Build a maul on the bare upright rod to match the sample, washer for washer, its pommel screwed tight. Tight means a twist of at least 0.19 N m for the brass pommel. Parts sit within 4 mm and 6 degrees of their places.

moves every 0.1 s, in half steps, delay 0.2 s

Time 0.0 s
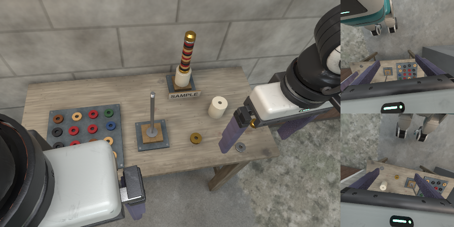C559 R553606298500600500403500474128e626551282 L480580255500600500403500474128e431527200

hold
B505500505
B516500516
B526501525
B526501526
B516500515
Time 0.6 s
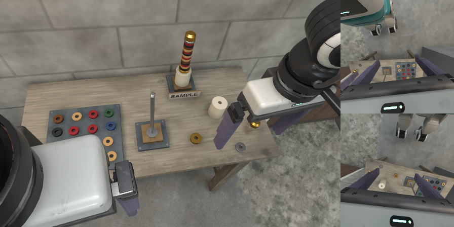C559 R549605302500600501404500471128e623552287 L477579257500600501404500471128e430527201

hold
hold
hold
hold
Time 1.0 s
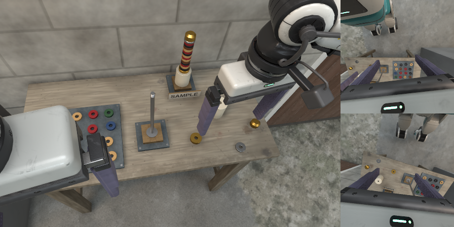C559 R543606308500600500406500467128e616551298 L473580260500600500406500467128e427527202

hold
hold
R504508507497510499460 L496514505497492499460
R507518515492524498460 L489530513495482499460
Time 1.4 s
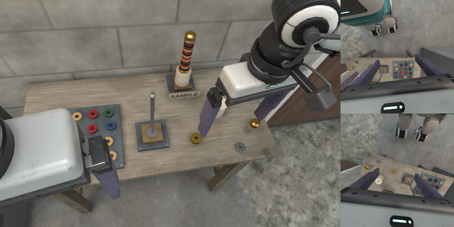C559 R543606308500600500405500467128e617551297 L473580260500600500405500467128e427527202

R509532527487540498460 L481554526492468495460
R515544536483554499500 L476570533491458494500
R514550543481564500465 L471584537489452493460e474540535
R514552546478568502500 L471588541488448491460e474544535
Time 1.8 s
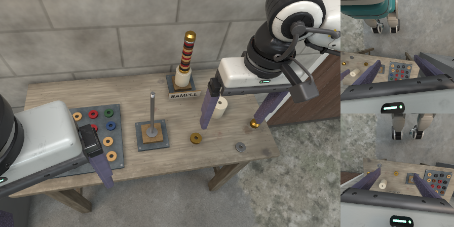C559 R545611312500600493401499490109e617554298 L470588264503600496413500451111e426529205

R515554547480570505500 L469590542488446488460e472550531
R513554548482570509500 L471588544491446489500e470556528
R511552549481570511500 L472588543493446488500e473556521
R510550550482570513500 L472590546494446487500e472562515
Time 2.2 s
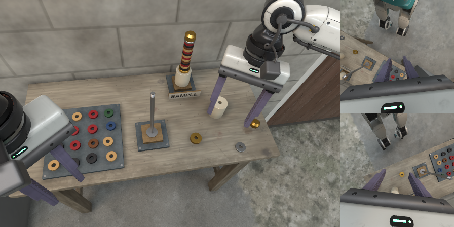C559 R548622322490597479409500541085e619561300 L463608273514598489439500421042e421538212

R509552553486570516500 L470590547496448486500e472562512
R510552555488570519500 L472588546498448485500e476556507
R511550557491570520500 L473588547501446486500e476562503
R510550559494570520500 L472588550501446486500e479562501
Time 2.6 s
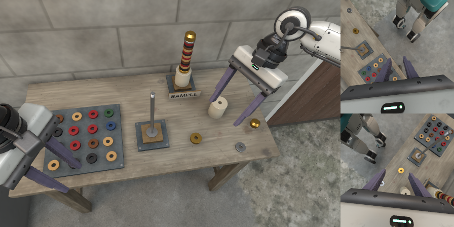C559 R550634333468592478443500582085e627569299 L457627283528596492475500403042e415551217

R509550560496570521500 L469588552502446485500
R511552561497570523500 L469588552502446485500
R515550563502570522500e542524472 L469586552505446485500
R518550564505568523500e537516473 L469586552508446486500e489554493
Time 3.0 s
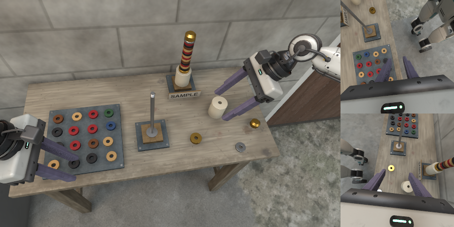C559 R552645346446584496493500600085e637577294 L450647293539592506516499401042e411564218

R516546561508566521500e527514479 L469580549509450488500e490556492
R517542555508560516500e516506488 L472572546510454489500
R511528540507544512500e507500496 L480552536507466493500
R507516526507526507500e500498500 L487532524505478497500
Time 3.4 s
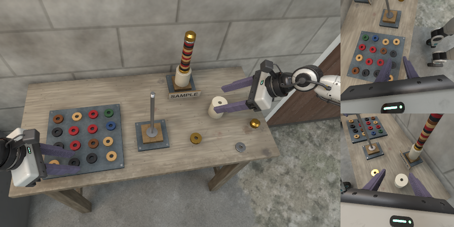C559 R556656360440575528542500591085e644582289 L443666304543587525552499415042e409576218

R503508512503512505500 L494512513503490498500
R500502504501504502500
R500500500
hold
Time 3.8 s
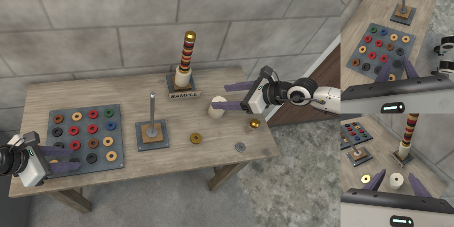C559 R557659365442570541558500582085e645582288 L441672308541585533564499423042e409581219

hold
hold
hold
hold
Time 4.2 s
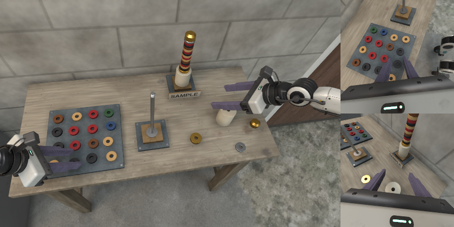C559 R557659365442570541558500582085e645582288 L441672308541585534564500423042e409581218

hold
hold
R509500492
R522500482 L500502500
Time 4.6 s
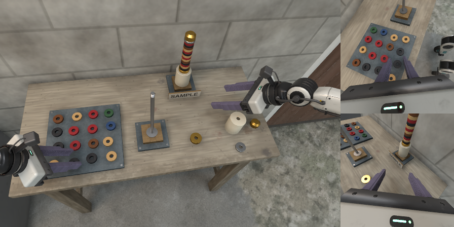C559 R557659365442570541558500582085e645582288 L441672308541585534564500423042e409581218

R538498467500502500500
R550500455
R555500452
R552498454
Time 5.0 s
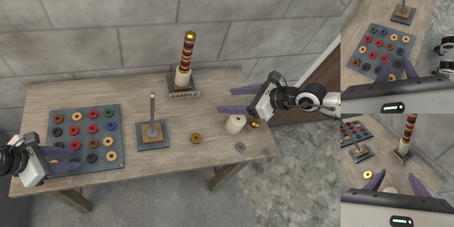C559 R563659360443570542558500581085e649581284 L441672308541585534564500423042e409581218

R537498465
R522500479500502500500 L500500500
R510502489
hold
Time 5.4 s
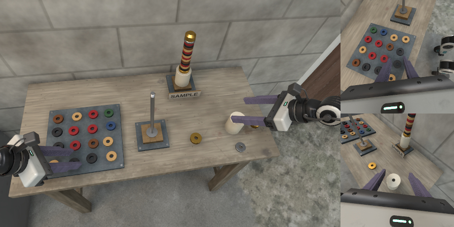C559 R573658351442570542559499581085e659582273 L441672308541585534563500423042e409581218

R500500500
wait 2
R499504498
R495508496
R492510495
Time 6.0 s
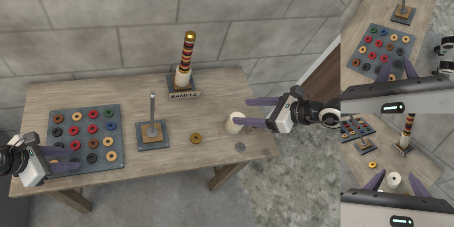C559 R574659350443570543559499581085e660582271 L441672308541585534564500423042e409581218

R493508497
R496508498
R498510497
R499512498
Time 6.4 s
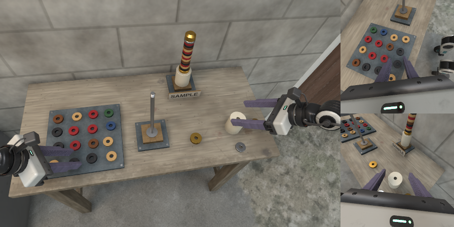C559 R573660350443570542559500581085e659583272 L441672308541585534564500423042e409581218

R500512500
R500512500
R500512500
R500512500
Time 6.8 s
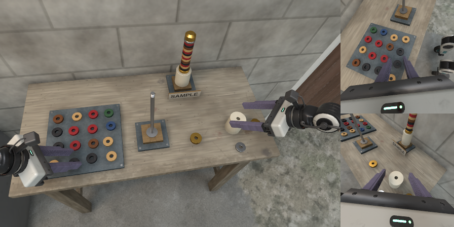C559 R572663349443570542559499581085e659583273 L441672308541585534564500423042e409581218

R500512500
R500510500
R500510500
R500512500
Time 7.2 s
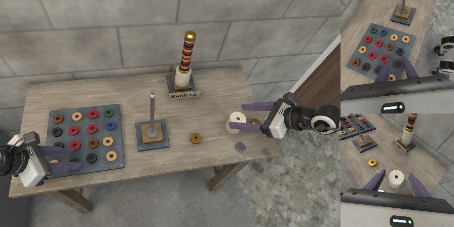C559 R572665349443570542559500581085e658584274 L441672308541585534564500423042e409581218

R500512500
R500512500
R500510500
R500510500
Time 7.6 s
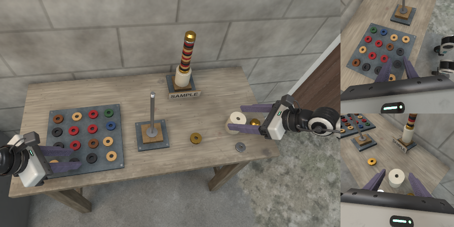C559 R572668349443570542559500581085e658584274 L441672308541585534564500423042e409581218

R500512500
R500512500
R500512500
R502512499
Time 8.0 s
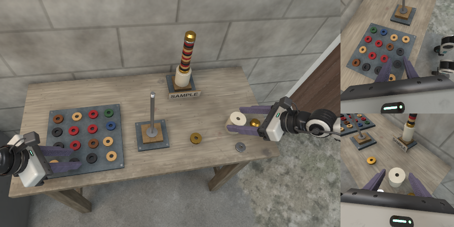C559 R572670349443570542559500581085e657585275 L441672308541585534564500423042e409581218

R501508502500500500460e498498504
R501500502500500500460e498496504
R500498500500500500460e498494504
R499500498500500500472e500498500
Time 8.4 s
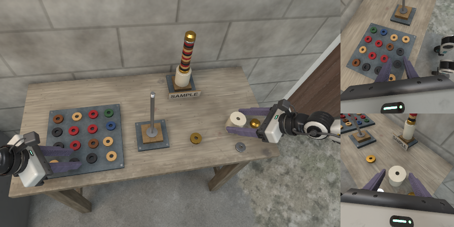C559 R572673349443570542559500581085e656585276 L441672308541585534564500423042e409581218

R500500500
hold
hold
hold
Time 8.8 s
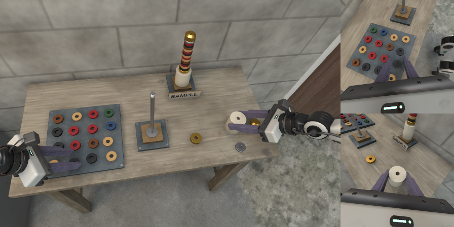C559 R572672349443570542559499581057e656585276 L441672308541585534564500423042e409581218

hold
R497482499
R493462500
R469440500500498500500
R447428497
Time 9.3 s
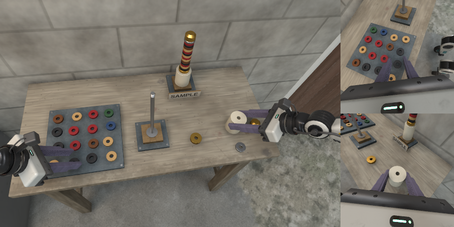C559 R572670349443570542559500581057e657584276 L441672308541585534563500423042e409581218

R432420497500498500500
R424418495
R424418495500498500500e474472530
R422418496e470466532
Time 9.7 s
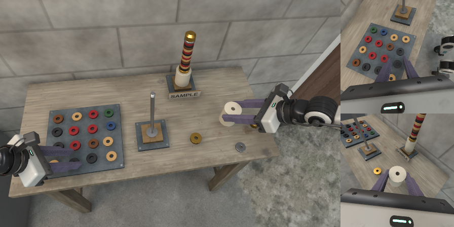C559 R561655349443571541558500581057e656581277 L441672308541585534564500423042e409581218

R422416496501496502500e464466534
R424418495
R424418495
R424418495500498500500
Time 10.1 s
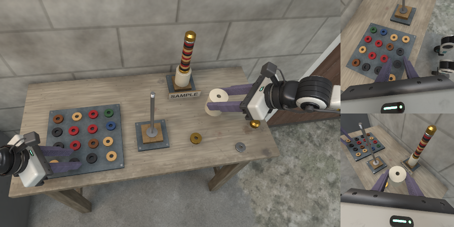C559 R544636347442571541557499582057e649575284 L441672308541585534563500423042e409581218

R425418497501496502500
R425418497
R430422496501498502500
R434430496500498500500e444456520
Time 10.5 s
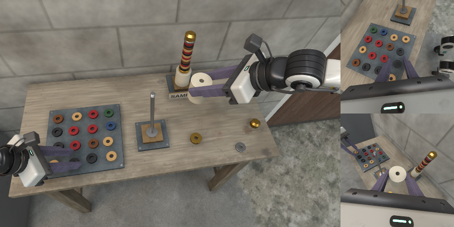C559 R527619346441570539555500583057e638567291 L441672308541585534564500423042e409581218

R451448497
R470466497
R487484498
hold
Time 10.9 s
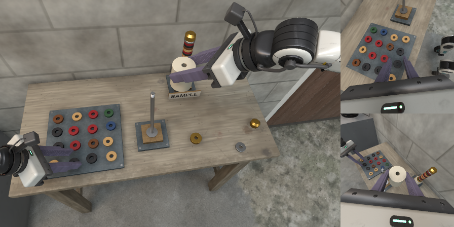C559 R515606345441571539555499584057e627558296 L441672308541585534564500423042e409581218

R500498500
hold
R497500499
R484500493
R466502483
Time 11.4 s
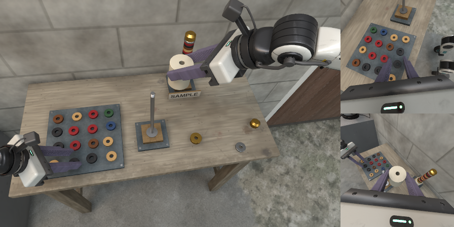C559 R514604345441570539555500584057e626557296 L441672308541585534563500423042e409581218

R444502473
R431502467
R440502471
R460502480e464488506
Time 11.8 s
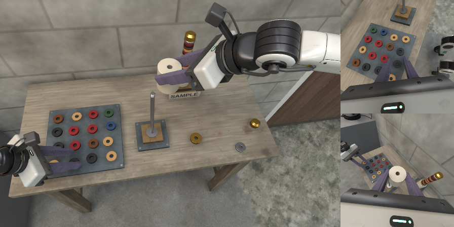C559 R504605341441570539554500584057e620556298 L441672308541585534564500423042e409581218

R480506491e485494502
R493512497e492502502
R500520500e499508503
R502526499e502510503
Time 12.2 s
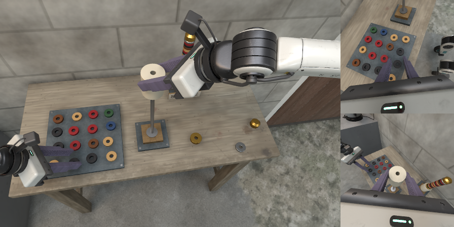C559 R497606337441570539555500584057e611554300 L441672308541585534564500423042e409581218

R502538499e499514505
R500554500
R500574500
R500586500
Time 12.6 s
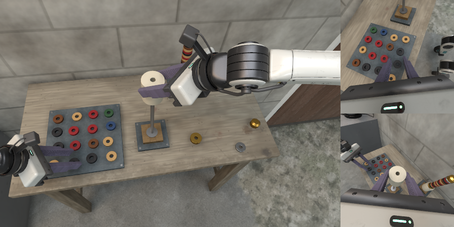C559 R497614337441570539555500584057e611556300 L441672308541585534563500423042e409581218

R500594500
R500594500e491548512
R503594501e490550511
R502592499e489552509
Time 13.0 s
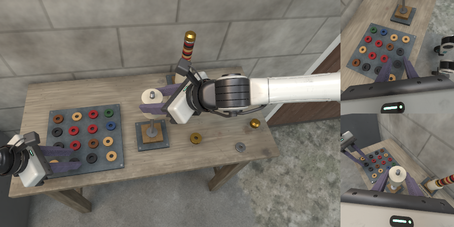C559 R497633337440570539554500584057e610565303 L441672308541585534564500423042e409581218

R500594500
R500590500
R502578499
R500562500
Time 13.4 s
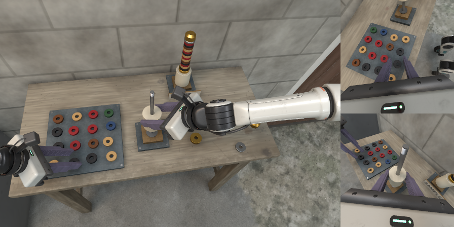C559 R497654338440570539554500584057e607577306 L441672308541585534564500423042e409581218

R501534502
R501512502500500500529
R501502502
hold
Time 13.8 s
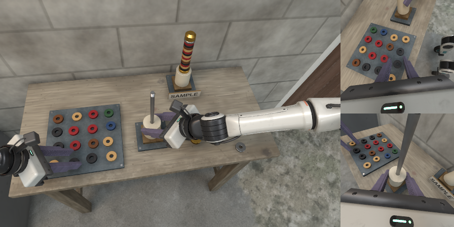C559 R497665337440570539554500584057e606588306 L441672308541585534564500423042e409581218

R501502502
Re494492501
hold
hold
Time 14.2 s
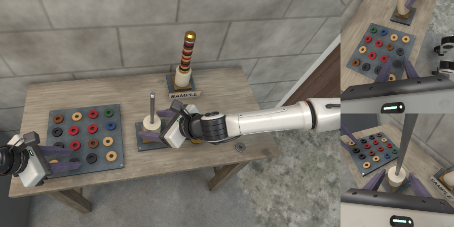C559 R497665338440570539554500584086e606588306 L441672308541585534564500423042e409581218

hold
hold
R511496491
R525490483
R543484474
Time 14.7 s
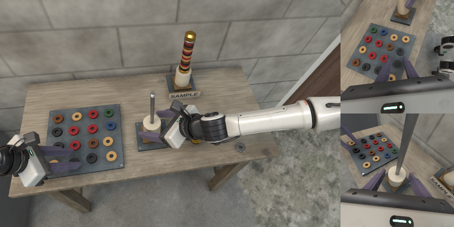C559 R497665337440570539554500584086e605587306 L441672308541585534564500423042e409581218

R558484469499500498469
R573498477496500493500
R583516489494498490500e555476483
R586536503489498486500e543472486
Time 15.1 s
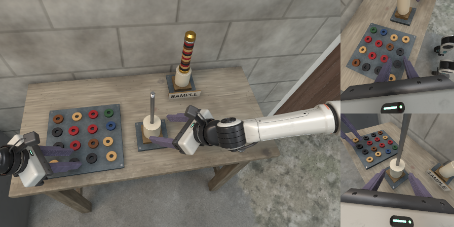C559 R508662332441571539555500584086e615586304 L441672308541585534563500423042e409581218

R586546513488498484500
R579546518490498483500
R570542516491498485500e520492490
R552528513493500488500e516498492
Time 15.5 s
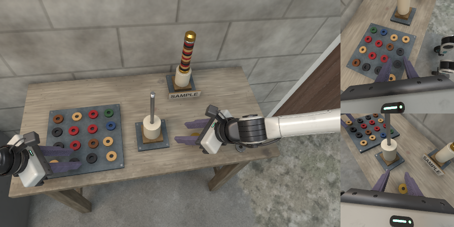C559 R526670333449579533553500585055e625581300 L441672308541585534564500423042e409581219

R533518508495500491500e513502494
R516510504
hold
hold
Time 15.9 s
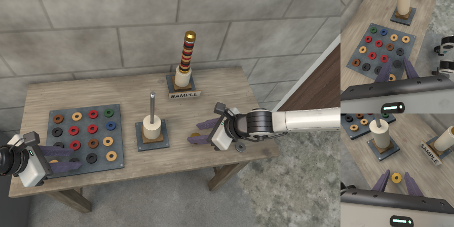C559 R536676336455584528553500585055e629580299 L441672308541585534564500423042e409581218

hold
R499516498
R501534497
R501534497
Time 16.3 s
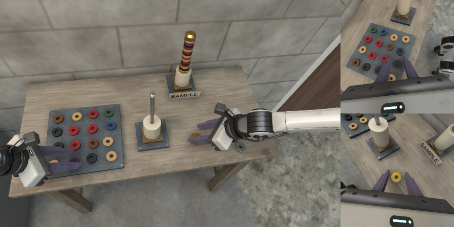C559 R536676336455585529553500585055e629581299 L441672308541585534564500423042e409581219

R500522500500500500473
hold
hold
hold
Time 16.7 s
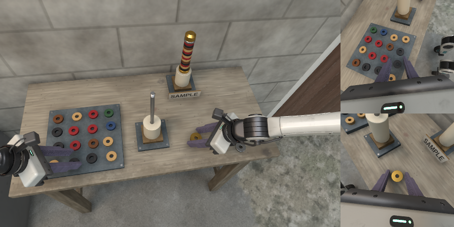C559 R537682335455585528553500585055e628585299 L441672308541585534564500423042e409581219

hold
hold
hold
hold
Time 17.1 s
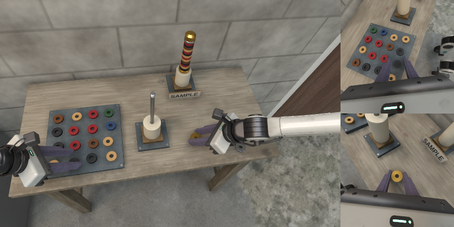C559 R537682335455585529553499585041e628585299 L441672308541585534564500423042e409581219

R499488498
R497468499
R485438502
R475418501e492452502
R465408500e486446504
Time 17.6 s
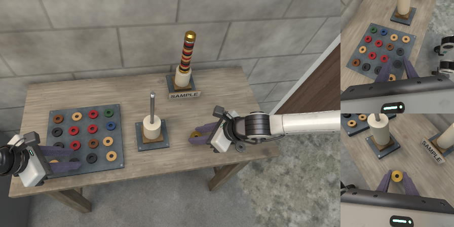C559 R536678335455585528553500585041e629583299 L441672308541585534563500423042e409581219

R461404501500502500500e483450503
R461402501e482454502
R459400502e479452501
R459400502e477452500
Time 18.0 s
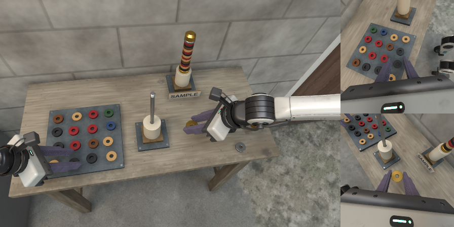C559 R528657335455585529554500584041e627573299 L441672308541585534564500423042e409581219

R460400503
R462402502
R459402502
R453406503500502500500
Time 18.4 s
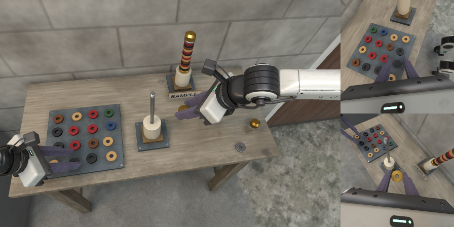C559 R520636336455585529554500584041e622562299 L441672308541585534564500423042e409581218

R445416503
R436442502e441468503
R429468503501500502500e433478506
R441490503
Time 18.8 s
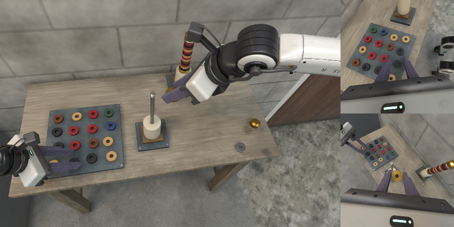C559 R509616336456585529554500584041e613554299 L441672308541585534564500423042e409581219

R460500503
R480502503
hold
hold
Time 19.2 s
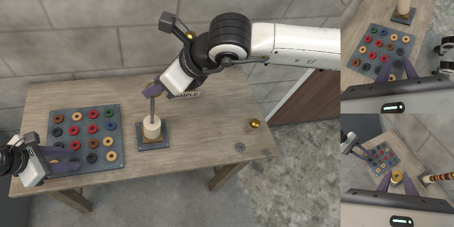C559 R498614336456585529554500584041e601552300 L441672308541585534564500423042e409581219

hold
R499508503
R498516504
R499522503
R501524502
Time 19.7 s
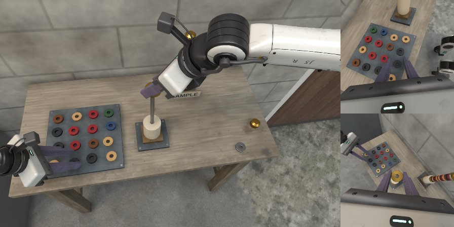C559 R497615337455585529554500584041e601552301 L441672308541585534563500423042e409581219

R500538500
R500556500
R502582499
R498600501
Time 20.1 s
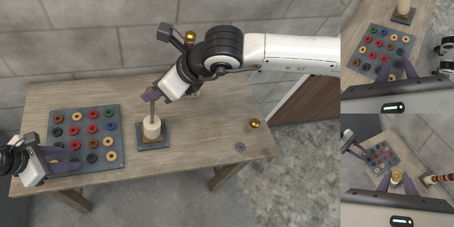C559 R497621337455584529554500584041e600555302 L441672308541585534564500423042e409581219

R500604500e486540511
R500602500e483540510 L500502500
R501588502e485540509 L496516500
R501570502 L494530501
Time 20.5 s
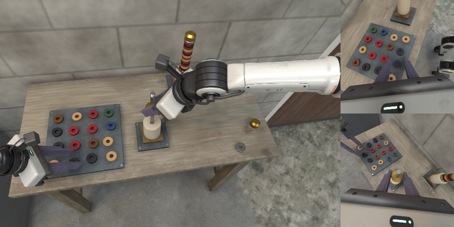C559 R497642337455585529554500584041e598563304 L441672308541585534564500423042e409581218

R500540500 L496534500
R500514500500500500514 L498530501500500500477
L500518500
R500500500 L500504500
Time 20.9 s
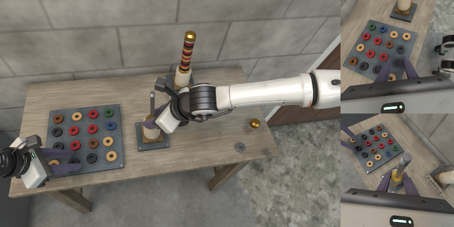C559 R497657337455585529554500584041e595571306 L440677308541585533563500423042e409584220

hold
hold
hold
hold
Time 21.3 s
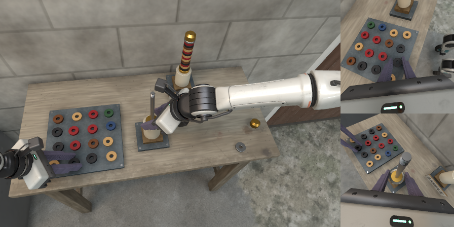C559 R497657337455585529554500584055e595571306 L440679308541585534563500423033e410585220

hold
R514496492 L501486502
R530492484500500500495 L507468503
R554492477 L523444511
R574498471 L543432521
R589510476e584490484 L559426527
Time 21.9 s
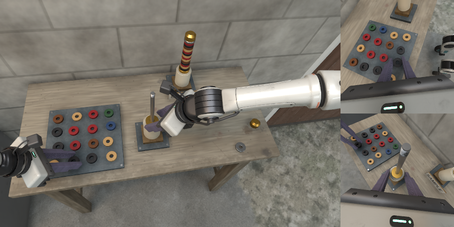C559 R501656335455585529554500584055e599570306 L441675309541585534564500423033e409584220

R598522484499498498500 L564424529e515452524
R600530491498498497500 L565424530502502499500e518450526
R599534493e590528471 L566424532e522456529
R597534494499498498500e592540463 L566424532
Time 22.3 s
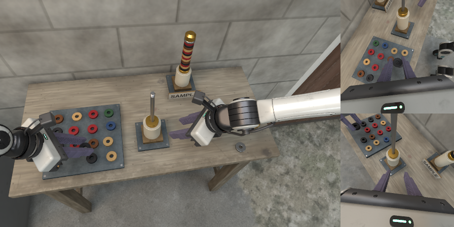C559 R521659331455585529554500584050e616568302 L454658315541585534563500423033e411574223

R600534495499498498500e589540455 L566422532
R600534495499498498500e585534448 L567424529500502500500
R597532494499498498500e578534443 L565424530
R597532494e570530438 L565424530
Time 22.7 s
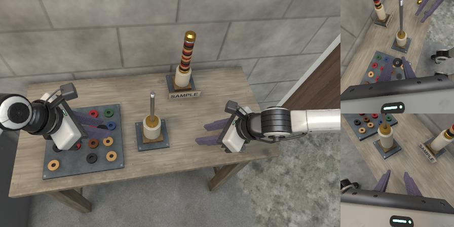C559 R543666330456585528553500585050e636576294 L468641322541585534563500422033e416565230

R598532496499498498500 L566422532
R593532495 L566424532500502500500
R582528497499498498500 L565428530
R560520498 L568444531
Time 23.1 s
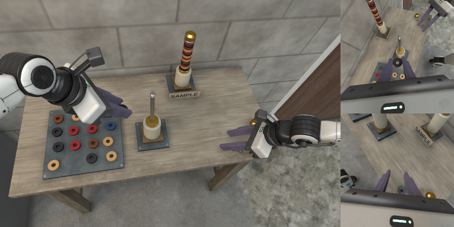C559 R565673329456586527551499586050e652581281 L483625328542585533562500422033e425556237

R538512498499500498500 L568464531
R518508498 L553486526e541490529
L534502517502500499500e528492518
L515504509e510500508
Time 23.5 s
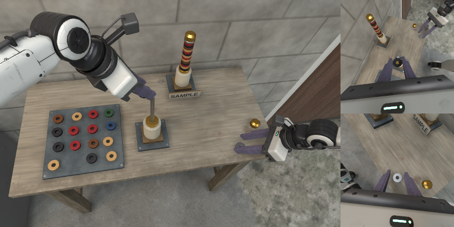C559 R576677328456586526551500586050e659583272 L497614335542585532561500421033e436551245

Re499504498
hold
R502500499
L500502500
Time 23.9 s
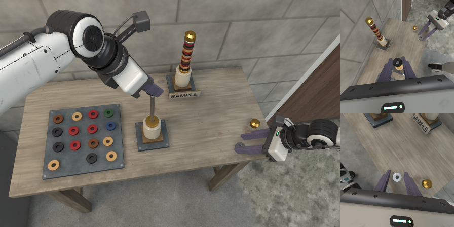C559 R576677328457586526551500586050e659583272 L500615337542584533562500421033e439551247

L500508500
L503516501
L503522501
L501528502
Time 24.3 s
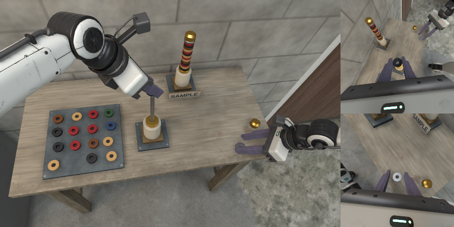C559 R576677328457586526551500586050e659583272 L500616337542584533561500421033e439551247

L500540500
L500554500
L497578499
L501602502e502540518
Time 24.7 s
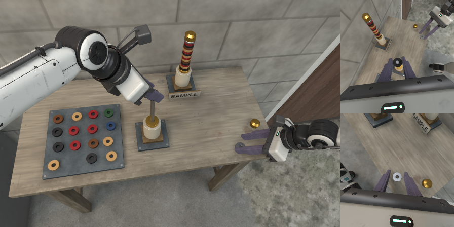C559 R576677328457586526551500586050e659583272 L501621338543584534562501421033e438554249

L500598500e503538517
L501592497
L500580500
L498564501
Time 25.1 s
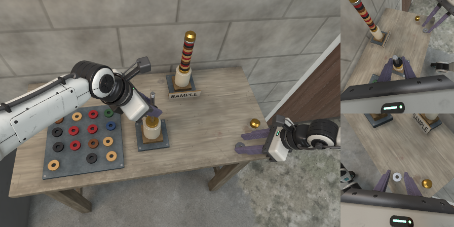C559 R576677328457586526551500586050e659583272 L501643337542585533561500421033e438562252

L500536500
L500512500500500500510
L500502500
L500502500
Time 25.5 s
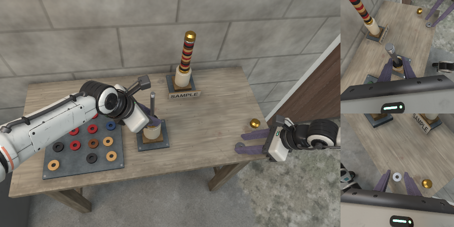C559 R576677328457586526551500586050e659583272 L501654337542584533561500421033e439570254

hold
hold
hold
hold
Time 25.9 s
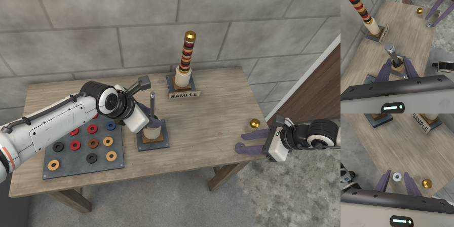C559 R576677328457586526551500586050e659583272 L501655337542585533561500421043e439570254

hold
L489496493
L475494482
L456496473
L438504468e458492465
L425524473e455512464
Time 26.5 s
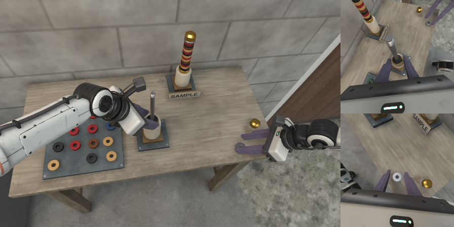C559 R576677328457586526551500586050e659583272 L497654335542584533561500421043e436569252

L423544481e459536471
L422558487e467546476
L425560492
L431556495
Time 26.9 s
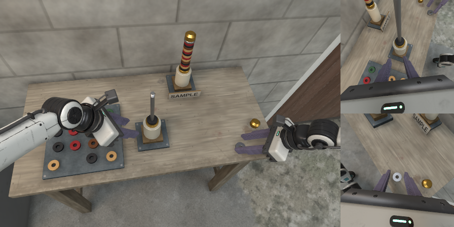C559 R576677328457586526551500586050e659583272 L481660329542584533561500421043e427572244

L441548496
L457536496
L473524498
L487510501
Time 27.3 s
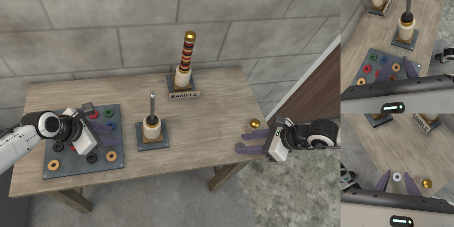C559 R576677328457586526551500586050e659584272 L467672328542584533561500421043e422582240

hold
hold
hold
L498514501
L497530502500502500500
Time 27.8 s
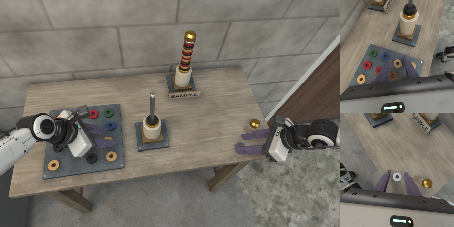C559 R576677328457586526551500586050e659584272 L464674328542584533561500421043e421585239

L498530501
L500518500500500500476
hold
hold
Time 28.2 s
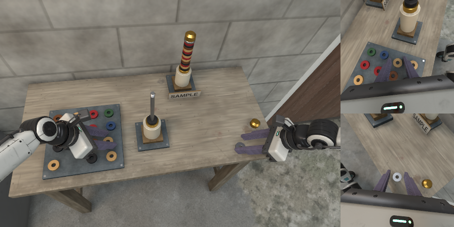C559 R576677328457586526551500586050e659584272 L464679328543584532561500421043e422588240

hold
hold
hold
hold
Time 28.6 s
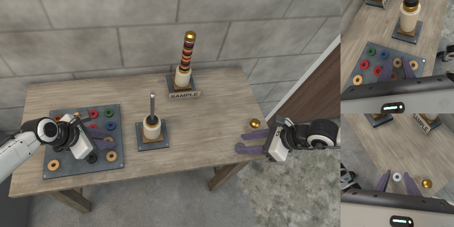C559 R576677328457586526551500586050e659584272 L464679328542585533561500421033e422588240

hold
L500484500
L503466501e496472498
L511444503
L522426505
L530412507
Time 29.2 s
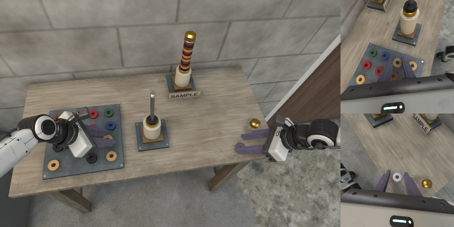C559 R576677328457586526551500586050e659583272 L464674328542584533561500421033e422586240

L536406509
L537406508e513438506
L537406508e515440505
L537406508
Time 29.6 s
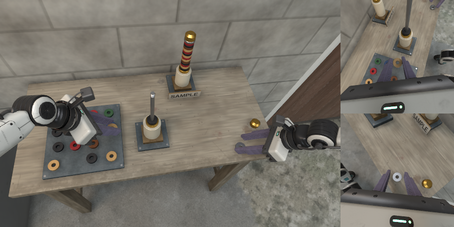C559 R576677328457586526551500586050e659583272 L471655330542585533561500421033e422575240

L537406510500500500500
L537406510
L538406509
L544412511e531454509
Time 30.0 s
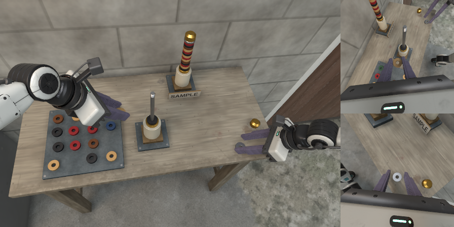C559 R576677328457586526551500586050e659583272 L479634332542585533561500421033e425563240

L552422513
L563448515
L567474518
L555494513
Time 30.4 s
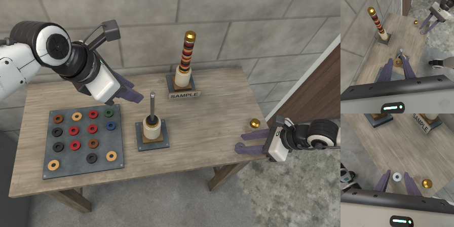C559 R576677328457586526551500586050e659584272 L490616334542585533561500421033e432553243

L536502509
L516504504
hold
L500500500
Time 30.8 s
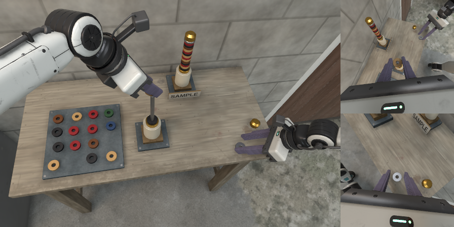C559 R576677328457586526551500586050e659584272 L500615337542585532561500421033e439552247

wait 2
L501508502
L502516503
L501522502
L500526500
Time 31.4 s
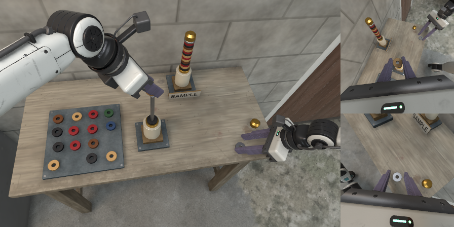C559 R576677328457586526551500586050e659584272 L500615337542585533561500421033e439552248

L500540500e500508504
L500554500
L500570500
L500584500
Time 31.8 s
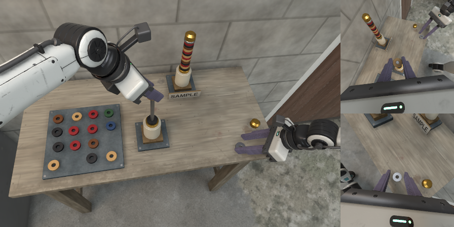C559 R576677328457586526551500586050e659583272 L501622337542585533561500421033e439554249

L500588500
L500586500
L500574500
L500558500e505522509
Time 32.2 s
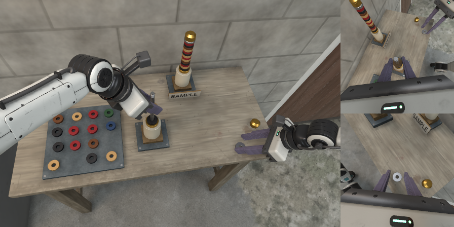C559 R576677328457586526551500586050e659583272 L501639337542585532561500421033e438562251

L500534500e506510506
L500512500500498500510
L500502500500498500509
L500500500
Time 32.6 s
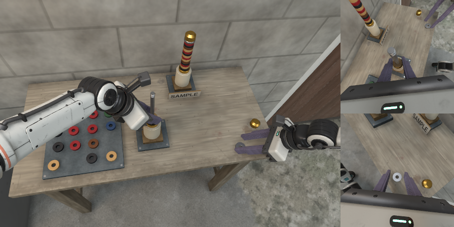C559 R576677328457586526551500586050e659583272 L501652337542584533561500421033e439568253

hold
hold
hold
hold
hold
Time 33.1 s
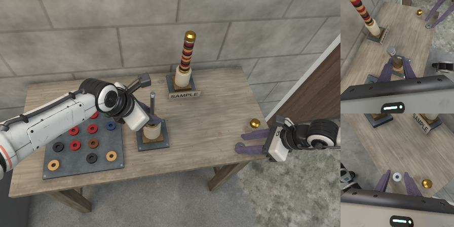C559 R576677328457586526551500586050e659584272 L501652337542584533562500421033e439568253

hold
L488496491
L472492482
L453492473
L437498470
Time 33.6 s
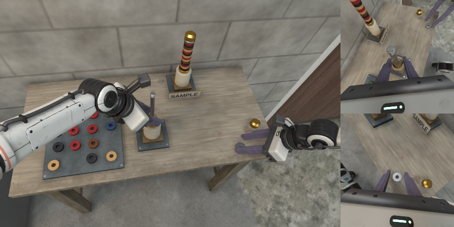C559 R576677328457586526551500586050e659584272 L500652337542584533562500421042e438568253

L426516487
L419536505498502501500
L413550515e482546490
L410552518e487550494
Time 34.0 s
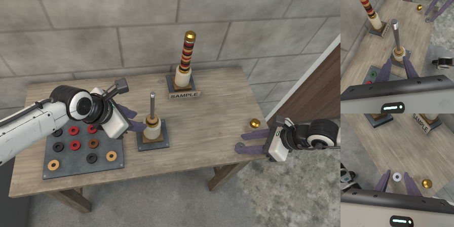C559 R576677328457586526551500586050e659584272 L487652332542584534562501421042e429569246

L410554518e491556496
L411552519e499554498
L415550519e507550503
L426544517e513544506
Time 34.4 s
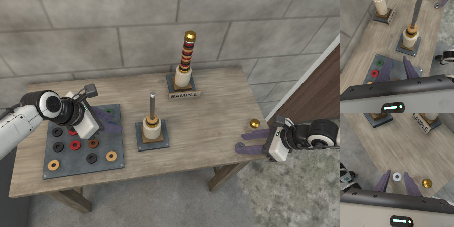C559 R576677328457586526551500586050e659583272 L468663335542585532561500421042e426580244

L446532512e514532508
L465520507
L483510503
L495502503
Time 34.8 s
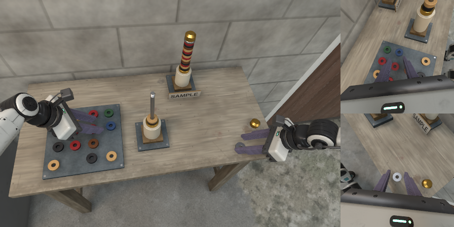C559 R576677328457586526551500586050e659583272 L452672338542585532561500421042e428590246

hold
hold
L497512502
L493524504
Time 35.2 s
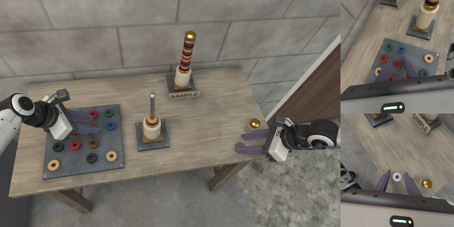C559 R576677328457586526551500586050e659583272 L450674339542585532561500421042e429591247

L497530502
L500524500500500500477
L500514500
hold
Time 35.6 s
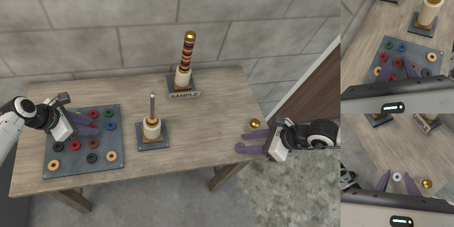C559 R576677328457586526551500586050e659583272 L449679339542585532561500421042e431595248

L500500500
L500500500
hold
hold
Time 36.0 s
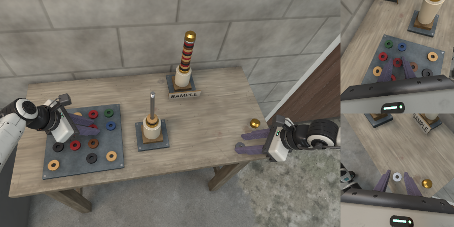C559 R576677328457586526551500586050e659583272 L449679339542585532561500421033e431596248

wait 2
L500484500
L503464501
L512438500
L528420497e478442490
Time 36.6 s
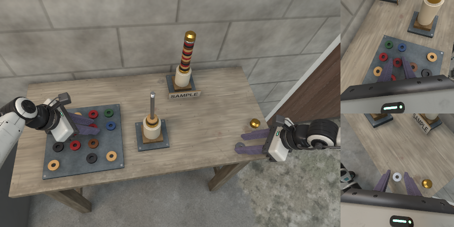C559 R576677328457586526551500586050e659583272 L449677339542585533561500421033e431595248

L545410496e481432488
L559412497e491436494
L565416495e497442495
L568416496e503444498
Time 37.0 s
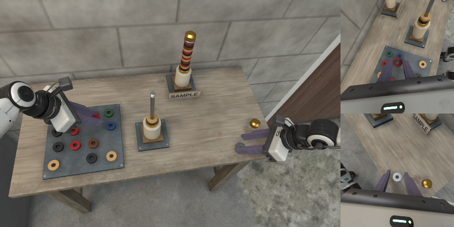C559 R576677328457586526551500586050e659583272 L456659339542585533561500421033e426583245

L568414496e509442499
L568414496e514444501
L566414497e519448505
L566414497e523448503
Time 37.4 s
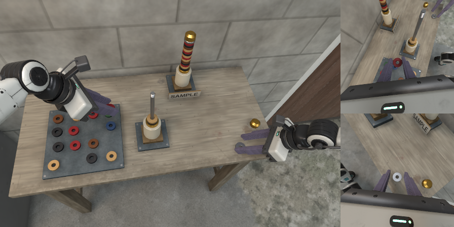C559 R576677328457586526551500586050e659583272 L471641338542585533561500421033e427570244

L568414496e525448503
L568418496e528452504
L571436497e530462507
L571458497e531472509
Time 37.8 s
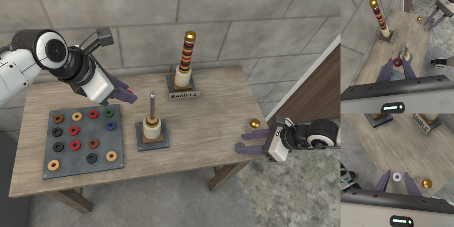C559 R576677328457586526551500586050e659583272 L485622338542585533561500421033e432558245

L557482498e524484509
L538500498e516492507
L519504500
hold
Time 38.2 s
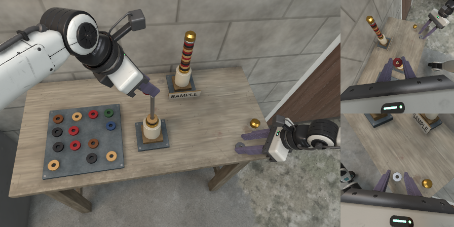C559 R576677328457586526551500586050e659584272 L499614337542585532561500421033e438552247

hold
hold
L500508500
L501514502
L501520502
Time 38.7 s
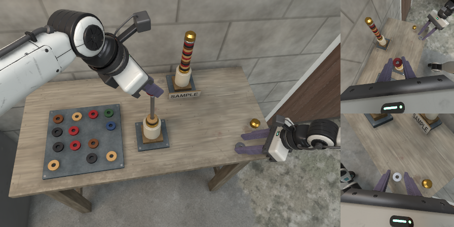C559 R576677328457586526551500586050e659583272 L500615337542585532561500421033e439551248

L500526500
L502540499
L500554500
L500568500
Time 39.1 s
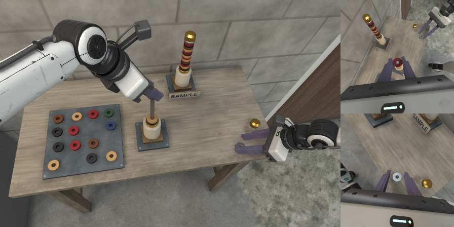C559 R576677328457586526551500586050e659583272 L501620337542585532561500421033e439553249

L500576500
L500580500e499532510
L500580500e502530511
L500568500
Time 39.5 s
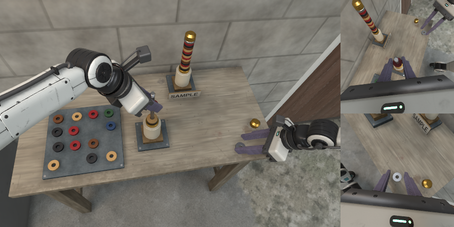C559 R576677328457586526551500586050e659583272 L501635337542585532561500421033e438560251

L500554500
L500530500
L500512500500500500510
L500502500500500500509
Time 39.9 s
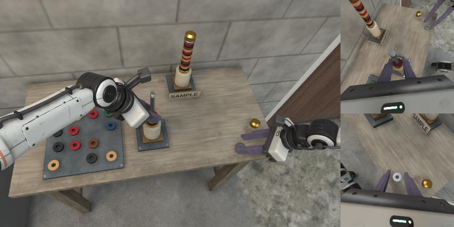C559 R576677328457586526551500586050e659583272 L501649337542585532561500421033e438567253

L500502500
hold
hold
hold
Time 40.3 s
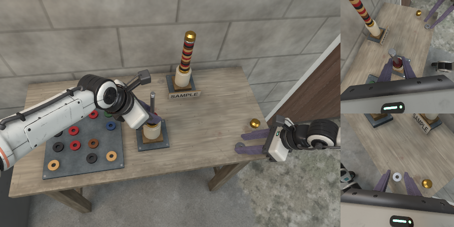C559 R576677328457586526551500586050e659583272 L501650337542585532561500421041e438568253

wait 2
L488496491
L472492482
L449492470
L430498466
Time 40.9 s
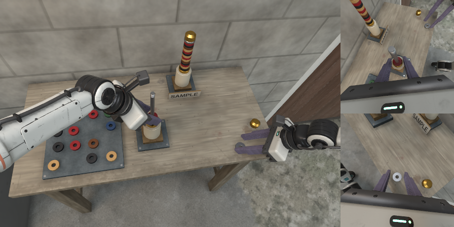C559 R576677328457586526551500586050e659583272 L499649336542585532561500421042e438567253

L414512471e449504454
L407526477500498500500e453516458
L405534483
L405538486
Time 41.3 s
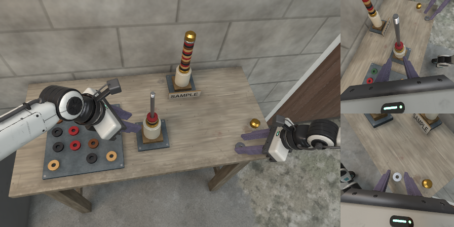C559 R576677328457586526551500586050e659583272 L483651329542585533561500421042e427567244

L406540487
L407540489
L406540487e480532475
L404538488e485528479
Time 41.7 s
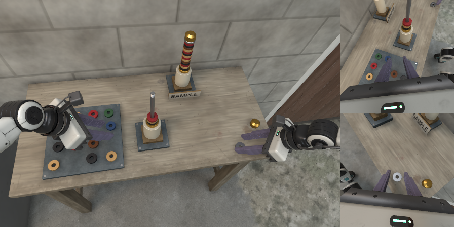C559 R576677328457586526551500586050e659583272 L462659326542585533562500421042e419575236

L406538487500498500500
L407538489
L411536489
L421532490
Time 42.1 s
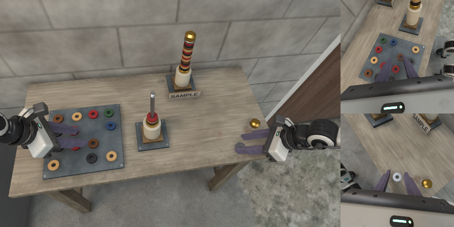C559 R576677328457586526551500586050e659583272 L441667323542584533562500422042e415582231

L444524492
L466516498
L483508499
hold
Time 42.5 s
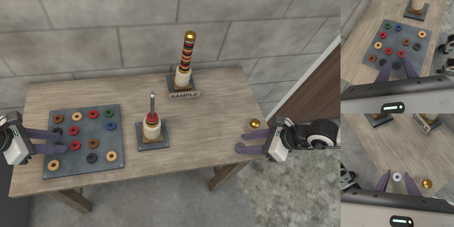C559 R576677328457586526551500586050e659583272 L426673321542584533562500422042e415589230

hold
hold
L497510502
L495522503
L498526504
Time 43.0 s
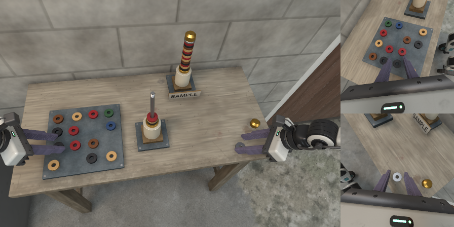C559 R576677328457586526551500586050e659583272 L425674321542585533563500422042e415590231

L499524503500500500477
hold
hold
hold
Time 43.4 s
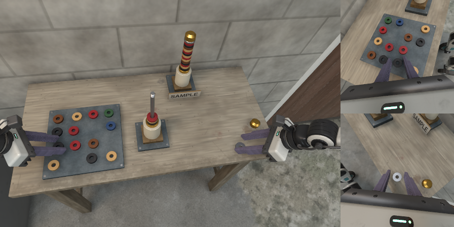C559 R576677328457586526551500586050e659583272 L424679322542585533562500422042e417594233

hold
hold
hold
L500484500
L505468501e491472494
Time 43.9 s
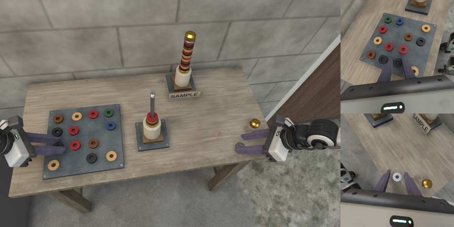C559 R576677328457586526551500586050e659583272 L424679322542585533563500422033e417594233

L526452505
L547440509
L563434511
L571434513
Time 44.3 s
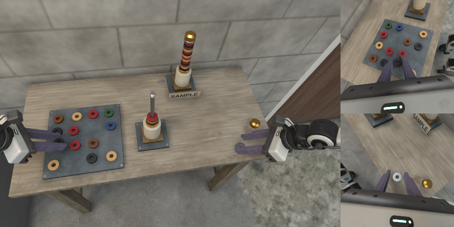C559 R576677328457586526551500586050e659584272 L428671323541585534563500422033e416589231

L575432515
L577432514e509448511
L577432514e513450513
L577432514500502500500e516458518
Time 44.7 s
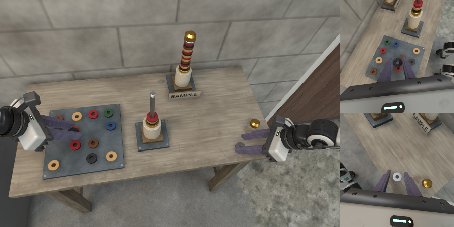C559 R576677328457586526551500586050e659584272 L444656326541585534563500422033e415580231

L575432515e519462519
L575432515e522456517
L577432514
L578432516
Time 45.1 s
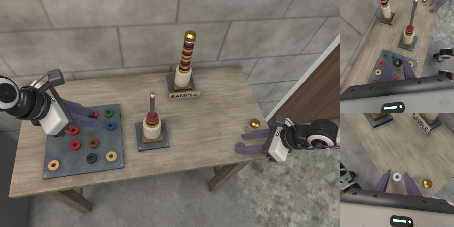C559 R576677328457586526551500586050e659583272 L460642329541585533562500422033e418569234

L575432515
L575432515499502498500
L577432514
L578436516e545460524
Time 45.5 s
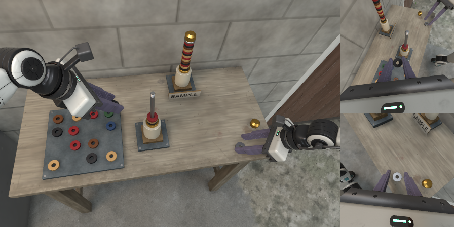C559 R576677328457586526551500586050e659583272 L477627332541585533562500421033e425560239

L577452514
L572472514
L555490513502500499500
L536502509
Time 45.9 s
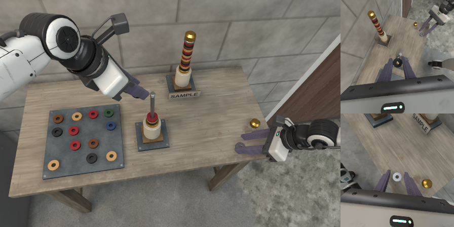C559 R576677328457586526551500586050e659583272 L494615335542585532561500421033e434553244

L518504503
hold
hold
hold
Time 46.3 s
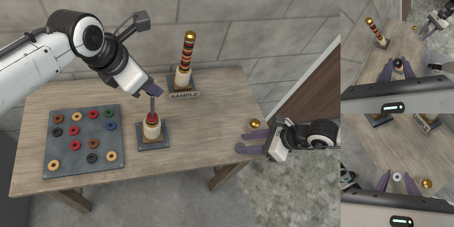C559 R576677328457586526551500586050e659583272 L500615337542585533561500421033e439552248

L501508502
L502516503
L501522502
L500528500
L500542500
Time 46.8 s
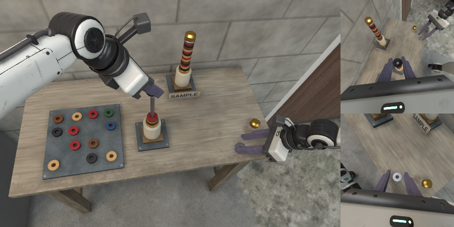C559 R576677328457586526551500586050e659583272 L501616337542585533561500421033e439553248

L500554500e500516507
L500564500
L500570500
L500572500501500502500
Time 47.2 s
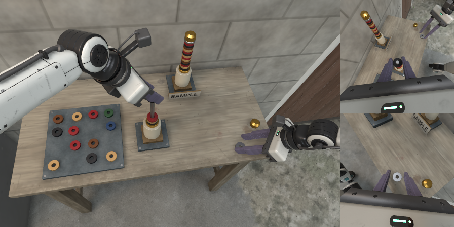C559 R576677328457586526551500586050e659583272 L501625337542585533561500421033e438556249

L500570500
L500562500
L500550500
L500528500
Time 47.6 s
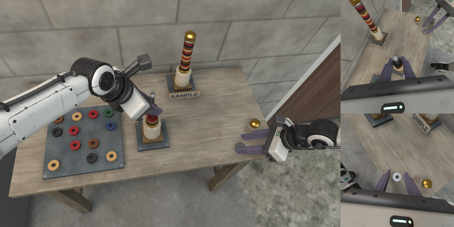C559 R576677328457586526551500586050e659583272 L501640337542585533561500421033e438563252

L500510500500500500510
hold
L500502500
hold
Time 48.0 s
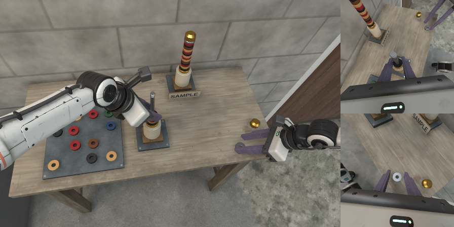C559 R576677328457586526551500586050e659583272 L501647337542585533561500421033e438567253

hold
hold
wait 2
L489496490
L474494481e476488480
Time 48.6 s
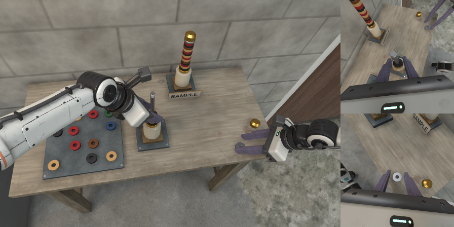C559 R576677328457586526551500586050e659583272 L501648337542585533561500421043e438567253

L450496472e462488469
L432506466e453496461
L421526471
L418544480
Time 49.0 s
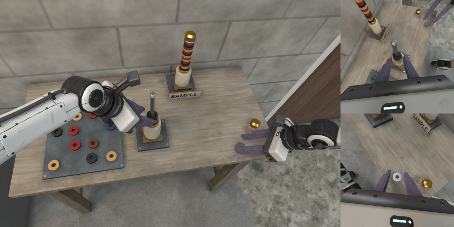C559 R576677328457586526551500586050e659583272 L493647333542585533562501421043e433565249

L416556486
L418560489
L419560491
L419560491
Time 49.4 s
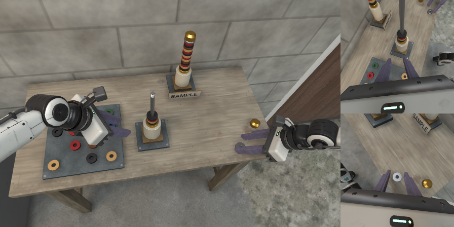C559 R576677328457586526551500586050e659583272 L475657328542585533561500421043e423571241

L425556492e486538485
L434550491e491534489
L452536494e494524490
L469522495500500500500
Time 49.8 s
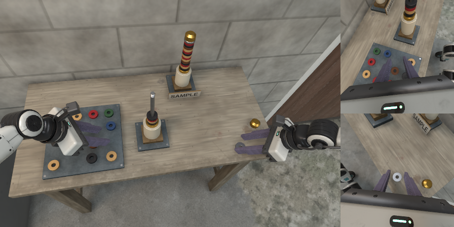C559 R576677328457586526551500586050e659583272 L458669326542585533561500421043e419582236

L486510499
hold
hold
hold
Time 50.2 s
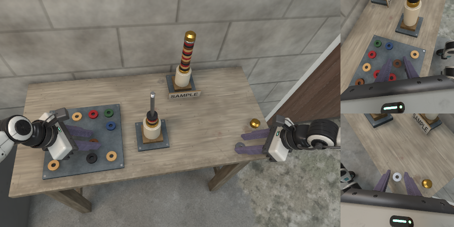C559 R576677328457586526551500586050e659583272 L452674325542585532561500421043e418586235

L498514501
L497528502
L497528502
L498518501500500500477
hold
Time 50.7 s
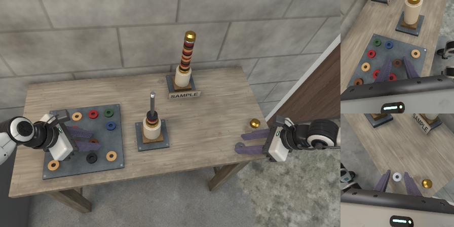C559 R576677328457586526551500586050e659583272 L452677326542585532561500421043e419588236

hold
hold
L500500500
hold
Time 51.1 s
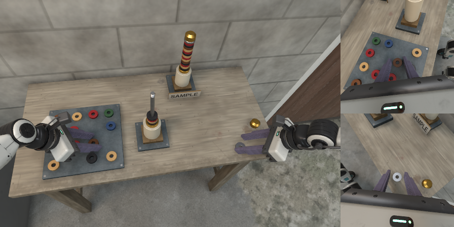C559 R576677328457586526551500586050e659583272 L452679326542585532561500421039e419590236

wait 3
L503484501
L505464501
L519442505
Re500502500 L537426508e500450504
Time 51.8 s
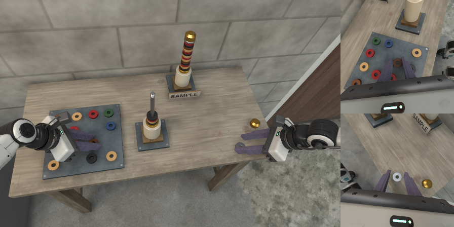C559 R576677328457586526551500586050e659583272 L452678326542585533561500421033e419589236

L551418511e506442506
L557414512e511444510
L558412514e516448514
L558410514e517450513
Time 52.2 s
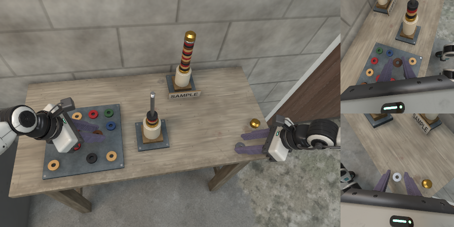C559 R576677328457586526551500586050e660584272 L459663327542585533561500421033e419579236

L561414512e522448513
L559412513
L559412513
L558412514
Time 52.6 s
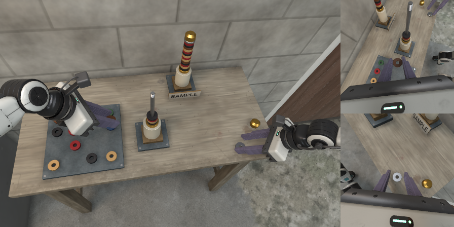C559 R576677328457586526551500586050e659584272 L472644330542585533561500421033e423567239

L558412514
L559416513
L565434514e542462519
L563458515e544470522
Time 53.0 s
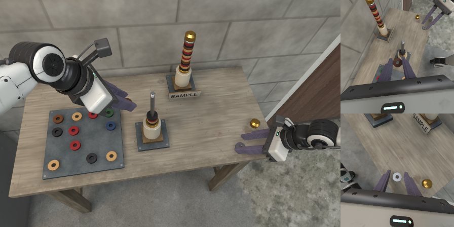C559 R576677328457586526551500586050e659584272 L485624333542585532561500421033e429558242

L552484513
L536498509502500499500
L519504505
hold
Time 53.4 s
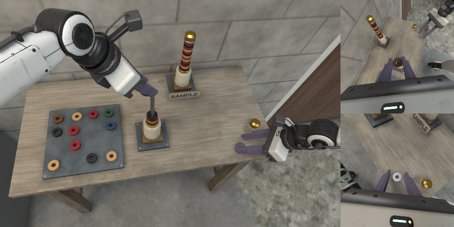C559 R576677328457586526551500586050e659584272 L498614336542585532561500421033e438551247

hold
hold
L500508500
L501516502
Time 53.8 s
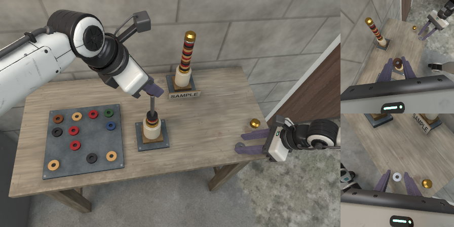C559 R576677328457586526551500586050e659584272 L501615337542585533561500421033e439552248

L499522503
L500526500
L500540500
L500556500
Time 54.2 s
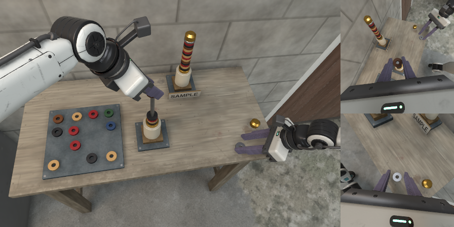C559 R576677328457586526551500586050e659584272 L501618337542585533561500421033e439553248

L499582498
L499596503e501534513
L500588500e503532512
L500568500e502530511
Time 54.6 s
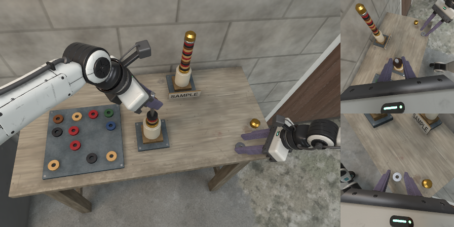C559 R576677328457586526551500586050e659584272 L501633337542585532561500421033e438559250

L500540500e500524507
L500516500500500500510
hold
L500500500
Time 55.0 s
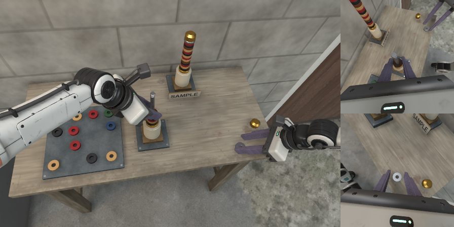C559 R576677328457586526551500586050e659584272 L501645337542584533561500421033e438565252

hold
hold
L500500500
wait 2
L488496491
L473494479
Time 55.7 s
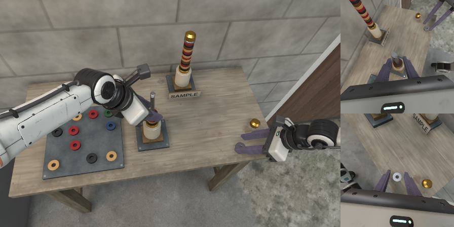C559 R576677328457586526551500586050e659584272 L501645337542585533561500421043e438566252

L452502464
L436518453
L431542453
L435564455500502500500e456526463
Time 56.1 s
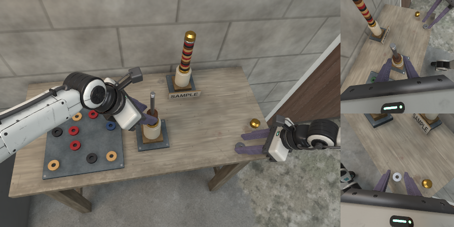C559 R576677328457586526551500586050e659584272 L495645333542584533561500421043e432565248

L440578459498504501500
L444578462
L445576463500502500500
L450568467
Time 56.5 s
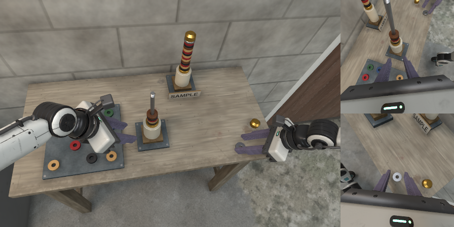C559 R576677328457586526551500586050e660584272 L481657323543585532560500420043e422570239

L464550475
L477530486
L489514493
hold
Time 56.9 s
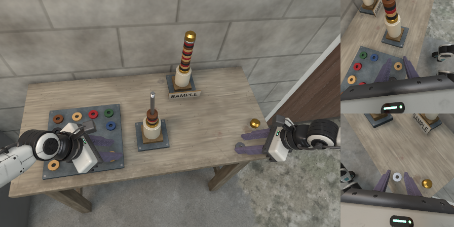C559 R576677328457586526551500586050e660584272 L470672316543584532559500420043e417579233

hold
hold
L500516500
L498532501
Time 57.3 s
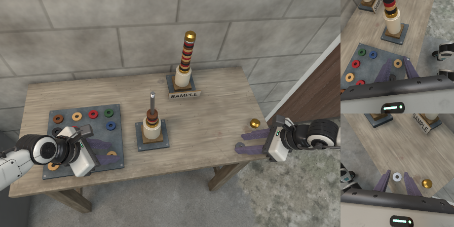C559 R576677328457586526551500586050e660584272 L469674315543585532559500420043e416580232

L500530500
L500518500500502500476
hold
L500502500500500500500
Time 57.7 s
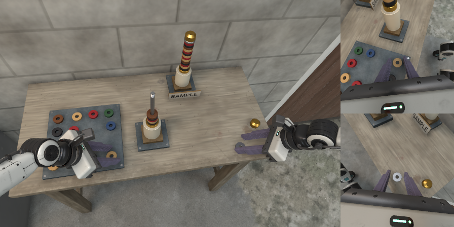C559 R576677328457586526551500586050e660584272 L469679315543585532559500419043e417583233

hold
hold
hold
hold
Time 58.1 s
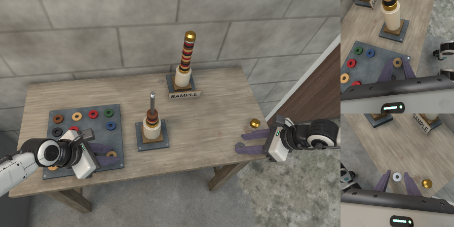C559 R576677328457586526551500586050e660584272 L469679315543585532559500419032e417584233

hold
L503486501e500482504
L504468502e500472500
L510442508
L520424514
L528412518
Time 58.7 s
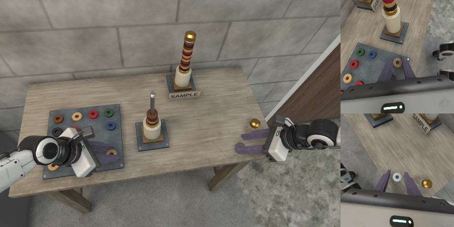C559 R576677328457586526551500586050e659584272 L469675315543585532559500419032e417581233

L531408521498498501500
L532406522e519444512
L532406522
L532406522
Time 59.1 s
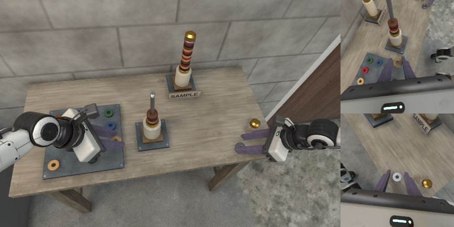C559 R576677328457586526551500586050e659584272 L475655320542585532560500420032e418571234

L532406522501498497500
L532406522
L533406524e529456513
L540410527
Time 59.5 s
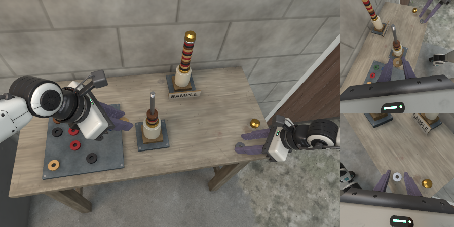C559 R576677328457586526551500586050e659584272 L482634324542585532561500421032e422561236

L547422530501498502500
L553448538
L557474540500500500500
L549494534
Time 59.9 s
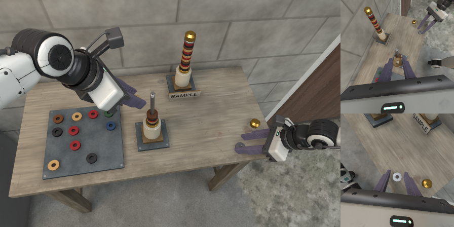C559 R576677328457586526551499586050e659584272 L491616331542585533561500421032e430552240

L530502522
L513502511
hold
hold
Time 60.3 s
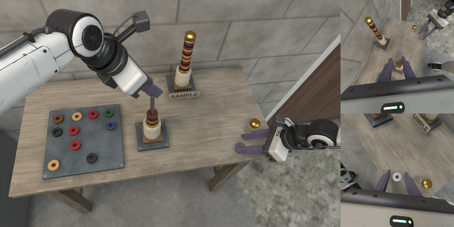C559 R576677328457586526551500586050e659584272 L500615337542585532561500421032e438552248

hold
L500508500
L501514502e503500501
L501520502
L500526500
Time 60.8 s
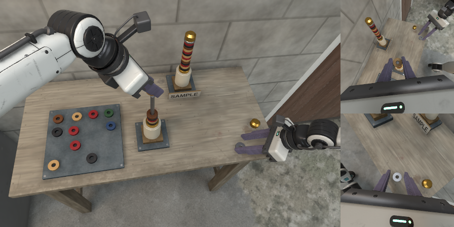C559 R576677328457586526551500586050e659584272 L500615337542585533561500421032e439552248

L500540500
L500556500
L500574500
L498584501e497532511
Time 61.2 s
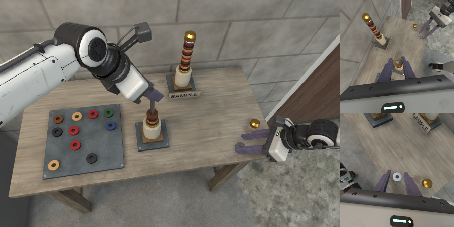C559 R576677328457586526551500586050e660584272 L501621337542585533561500421032e439554249

L500578500
L502562499
L500536500
L498512501500500500510
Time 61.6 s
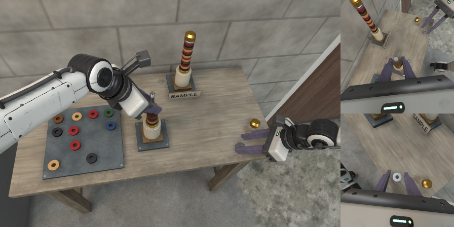C559 R576677328457586526551500586050e659583272 L501638337542585533561500421032e438561251

L500502500
hold
L500502500
hold
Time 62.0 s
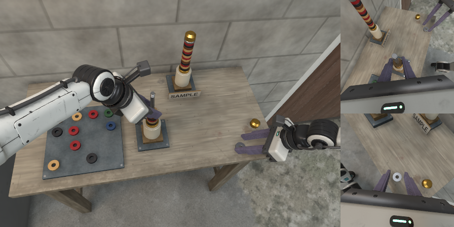C559 R576677328457586526551500586050e659583272 L501643337542585533561500421032e438564252

hold
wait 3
L488496491
L471492480
L446496470
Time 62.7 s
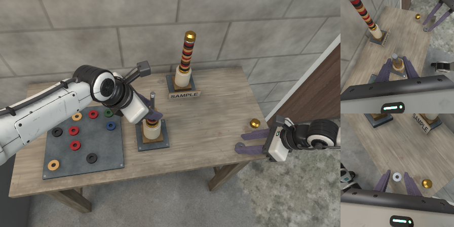C559 R576677328457586526551500586050e659583272 L501643337542585533561500421042e438564252

L427506465
L416524469e451510458
L412542479e458526465
L412552486
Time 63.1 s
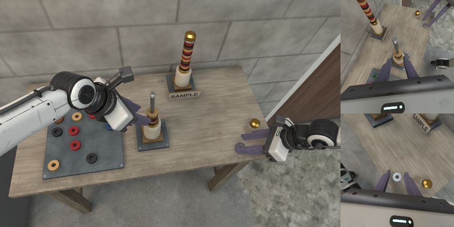C559 R576677328457586526551500586050e659583272 L490643331542585533561500421042e429564245

L411558489500498500500
L411556489
L411556489
L411556489
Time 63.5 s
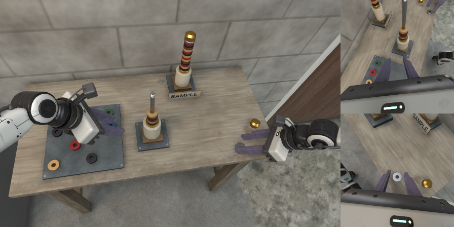C559 R576677328457586526551500586050e659584272 L471653327542584533562500421042e421572238

L413556488e489538486
L418552489
L427546491
L445534494
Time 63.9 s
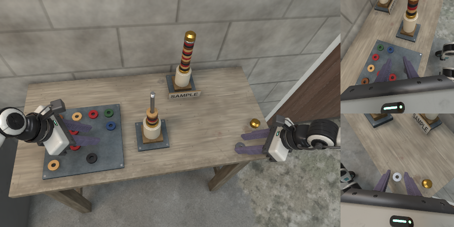C559 R576677328457586526551500586050e659584272 L451666325542584533562500421042e416581233

L466522498
L485510498
hold
hold
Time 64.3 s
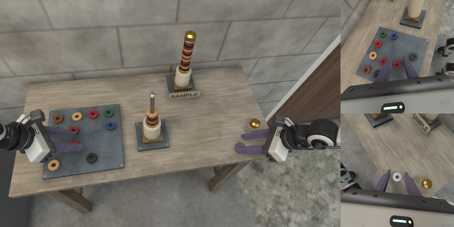C559 R576677328457586526551500586050e660584272 L439673323542584533562500421042e416588231

hold
L498512504
L494524506
L498528504
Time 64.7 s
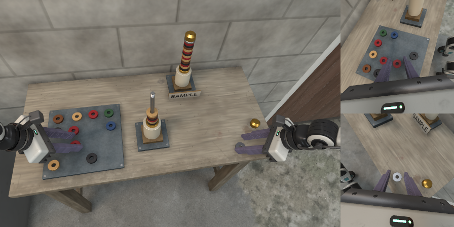C559 R576677328457586526551500586050e660584272 L438674323542584533562500421042e416588231

L498524501500498500477
L500512500
hold
hold
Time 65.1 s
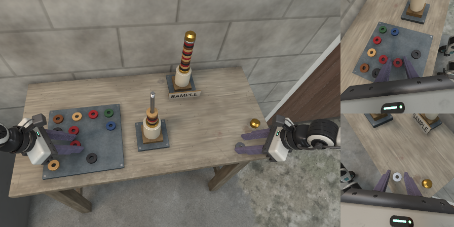C559 R576677328457586526551500586050e660584272 L437679324542584534562500422040e417591233

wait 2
L502486499
L505468501
L523448507e497460502
L543434509
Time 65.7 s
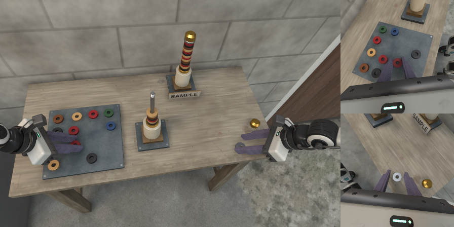C559 R576677328457586526551500586050e660584272 L438678324542584534563500422033e417591232

L558426511498502501500
L566424511
L569424514
L570424516
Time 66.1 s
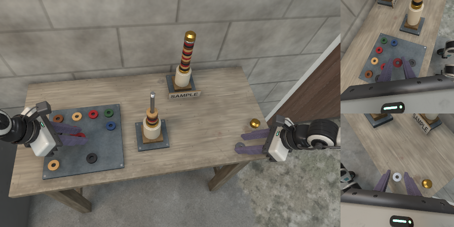C559 R576677328457586526551500586050e659583272 L446665325541585533562501422033e416581233

L570422516e518452515
L569422514e521450515
L569424514e524454516
L568424515e528456518
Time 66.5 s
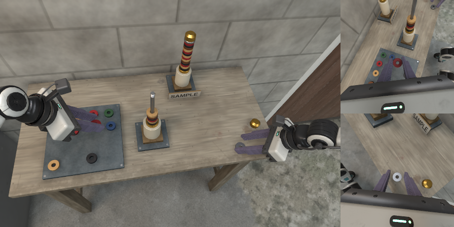C559 R576677328457586526551500586050e659584272 L461648329541585533562500422033e419571235

L568424515e530458519
L569424514502502499500e533458520
L569424514
L570426516
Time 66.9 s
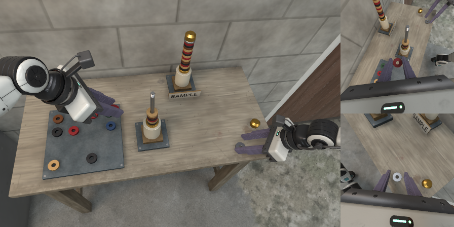C559 R576677328457586526551500586050e659584272 L476631332541585533562500422033e425561240

L570444516
L570466516
L554488512
L536500509
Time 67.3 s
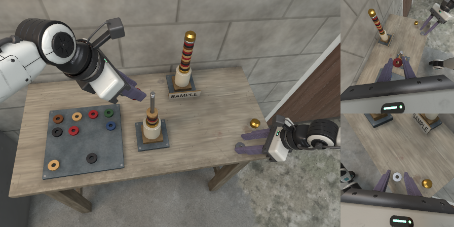C559 R576677328457586526551500586050e659583272 L492616335542585533561500421033e434553244

L518502503
L505502501
hold
hold
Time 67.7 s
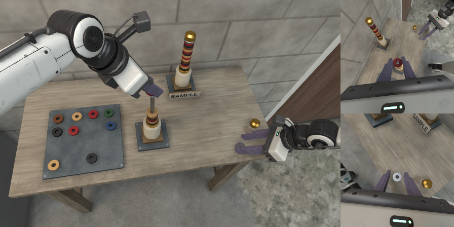C559 R576677328457586526551500586050e659584272 L500615337542585533561500421033e439552248

L501506502e505496501
L503514501
L503520501
L500528500
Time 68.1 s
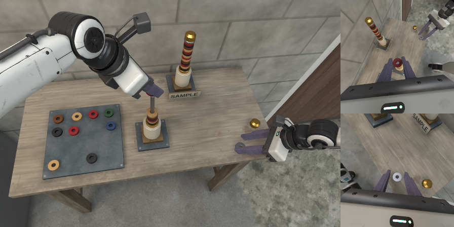C559 R576677328457586526551500586050e659584272 L501616337542584533561500421033e439552248

L500540500
L500554500
L500568500
L500574500
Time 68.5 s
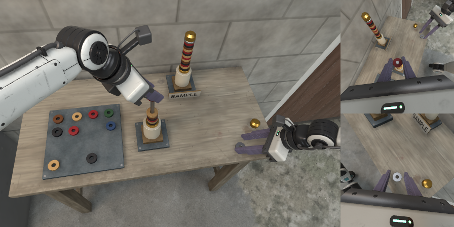C559 R576677328457586526551500586050e660584272 L501623337542585533561500421033e439554249

L500568500e502524511
L500554500
L500530500
L500512500500500500510
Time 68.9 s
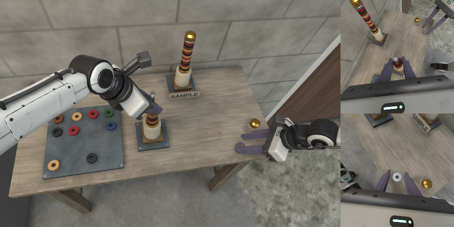C559 R576677328457586526551500586050e660584272 L501638337542585533561500421033e438561251

L499504498498500501509
hold
L500500500500500500500
hold
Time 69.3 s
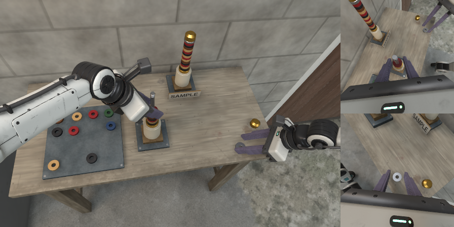C559 R576677328457586526551500586050e659584272 L501641337542585533561500421043e438563252

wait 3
L485496491
L469494479
L446496465
L426504456
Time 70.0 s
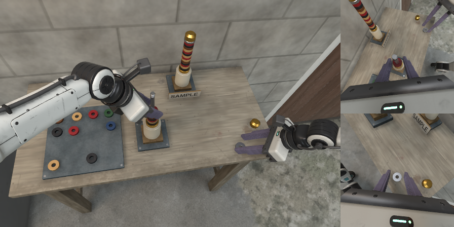C559 R576677328457586526551500586050e659584272 L500641336542585533561500421042e437562251

L413520457500498500500
L409538462e446520451
L408548465497498499500e453528454
L407550467e457532453
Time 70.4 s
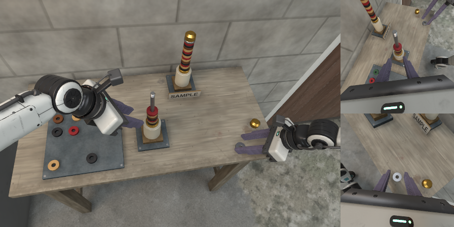C559 R576677328457586526551500586050e659584272 L485642328542585534562501422042e425563241

L406552466500498500500e460534454
L407550467500496500500
L407550467
L407550467
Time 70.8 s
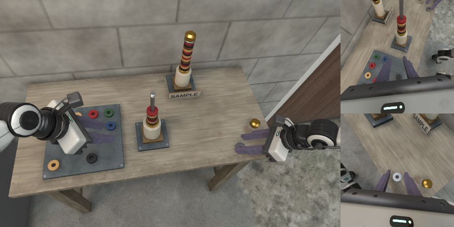C559 R576677328457586526551500586050e660584272 L464653320541584534563500422042e416570230

L407550467500498500500
L410548468500496500500e484528465
L413548469
L421542474499498503500
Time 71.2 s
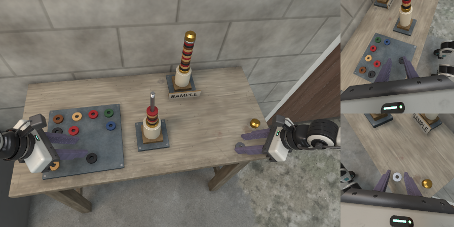C559 R576677328457586526551500586050e659583272 L444664313541584534564500423042e410578221

L441532480
L464520487500498500500
L484510493
L493502500
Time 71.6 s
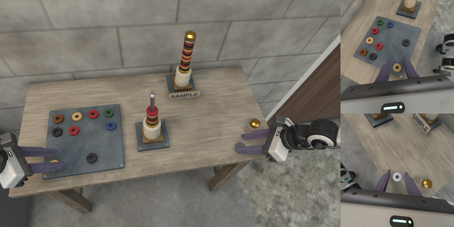C559 R576677328457586526551500586050e659584272 L428672307540585535566500425042e408584216

hold
hold
L499516498
L497530499
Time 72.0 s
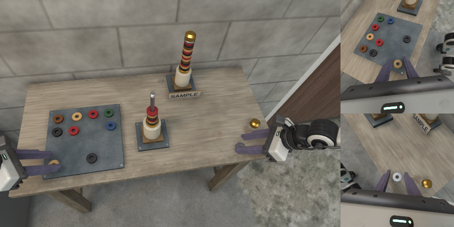C559 R576677328457586526551500586050e659584272 L425674306540585535566500425042e408585215

L497530499
L500518500500500500477
hold
hold
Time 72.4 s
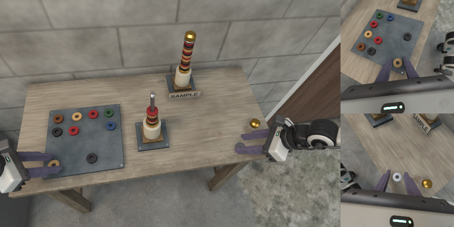C559 R576677328457586526551500586050e659584272 L425679306540585535566500425042e408587216

hold
hold
hold
hold
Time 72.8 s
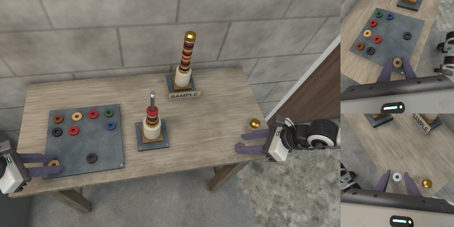C559 R576677328457586526551500586050e659584272 L425679306540585535566500425033e408588216

hold
L503486501
L507468503
L525450510e497468499
L548440517500502500500e501462506
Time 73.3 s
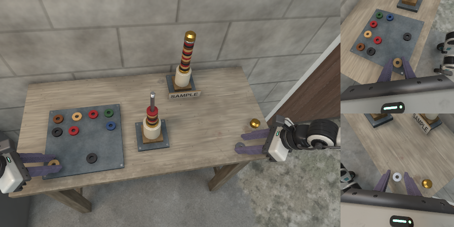C559 R576677328457586526551500586050e659584272 L425677306540585535566500425033e408587216

L565434526e506460513
L572432529500502500500e509462523
L574434530e513458525
L575432531500504500500
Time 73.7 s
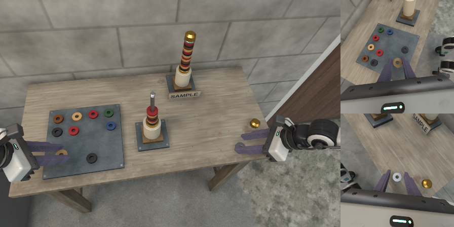C559 R576677328457586526551500586050e659584272 L436664311540585535566500424033e408580217

L575432531
L574434530
L574432530499502498500
L576432529
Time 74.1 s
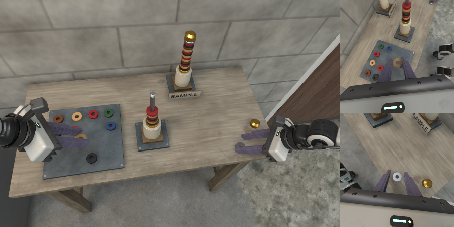C559 R576677328457586526551500586050e659584272 L453649317540585534564500423033e412571223

L575432531502502499500e533458534
L574432530
L574432530500502500500
L574434530500502500500
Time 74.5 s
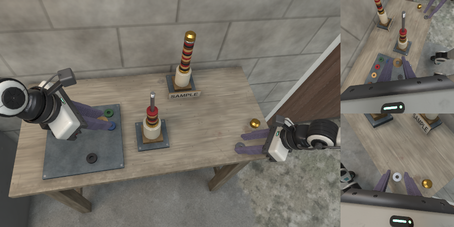C559 R576677328457586526551500586050e659584272 L469634324541585534563500422033e418563231

L575434531
L575436531502502499500
L575450531e553472538
L572470529
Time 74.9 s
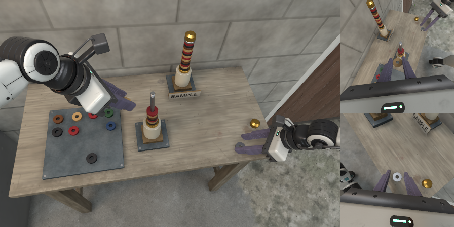C559 R576677328457586526551500586050e659584272 L485620331542585533562500422033e427555239

L556490522
L537502515
L517504508
hold
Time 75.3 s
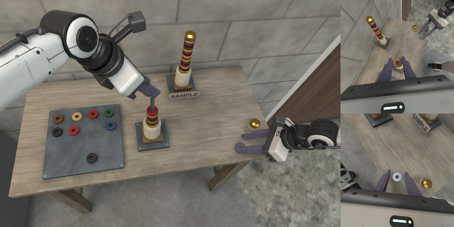C559 R576677328457586526551500586050e659584272 L499614336542585533562500421033e437551246

L500500500500502500500
hold
hold
L500508500
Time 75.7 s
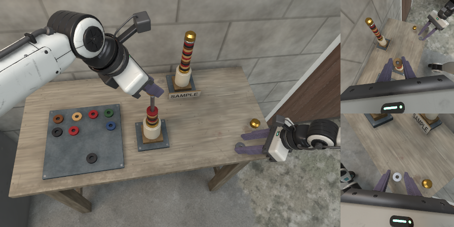C559 R576677328457586526551500586050e659584272 L501615337542584533561500421033e439552248

L501516502
L499522503
L500526500
L500540500
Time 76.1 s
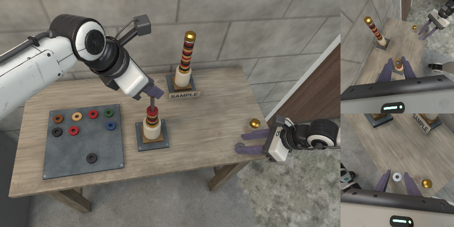C559 R576677328457586526551500586050e659584272 L501617337542584533561500421033e439553248

L500552500
L500562500e500518507
L498564501e501520509
L500556500e502522511
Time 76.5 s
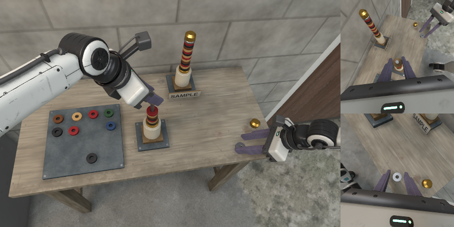C559 R576677328457586526551500586050e659584272 L501627337542585533561500421033e438556249

L500546500e500522507
L500526500e500512504
L500510500500498500510e501502502
L500502500
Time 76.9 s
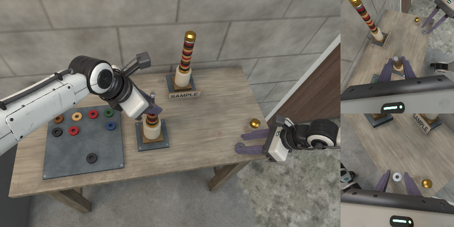C559 R576677328457586526551500586050e659584272 L501638337542585533561500421033e438561251

L500502500
hold
hold
hold
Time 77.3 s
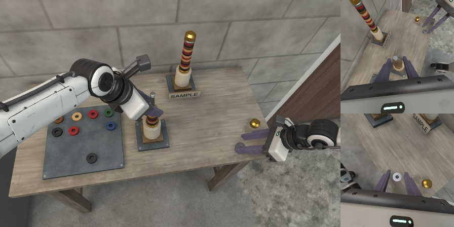C559 R576677328457586526551500586050e659584272 L501639337542584533562500421043e438561251

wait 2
L487496489
L469494477
L445502463
L428516455
L421540455
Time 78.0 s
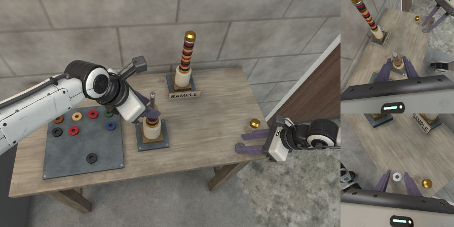C559 R576677328457586526551500586050e659584272 L498638335542584533562500421043e435560249

L422562461
L424574464
L425576466e464536464
L424576464
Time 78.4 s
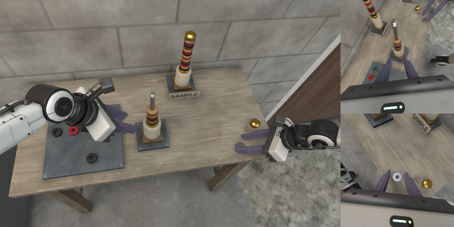C559 R576677328457586526551500586050e659584272 L481646326542584533562500421043e423565239

L425572466
L429570468
L436564471
L451548478
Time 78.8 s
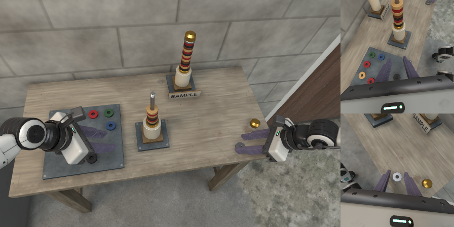C559 R576677328457586526551500586050e660584272 L465662318542584533562500421043e415574230

L468530487
L486516492
hold
hold
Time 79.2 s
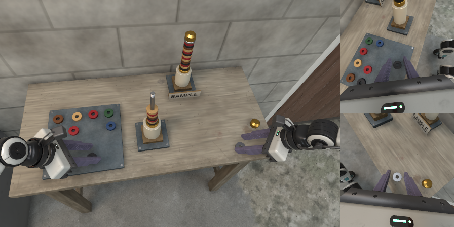C559 R576677328457586526551500586050e660584272 L454673313542584533562500421043e412582225

hold
hold
L498514504
L496528505
L497528502
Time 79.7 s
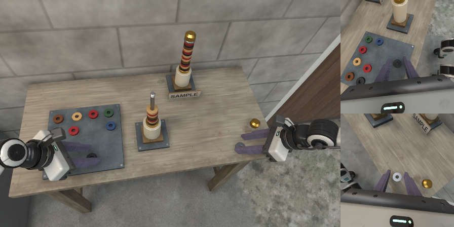C559 R576677328457586526551500586050e660584272 L454674312542584533562500421043e412582225

L498518501500498500476
L500508500
hold
L500500500
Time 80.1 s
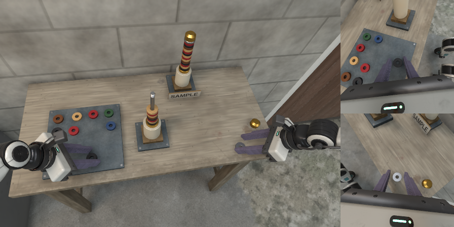C559 R576677328457586526551500586050e660584272 L453679313542584533562500422043e412585226

hold
hold
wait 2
L500484500
L505464501e498474501
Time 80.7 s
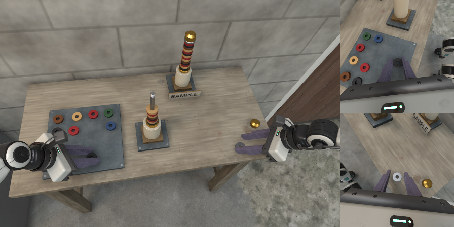C559 R576677328457586526551500586050e660584272 L453679313542585533562500422033e412585226

L520440509
L535422519
L547412523
L553408526500502500500
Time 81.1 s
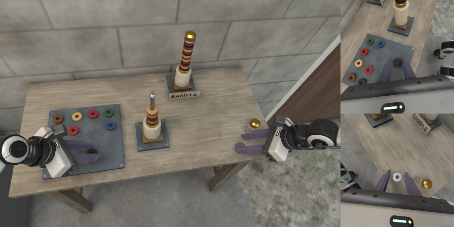C559 R576677328457586526551500586050e659584272 L456670314542584534562500422033e412580226

L554408528e523448526
L554410528e525444522
L553410526
L553408526
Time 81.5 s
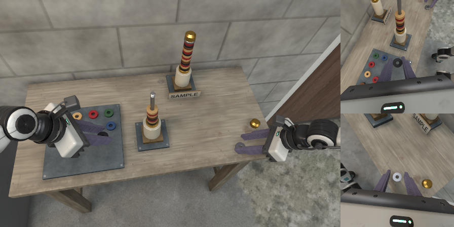C559 R576677328457586526551500586050e659584272 L467650320542585533562500421033e416570230

L553408526
L554408528
L558412530e543456528
L562420532
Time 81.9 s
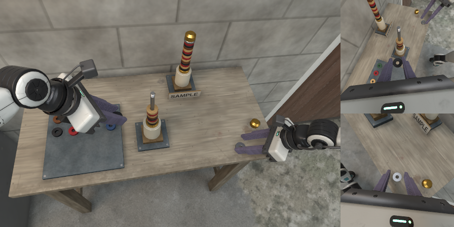C559 R576677328457586526551500586050e659584272 L479630326542585533562500421033e422559235

L570444534
L574470537
L559492532
L538502519
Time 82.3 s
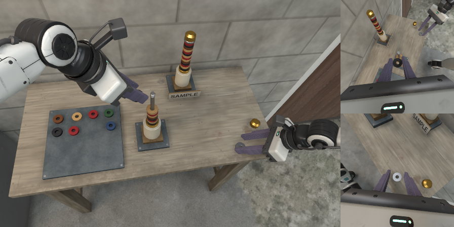C559 R576677328457586526551499586050e659584272 L493615333542585533562500421033e432552242

L517504508
hold
hold
L500500500
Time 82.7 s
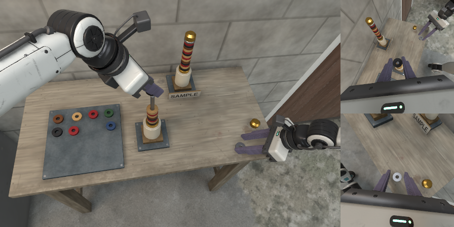C559 R576677328457586526551500586050e659584272 L500615337542585533562500421033e439552248

hold
L501508502
L502516503
L501522502
L500526500e502504503
L500540500
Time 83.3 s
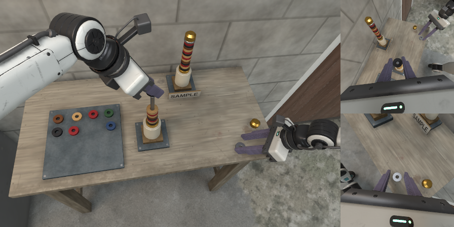C559 R576677328457586526551500586050e659584272 L501616337542585533562500421033e439553248

L500552500
L500558500
L500554500
L500546500
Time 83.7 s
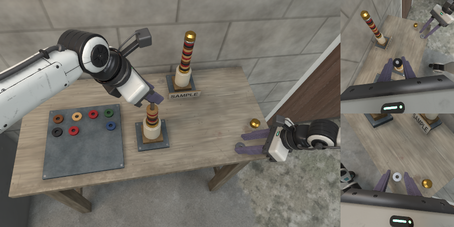C559 R576677328457586526551500586050e660584272 L501625337542585533562500421033e439556249

L500538500
L500522500
L500508500500502500510
L500502500
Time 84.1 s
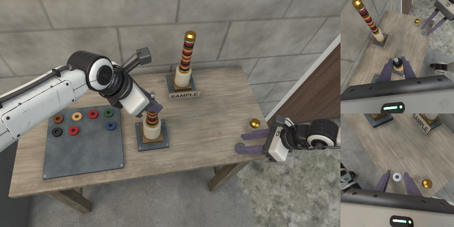C559 R576677328457586526551500586050e660584272 L501635337542585533562500421033e438561251

L500502500
hold
hold
hold
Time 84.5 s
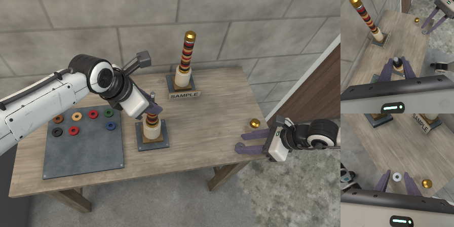C559 R576677328457586526551500586050e660584272 L501636337542585533561500421039e438562251

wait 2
L488496491
L474492481e479486480
L454490472500498500500e467482469
L440498471
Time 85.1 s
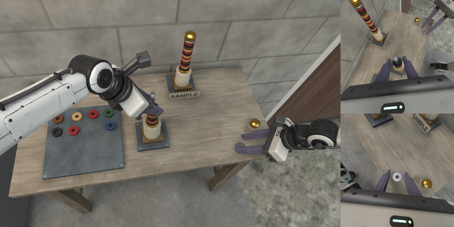C559 R576677328457586526551500586050e660584272 L500636337542585533561500421043e437561250

L429518483500498500500
L422542496498498501500
L419554505498496501500
L416558509500496500500
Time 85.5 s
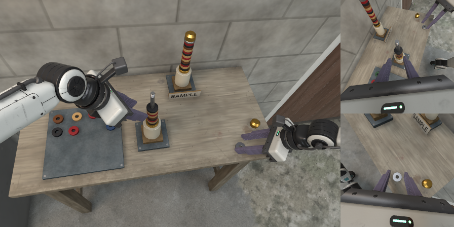C559 R576677328457586526551500586050e659584272 L488636331542584534562501422043e429561243

L415560510500496500500e480544491
L415560510500496500500e487540494
L415560510500496500500
L415560510500496500500
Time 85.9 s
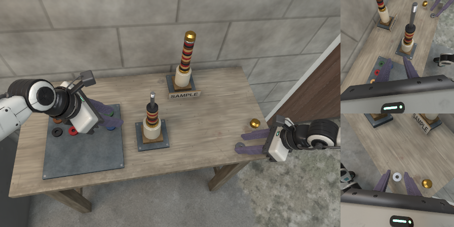C559 R576677328457586526551500586050e659583272 L470649333541585534564500423043e423570240

L416558512501494502500
L417558511
L422554510500496500500
L428550509500496500500
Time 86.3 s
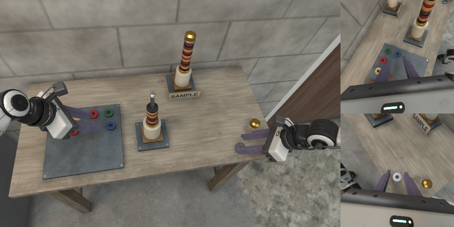C559 R576677328457586526551500586050e660584272 L451662335540585535567500425043e422581240

L448536506501496502500
L468522505
L486510504
hold
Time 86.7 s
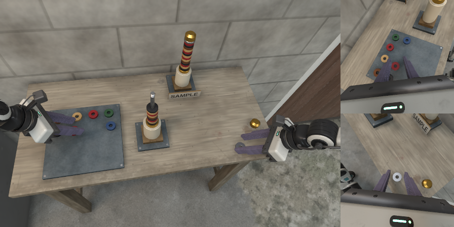C559 R576677328457586526551500586050e660584272 L436673336539584536568500427043e424592242

hold
hold
L494510501
L491522501
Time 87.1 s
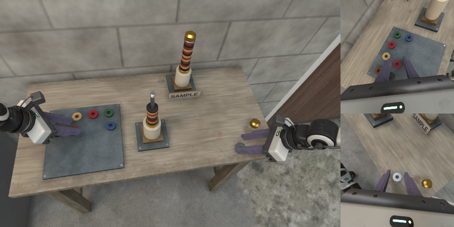C559 R576677328457586526551500586050e660584272 L434674337539585537569500427043e425593243

L496528500
L498524501500500500476
hold
hold
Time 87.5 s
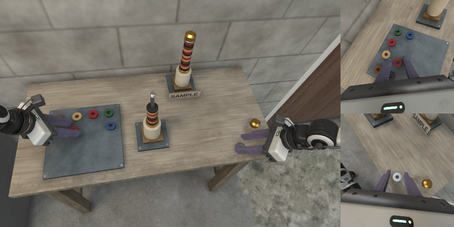C559 R576677328457586526551500586050e660584272 L433678337539585537569500427043e427596244

hold
hold
hold
hold
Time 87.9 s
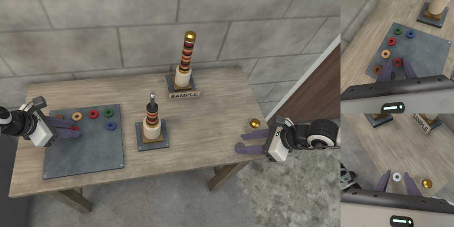C559 R576677328457586526551500586050e660584272 L433679337539585537569500427033e428597245

hold
L503484501
L507466500e485472495
L525448499e478452490
L548434499500502500500
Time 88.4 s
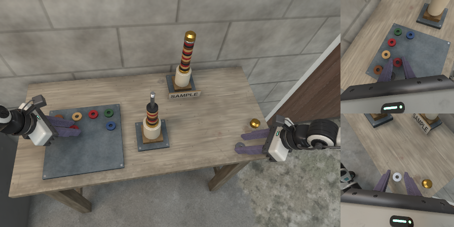C559 R576677328457586526551500586050e660584272 L433677337538585537569500427032e427596244

L563426499500504500500
L572424498499504498500
L574424499499504498500
L574424499499504498500
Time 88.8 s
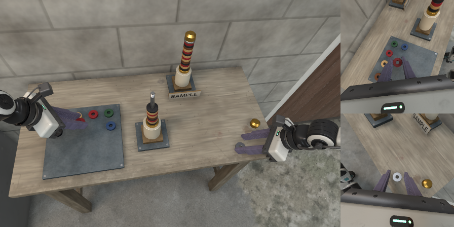C559 R576677328457586526551500586050e659583272 L444662337539585536568501426032e423585241

L574424499499504498500e509446504
L574424499500504500500e515444509
L574424499500504500500e518446506
L574424499500504500500
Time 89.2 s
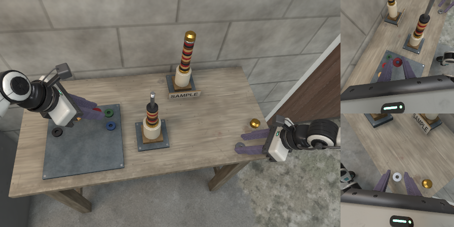C559 R576677328457586526551500586050e659584272 L460646337540585535566500425032e423573241

L573424500499504498500
L573424500499504498500
L574424499500504500500
L574428499500504500500
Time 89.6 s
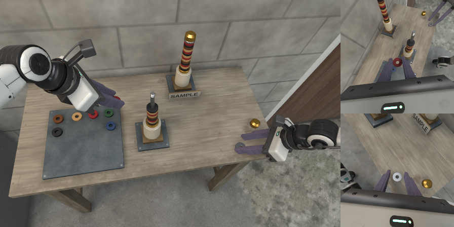C559 R576677328457586526551500586050e659584272 L476629337541585534564500423032e427562242

L577444500500504500500e537464515
L573466500e538470516
L558486500
L538500500
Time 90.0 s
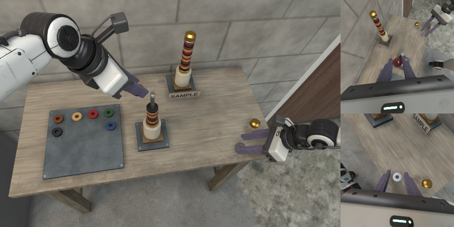C559 R576677328457586526551500586050e659584272 L493615337541585533562500421032e435554245

L519504500
hold
hold
hold
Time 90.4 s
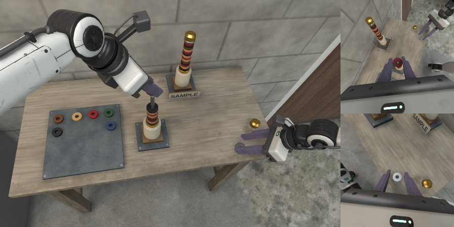C559 R576677328457586526551500586050e659584272 L500615337542585533562500421032e439551248

L500508500
L503516501
L503522501
L500526500
L498538501
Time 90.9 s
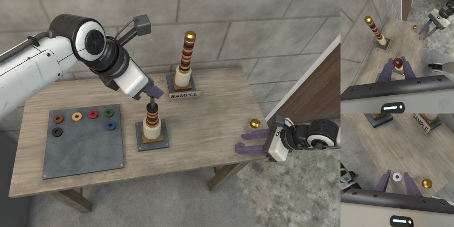C559 R576677328457586526551500586050e659584272 L501617337542585533562500421032e439552248

L498550501
L500552500
L500546500e500516507
L500536500e500510504
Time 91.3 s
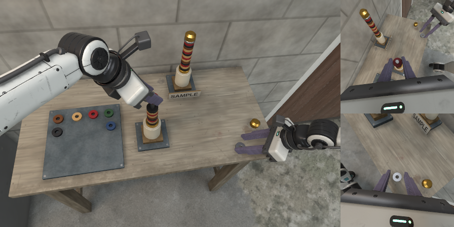C559 R576677328457586526551500586050e659584272 L500626337542585533562500421032e438556249

L502528499e500510504
L500518500e501506502
L500508500500500500510
L500502500
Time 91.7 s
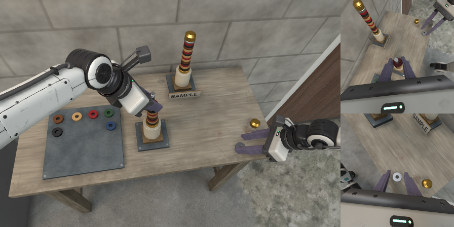C559 R576677328457586526551500586050e659583272 L501634337542585533562500421032e438559250

hold
hold
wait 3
L488496491
L472492482
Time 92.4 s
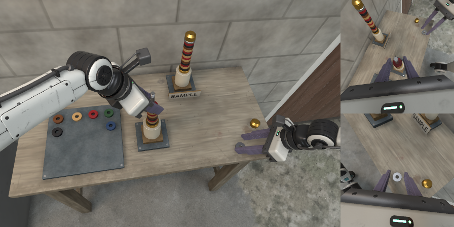C559 R576677328457586526551500586050e660584272 L501634337542585533562500421042e438559250

L454492474
L439498474500496500500
L429520492500490500500
L424544514500484500500e478518487
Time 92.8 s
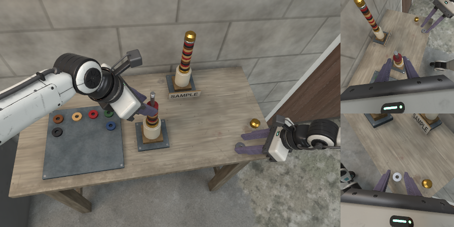C559 R576677328457586526551500586050e660584272 L495633334542585533562500421042e433559246

L421558527497480499500
L416560531498478501500
L414562532500478500500
L414562532500480500500
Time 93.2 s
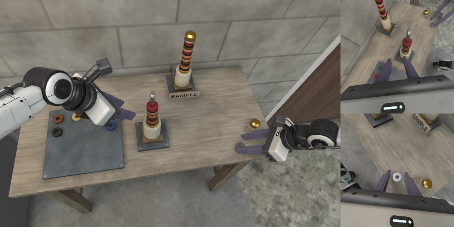C559 R576677328457586526551500586050e660584272 L479641335538585537570500429042e427562243

L414562532501478502500
L416562531501478502500
L416562531501478502500
L416562531501478502500
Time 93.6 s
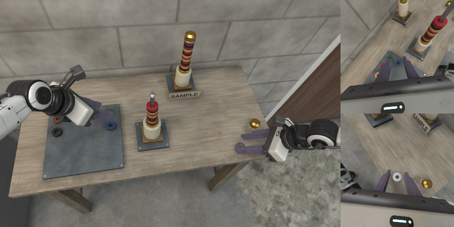C559 R576677328457586526551500586050e659584272 L460654342532585542580500441042e425572243

L420558530501480502500e519548519
L430552527500482500500
L447538521503486501500
L466524514503490501500
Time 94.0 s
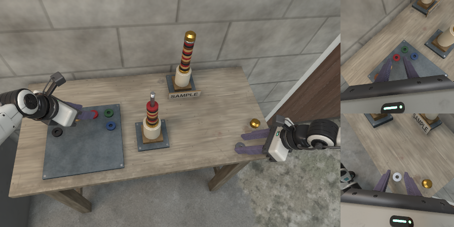C559 R576677328457586526551500586050e659584272 L441668348525585547589500454042e428584246

L484510508
hold
hold
hold
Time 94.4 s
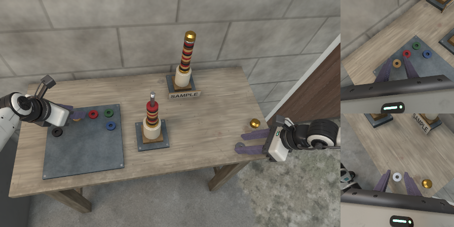C559 R576677328457586526551500586050e659584272 L433674351521584549592500461042e431591248

L497514502
L495528503
L497530502
L500518500500500500477
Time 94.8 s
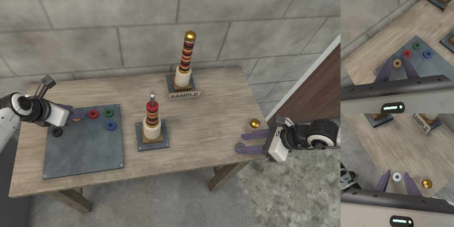C559 R576677328457586526551500586050e659584272 L433675351521584549592500461042e432592249

L500508500
L501500502
hold
hold
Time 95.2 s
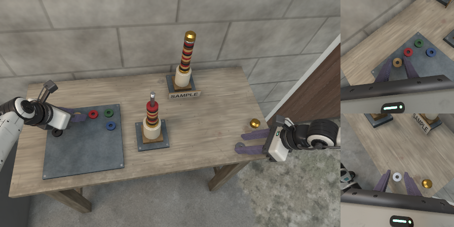C559 R576677328457586526551500586050e659584272 L432679351521584549592500461042e434596250

hold
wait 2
L502484499
L506466499500502500500
L526448493498506501500
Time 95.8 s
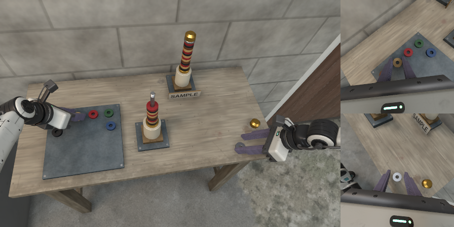C559 R576677328457586526551500586050e659584272 L432679352521585549592500461033e434595250

L549436489500512500500
L563426485500516500500e478432487
L571424482499518498500e489432490
L574424483497518499500
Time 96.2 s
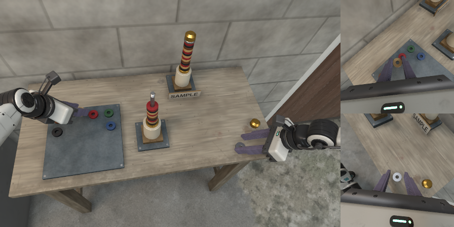C559 R576677328457586526551500586050e659584272 L440667350523584548589501455033e429586247

L577426484497518499500
L575424485499520498500
L574424483499520498500
L576424482500518500500
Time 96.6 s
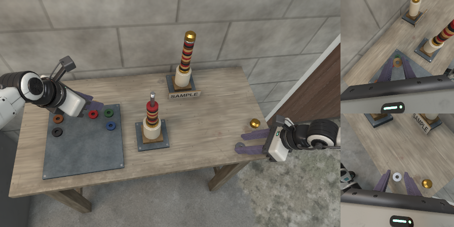C559 R576677328457586526551500586050e659583272 L456650347530585544583500444033e428573245

L577424484500518500500
L575424485499518498500e520456502
L574424483499518498500
L574424483500520500500
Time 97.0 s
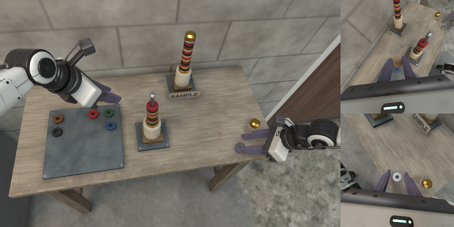C559 R576677328457586526551500586050e659583272 L473633343535585540574500433033e429563245

L577428484500518500500
L577444484500514500500
L574464483500512500500
L558486488
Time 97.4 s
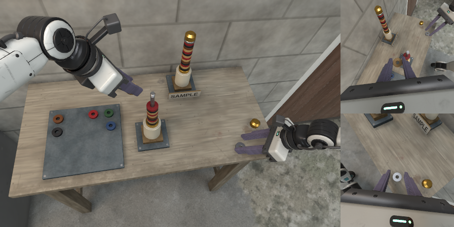C559 R576677328457586526551500586050e659584272 L489617339540585535565501424033e434555246

L538500493
L520504497
L504502500
hold
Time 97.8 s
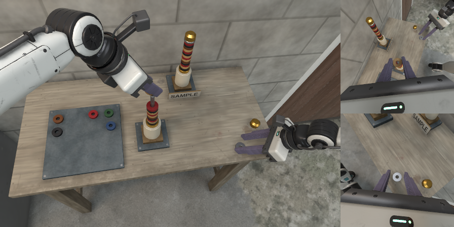C559 R576677328457586526551500586050e659584272 L500614337541585533561501421033e439552248

hold
L500508500e503498501
L503516501e504500502
L503522501e500506504
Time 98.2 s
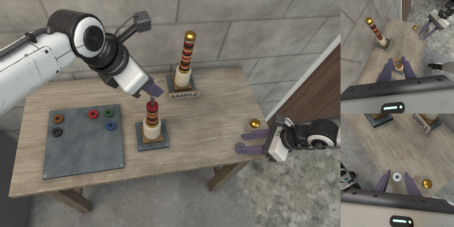C559 R576677328457586526551500586050e659584272 L500615337542585533562500421033e439552248

L500526500e498510504
L500540500e496516505
L500552500e495522508
L500556500e495524508
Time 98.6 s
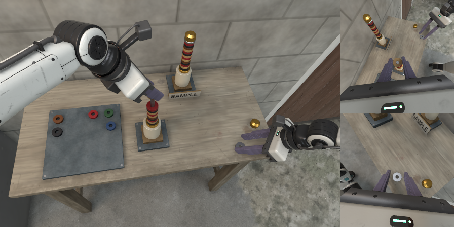C559 R576677328457586526551500586050e659584272 L501620337542585533562501421033e439553248

L500548500e497522507
L500530500e500512504
L500512500500500500510e501504502
L500502500500500500509
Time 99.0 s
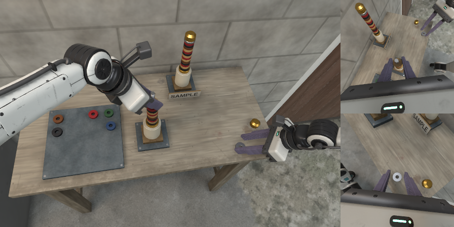C559 R576677328457586526551500586050e659584272 L501631337542585533562500421033e438558250

L498502501
hold
hold
hold
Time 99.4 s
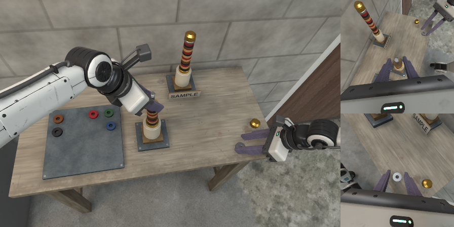C559 R576677328457586526551500586050e660584272 L501632337542585533562500421042e438558250

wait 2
L488496488
L473492479
L453492473500498500500
L437498473499494498500
L424518490499486498500e464500468
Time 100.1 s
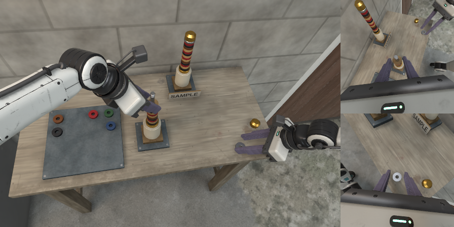C559 R576677328457586526551500586050e660584272 L498631335542585533562501421042e435558248

L415540510500478500500e474510481
L412552521498474501500
L407556524498472501500
L407554524500472500500
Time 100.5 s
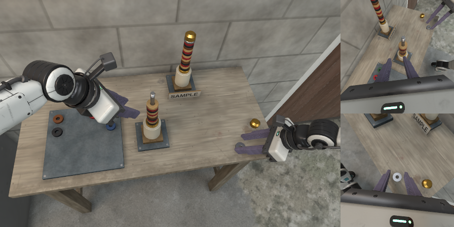C559 R576677328457586526551500586050e659583272 L482635333539584537569500428042e427558241

L406556522501472502500
L406556522501472502500
L407556524500472500500e496530505
L407556524500472500500
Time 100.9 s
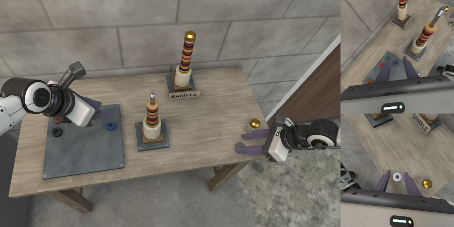C559 R576677328457586526551500586050e659583272 L462647338530585544583500444042e424565240

L407554524501472502500
L406556522501472502500
L408554521501472502500
L412552521501474502500
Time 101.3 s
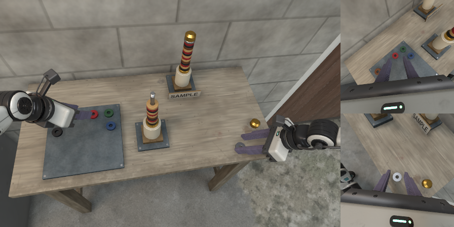C559 R576677328457586526551500586050e659583272 L441659343520585549593499462042e423573241

L421546520501476502500
L441534515500482500500
L464522510500488500500
L483510506
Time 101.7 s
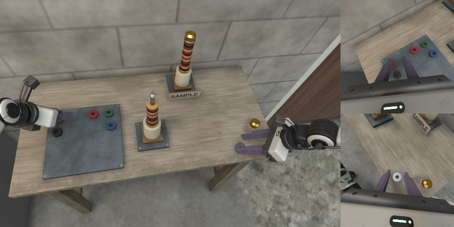C559 R576677328457586526551500586050e659583272 L422671347510585552598500481042e425584243

L497502502
hold
hold
L497512502
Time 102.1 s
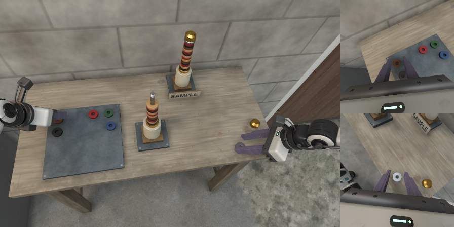C559 R576677328457586526551500586050e659583272 L417674348508585552599499486042e427588245

L495522503
L497528502
L498524501501500502477
hold
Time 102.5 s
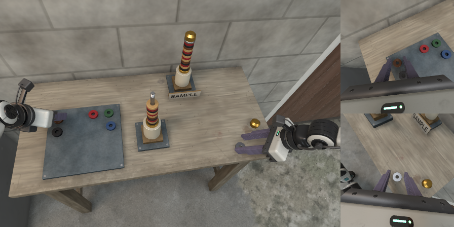C559 R576677328457586526551500586050e659583272 L416676348508585552599500486042e428590246

hold
hold
hold
hold
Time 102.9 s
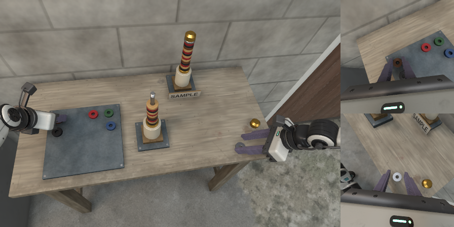C559 R576677328457586526551500586050e659583272 L416679348507585553599500486032e429593246

hold
L500484500
L506468499500502500500e490466495
L530450496500508500500e484448489
L554440493499516498500e483444487
L570434492499520498500
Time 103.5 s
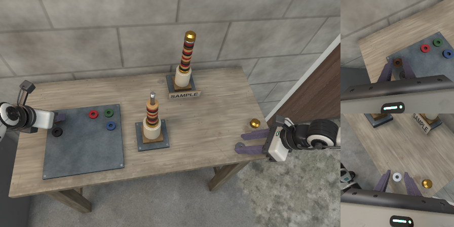C559 R576677328457586526551500586050e659584272 L416676348507585553599501486032e427589245

L580434489499524498500
L584432488500526500500
L586432487500526500500
L586434487499524498500
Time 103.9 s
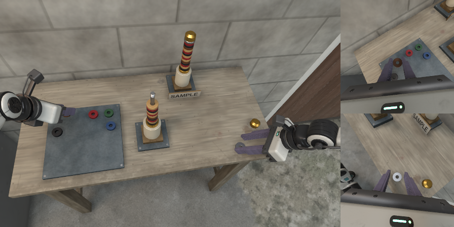C559 R576677328457586526551500586050e659584272 L431662347515585551596500472032e424577242

L584434488499524498500e508458498
L584432488499524498500e513458502
L584432488499526498500e514464503
L584432488500526500500
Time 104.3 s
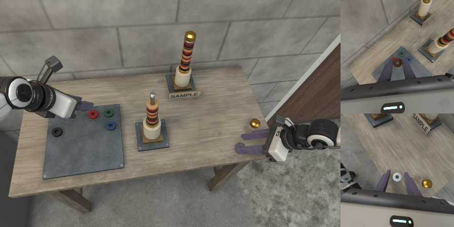C559 R576677328457586526551500586050e659584272 L449647344524584548589500455032e424567241

L582434488500524500500
L583434487499524498500
L584434488499524498500
L584432488500524500500
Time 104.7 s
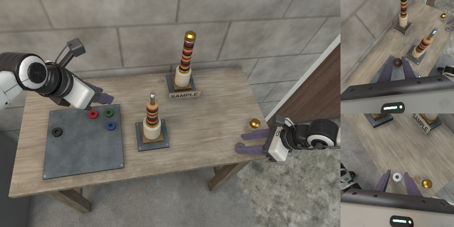C559 R576677328457586526551500586050e659583272 L468632342532585543579501439032e428559242

L583436487500524500500
L583452487500520500500e534476517
L578472490500514500500e534480517
L560490491500508500500e524488513
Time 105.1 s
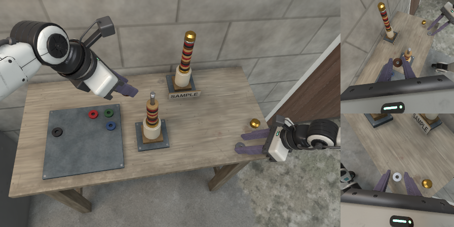C559 R576677328457586526551500586050e659583272 L486618339539585536567501426032e433554245

L539500495499504498500e514496508
L518504498
L504504500
hold
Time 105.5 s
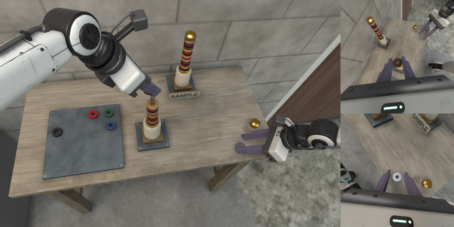C559 R576677328457586526551500586050e659583272 L500614337542585533561500421032e439551247

hold
L501508502
L504516502
L503520501
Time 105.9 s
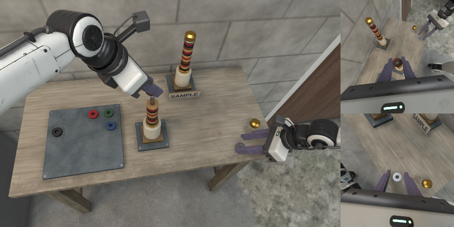C559 R576677328457586526551500586050e659583272 L500615337542585533561500421032e439551248

L500524500
L500540500
L500552500
L500546500
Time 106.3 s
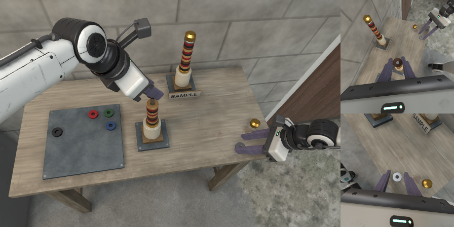C559 R576677328457586526551500586050e659583272 L501619337542585533561500421032e439553249

L500532500
L500518500
L500508500500500500510
L499504498
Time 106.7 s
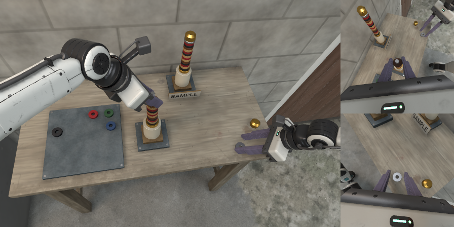C559 R576677328457586526551500586050e659583272 L501628337542585532561500421032e438557250

hold
L500502500
hold
hold
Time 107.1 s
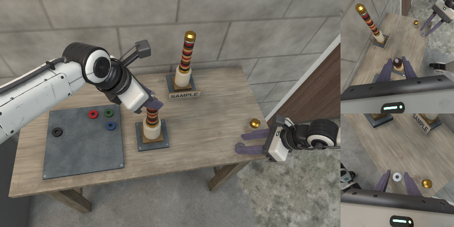C559 R576677328457586526551500586050e659583272 L501630337542585533561500421042e438558250

hold
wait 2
L488496491
L471492480e479484478
L452490471500498500500e465484465
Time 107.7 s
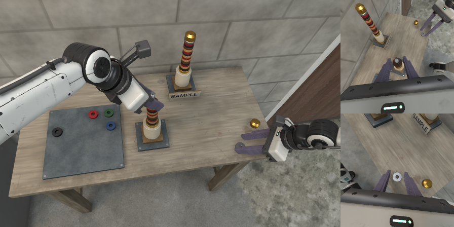C559 R576677328457586526551500586050e659583272 L501630337542585532561500421042e438558250

L439496469500496500500e456492459
L426520482500494500500
L416542497500490500500
L413556504498488501500
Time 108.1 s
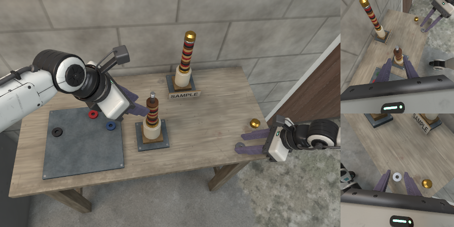C559 R576677328457586526551500586050e659583272 L489629331541584534563500422042e431556243

L413560507498488501500
L411560508500488500500
L410558506500488500500
L410558506500486500500e482532485
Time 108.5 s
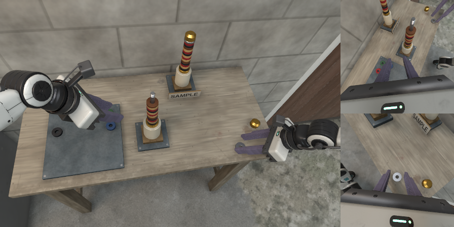C559 R576677328457586526551500586050e659584272 L470641332538585537569500428042e423563238

L411558508501486502500
L411558508501488502500
L409560509500488500500
L409560509500486500500
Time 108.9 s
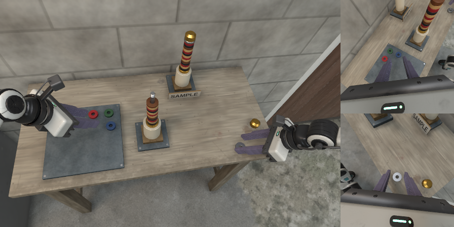C559 R576677328457586526551500586050e659584272 L451654333535585540576500435042e419571235

L413558507501486502500
L417554506501488502500
L424548506500488500500
L445536506500490500500e512526512
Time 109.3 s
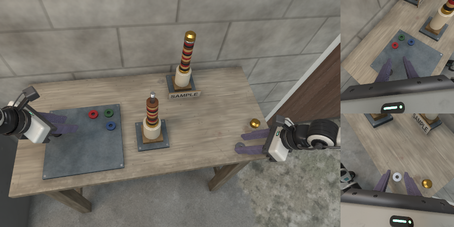C559 R576677328457586526551500586050e659584272 L431667334531585543582500443042e418582235

L465522505
L482510502501498502500
hold
hold
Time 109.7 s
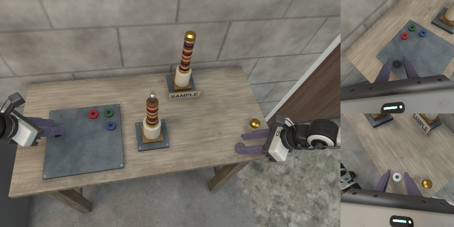C559 R576677328457586526551500586050e659584272 L420673335529585545585500447042e420589237

hold
hold
L498516501
L496530500
L497530502
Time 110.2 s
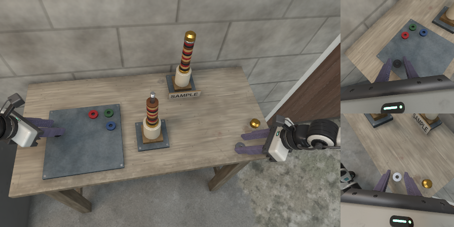C559 R576677328457586526551500586050e659584272 L420674335528585545585500447042e420590237

L498520501500500500477
hold
L500500500
hold
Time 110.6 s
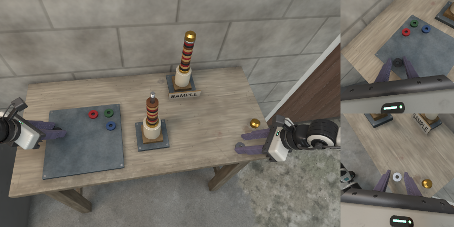C559 R576677328457586526551500586050e659584272 L419679336528585545585500447042e422594239

hold
hold
hold
L502486499
L507468500
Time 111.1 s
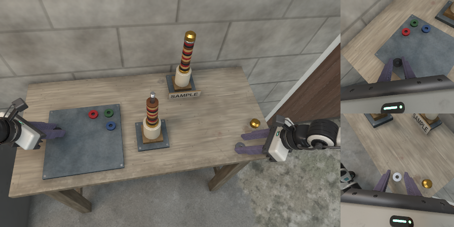C559 R576677328457586526551500586050e659584272 L419679335528585545585500447032e422594239

L526450500500504500500
L549440500500508500500
L568434500500510500500
Re502500499 L577434500500510500500e496442498
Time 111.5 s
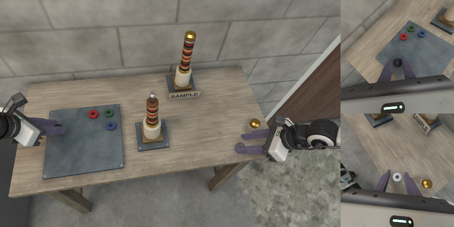C559 R576677328457586526551500586050e659584272 L423671336529585545584500446032e420589237

L580432500499512498500
L583432501499512498500
L583432501499512498500
L580434500500512500500
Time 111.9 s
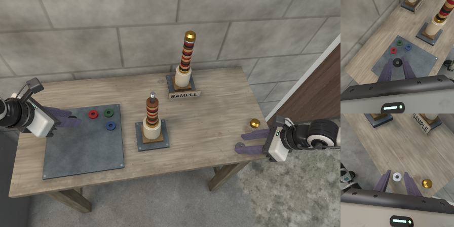C559 R576677328457586526551500586050e659584272 L440656336532584543579500439032e418577236

L580434500500512500500
L581432502500512500500e523454514
L581432502499510498500
L582432499499510498500
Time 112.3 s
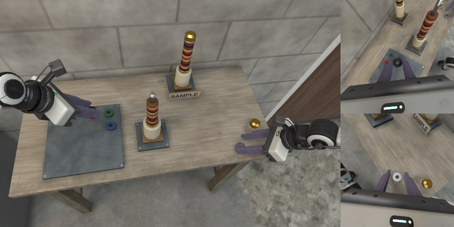C559 R576677328457586526551500586050e659584272 L458642336536585540574501432032e421568237

L580432500500512500500
L580434500500512500500
L581432502500512500500
L581436502500512500500e540464520
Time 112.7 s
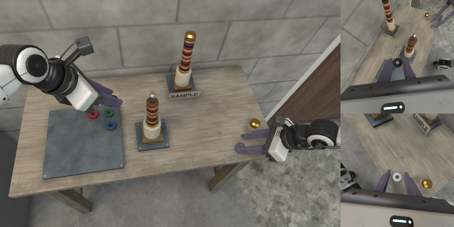C559 R576677328457586526551500586050e659584272 L476627336539585536568501427032e427559240

L580452500499510498500e540468520
L577472500
L559490501502504499500
L539502502
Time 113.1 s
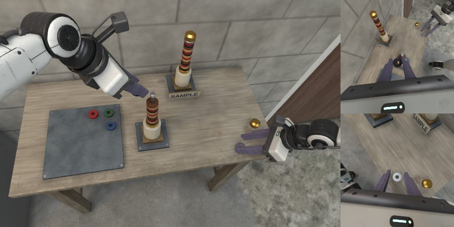C559 R576677328457586526551500586050e659583272 L493615337542585533562500422032e435552245

L519504500
hold
L500500500
hold
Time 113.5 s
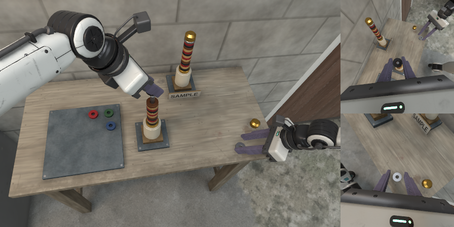C559 R576677328457586526551500586050e659583272 L501615337542584533561500421032e439551248

L500502500
L500508500
L501514502
L501520502
L500526500
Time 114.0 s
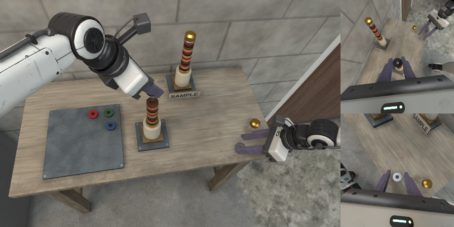C559 R576677328457586526551500586050e659583272 L501616337542584533561500421032e439551248

L500546500
L498558501
L500544500
L500514500500498500510
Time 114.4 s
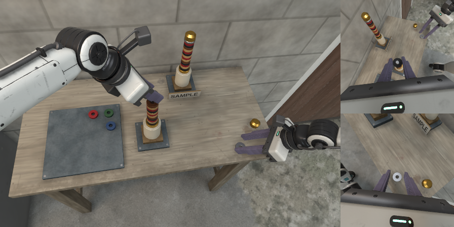C559 R576677328457586526551500586050e659583272 L501624337542585533561500421032e438554249

L499500498
L499500498
L498502501
hold
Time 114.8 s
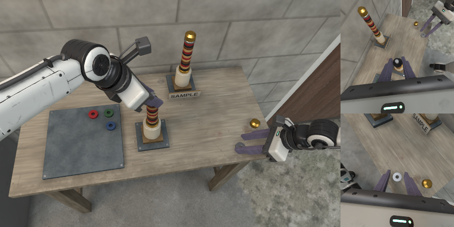C559 R576677328457586526551500586050e659583272 L501627337542584533562500421032e438557249

hold
hold
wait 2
L489496490
L474492481e481488481
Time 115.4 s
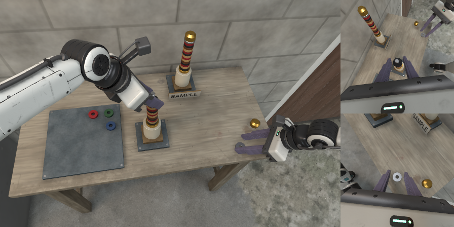C559 R576677328457586526551500586050e659583272 L501628337542584533562500421042e438557249

L457490475
L448498476500498500500
L442522493498492501500
L440546513498488501500
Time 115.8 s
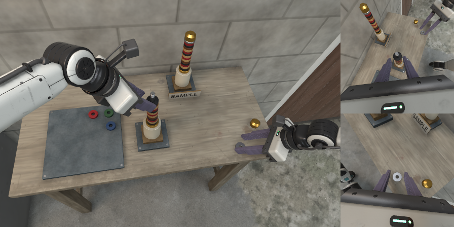C559 R576677328457586526551500586050e659584272 L494626333542584534562501422042e434555245

L438564529500484500500
L435572535500482500500
L433574536500482500500e499540514
L434572538500482500500
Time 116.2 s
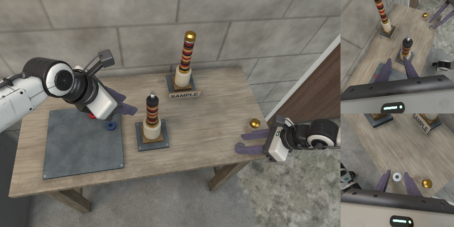C559 R576677328457586526551500586050e659584272 L481637336538585537569500428042e429560243

L434572538500482500500
L433574536501482502500
L431574537501480502500
L433572536501480502500
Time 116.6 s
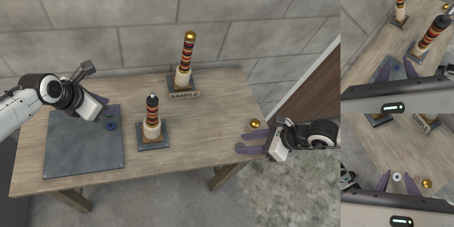C559 R576677328457586526551500586050e659584272 L466653344533585541578499438042e429571246

L439568535500482500500
L444560532503484501500
L458544523503488501500
L473526514
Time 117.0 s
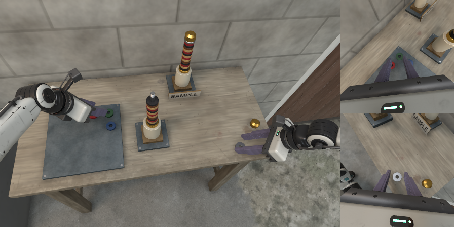C559 R576677328457586526551500586050e659584272 L452669352528585545586499449042e432584250

L488512507501496502500
hold
hold
L500498500500500500500
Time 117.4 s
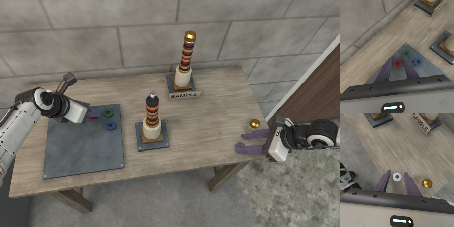C559 R576677328457586526551500586050e659584272 L447674354525585547588500453042e436591252

hold
L499502503
L497516502
L497530502
L497528502
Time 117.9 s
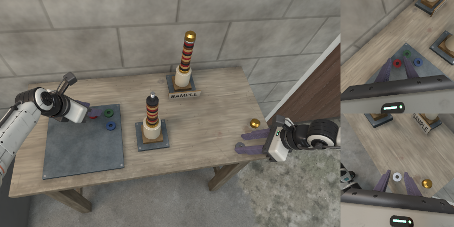C559 R576677328457586526551500586050e659584272 L446674355525585547589500453042e436591252

L498520501500500500477
L500508500
hold
hold
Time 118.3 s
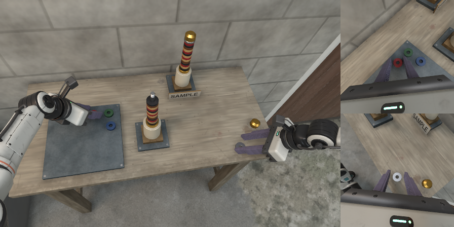C559 R576677328457586526551500586050e659584272 L446679355525585547588500453042e439596253

L500500500
hold
hold
hold
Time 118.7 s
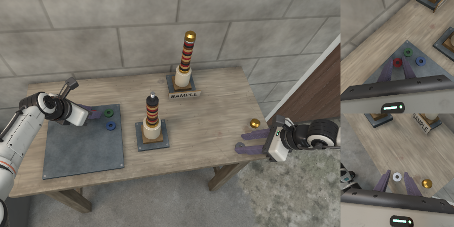C559 R576677328457586526551500586050e659584272 L446679355525585547588500453033e439596253

hold
L502482499
L508464498500502500500e485464498
L525442492500506500500
L544426485500512500500
L556416480500516500500
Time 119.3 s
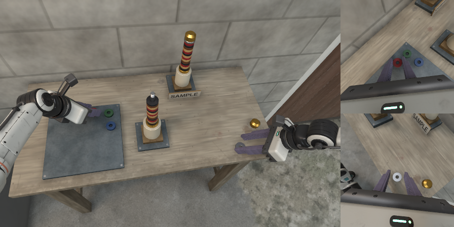C559 R576677328457586526551500586050e659584272 L447674354525585547588500452033e437592253

L564414478497518499500
L566414478497518499500e496434490
L568414477499518498500
L568414477499518498500
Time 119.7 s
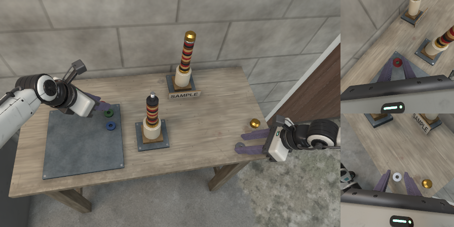C559 R576677328457586526551500586050e660584272 L460656350530585544582500443033e432578250

L566414478499518498500
L566412478500518500500
L568414477500518500500e516448495
L566414478500518500500e521452499
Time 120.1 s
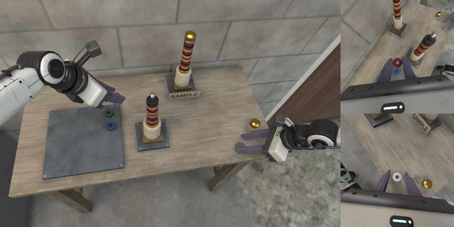C559 R576677328457586526551500586050e659583272 L474637345536585539574500432033e432566248

L566418478499516498500
L570434476499514498500
L570454476500512500500
L555480483
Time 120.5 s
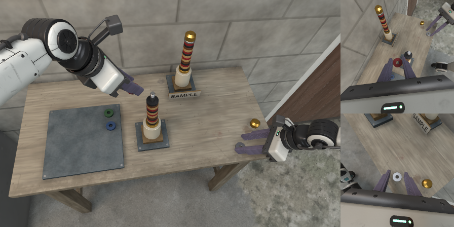C559 R576677328457586526551500586050e659584272 L489618341541584535565500424033e435556247

L538498489
L519506493
L506502499
hold
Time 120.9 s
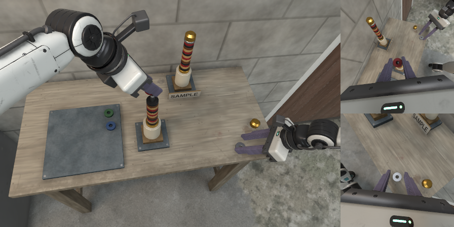C559 R576677328457586526551500586050e659584272 L500615337542585533562501421033e439551248

hold
L500508500
L501516502
L501522502
R501502502 L500526500
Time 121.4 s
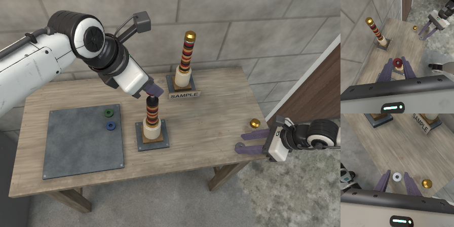C559 R576677328457586526551500586050e659584272 L500615337542585533562500421033e439552248

R502514503 L500536500e501508506
R504528502 L500542500
R504526502 L499532498
R501518502500500500473 L498532497497502502510
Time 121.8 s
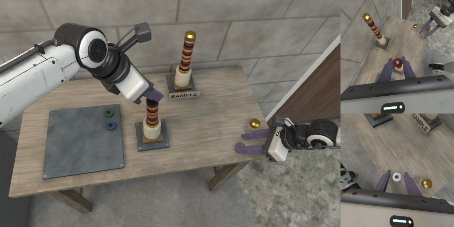C559 R577678329457586526551500586050e659584272 L501621337542584533562500421033e439554249

L501502502500500500509
L501500497498500501500
R500500500
hold
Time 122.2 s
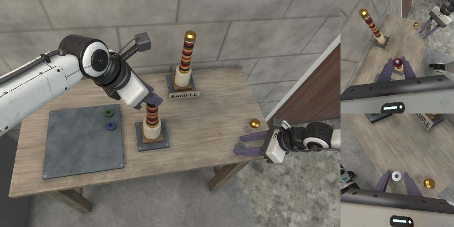C559 R577682329456586526551500586041e658585274 L501625337542584533562500421033e438555249

hold
hold
hold
R498484501 L489496493
R491466501 L477492481
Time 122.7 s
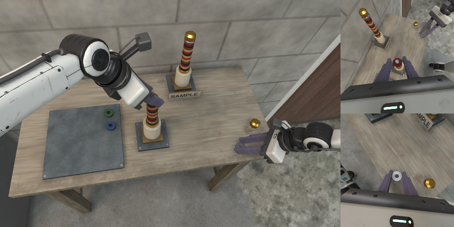C559 R577682329457586526551500586035e658585274 L501625337542585533561500421042e439555249

R471448502 L459486464
R449438505 L448482450
R432432508 L443482434
R424430509500502500500 L444486424e443482427
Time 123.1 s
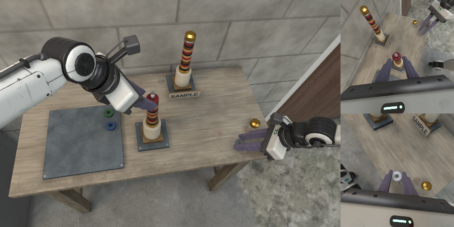C559 R573674329457586526551499586035e659583273 L494623331542585533562500421042e434554245

R423430507 L445488418e448486422
R423430507 L450488418e451494420
R421430509 L455490422
R421428509500502500500 L461490432
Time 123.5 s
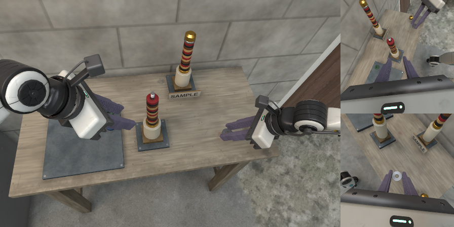C559 R557659331457586526552499586035e652580281 L482620315542584534562501421042e421551229

R422428510e440460544 L470494451
R421430509 L481498469
R424430509 L491500485
R424430509501502502500
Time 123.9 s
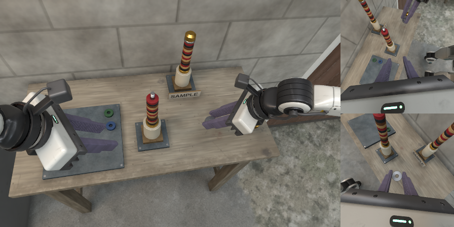C559 R539643333458587527553499585035e640573291 L475618302542584533562501421042e413552214

R423430507
R421430509
R421428509
R421432509500502500500e424460514
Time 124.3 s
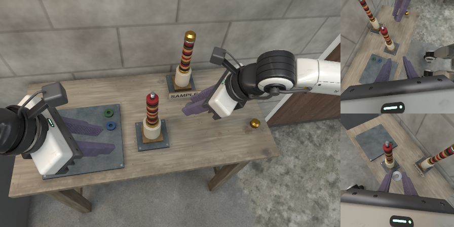C559 R522628334458586527553499585035e626565298 L474618301542585533561500421042e413552212

R421448509e422466510
R424468509e425480508
R441488508501500502500
R461500505
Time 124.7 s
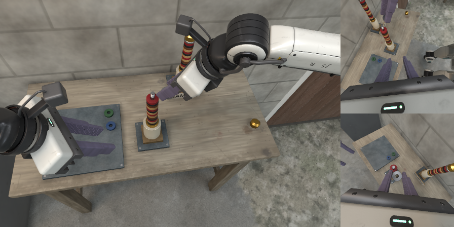C559 R505615336458587527554500584035e609557301 L474618301542585533561500421042e413552212

R483504503
R496502500
R500500500
hold
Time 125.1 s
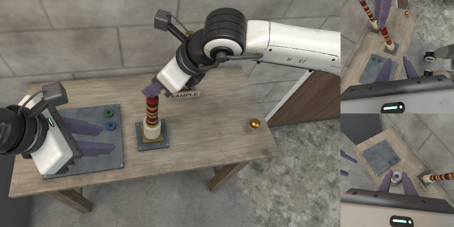C559 R498615337458586528554500584035e600557302 L474618301542585533561500421042e413552212

hold
R498506501
R498514504
R499522503
R500526500
R500532500
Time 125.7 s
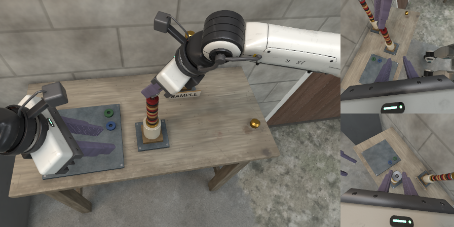C559 R497616337458586528554500584035e599558303 L474618301542585533561500421042e413552212

R500534500
hold
R503516498498500497514
hold
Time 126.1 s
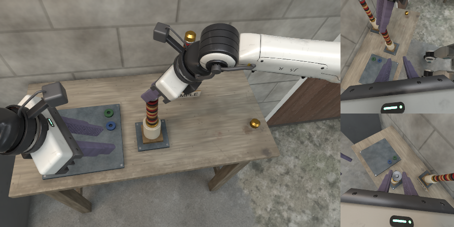C559 R497621337457586528554500584035e600560303 L474618301542585533561500421042e413552212

R500518500
hold
hold
R502498499
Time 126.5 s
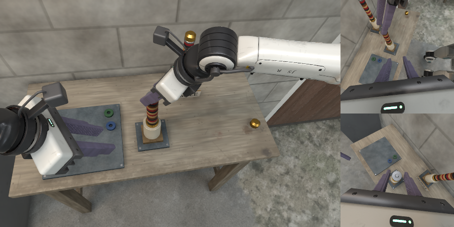C559 R497624337458587527554500584049e599561304 L474618301542585533561500421042e413552212

hold
hold
hold
R513494490
R531490481
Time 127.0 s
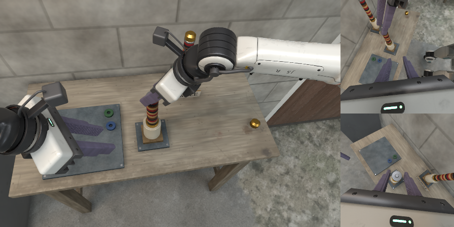C559 R497624337458587527554500584049e599561304 L474618301542585533561500421042e413552212

R554492477500498500500
R570502476498492497500
R582524492495486491500
R590546509493480488500e564524489
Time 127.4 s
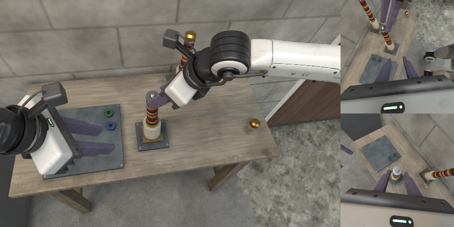C559 R504622334458586527554500584049e606560303 L474618301542585533561500421042e413552212

R595560517492476486500e557528489
R596562519492474484500
R596560519492474484500
R595560522494474483500
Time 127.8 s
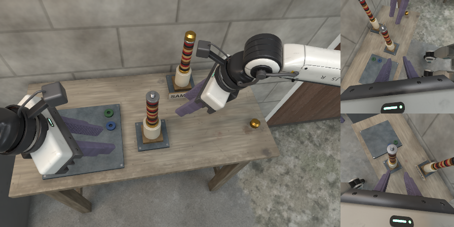C559 R523630334461590518541499591049e621564300 L474618301542585533561500421042e413552212

R597560520497474483500
R597560520497474483500
R598558522497474483500
R596558523498474482500
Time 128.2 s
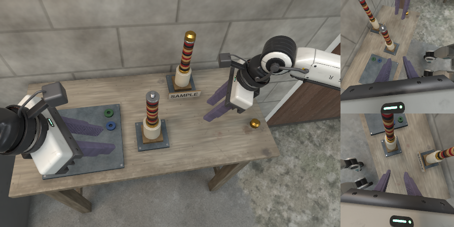C559 R544644339470595507523499597049e629571298 L474618301542585533561500421042e413552212

R596560523498474482500e513516494
R598560522500476484500e511512495
R599558524501476483500
R597558525503474482500
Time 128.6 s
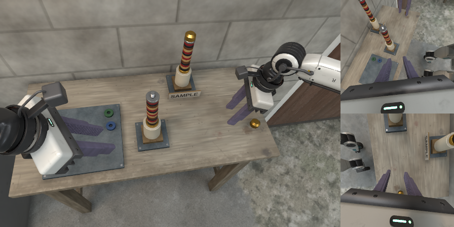C559 R565657344482598501503500600049e634576296 L474618301542585533561500421042e413552212

R592554524502476485500
R584548522503478486500
R563538515503484489500
R538524509502490492500
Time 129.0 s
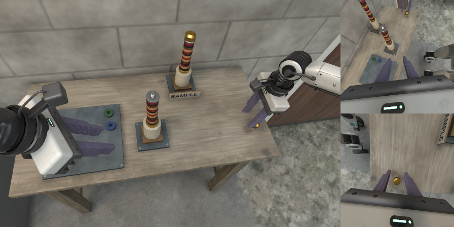C559 R586669349494600499484500599049e636580295 L474618301542585533561500421042e412551212

R518510506
R505502501
hold
hold
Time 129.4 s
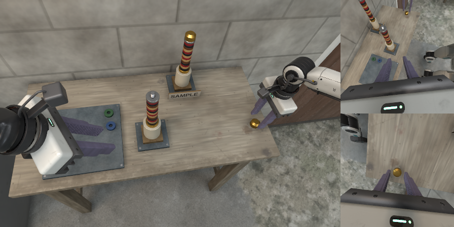C559 R596675352500600500475500597049e637582294 L474618301542585533561500421042e412551212

R501502502500494500500
R501506502500490500500
R501508502500486500500
R501512502500484500500
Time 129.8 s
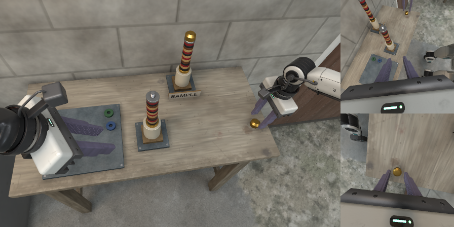C559 R596675352500600500473500596049e637582294 L474618301542585533561500421042e413551212

R501518502500488500500
R501524502500494500500
R501528502
R500526500500498500473
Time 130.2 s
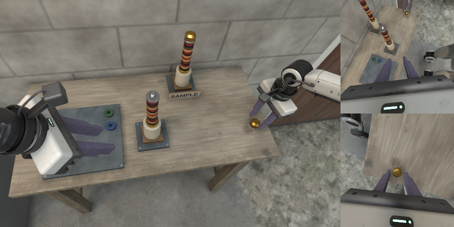C559 R597679352500600500464500593049e637584294 L474618301542585533561500421042e413551212

R500514500
hold
hold
hold
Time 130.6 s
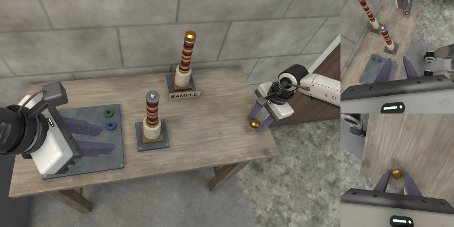C559 R597683353500600500463500593049e635586295 L474618301542585533561500421042e413551212

hold
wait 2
R497482499
R489464497500498500500
R465448496500488500500
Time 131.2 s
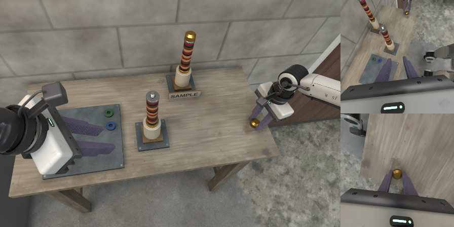C559 R597683352500600500463500593035e635586295 L474618301542585533561500421042e413551212

R439440493500480500500e481470511 Le502500499
R419436491500474500500
R410436487500470500500
R407436486500470500500
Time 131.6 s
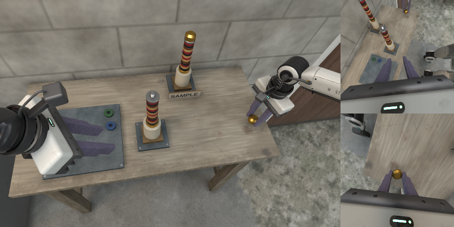C559 R589673351500600501455499589035e634581296 L474618301542585533561500421042e413551212

R408436488500470500500
R408436488500470500500
R408436488500470500500
R408438488500470500500e438472517
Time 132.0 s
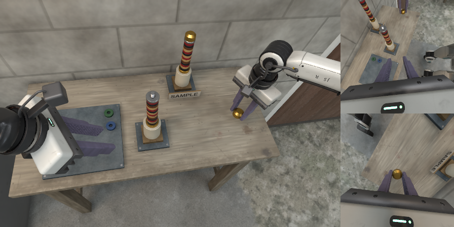C559 R570659349500600501436499577035e625576300 L474618301542585533561500421042e413551212

R407436489500470500500e431468514
R408436488500470500500e429470511
R408436488498470501500e427474507
R408436488500470500500e422476503
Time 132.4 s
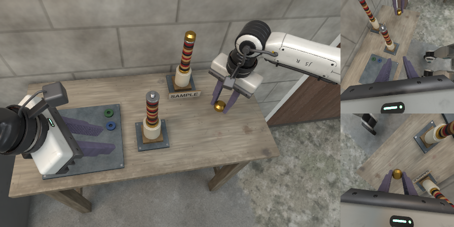C559 R549645346500600501420500561035e612570304 L474618301542585533561500421042e413552212

R409436490501470502500e420476500
R408436488501470502500e414474494
R410438487500470500500
R413440488500472500500
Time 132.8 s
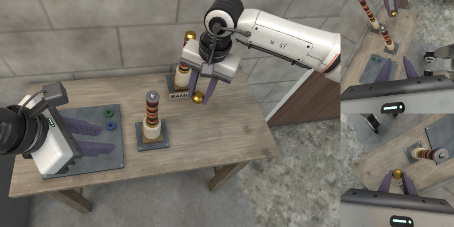C559 R529631343500600500409500541035e594564305 L474618301542585533561500421042e413552212

R422446491501474502500
R442460493503480501500
R463474497503488501500
R483486499
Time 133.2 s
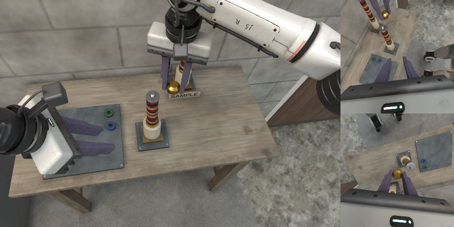C559 R511618340500600500402500520035e574560301 L474618301542585533561500421042e413552212

R496496500500498500500
hold
R500500500
R497500499
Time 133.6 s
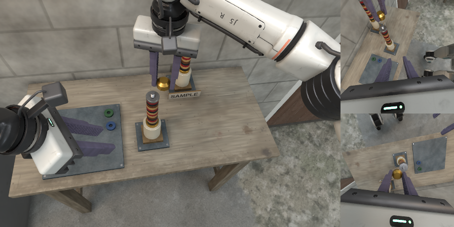C559 R506615340500600501401500514035e568559298 L474618301542585533561500421042e413552212

R486500492
R474502485
R469504484
R473504486
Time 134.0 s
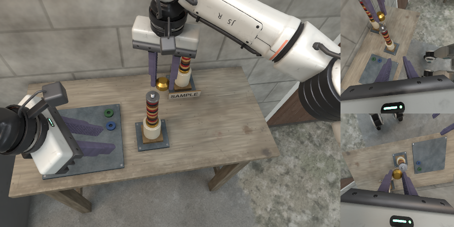C559 R504615339500600500401500514035e566559298 L474618301542585533561500421042e413552212

R483508492
R495512499
R500516500
R502516499
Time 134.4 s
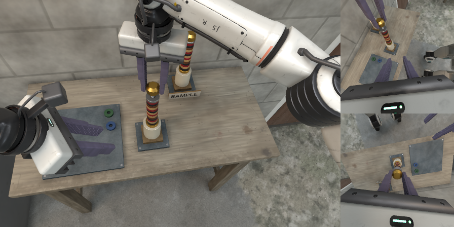C559 R499616336500600501401500514035e562560296 L474618301542585533561500421042e413552212

R500512500
R500506500
R500504500
hold
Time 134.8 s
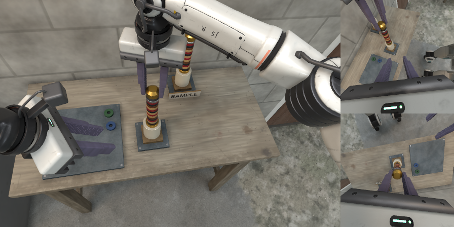C559 R499619336500600500401500514035e562562297 L474618301542585533561500421042e413552212

hold
R498504501500526500500
R498504501500556500500
R500504500500580500500
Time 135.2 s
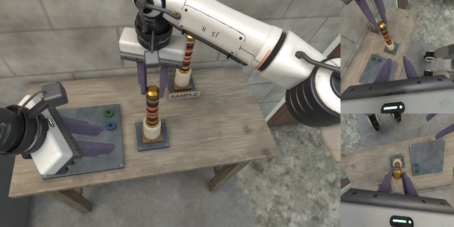C559 R499619336500600500401500514035e563562297 L474618301542585533561500421042e413552212

R501504502501596502500
R501504502501604502500
R498504501500606500500
R498504501500606500500
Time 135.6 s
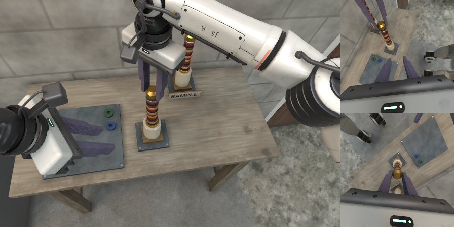C559 R499620336500600501423500564035e563561297 L474618301542585533561500421042e413552212

R498504501500606500500
R501504502501606502500
R500504500501606502500
R501504502500606500500e501490497
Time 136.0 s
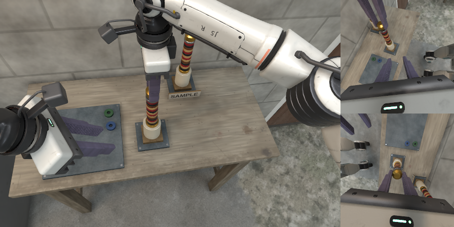C559 R499620336500600500492500600035e562561296 L474618301542585533561500421042e413552212

R499504503500606500500
R498504501500604500500
R500504500500604500500
R500504500500606500500
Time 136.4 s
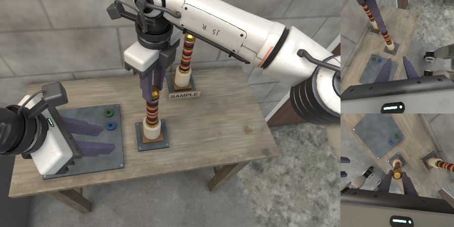C559 R499620336500600500565500576035e562559296 L474618301542585533561500421042e413552212

R501504502500606500500
R498504501500606500500
R498504501500606500500
R500504500500604500500
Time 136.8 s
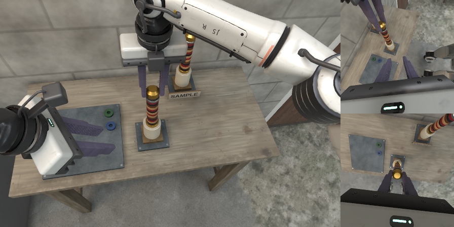C559 R499620336500600501600500508035e562558295 L474618301542585533561500421042e413552212

R501504502498604501500
R500504500498606501500
R498504501500606500500e498488492
R498504501500606500500
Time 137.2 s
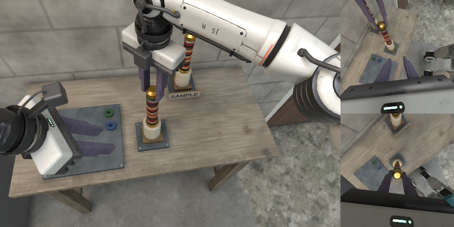C559 R499620336500600500576500435035e562557295 L474618301542585533561500421042e413552212

R500504500500602500500
R500504500500586500500
R501504502500568500510
R501504502500542500509
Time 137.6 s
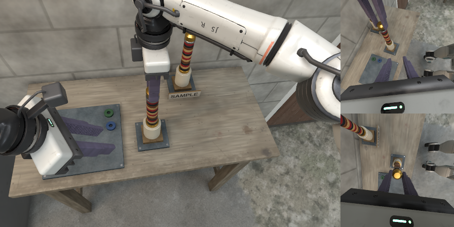C559 R499620336500600500508500400035e561555294 L474618301542585533561500421042e413552212

R500504500500520500500
R500504500500508500500
hold
hold
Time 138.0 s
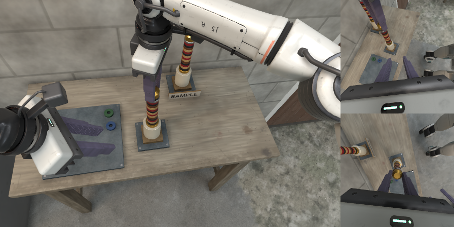C559 R499620336500600501473500404045e561554293 L474618301542585533561500421042e413552212

R500500500
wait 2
R500500500500472500500
R500500500500444500500
R501500502500420500500
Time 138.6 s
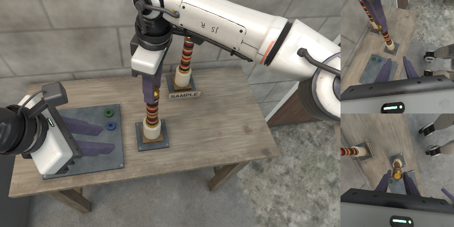C559 R499620336500600501472500404044e561554293 L474618301542585533561500421042e413552212

R500500500500402500500
R500500500500394500500
R500500500500394500500
R500500500502394499500
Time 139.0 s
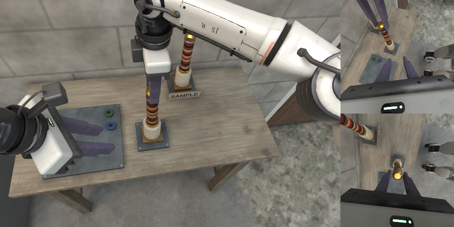C559 R499620336500600500529500404044e562555294 L474618301542585533561500421042e413552212

R500500500503394501500
R500500500500394500500
R500500500500394500500
R500500500500394500500
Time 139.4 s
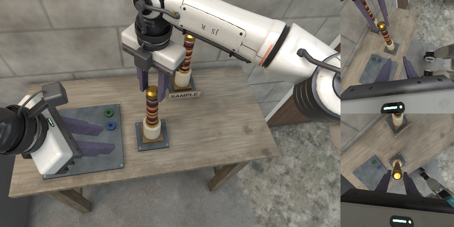C559 R499620336500600501589501454044e562557295 L474618301542585533561500421042e413552212

R500498500500392500500
R500500500500392500500
R500502500500394500500
R500500500500394500500
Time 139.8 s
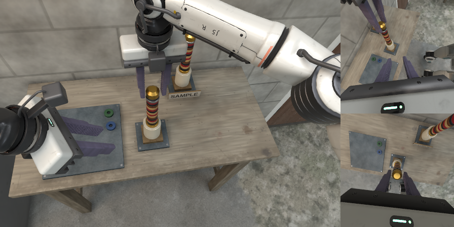C559 R499620336500600500594500533044e562559296 L474618301542585533561500421042e413552212

R500500500500394500500
R500500500500394500500
R500500500500394500500e502498499
R500498500500394500500
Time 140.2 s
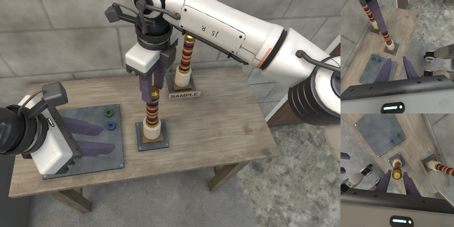C559 R499620336500600500542500591044e562560296 L474618301542585533561500421042e413552212

R500498500500394500500
R498500501500394500500
R501500502500394500500
R500500500500394500500
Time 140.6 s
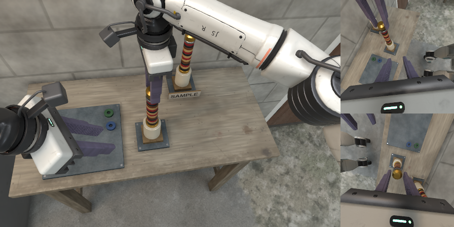C559 R499620336500600500464500593044e562560296 L474618301542585533561500421042e413552212

R500500500500394500500
R500500500500392500500
R500500500500392500500
R500500500500394500500
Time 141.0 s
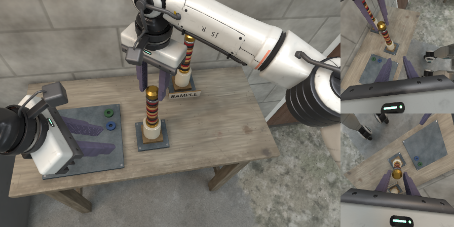C559 R499620336500600500408500538044e563562297 L474618301542585533561500421042e413552212

R500500500500398500500
R500500500500412500500
R500500500500430500478
R500500500502458499500
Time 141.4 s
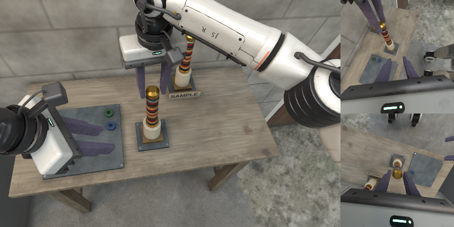C559 R499620336500600500408500461044e563563297 L474618301542585533561500421042e413552212

R500500500502480499500
R500500500
hold
hold
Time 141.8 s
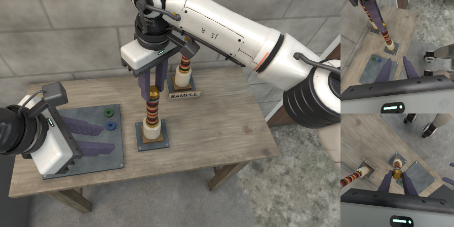C559 R499620336500600501428500431035e563563297 L474618301542585533561500421042e413552212

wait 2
R500500500500528500500
R500500500500556500500
R500500500500580500500
R500500500500598500500
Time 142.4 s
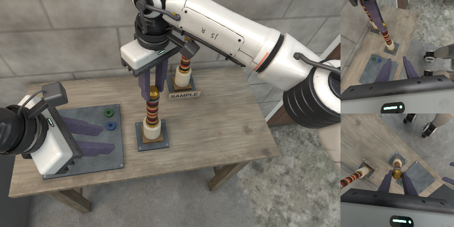C559 R499620336500600501423500437035e563563297 L474618301542585533561500421042e413552212

R500500500500606500500
R500500500500606500500e502492496
R500500500500606500500
R500500500500606500500
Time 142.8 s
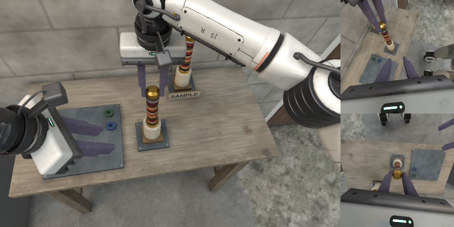C559 R499620336500600501400500501035e562563297 L474618301542585533561500421042e413552212

R500500500501606502500
R500500500501606502500
R498500501500608500500
R498500501500608500500
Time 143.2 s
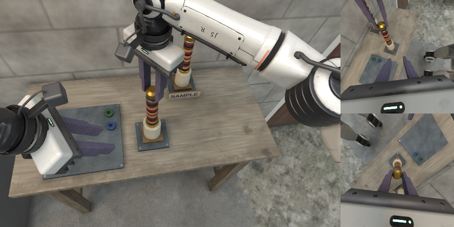C559 R499620336500600501431500572035e563561297 L474618301542585533561500421042e413552212

R500500500501606502500
R500500500501606502500
R499500503501606502500e501488497
R498500501500606500500
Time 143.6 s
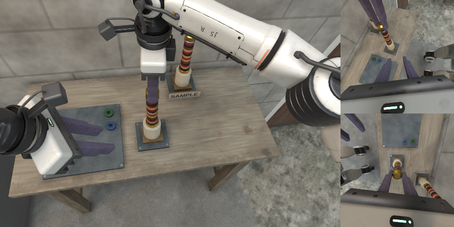C559 R499620336500600500504500600035e562561296 L474618301542585533561500421042e413552212

R498500501500606500500
R500500500500606500500
R500500500500606500500
R500500500500606500500
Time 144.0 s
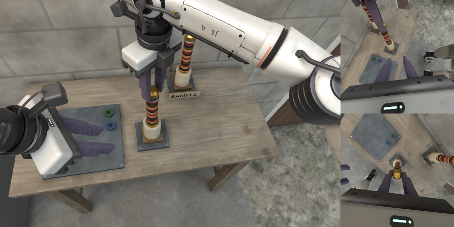C559 R499620336500600500575500566035e562559296 L474618301542585533561500421042e413552212

R500500500500608500500
R500500500500608500500
R500500500500606500500
R498500501500606500500
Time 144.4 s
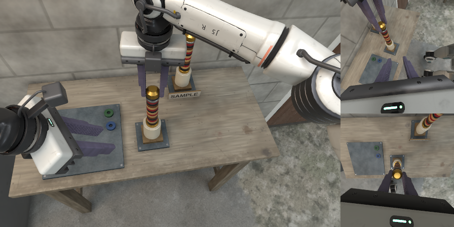C559 R499620336500600500600500492035e562558295 L474618301542585533561500421042e413552212

R498500501500606500500
R500500500500606500500
R500500500500606500500e499488494
R501500502500604500500
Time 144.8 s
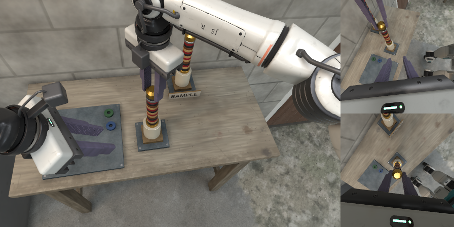C559 R499620336500600500563500423035e562557295 L474618301542585533561500421042e413552212

R500500500500590500500
R500500500500570500510
R500500500500542500509
R500500500500518500500
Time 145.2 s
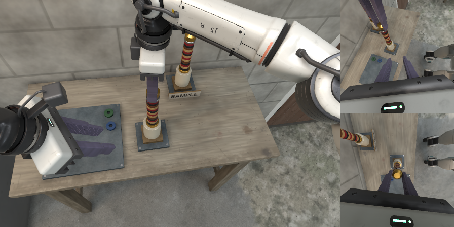C559 R499620336500600500493500400035e561555294 L474618301542585533561500421042e413552212

R500500500500506500500
hold
hold
hold
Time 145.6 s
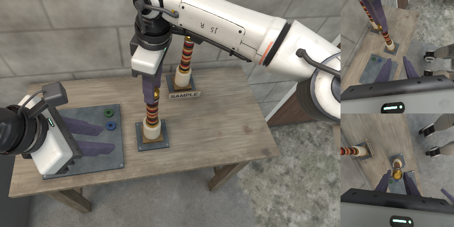C559 R499620336500600500473500404045e561555293 L474618301542585533561500421042e413552212

hold
R500500500500474500500
R500500500500444500500
R501500502500418500500
R501500502500402500500
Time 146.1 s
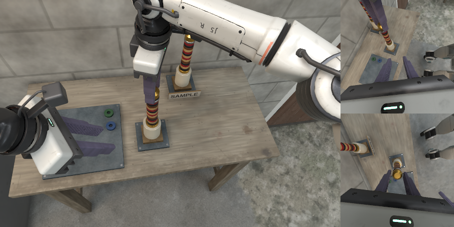C559 R499620336500600500487500401044e561555294 L474618301542585533561500421042e413552212

R500500500500396500500
R500500500500394500500
R500500500501392502500
R500500500501394502500
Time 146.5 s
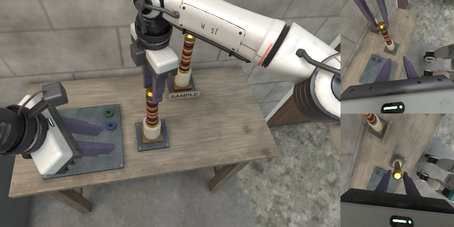C559 R499620336500600500556500417044e561556294 L474618301542585533561500421042e413552212

R500500500500394500500
R500500500500394500500
R500500500502394499500
R500500500502394499500
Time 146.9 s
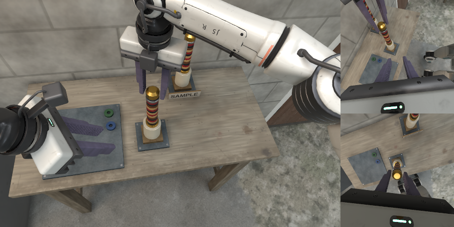C559 R499620336500600500599500484044e562558295 L474618301542585533561500421042e413552212

R500500500500392500500
R500502500500392500500
R500500500500394500500e500500500
R500500500500394500500
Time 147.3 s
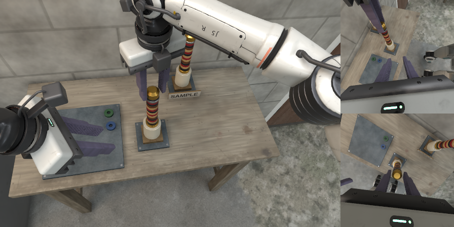C559 R499620336500600501580500560044e562559296 L474618301542585533561500421042e413552212

R500498500500394500500
R500500500500394500500
R500500500500394500500
R500502500500394500500
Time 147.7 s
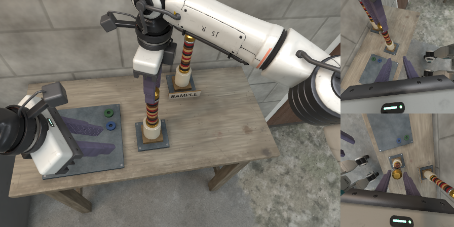C559 R499620336500600501512499599044e563560296 L474618301542585533561500421042e413552212

R500500500500394500500
R500500500500394500500
R500500500500394500500
R500500500500394500500
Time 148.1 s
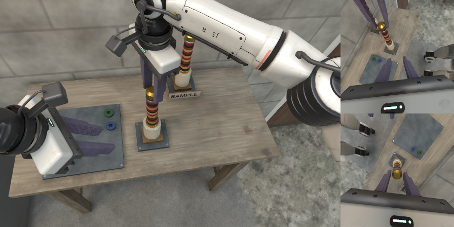C559 R499620336500600501437499578044e563561297 L474618301542585533561500421042e413552212

R500500500500394500500
R500500500500392500500
R500500500502392499500
R500500500502396499500
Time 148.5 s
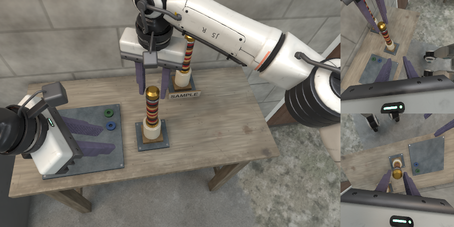C559 R499620336500600500400500508044e563562297 L474618301542585533561500421042e413552212

R500502500500412500500
R500502500500432500478
R500500500500458500500
R499498498500480500500
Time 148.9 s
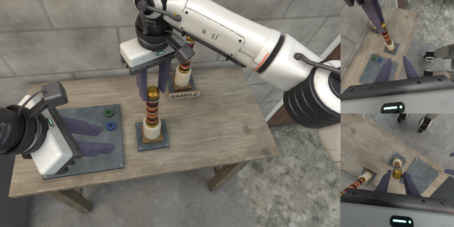C559 R499620336500600500419500441044e563563298 L474618301542585533561500421042e413552212

hold
R500500500
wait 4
R500500500500526500500
R500500500500556500500
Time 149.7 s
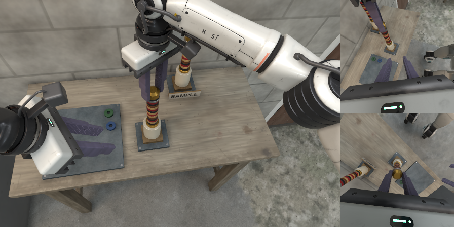C559 R499620336500600500429500430035e563564298 L474618301542585533561500421042e413552212

R500500500500582500500e499490498
R500500500500598500500
R500500500500604500500
R500500500500606500500
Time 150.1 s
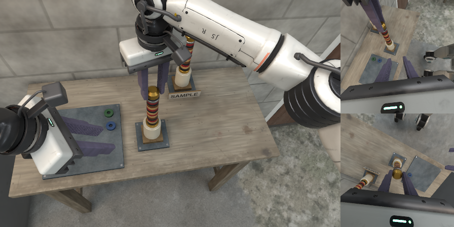C559 R499620336500600501408500461035e563563297 L474618301542585533561500421042e413552212

R500500500500606500500
R500500500498606501500
R500500500498608501500
R500500500500608500500
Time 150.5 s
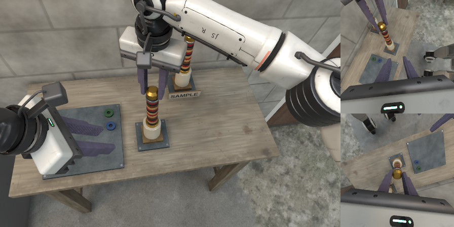C559 R499620336500600501408500538035e563562297 L474618301542585533561500421042e413552212

R500500500500606500500
R500500500500606500500
R500500500500606500500
R498500501500606500500
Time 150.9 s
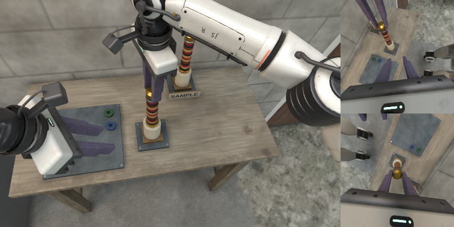C559 R499620336500600501464500593035e563561297 L474618301542585533561500421042e413552212

R498500501501608502500e501488497
R500500500501608502500
R501500502501606502500
R499500503500606500500
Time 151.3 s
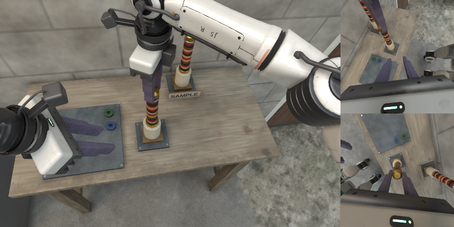C559 R499621336500600500543499590035e562560296 L474618301542585533561500421042e413552212

R498500501500606500500
R500500500500606500500
R500500500501606502500
R500500500501608502500
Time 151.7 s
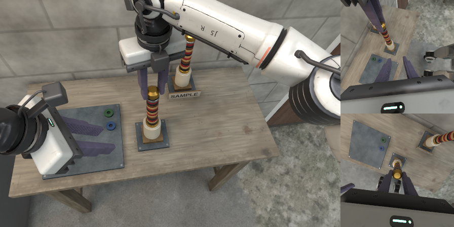C559 R499621336500600500595500532035e562559296 L474618301542585533561500421042e413552212

R498500501500608500500
R498500501500606500500
R498500501500606500500
R500500500501606502500e501486497
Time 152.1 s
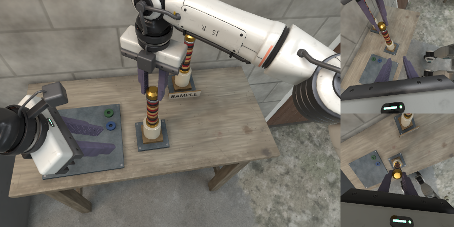C559 R499621336500600500589500454035e562558295 L474618301542585533561500421042e413552212

R500500500501606502500
R499500503501604502500
R499500503500588500500
R498500501500568500510
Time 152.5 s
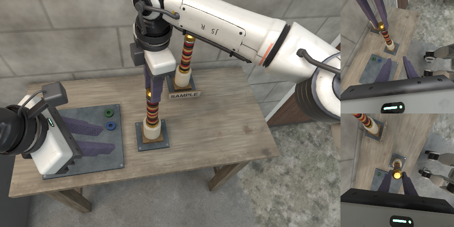C559 R499621336500600500528500404035e562556294 L474618301542585533561500421042e413552212

R500500500500542500509
R500500500501520502500
R500500500501508502500
R501500502500502500500
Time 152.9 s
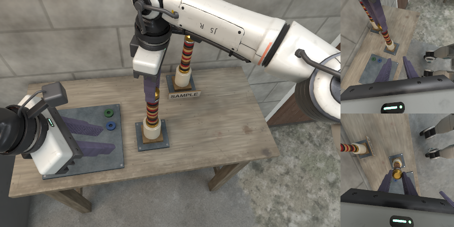C559 R499621336500600500477500403035e561555294 L474618301542585533561500421042e413552212

hold
hold
hold
hold
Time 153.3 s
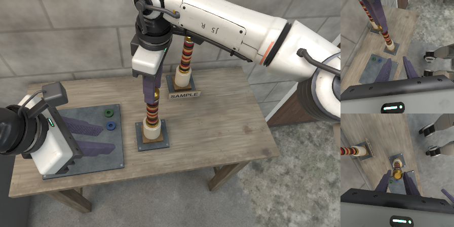C559 R499621336500600500473500404044e561555294 L474618301542585533561500421042e413552212

R500500500500472500500
R500500500500444500500
R500500500500420500500
R500500500500402500500
R500500500500394500500
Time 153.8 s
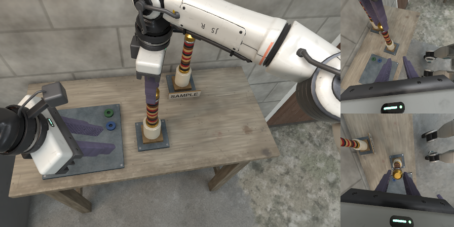C559 R499621336500600500494500400044e561555294 L474618301542585533561500421042e413552212

R500500500502394499500
R500500500503394501500
R500500500500394500500
R500500500500394500500
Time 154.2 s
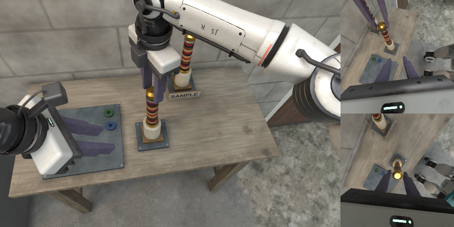C559 R499621336500600500565500424044e562557295 L474618301542585533561500421042e413552212

R499500498500394500500
R500500500500394500500
R501500502500394500500
R500500500500392500500
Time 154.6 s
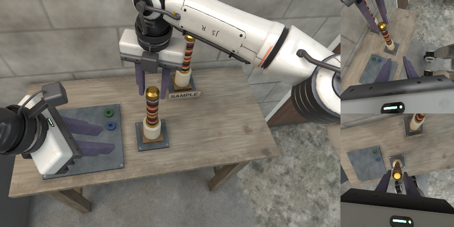C559 R499621336500600500600500494044e562558296 L474618301542585533561500421042e413552212

R500500500500394500500
R500500500500394500500e497498499
R500500500500394500500
R500500500501394502500
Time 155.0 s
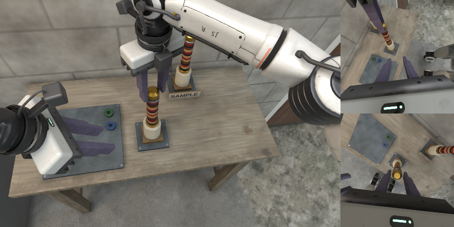C559 R499621336500600500573500568044e562560296 L474618301542585533561500421042e413552212

R500500500500394500500
R501500502500394500500
R499500498500392500500
R500500500500392500500
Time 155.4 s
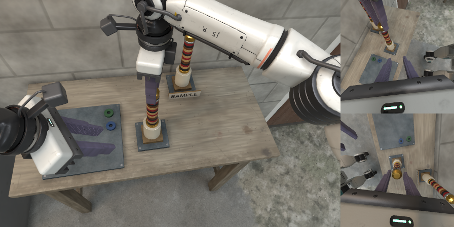C559 R499621336500600501502499600044e563560297 L474618301542585533561500421042e413552212

R500500500500394500500
R500502500500394500500
R500500500500394500500
R500500500500394500500
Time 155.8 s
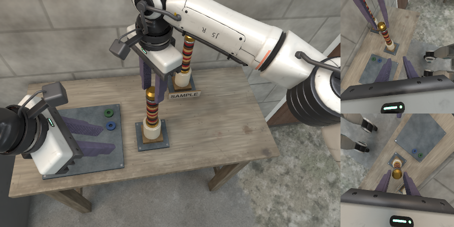C559 R499621336500600500429499570044e563562297 L474618301542585533561500421042e413552212

R499500498500394500500
R500500500502394499500
R500500500502396499500
R500500500500410500500
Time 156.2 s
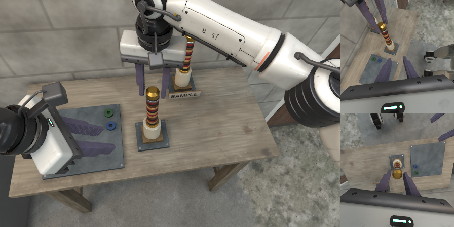C559 R499621336500600500400500498044e563563297 L474618301542585533561500421042e413552212

R500500500500432500478
R500500500500458500500
R500500500500480500500
hold
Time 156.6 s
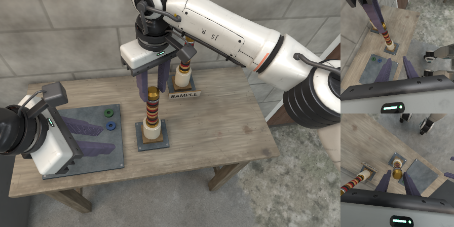C559 R499621336500600500423500436044e563564298 L474618301542585533561500421042e413552212

hold
hold
hold
R500500500500526500500
R500500500500556500500
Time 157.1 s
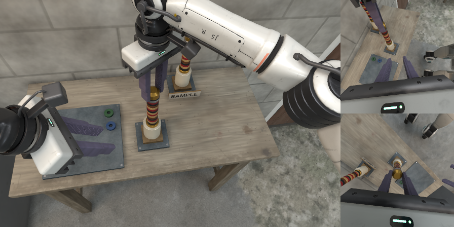C559 R499621336500600500429500430035e563564298 L474618301542585533561500421042e413552212

R500500500500582500500
R500500500500598500500
R500500500500604500500e498490497
R500500500500606500500
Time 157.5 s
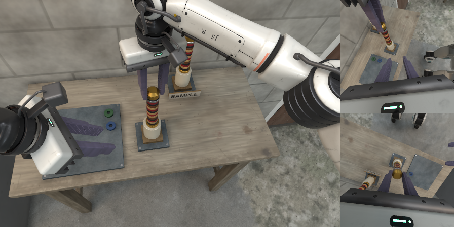C559 R499621336500600501405500470035e563563298 L474618301542585533561500421042e413552212

R500500500500608500500
R500500500500606500500
R500500500500606500500
R500500500500608500500
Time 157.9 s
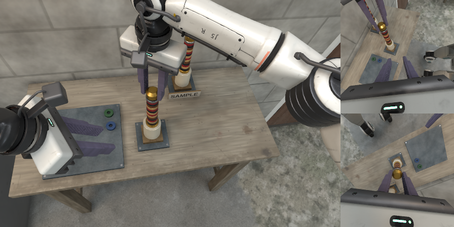C559 R499621336500600501412500548035e563562297 L474618301542585533561500421042e413552212

R500500500500608500500
R500500500500606500500
R500500500501606502500
R498500501501606502500
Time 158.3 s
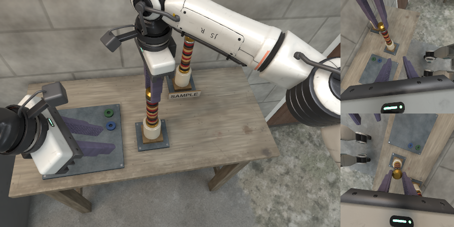C559 R499621336500600501474500596035e562561297 L474618301542585533561500421042e413552212

R499500503499606503500
R498500501500608500500
R500500500500608500500e500488496
R500500500500606500500
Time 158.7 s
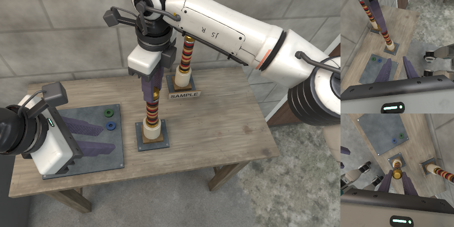C559 R499621336500600500551500586035e563561296 L474618301542585533561500421042e413552212

R500500500500606500500
R498500501500606500500
R500500500500606500500
R500500500500608500500
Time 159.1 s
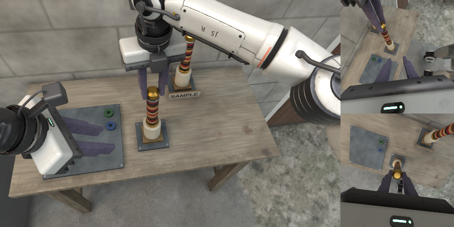C559 R499621336500600500597500523035e562559296 L474618301542585533561500421042e413552212

R500500500501608502500
R500500500500606500500
R498500501500606500500
R498500501500606500500
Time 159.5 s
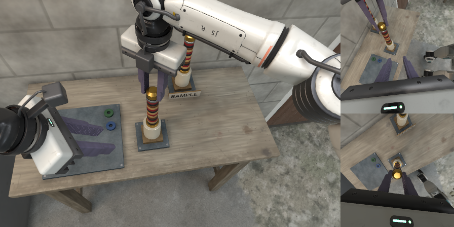C559 R499621336500600500584500445035e562558295 L474618301542585533561500421042e413552212

R500500500501606502500
R501500502501604502500
R499500503500590500500
R498500501500570500510
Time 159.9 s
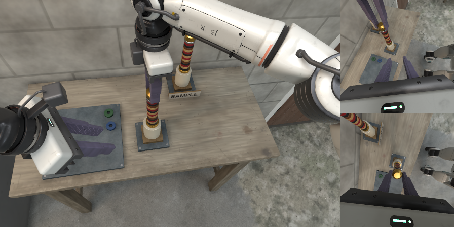C559 R499621336500600500519500402035e562556295 L474618301542585533561500421042e413552212

R500500500500542500509
R501500502501520502500
hold
hold
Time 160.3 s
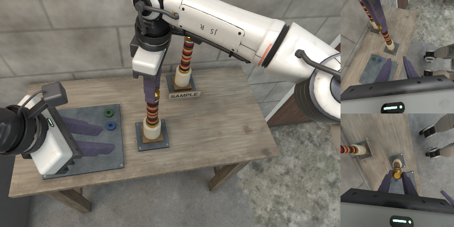C559 R499621336500600500475500403035e561556294 L474618301542585533561500421042e413552212

hold
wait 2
R499500498500472500500e496496498
R499500498500442500500
R500500500502418499500
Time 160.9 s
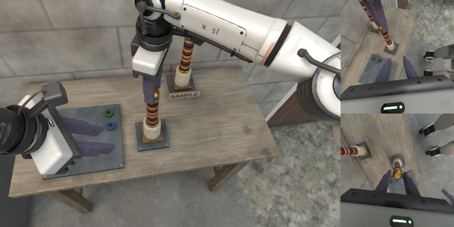C559 R499621336499600500473500404044e562555294 L474618301542585533561500421042e413552212

R501500502502402499500
R500500500500394500500
R500500500500392500500
R500500500500392500500
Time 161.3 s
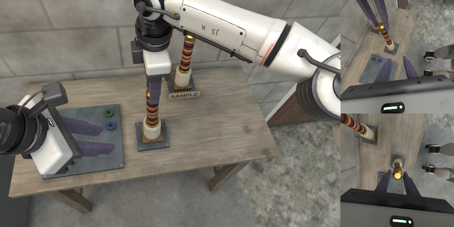C559 R499621336500600501530501405044e562556294 L474618301542585533561500421042e413552212

R500502500500394500500
R500502500502394499500
R500500500502392499500
R500498500500392500500
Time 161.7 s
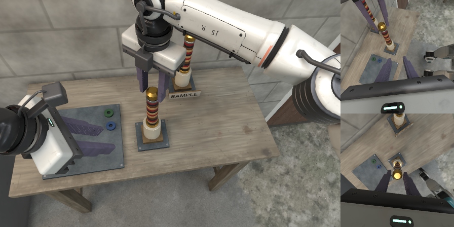C559 R499621336500600500590500457044e562558295 L474618301542585533561500421042e413552212

R500500500500392500500
R500500500500392500500
R500500500500394500500
R500500500500394500500
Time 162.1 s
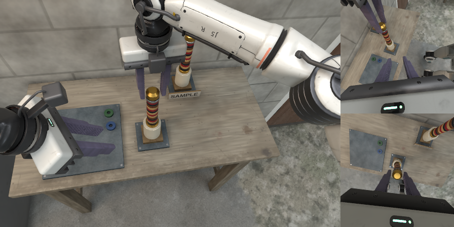C559 R499621336500600501593500536044e562559296 L474618301542585533561500421042e413552212

R501500502500392500500
R500500500500392500500
R500500500500392500500e502496499
R500500500500392500500
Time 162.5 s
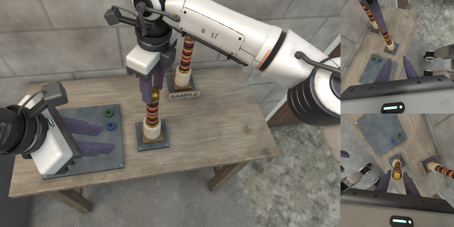C559 R499621336500600500538500592044e563561297 L474618301542585533561500421042e413552212

R500500500500396500500
R500502500500412500500
R500500500500430500478
R500500500500456500500
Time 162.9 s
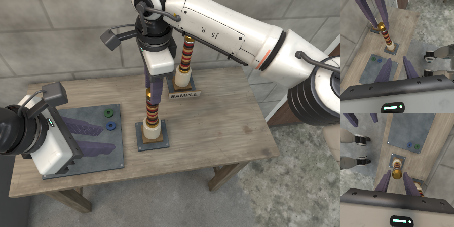C559 R499621336500600501460499591044e563561297 L474618301542585533561500421042e413552212

R500500500500480500500
hold
hold
hold
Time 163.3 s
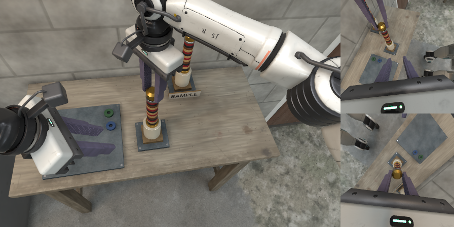C559 R499621336500600500430500571035e563561297 L474618301542585533561500421042e413552212

hold
R500500500500526500500
R500500500500556500500
R500500500500582500500
R500500500500598500500
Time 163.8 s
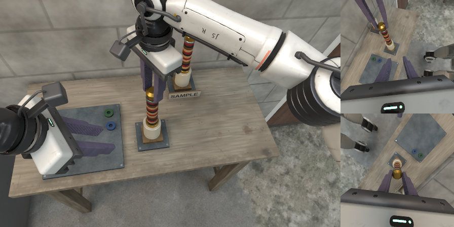C559 R499621336500600500440500580035e563561297 L474618301542585533561500421042e413552212

R500500500500604500500
R498500501500606500500
R498500501500606500500
R500500500500606500500
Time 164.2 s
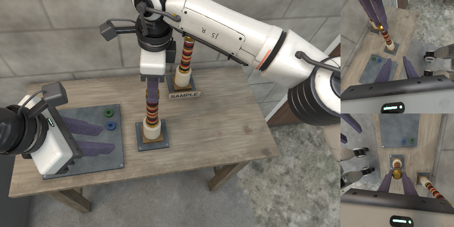C559 R499621336500600500509500600035e563561297 L474618301542585533561500421042e413552212

R500500500501606502500
R500500500501606502500
R498500501500606500500
R498500501500606500500
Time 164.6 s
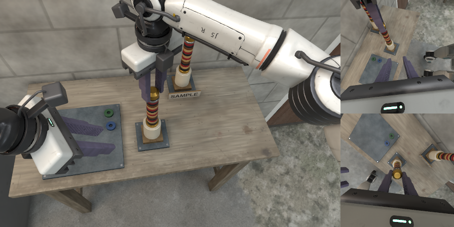C559 R499621336500600501578499563035e563560296 L474618301542585533561500421042e413552212

R500500500501606502500
R500500500501604502500e502486496
R498500501501588502500
R498500501500570500500
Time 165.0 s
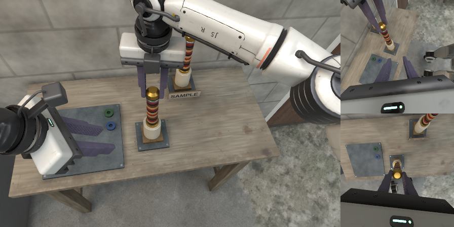C559 R499621336500600501599500488035e562559296 L474618301542585533561500421042e413552212

R498500501501558502500
R499500503501552502500
R499500503501548502500
R499500503501548502500
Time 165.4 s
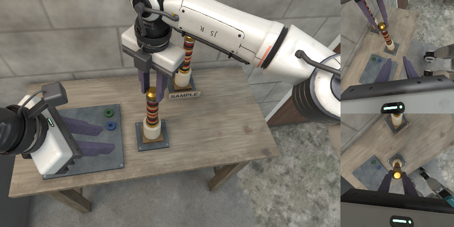C559 R499621336500600500581500441035e562557295 L474618301542585533561500421042e413552212

R499500503501548502500
R498500501501544502500
R498500501500530500500
hold
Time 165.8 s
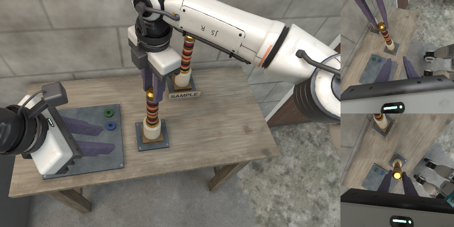C559 R499621336500600500556500417036e562557295 L474618301542585533561500421042e413552212

R500500500
hold
R500500500500502500535
hold
hold
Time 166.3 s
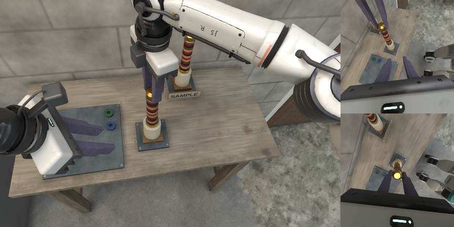C559 R499621336500600500550500413036e562557295 L474618301542585533561500421042e413552212

hold
hold
hold
R500498500
R500482500
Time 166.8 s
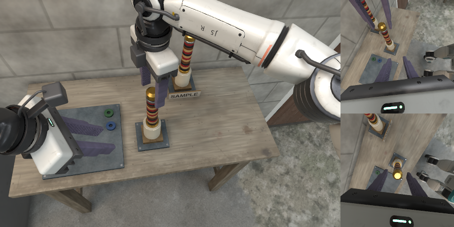C559 R499621336500600500549500413071e562557295 L474618301542585533561500421042e413552212

R502464499
R506448491
R515442482
R534454463
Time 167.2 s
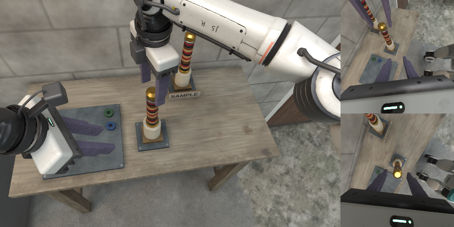C559 R499617336500600501549500413071e561555294 L474618301542585533561500421042e413552212

R550476444
R560488433
R562490429
R551492441
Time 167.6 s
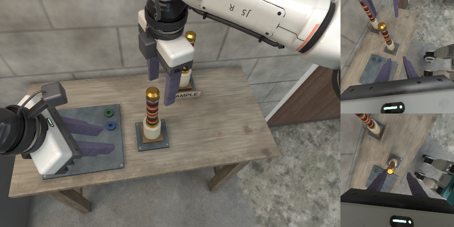C559 R506608329500600501549501413071e573546294 L474618301542585533561500421042e413552212

R534496460
R518500480
hold
hold
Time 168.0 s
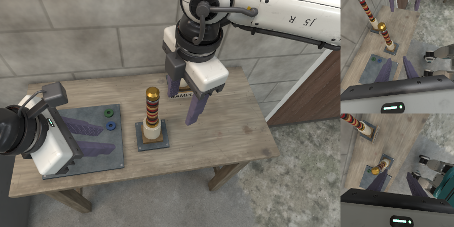C559 R517606316500600501549501413071e589539294 L474618301542585533561500421042e413552212

hold
hold
hold
hold
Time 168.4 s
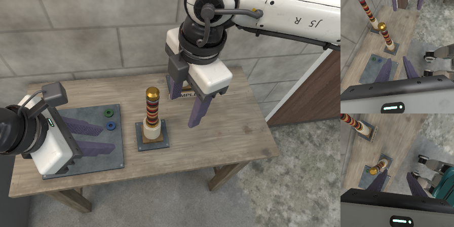C559 R517606316500600501549501413071e589539294 L474618301542585533561500421042e413552212

hold
hold
hold
hold
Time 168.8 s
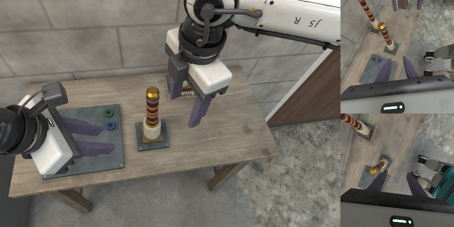C559 R517607316500600500549500413071e589539294 L474618301542585533561500421042e413552212

hold
hold
hold
hold
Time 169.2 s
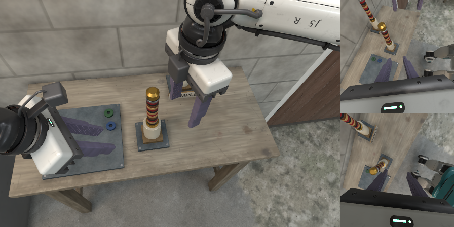C559 R517607316500600500549500413071e589539294 L474618301542585533561500421042e413552212

done
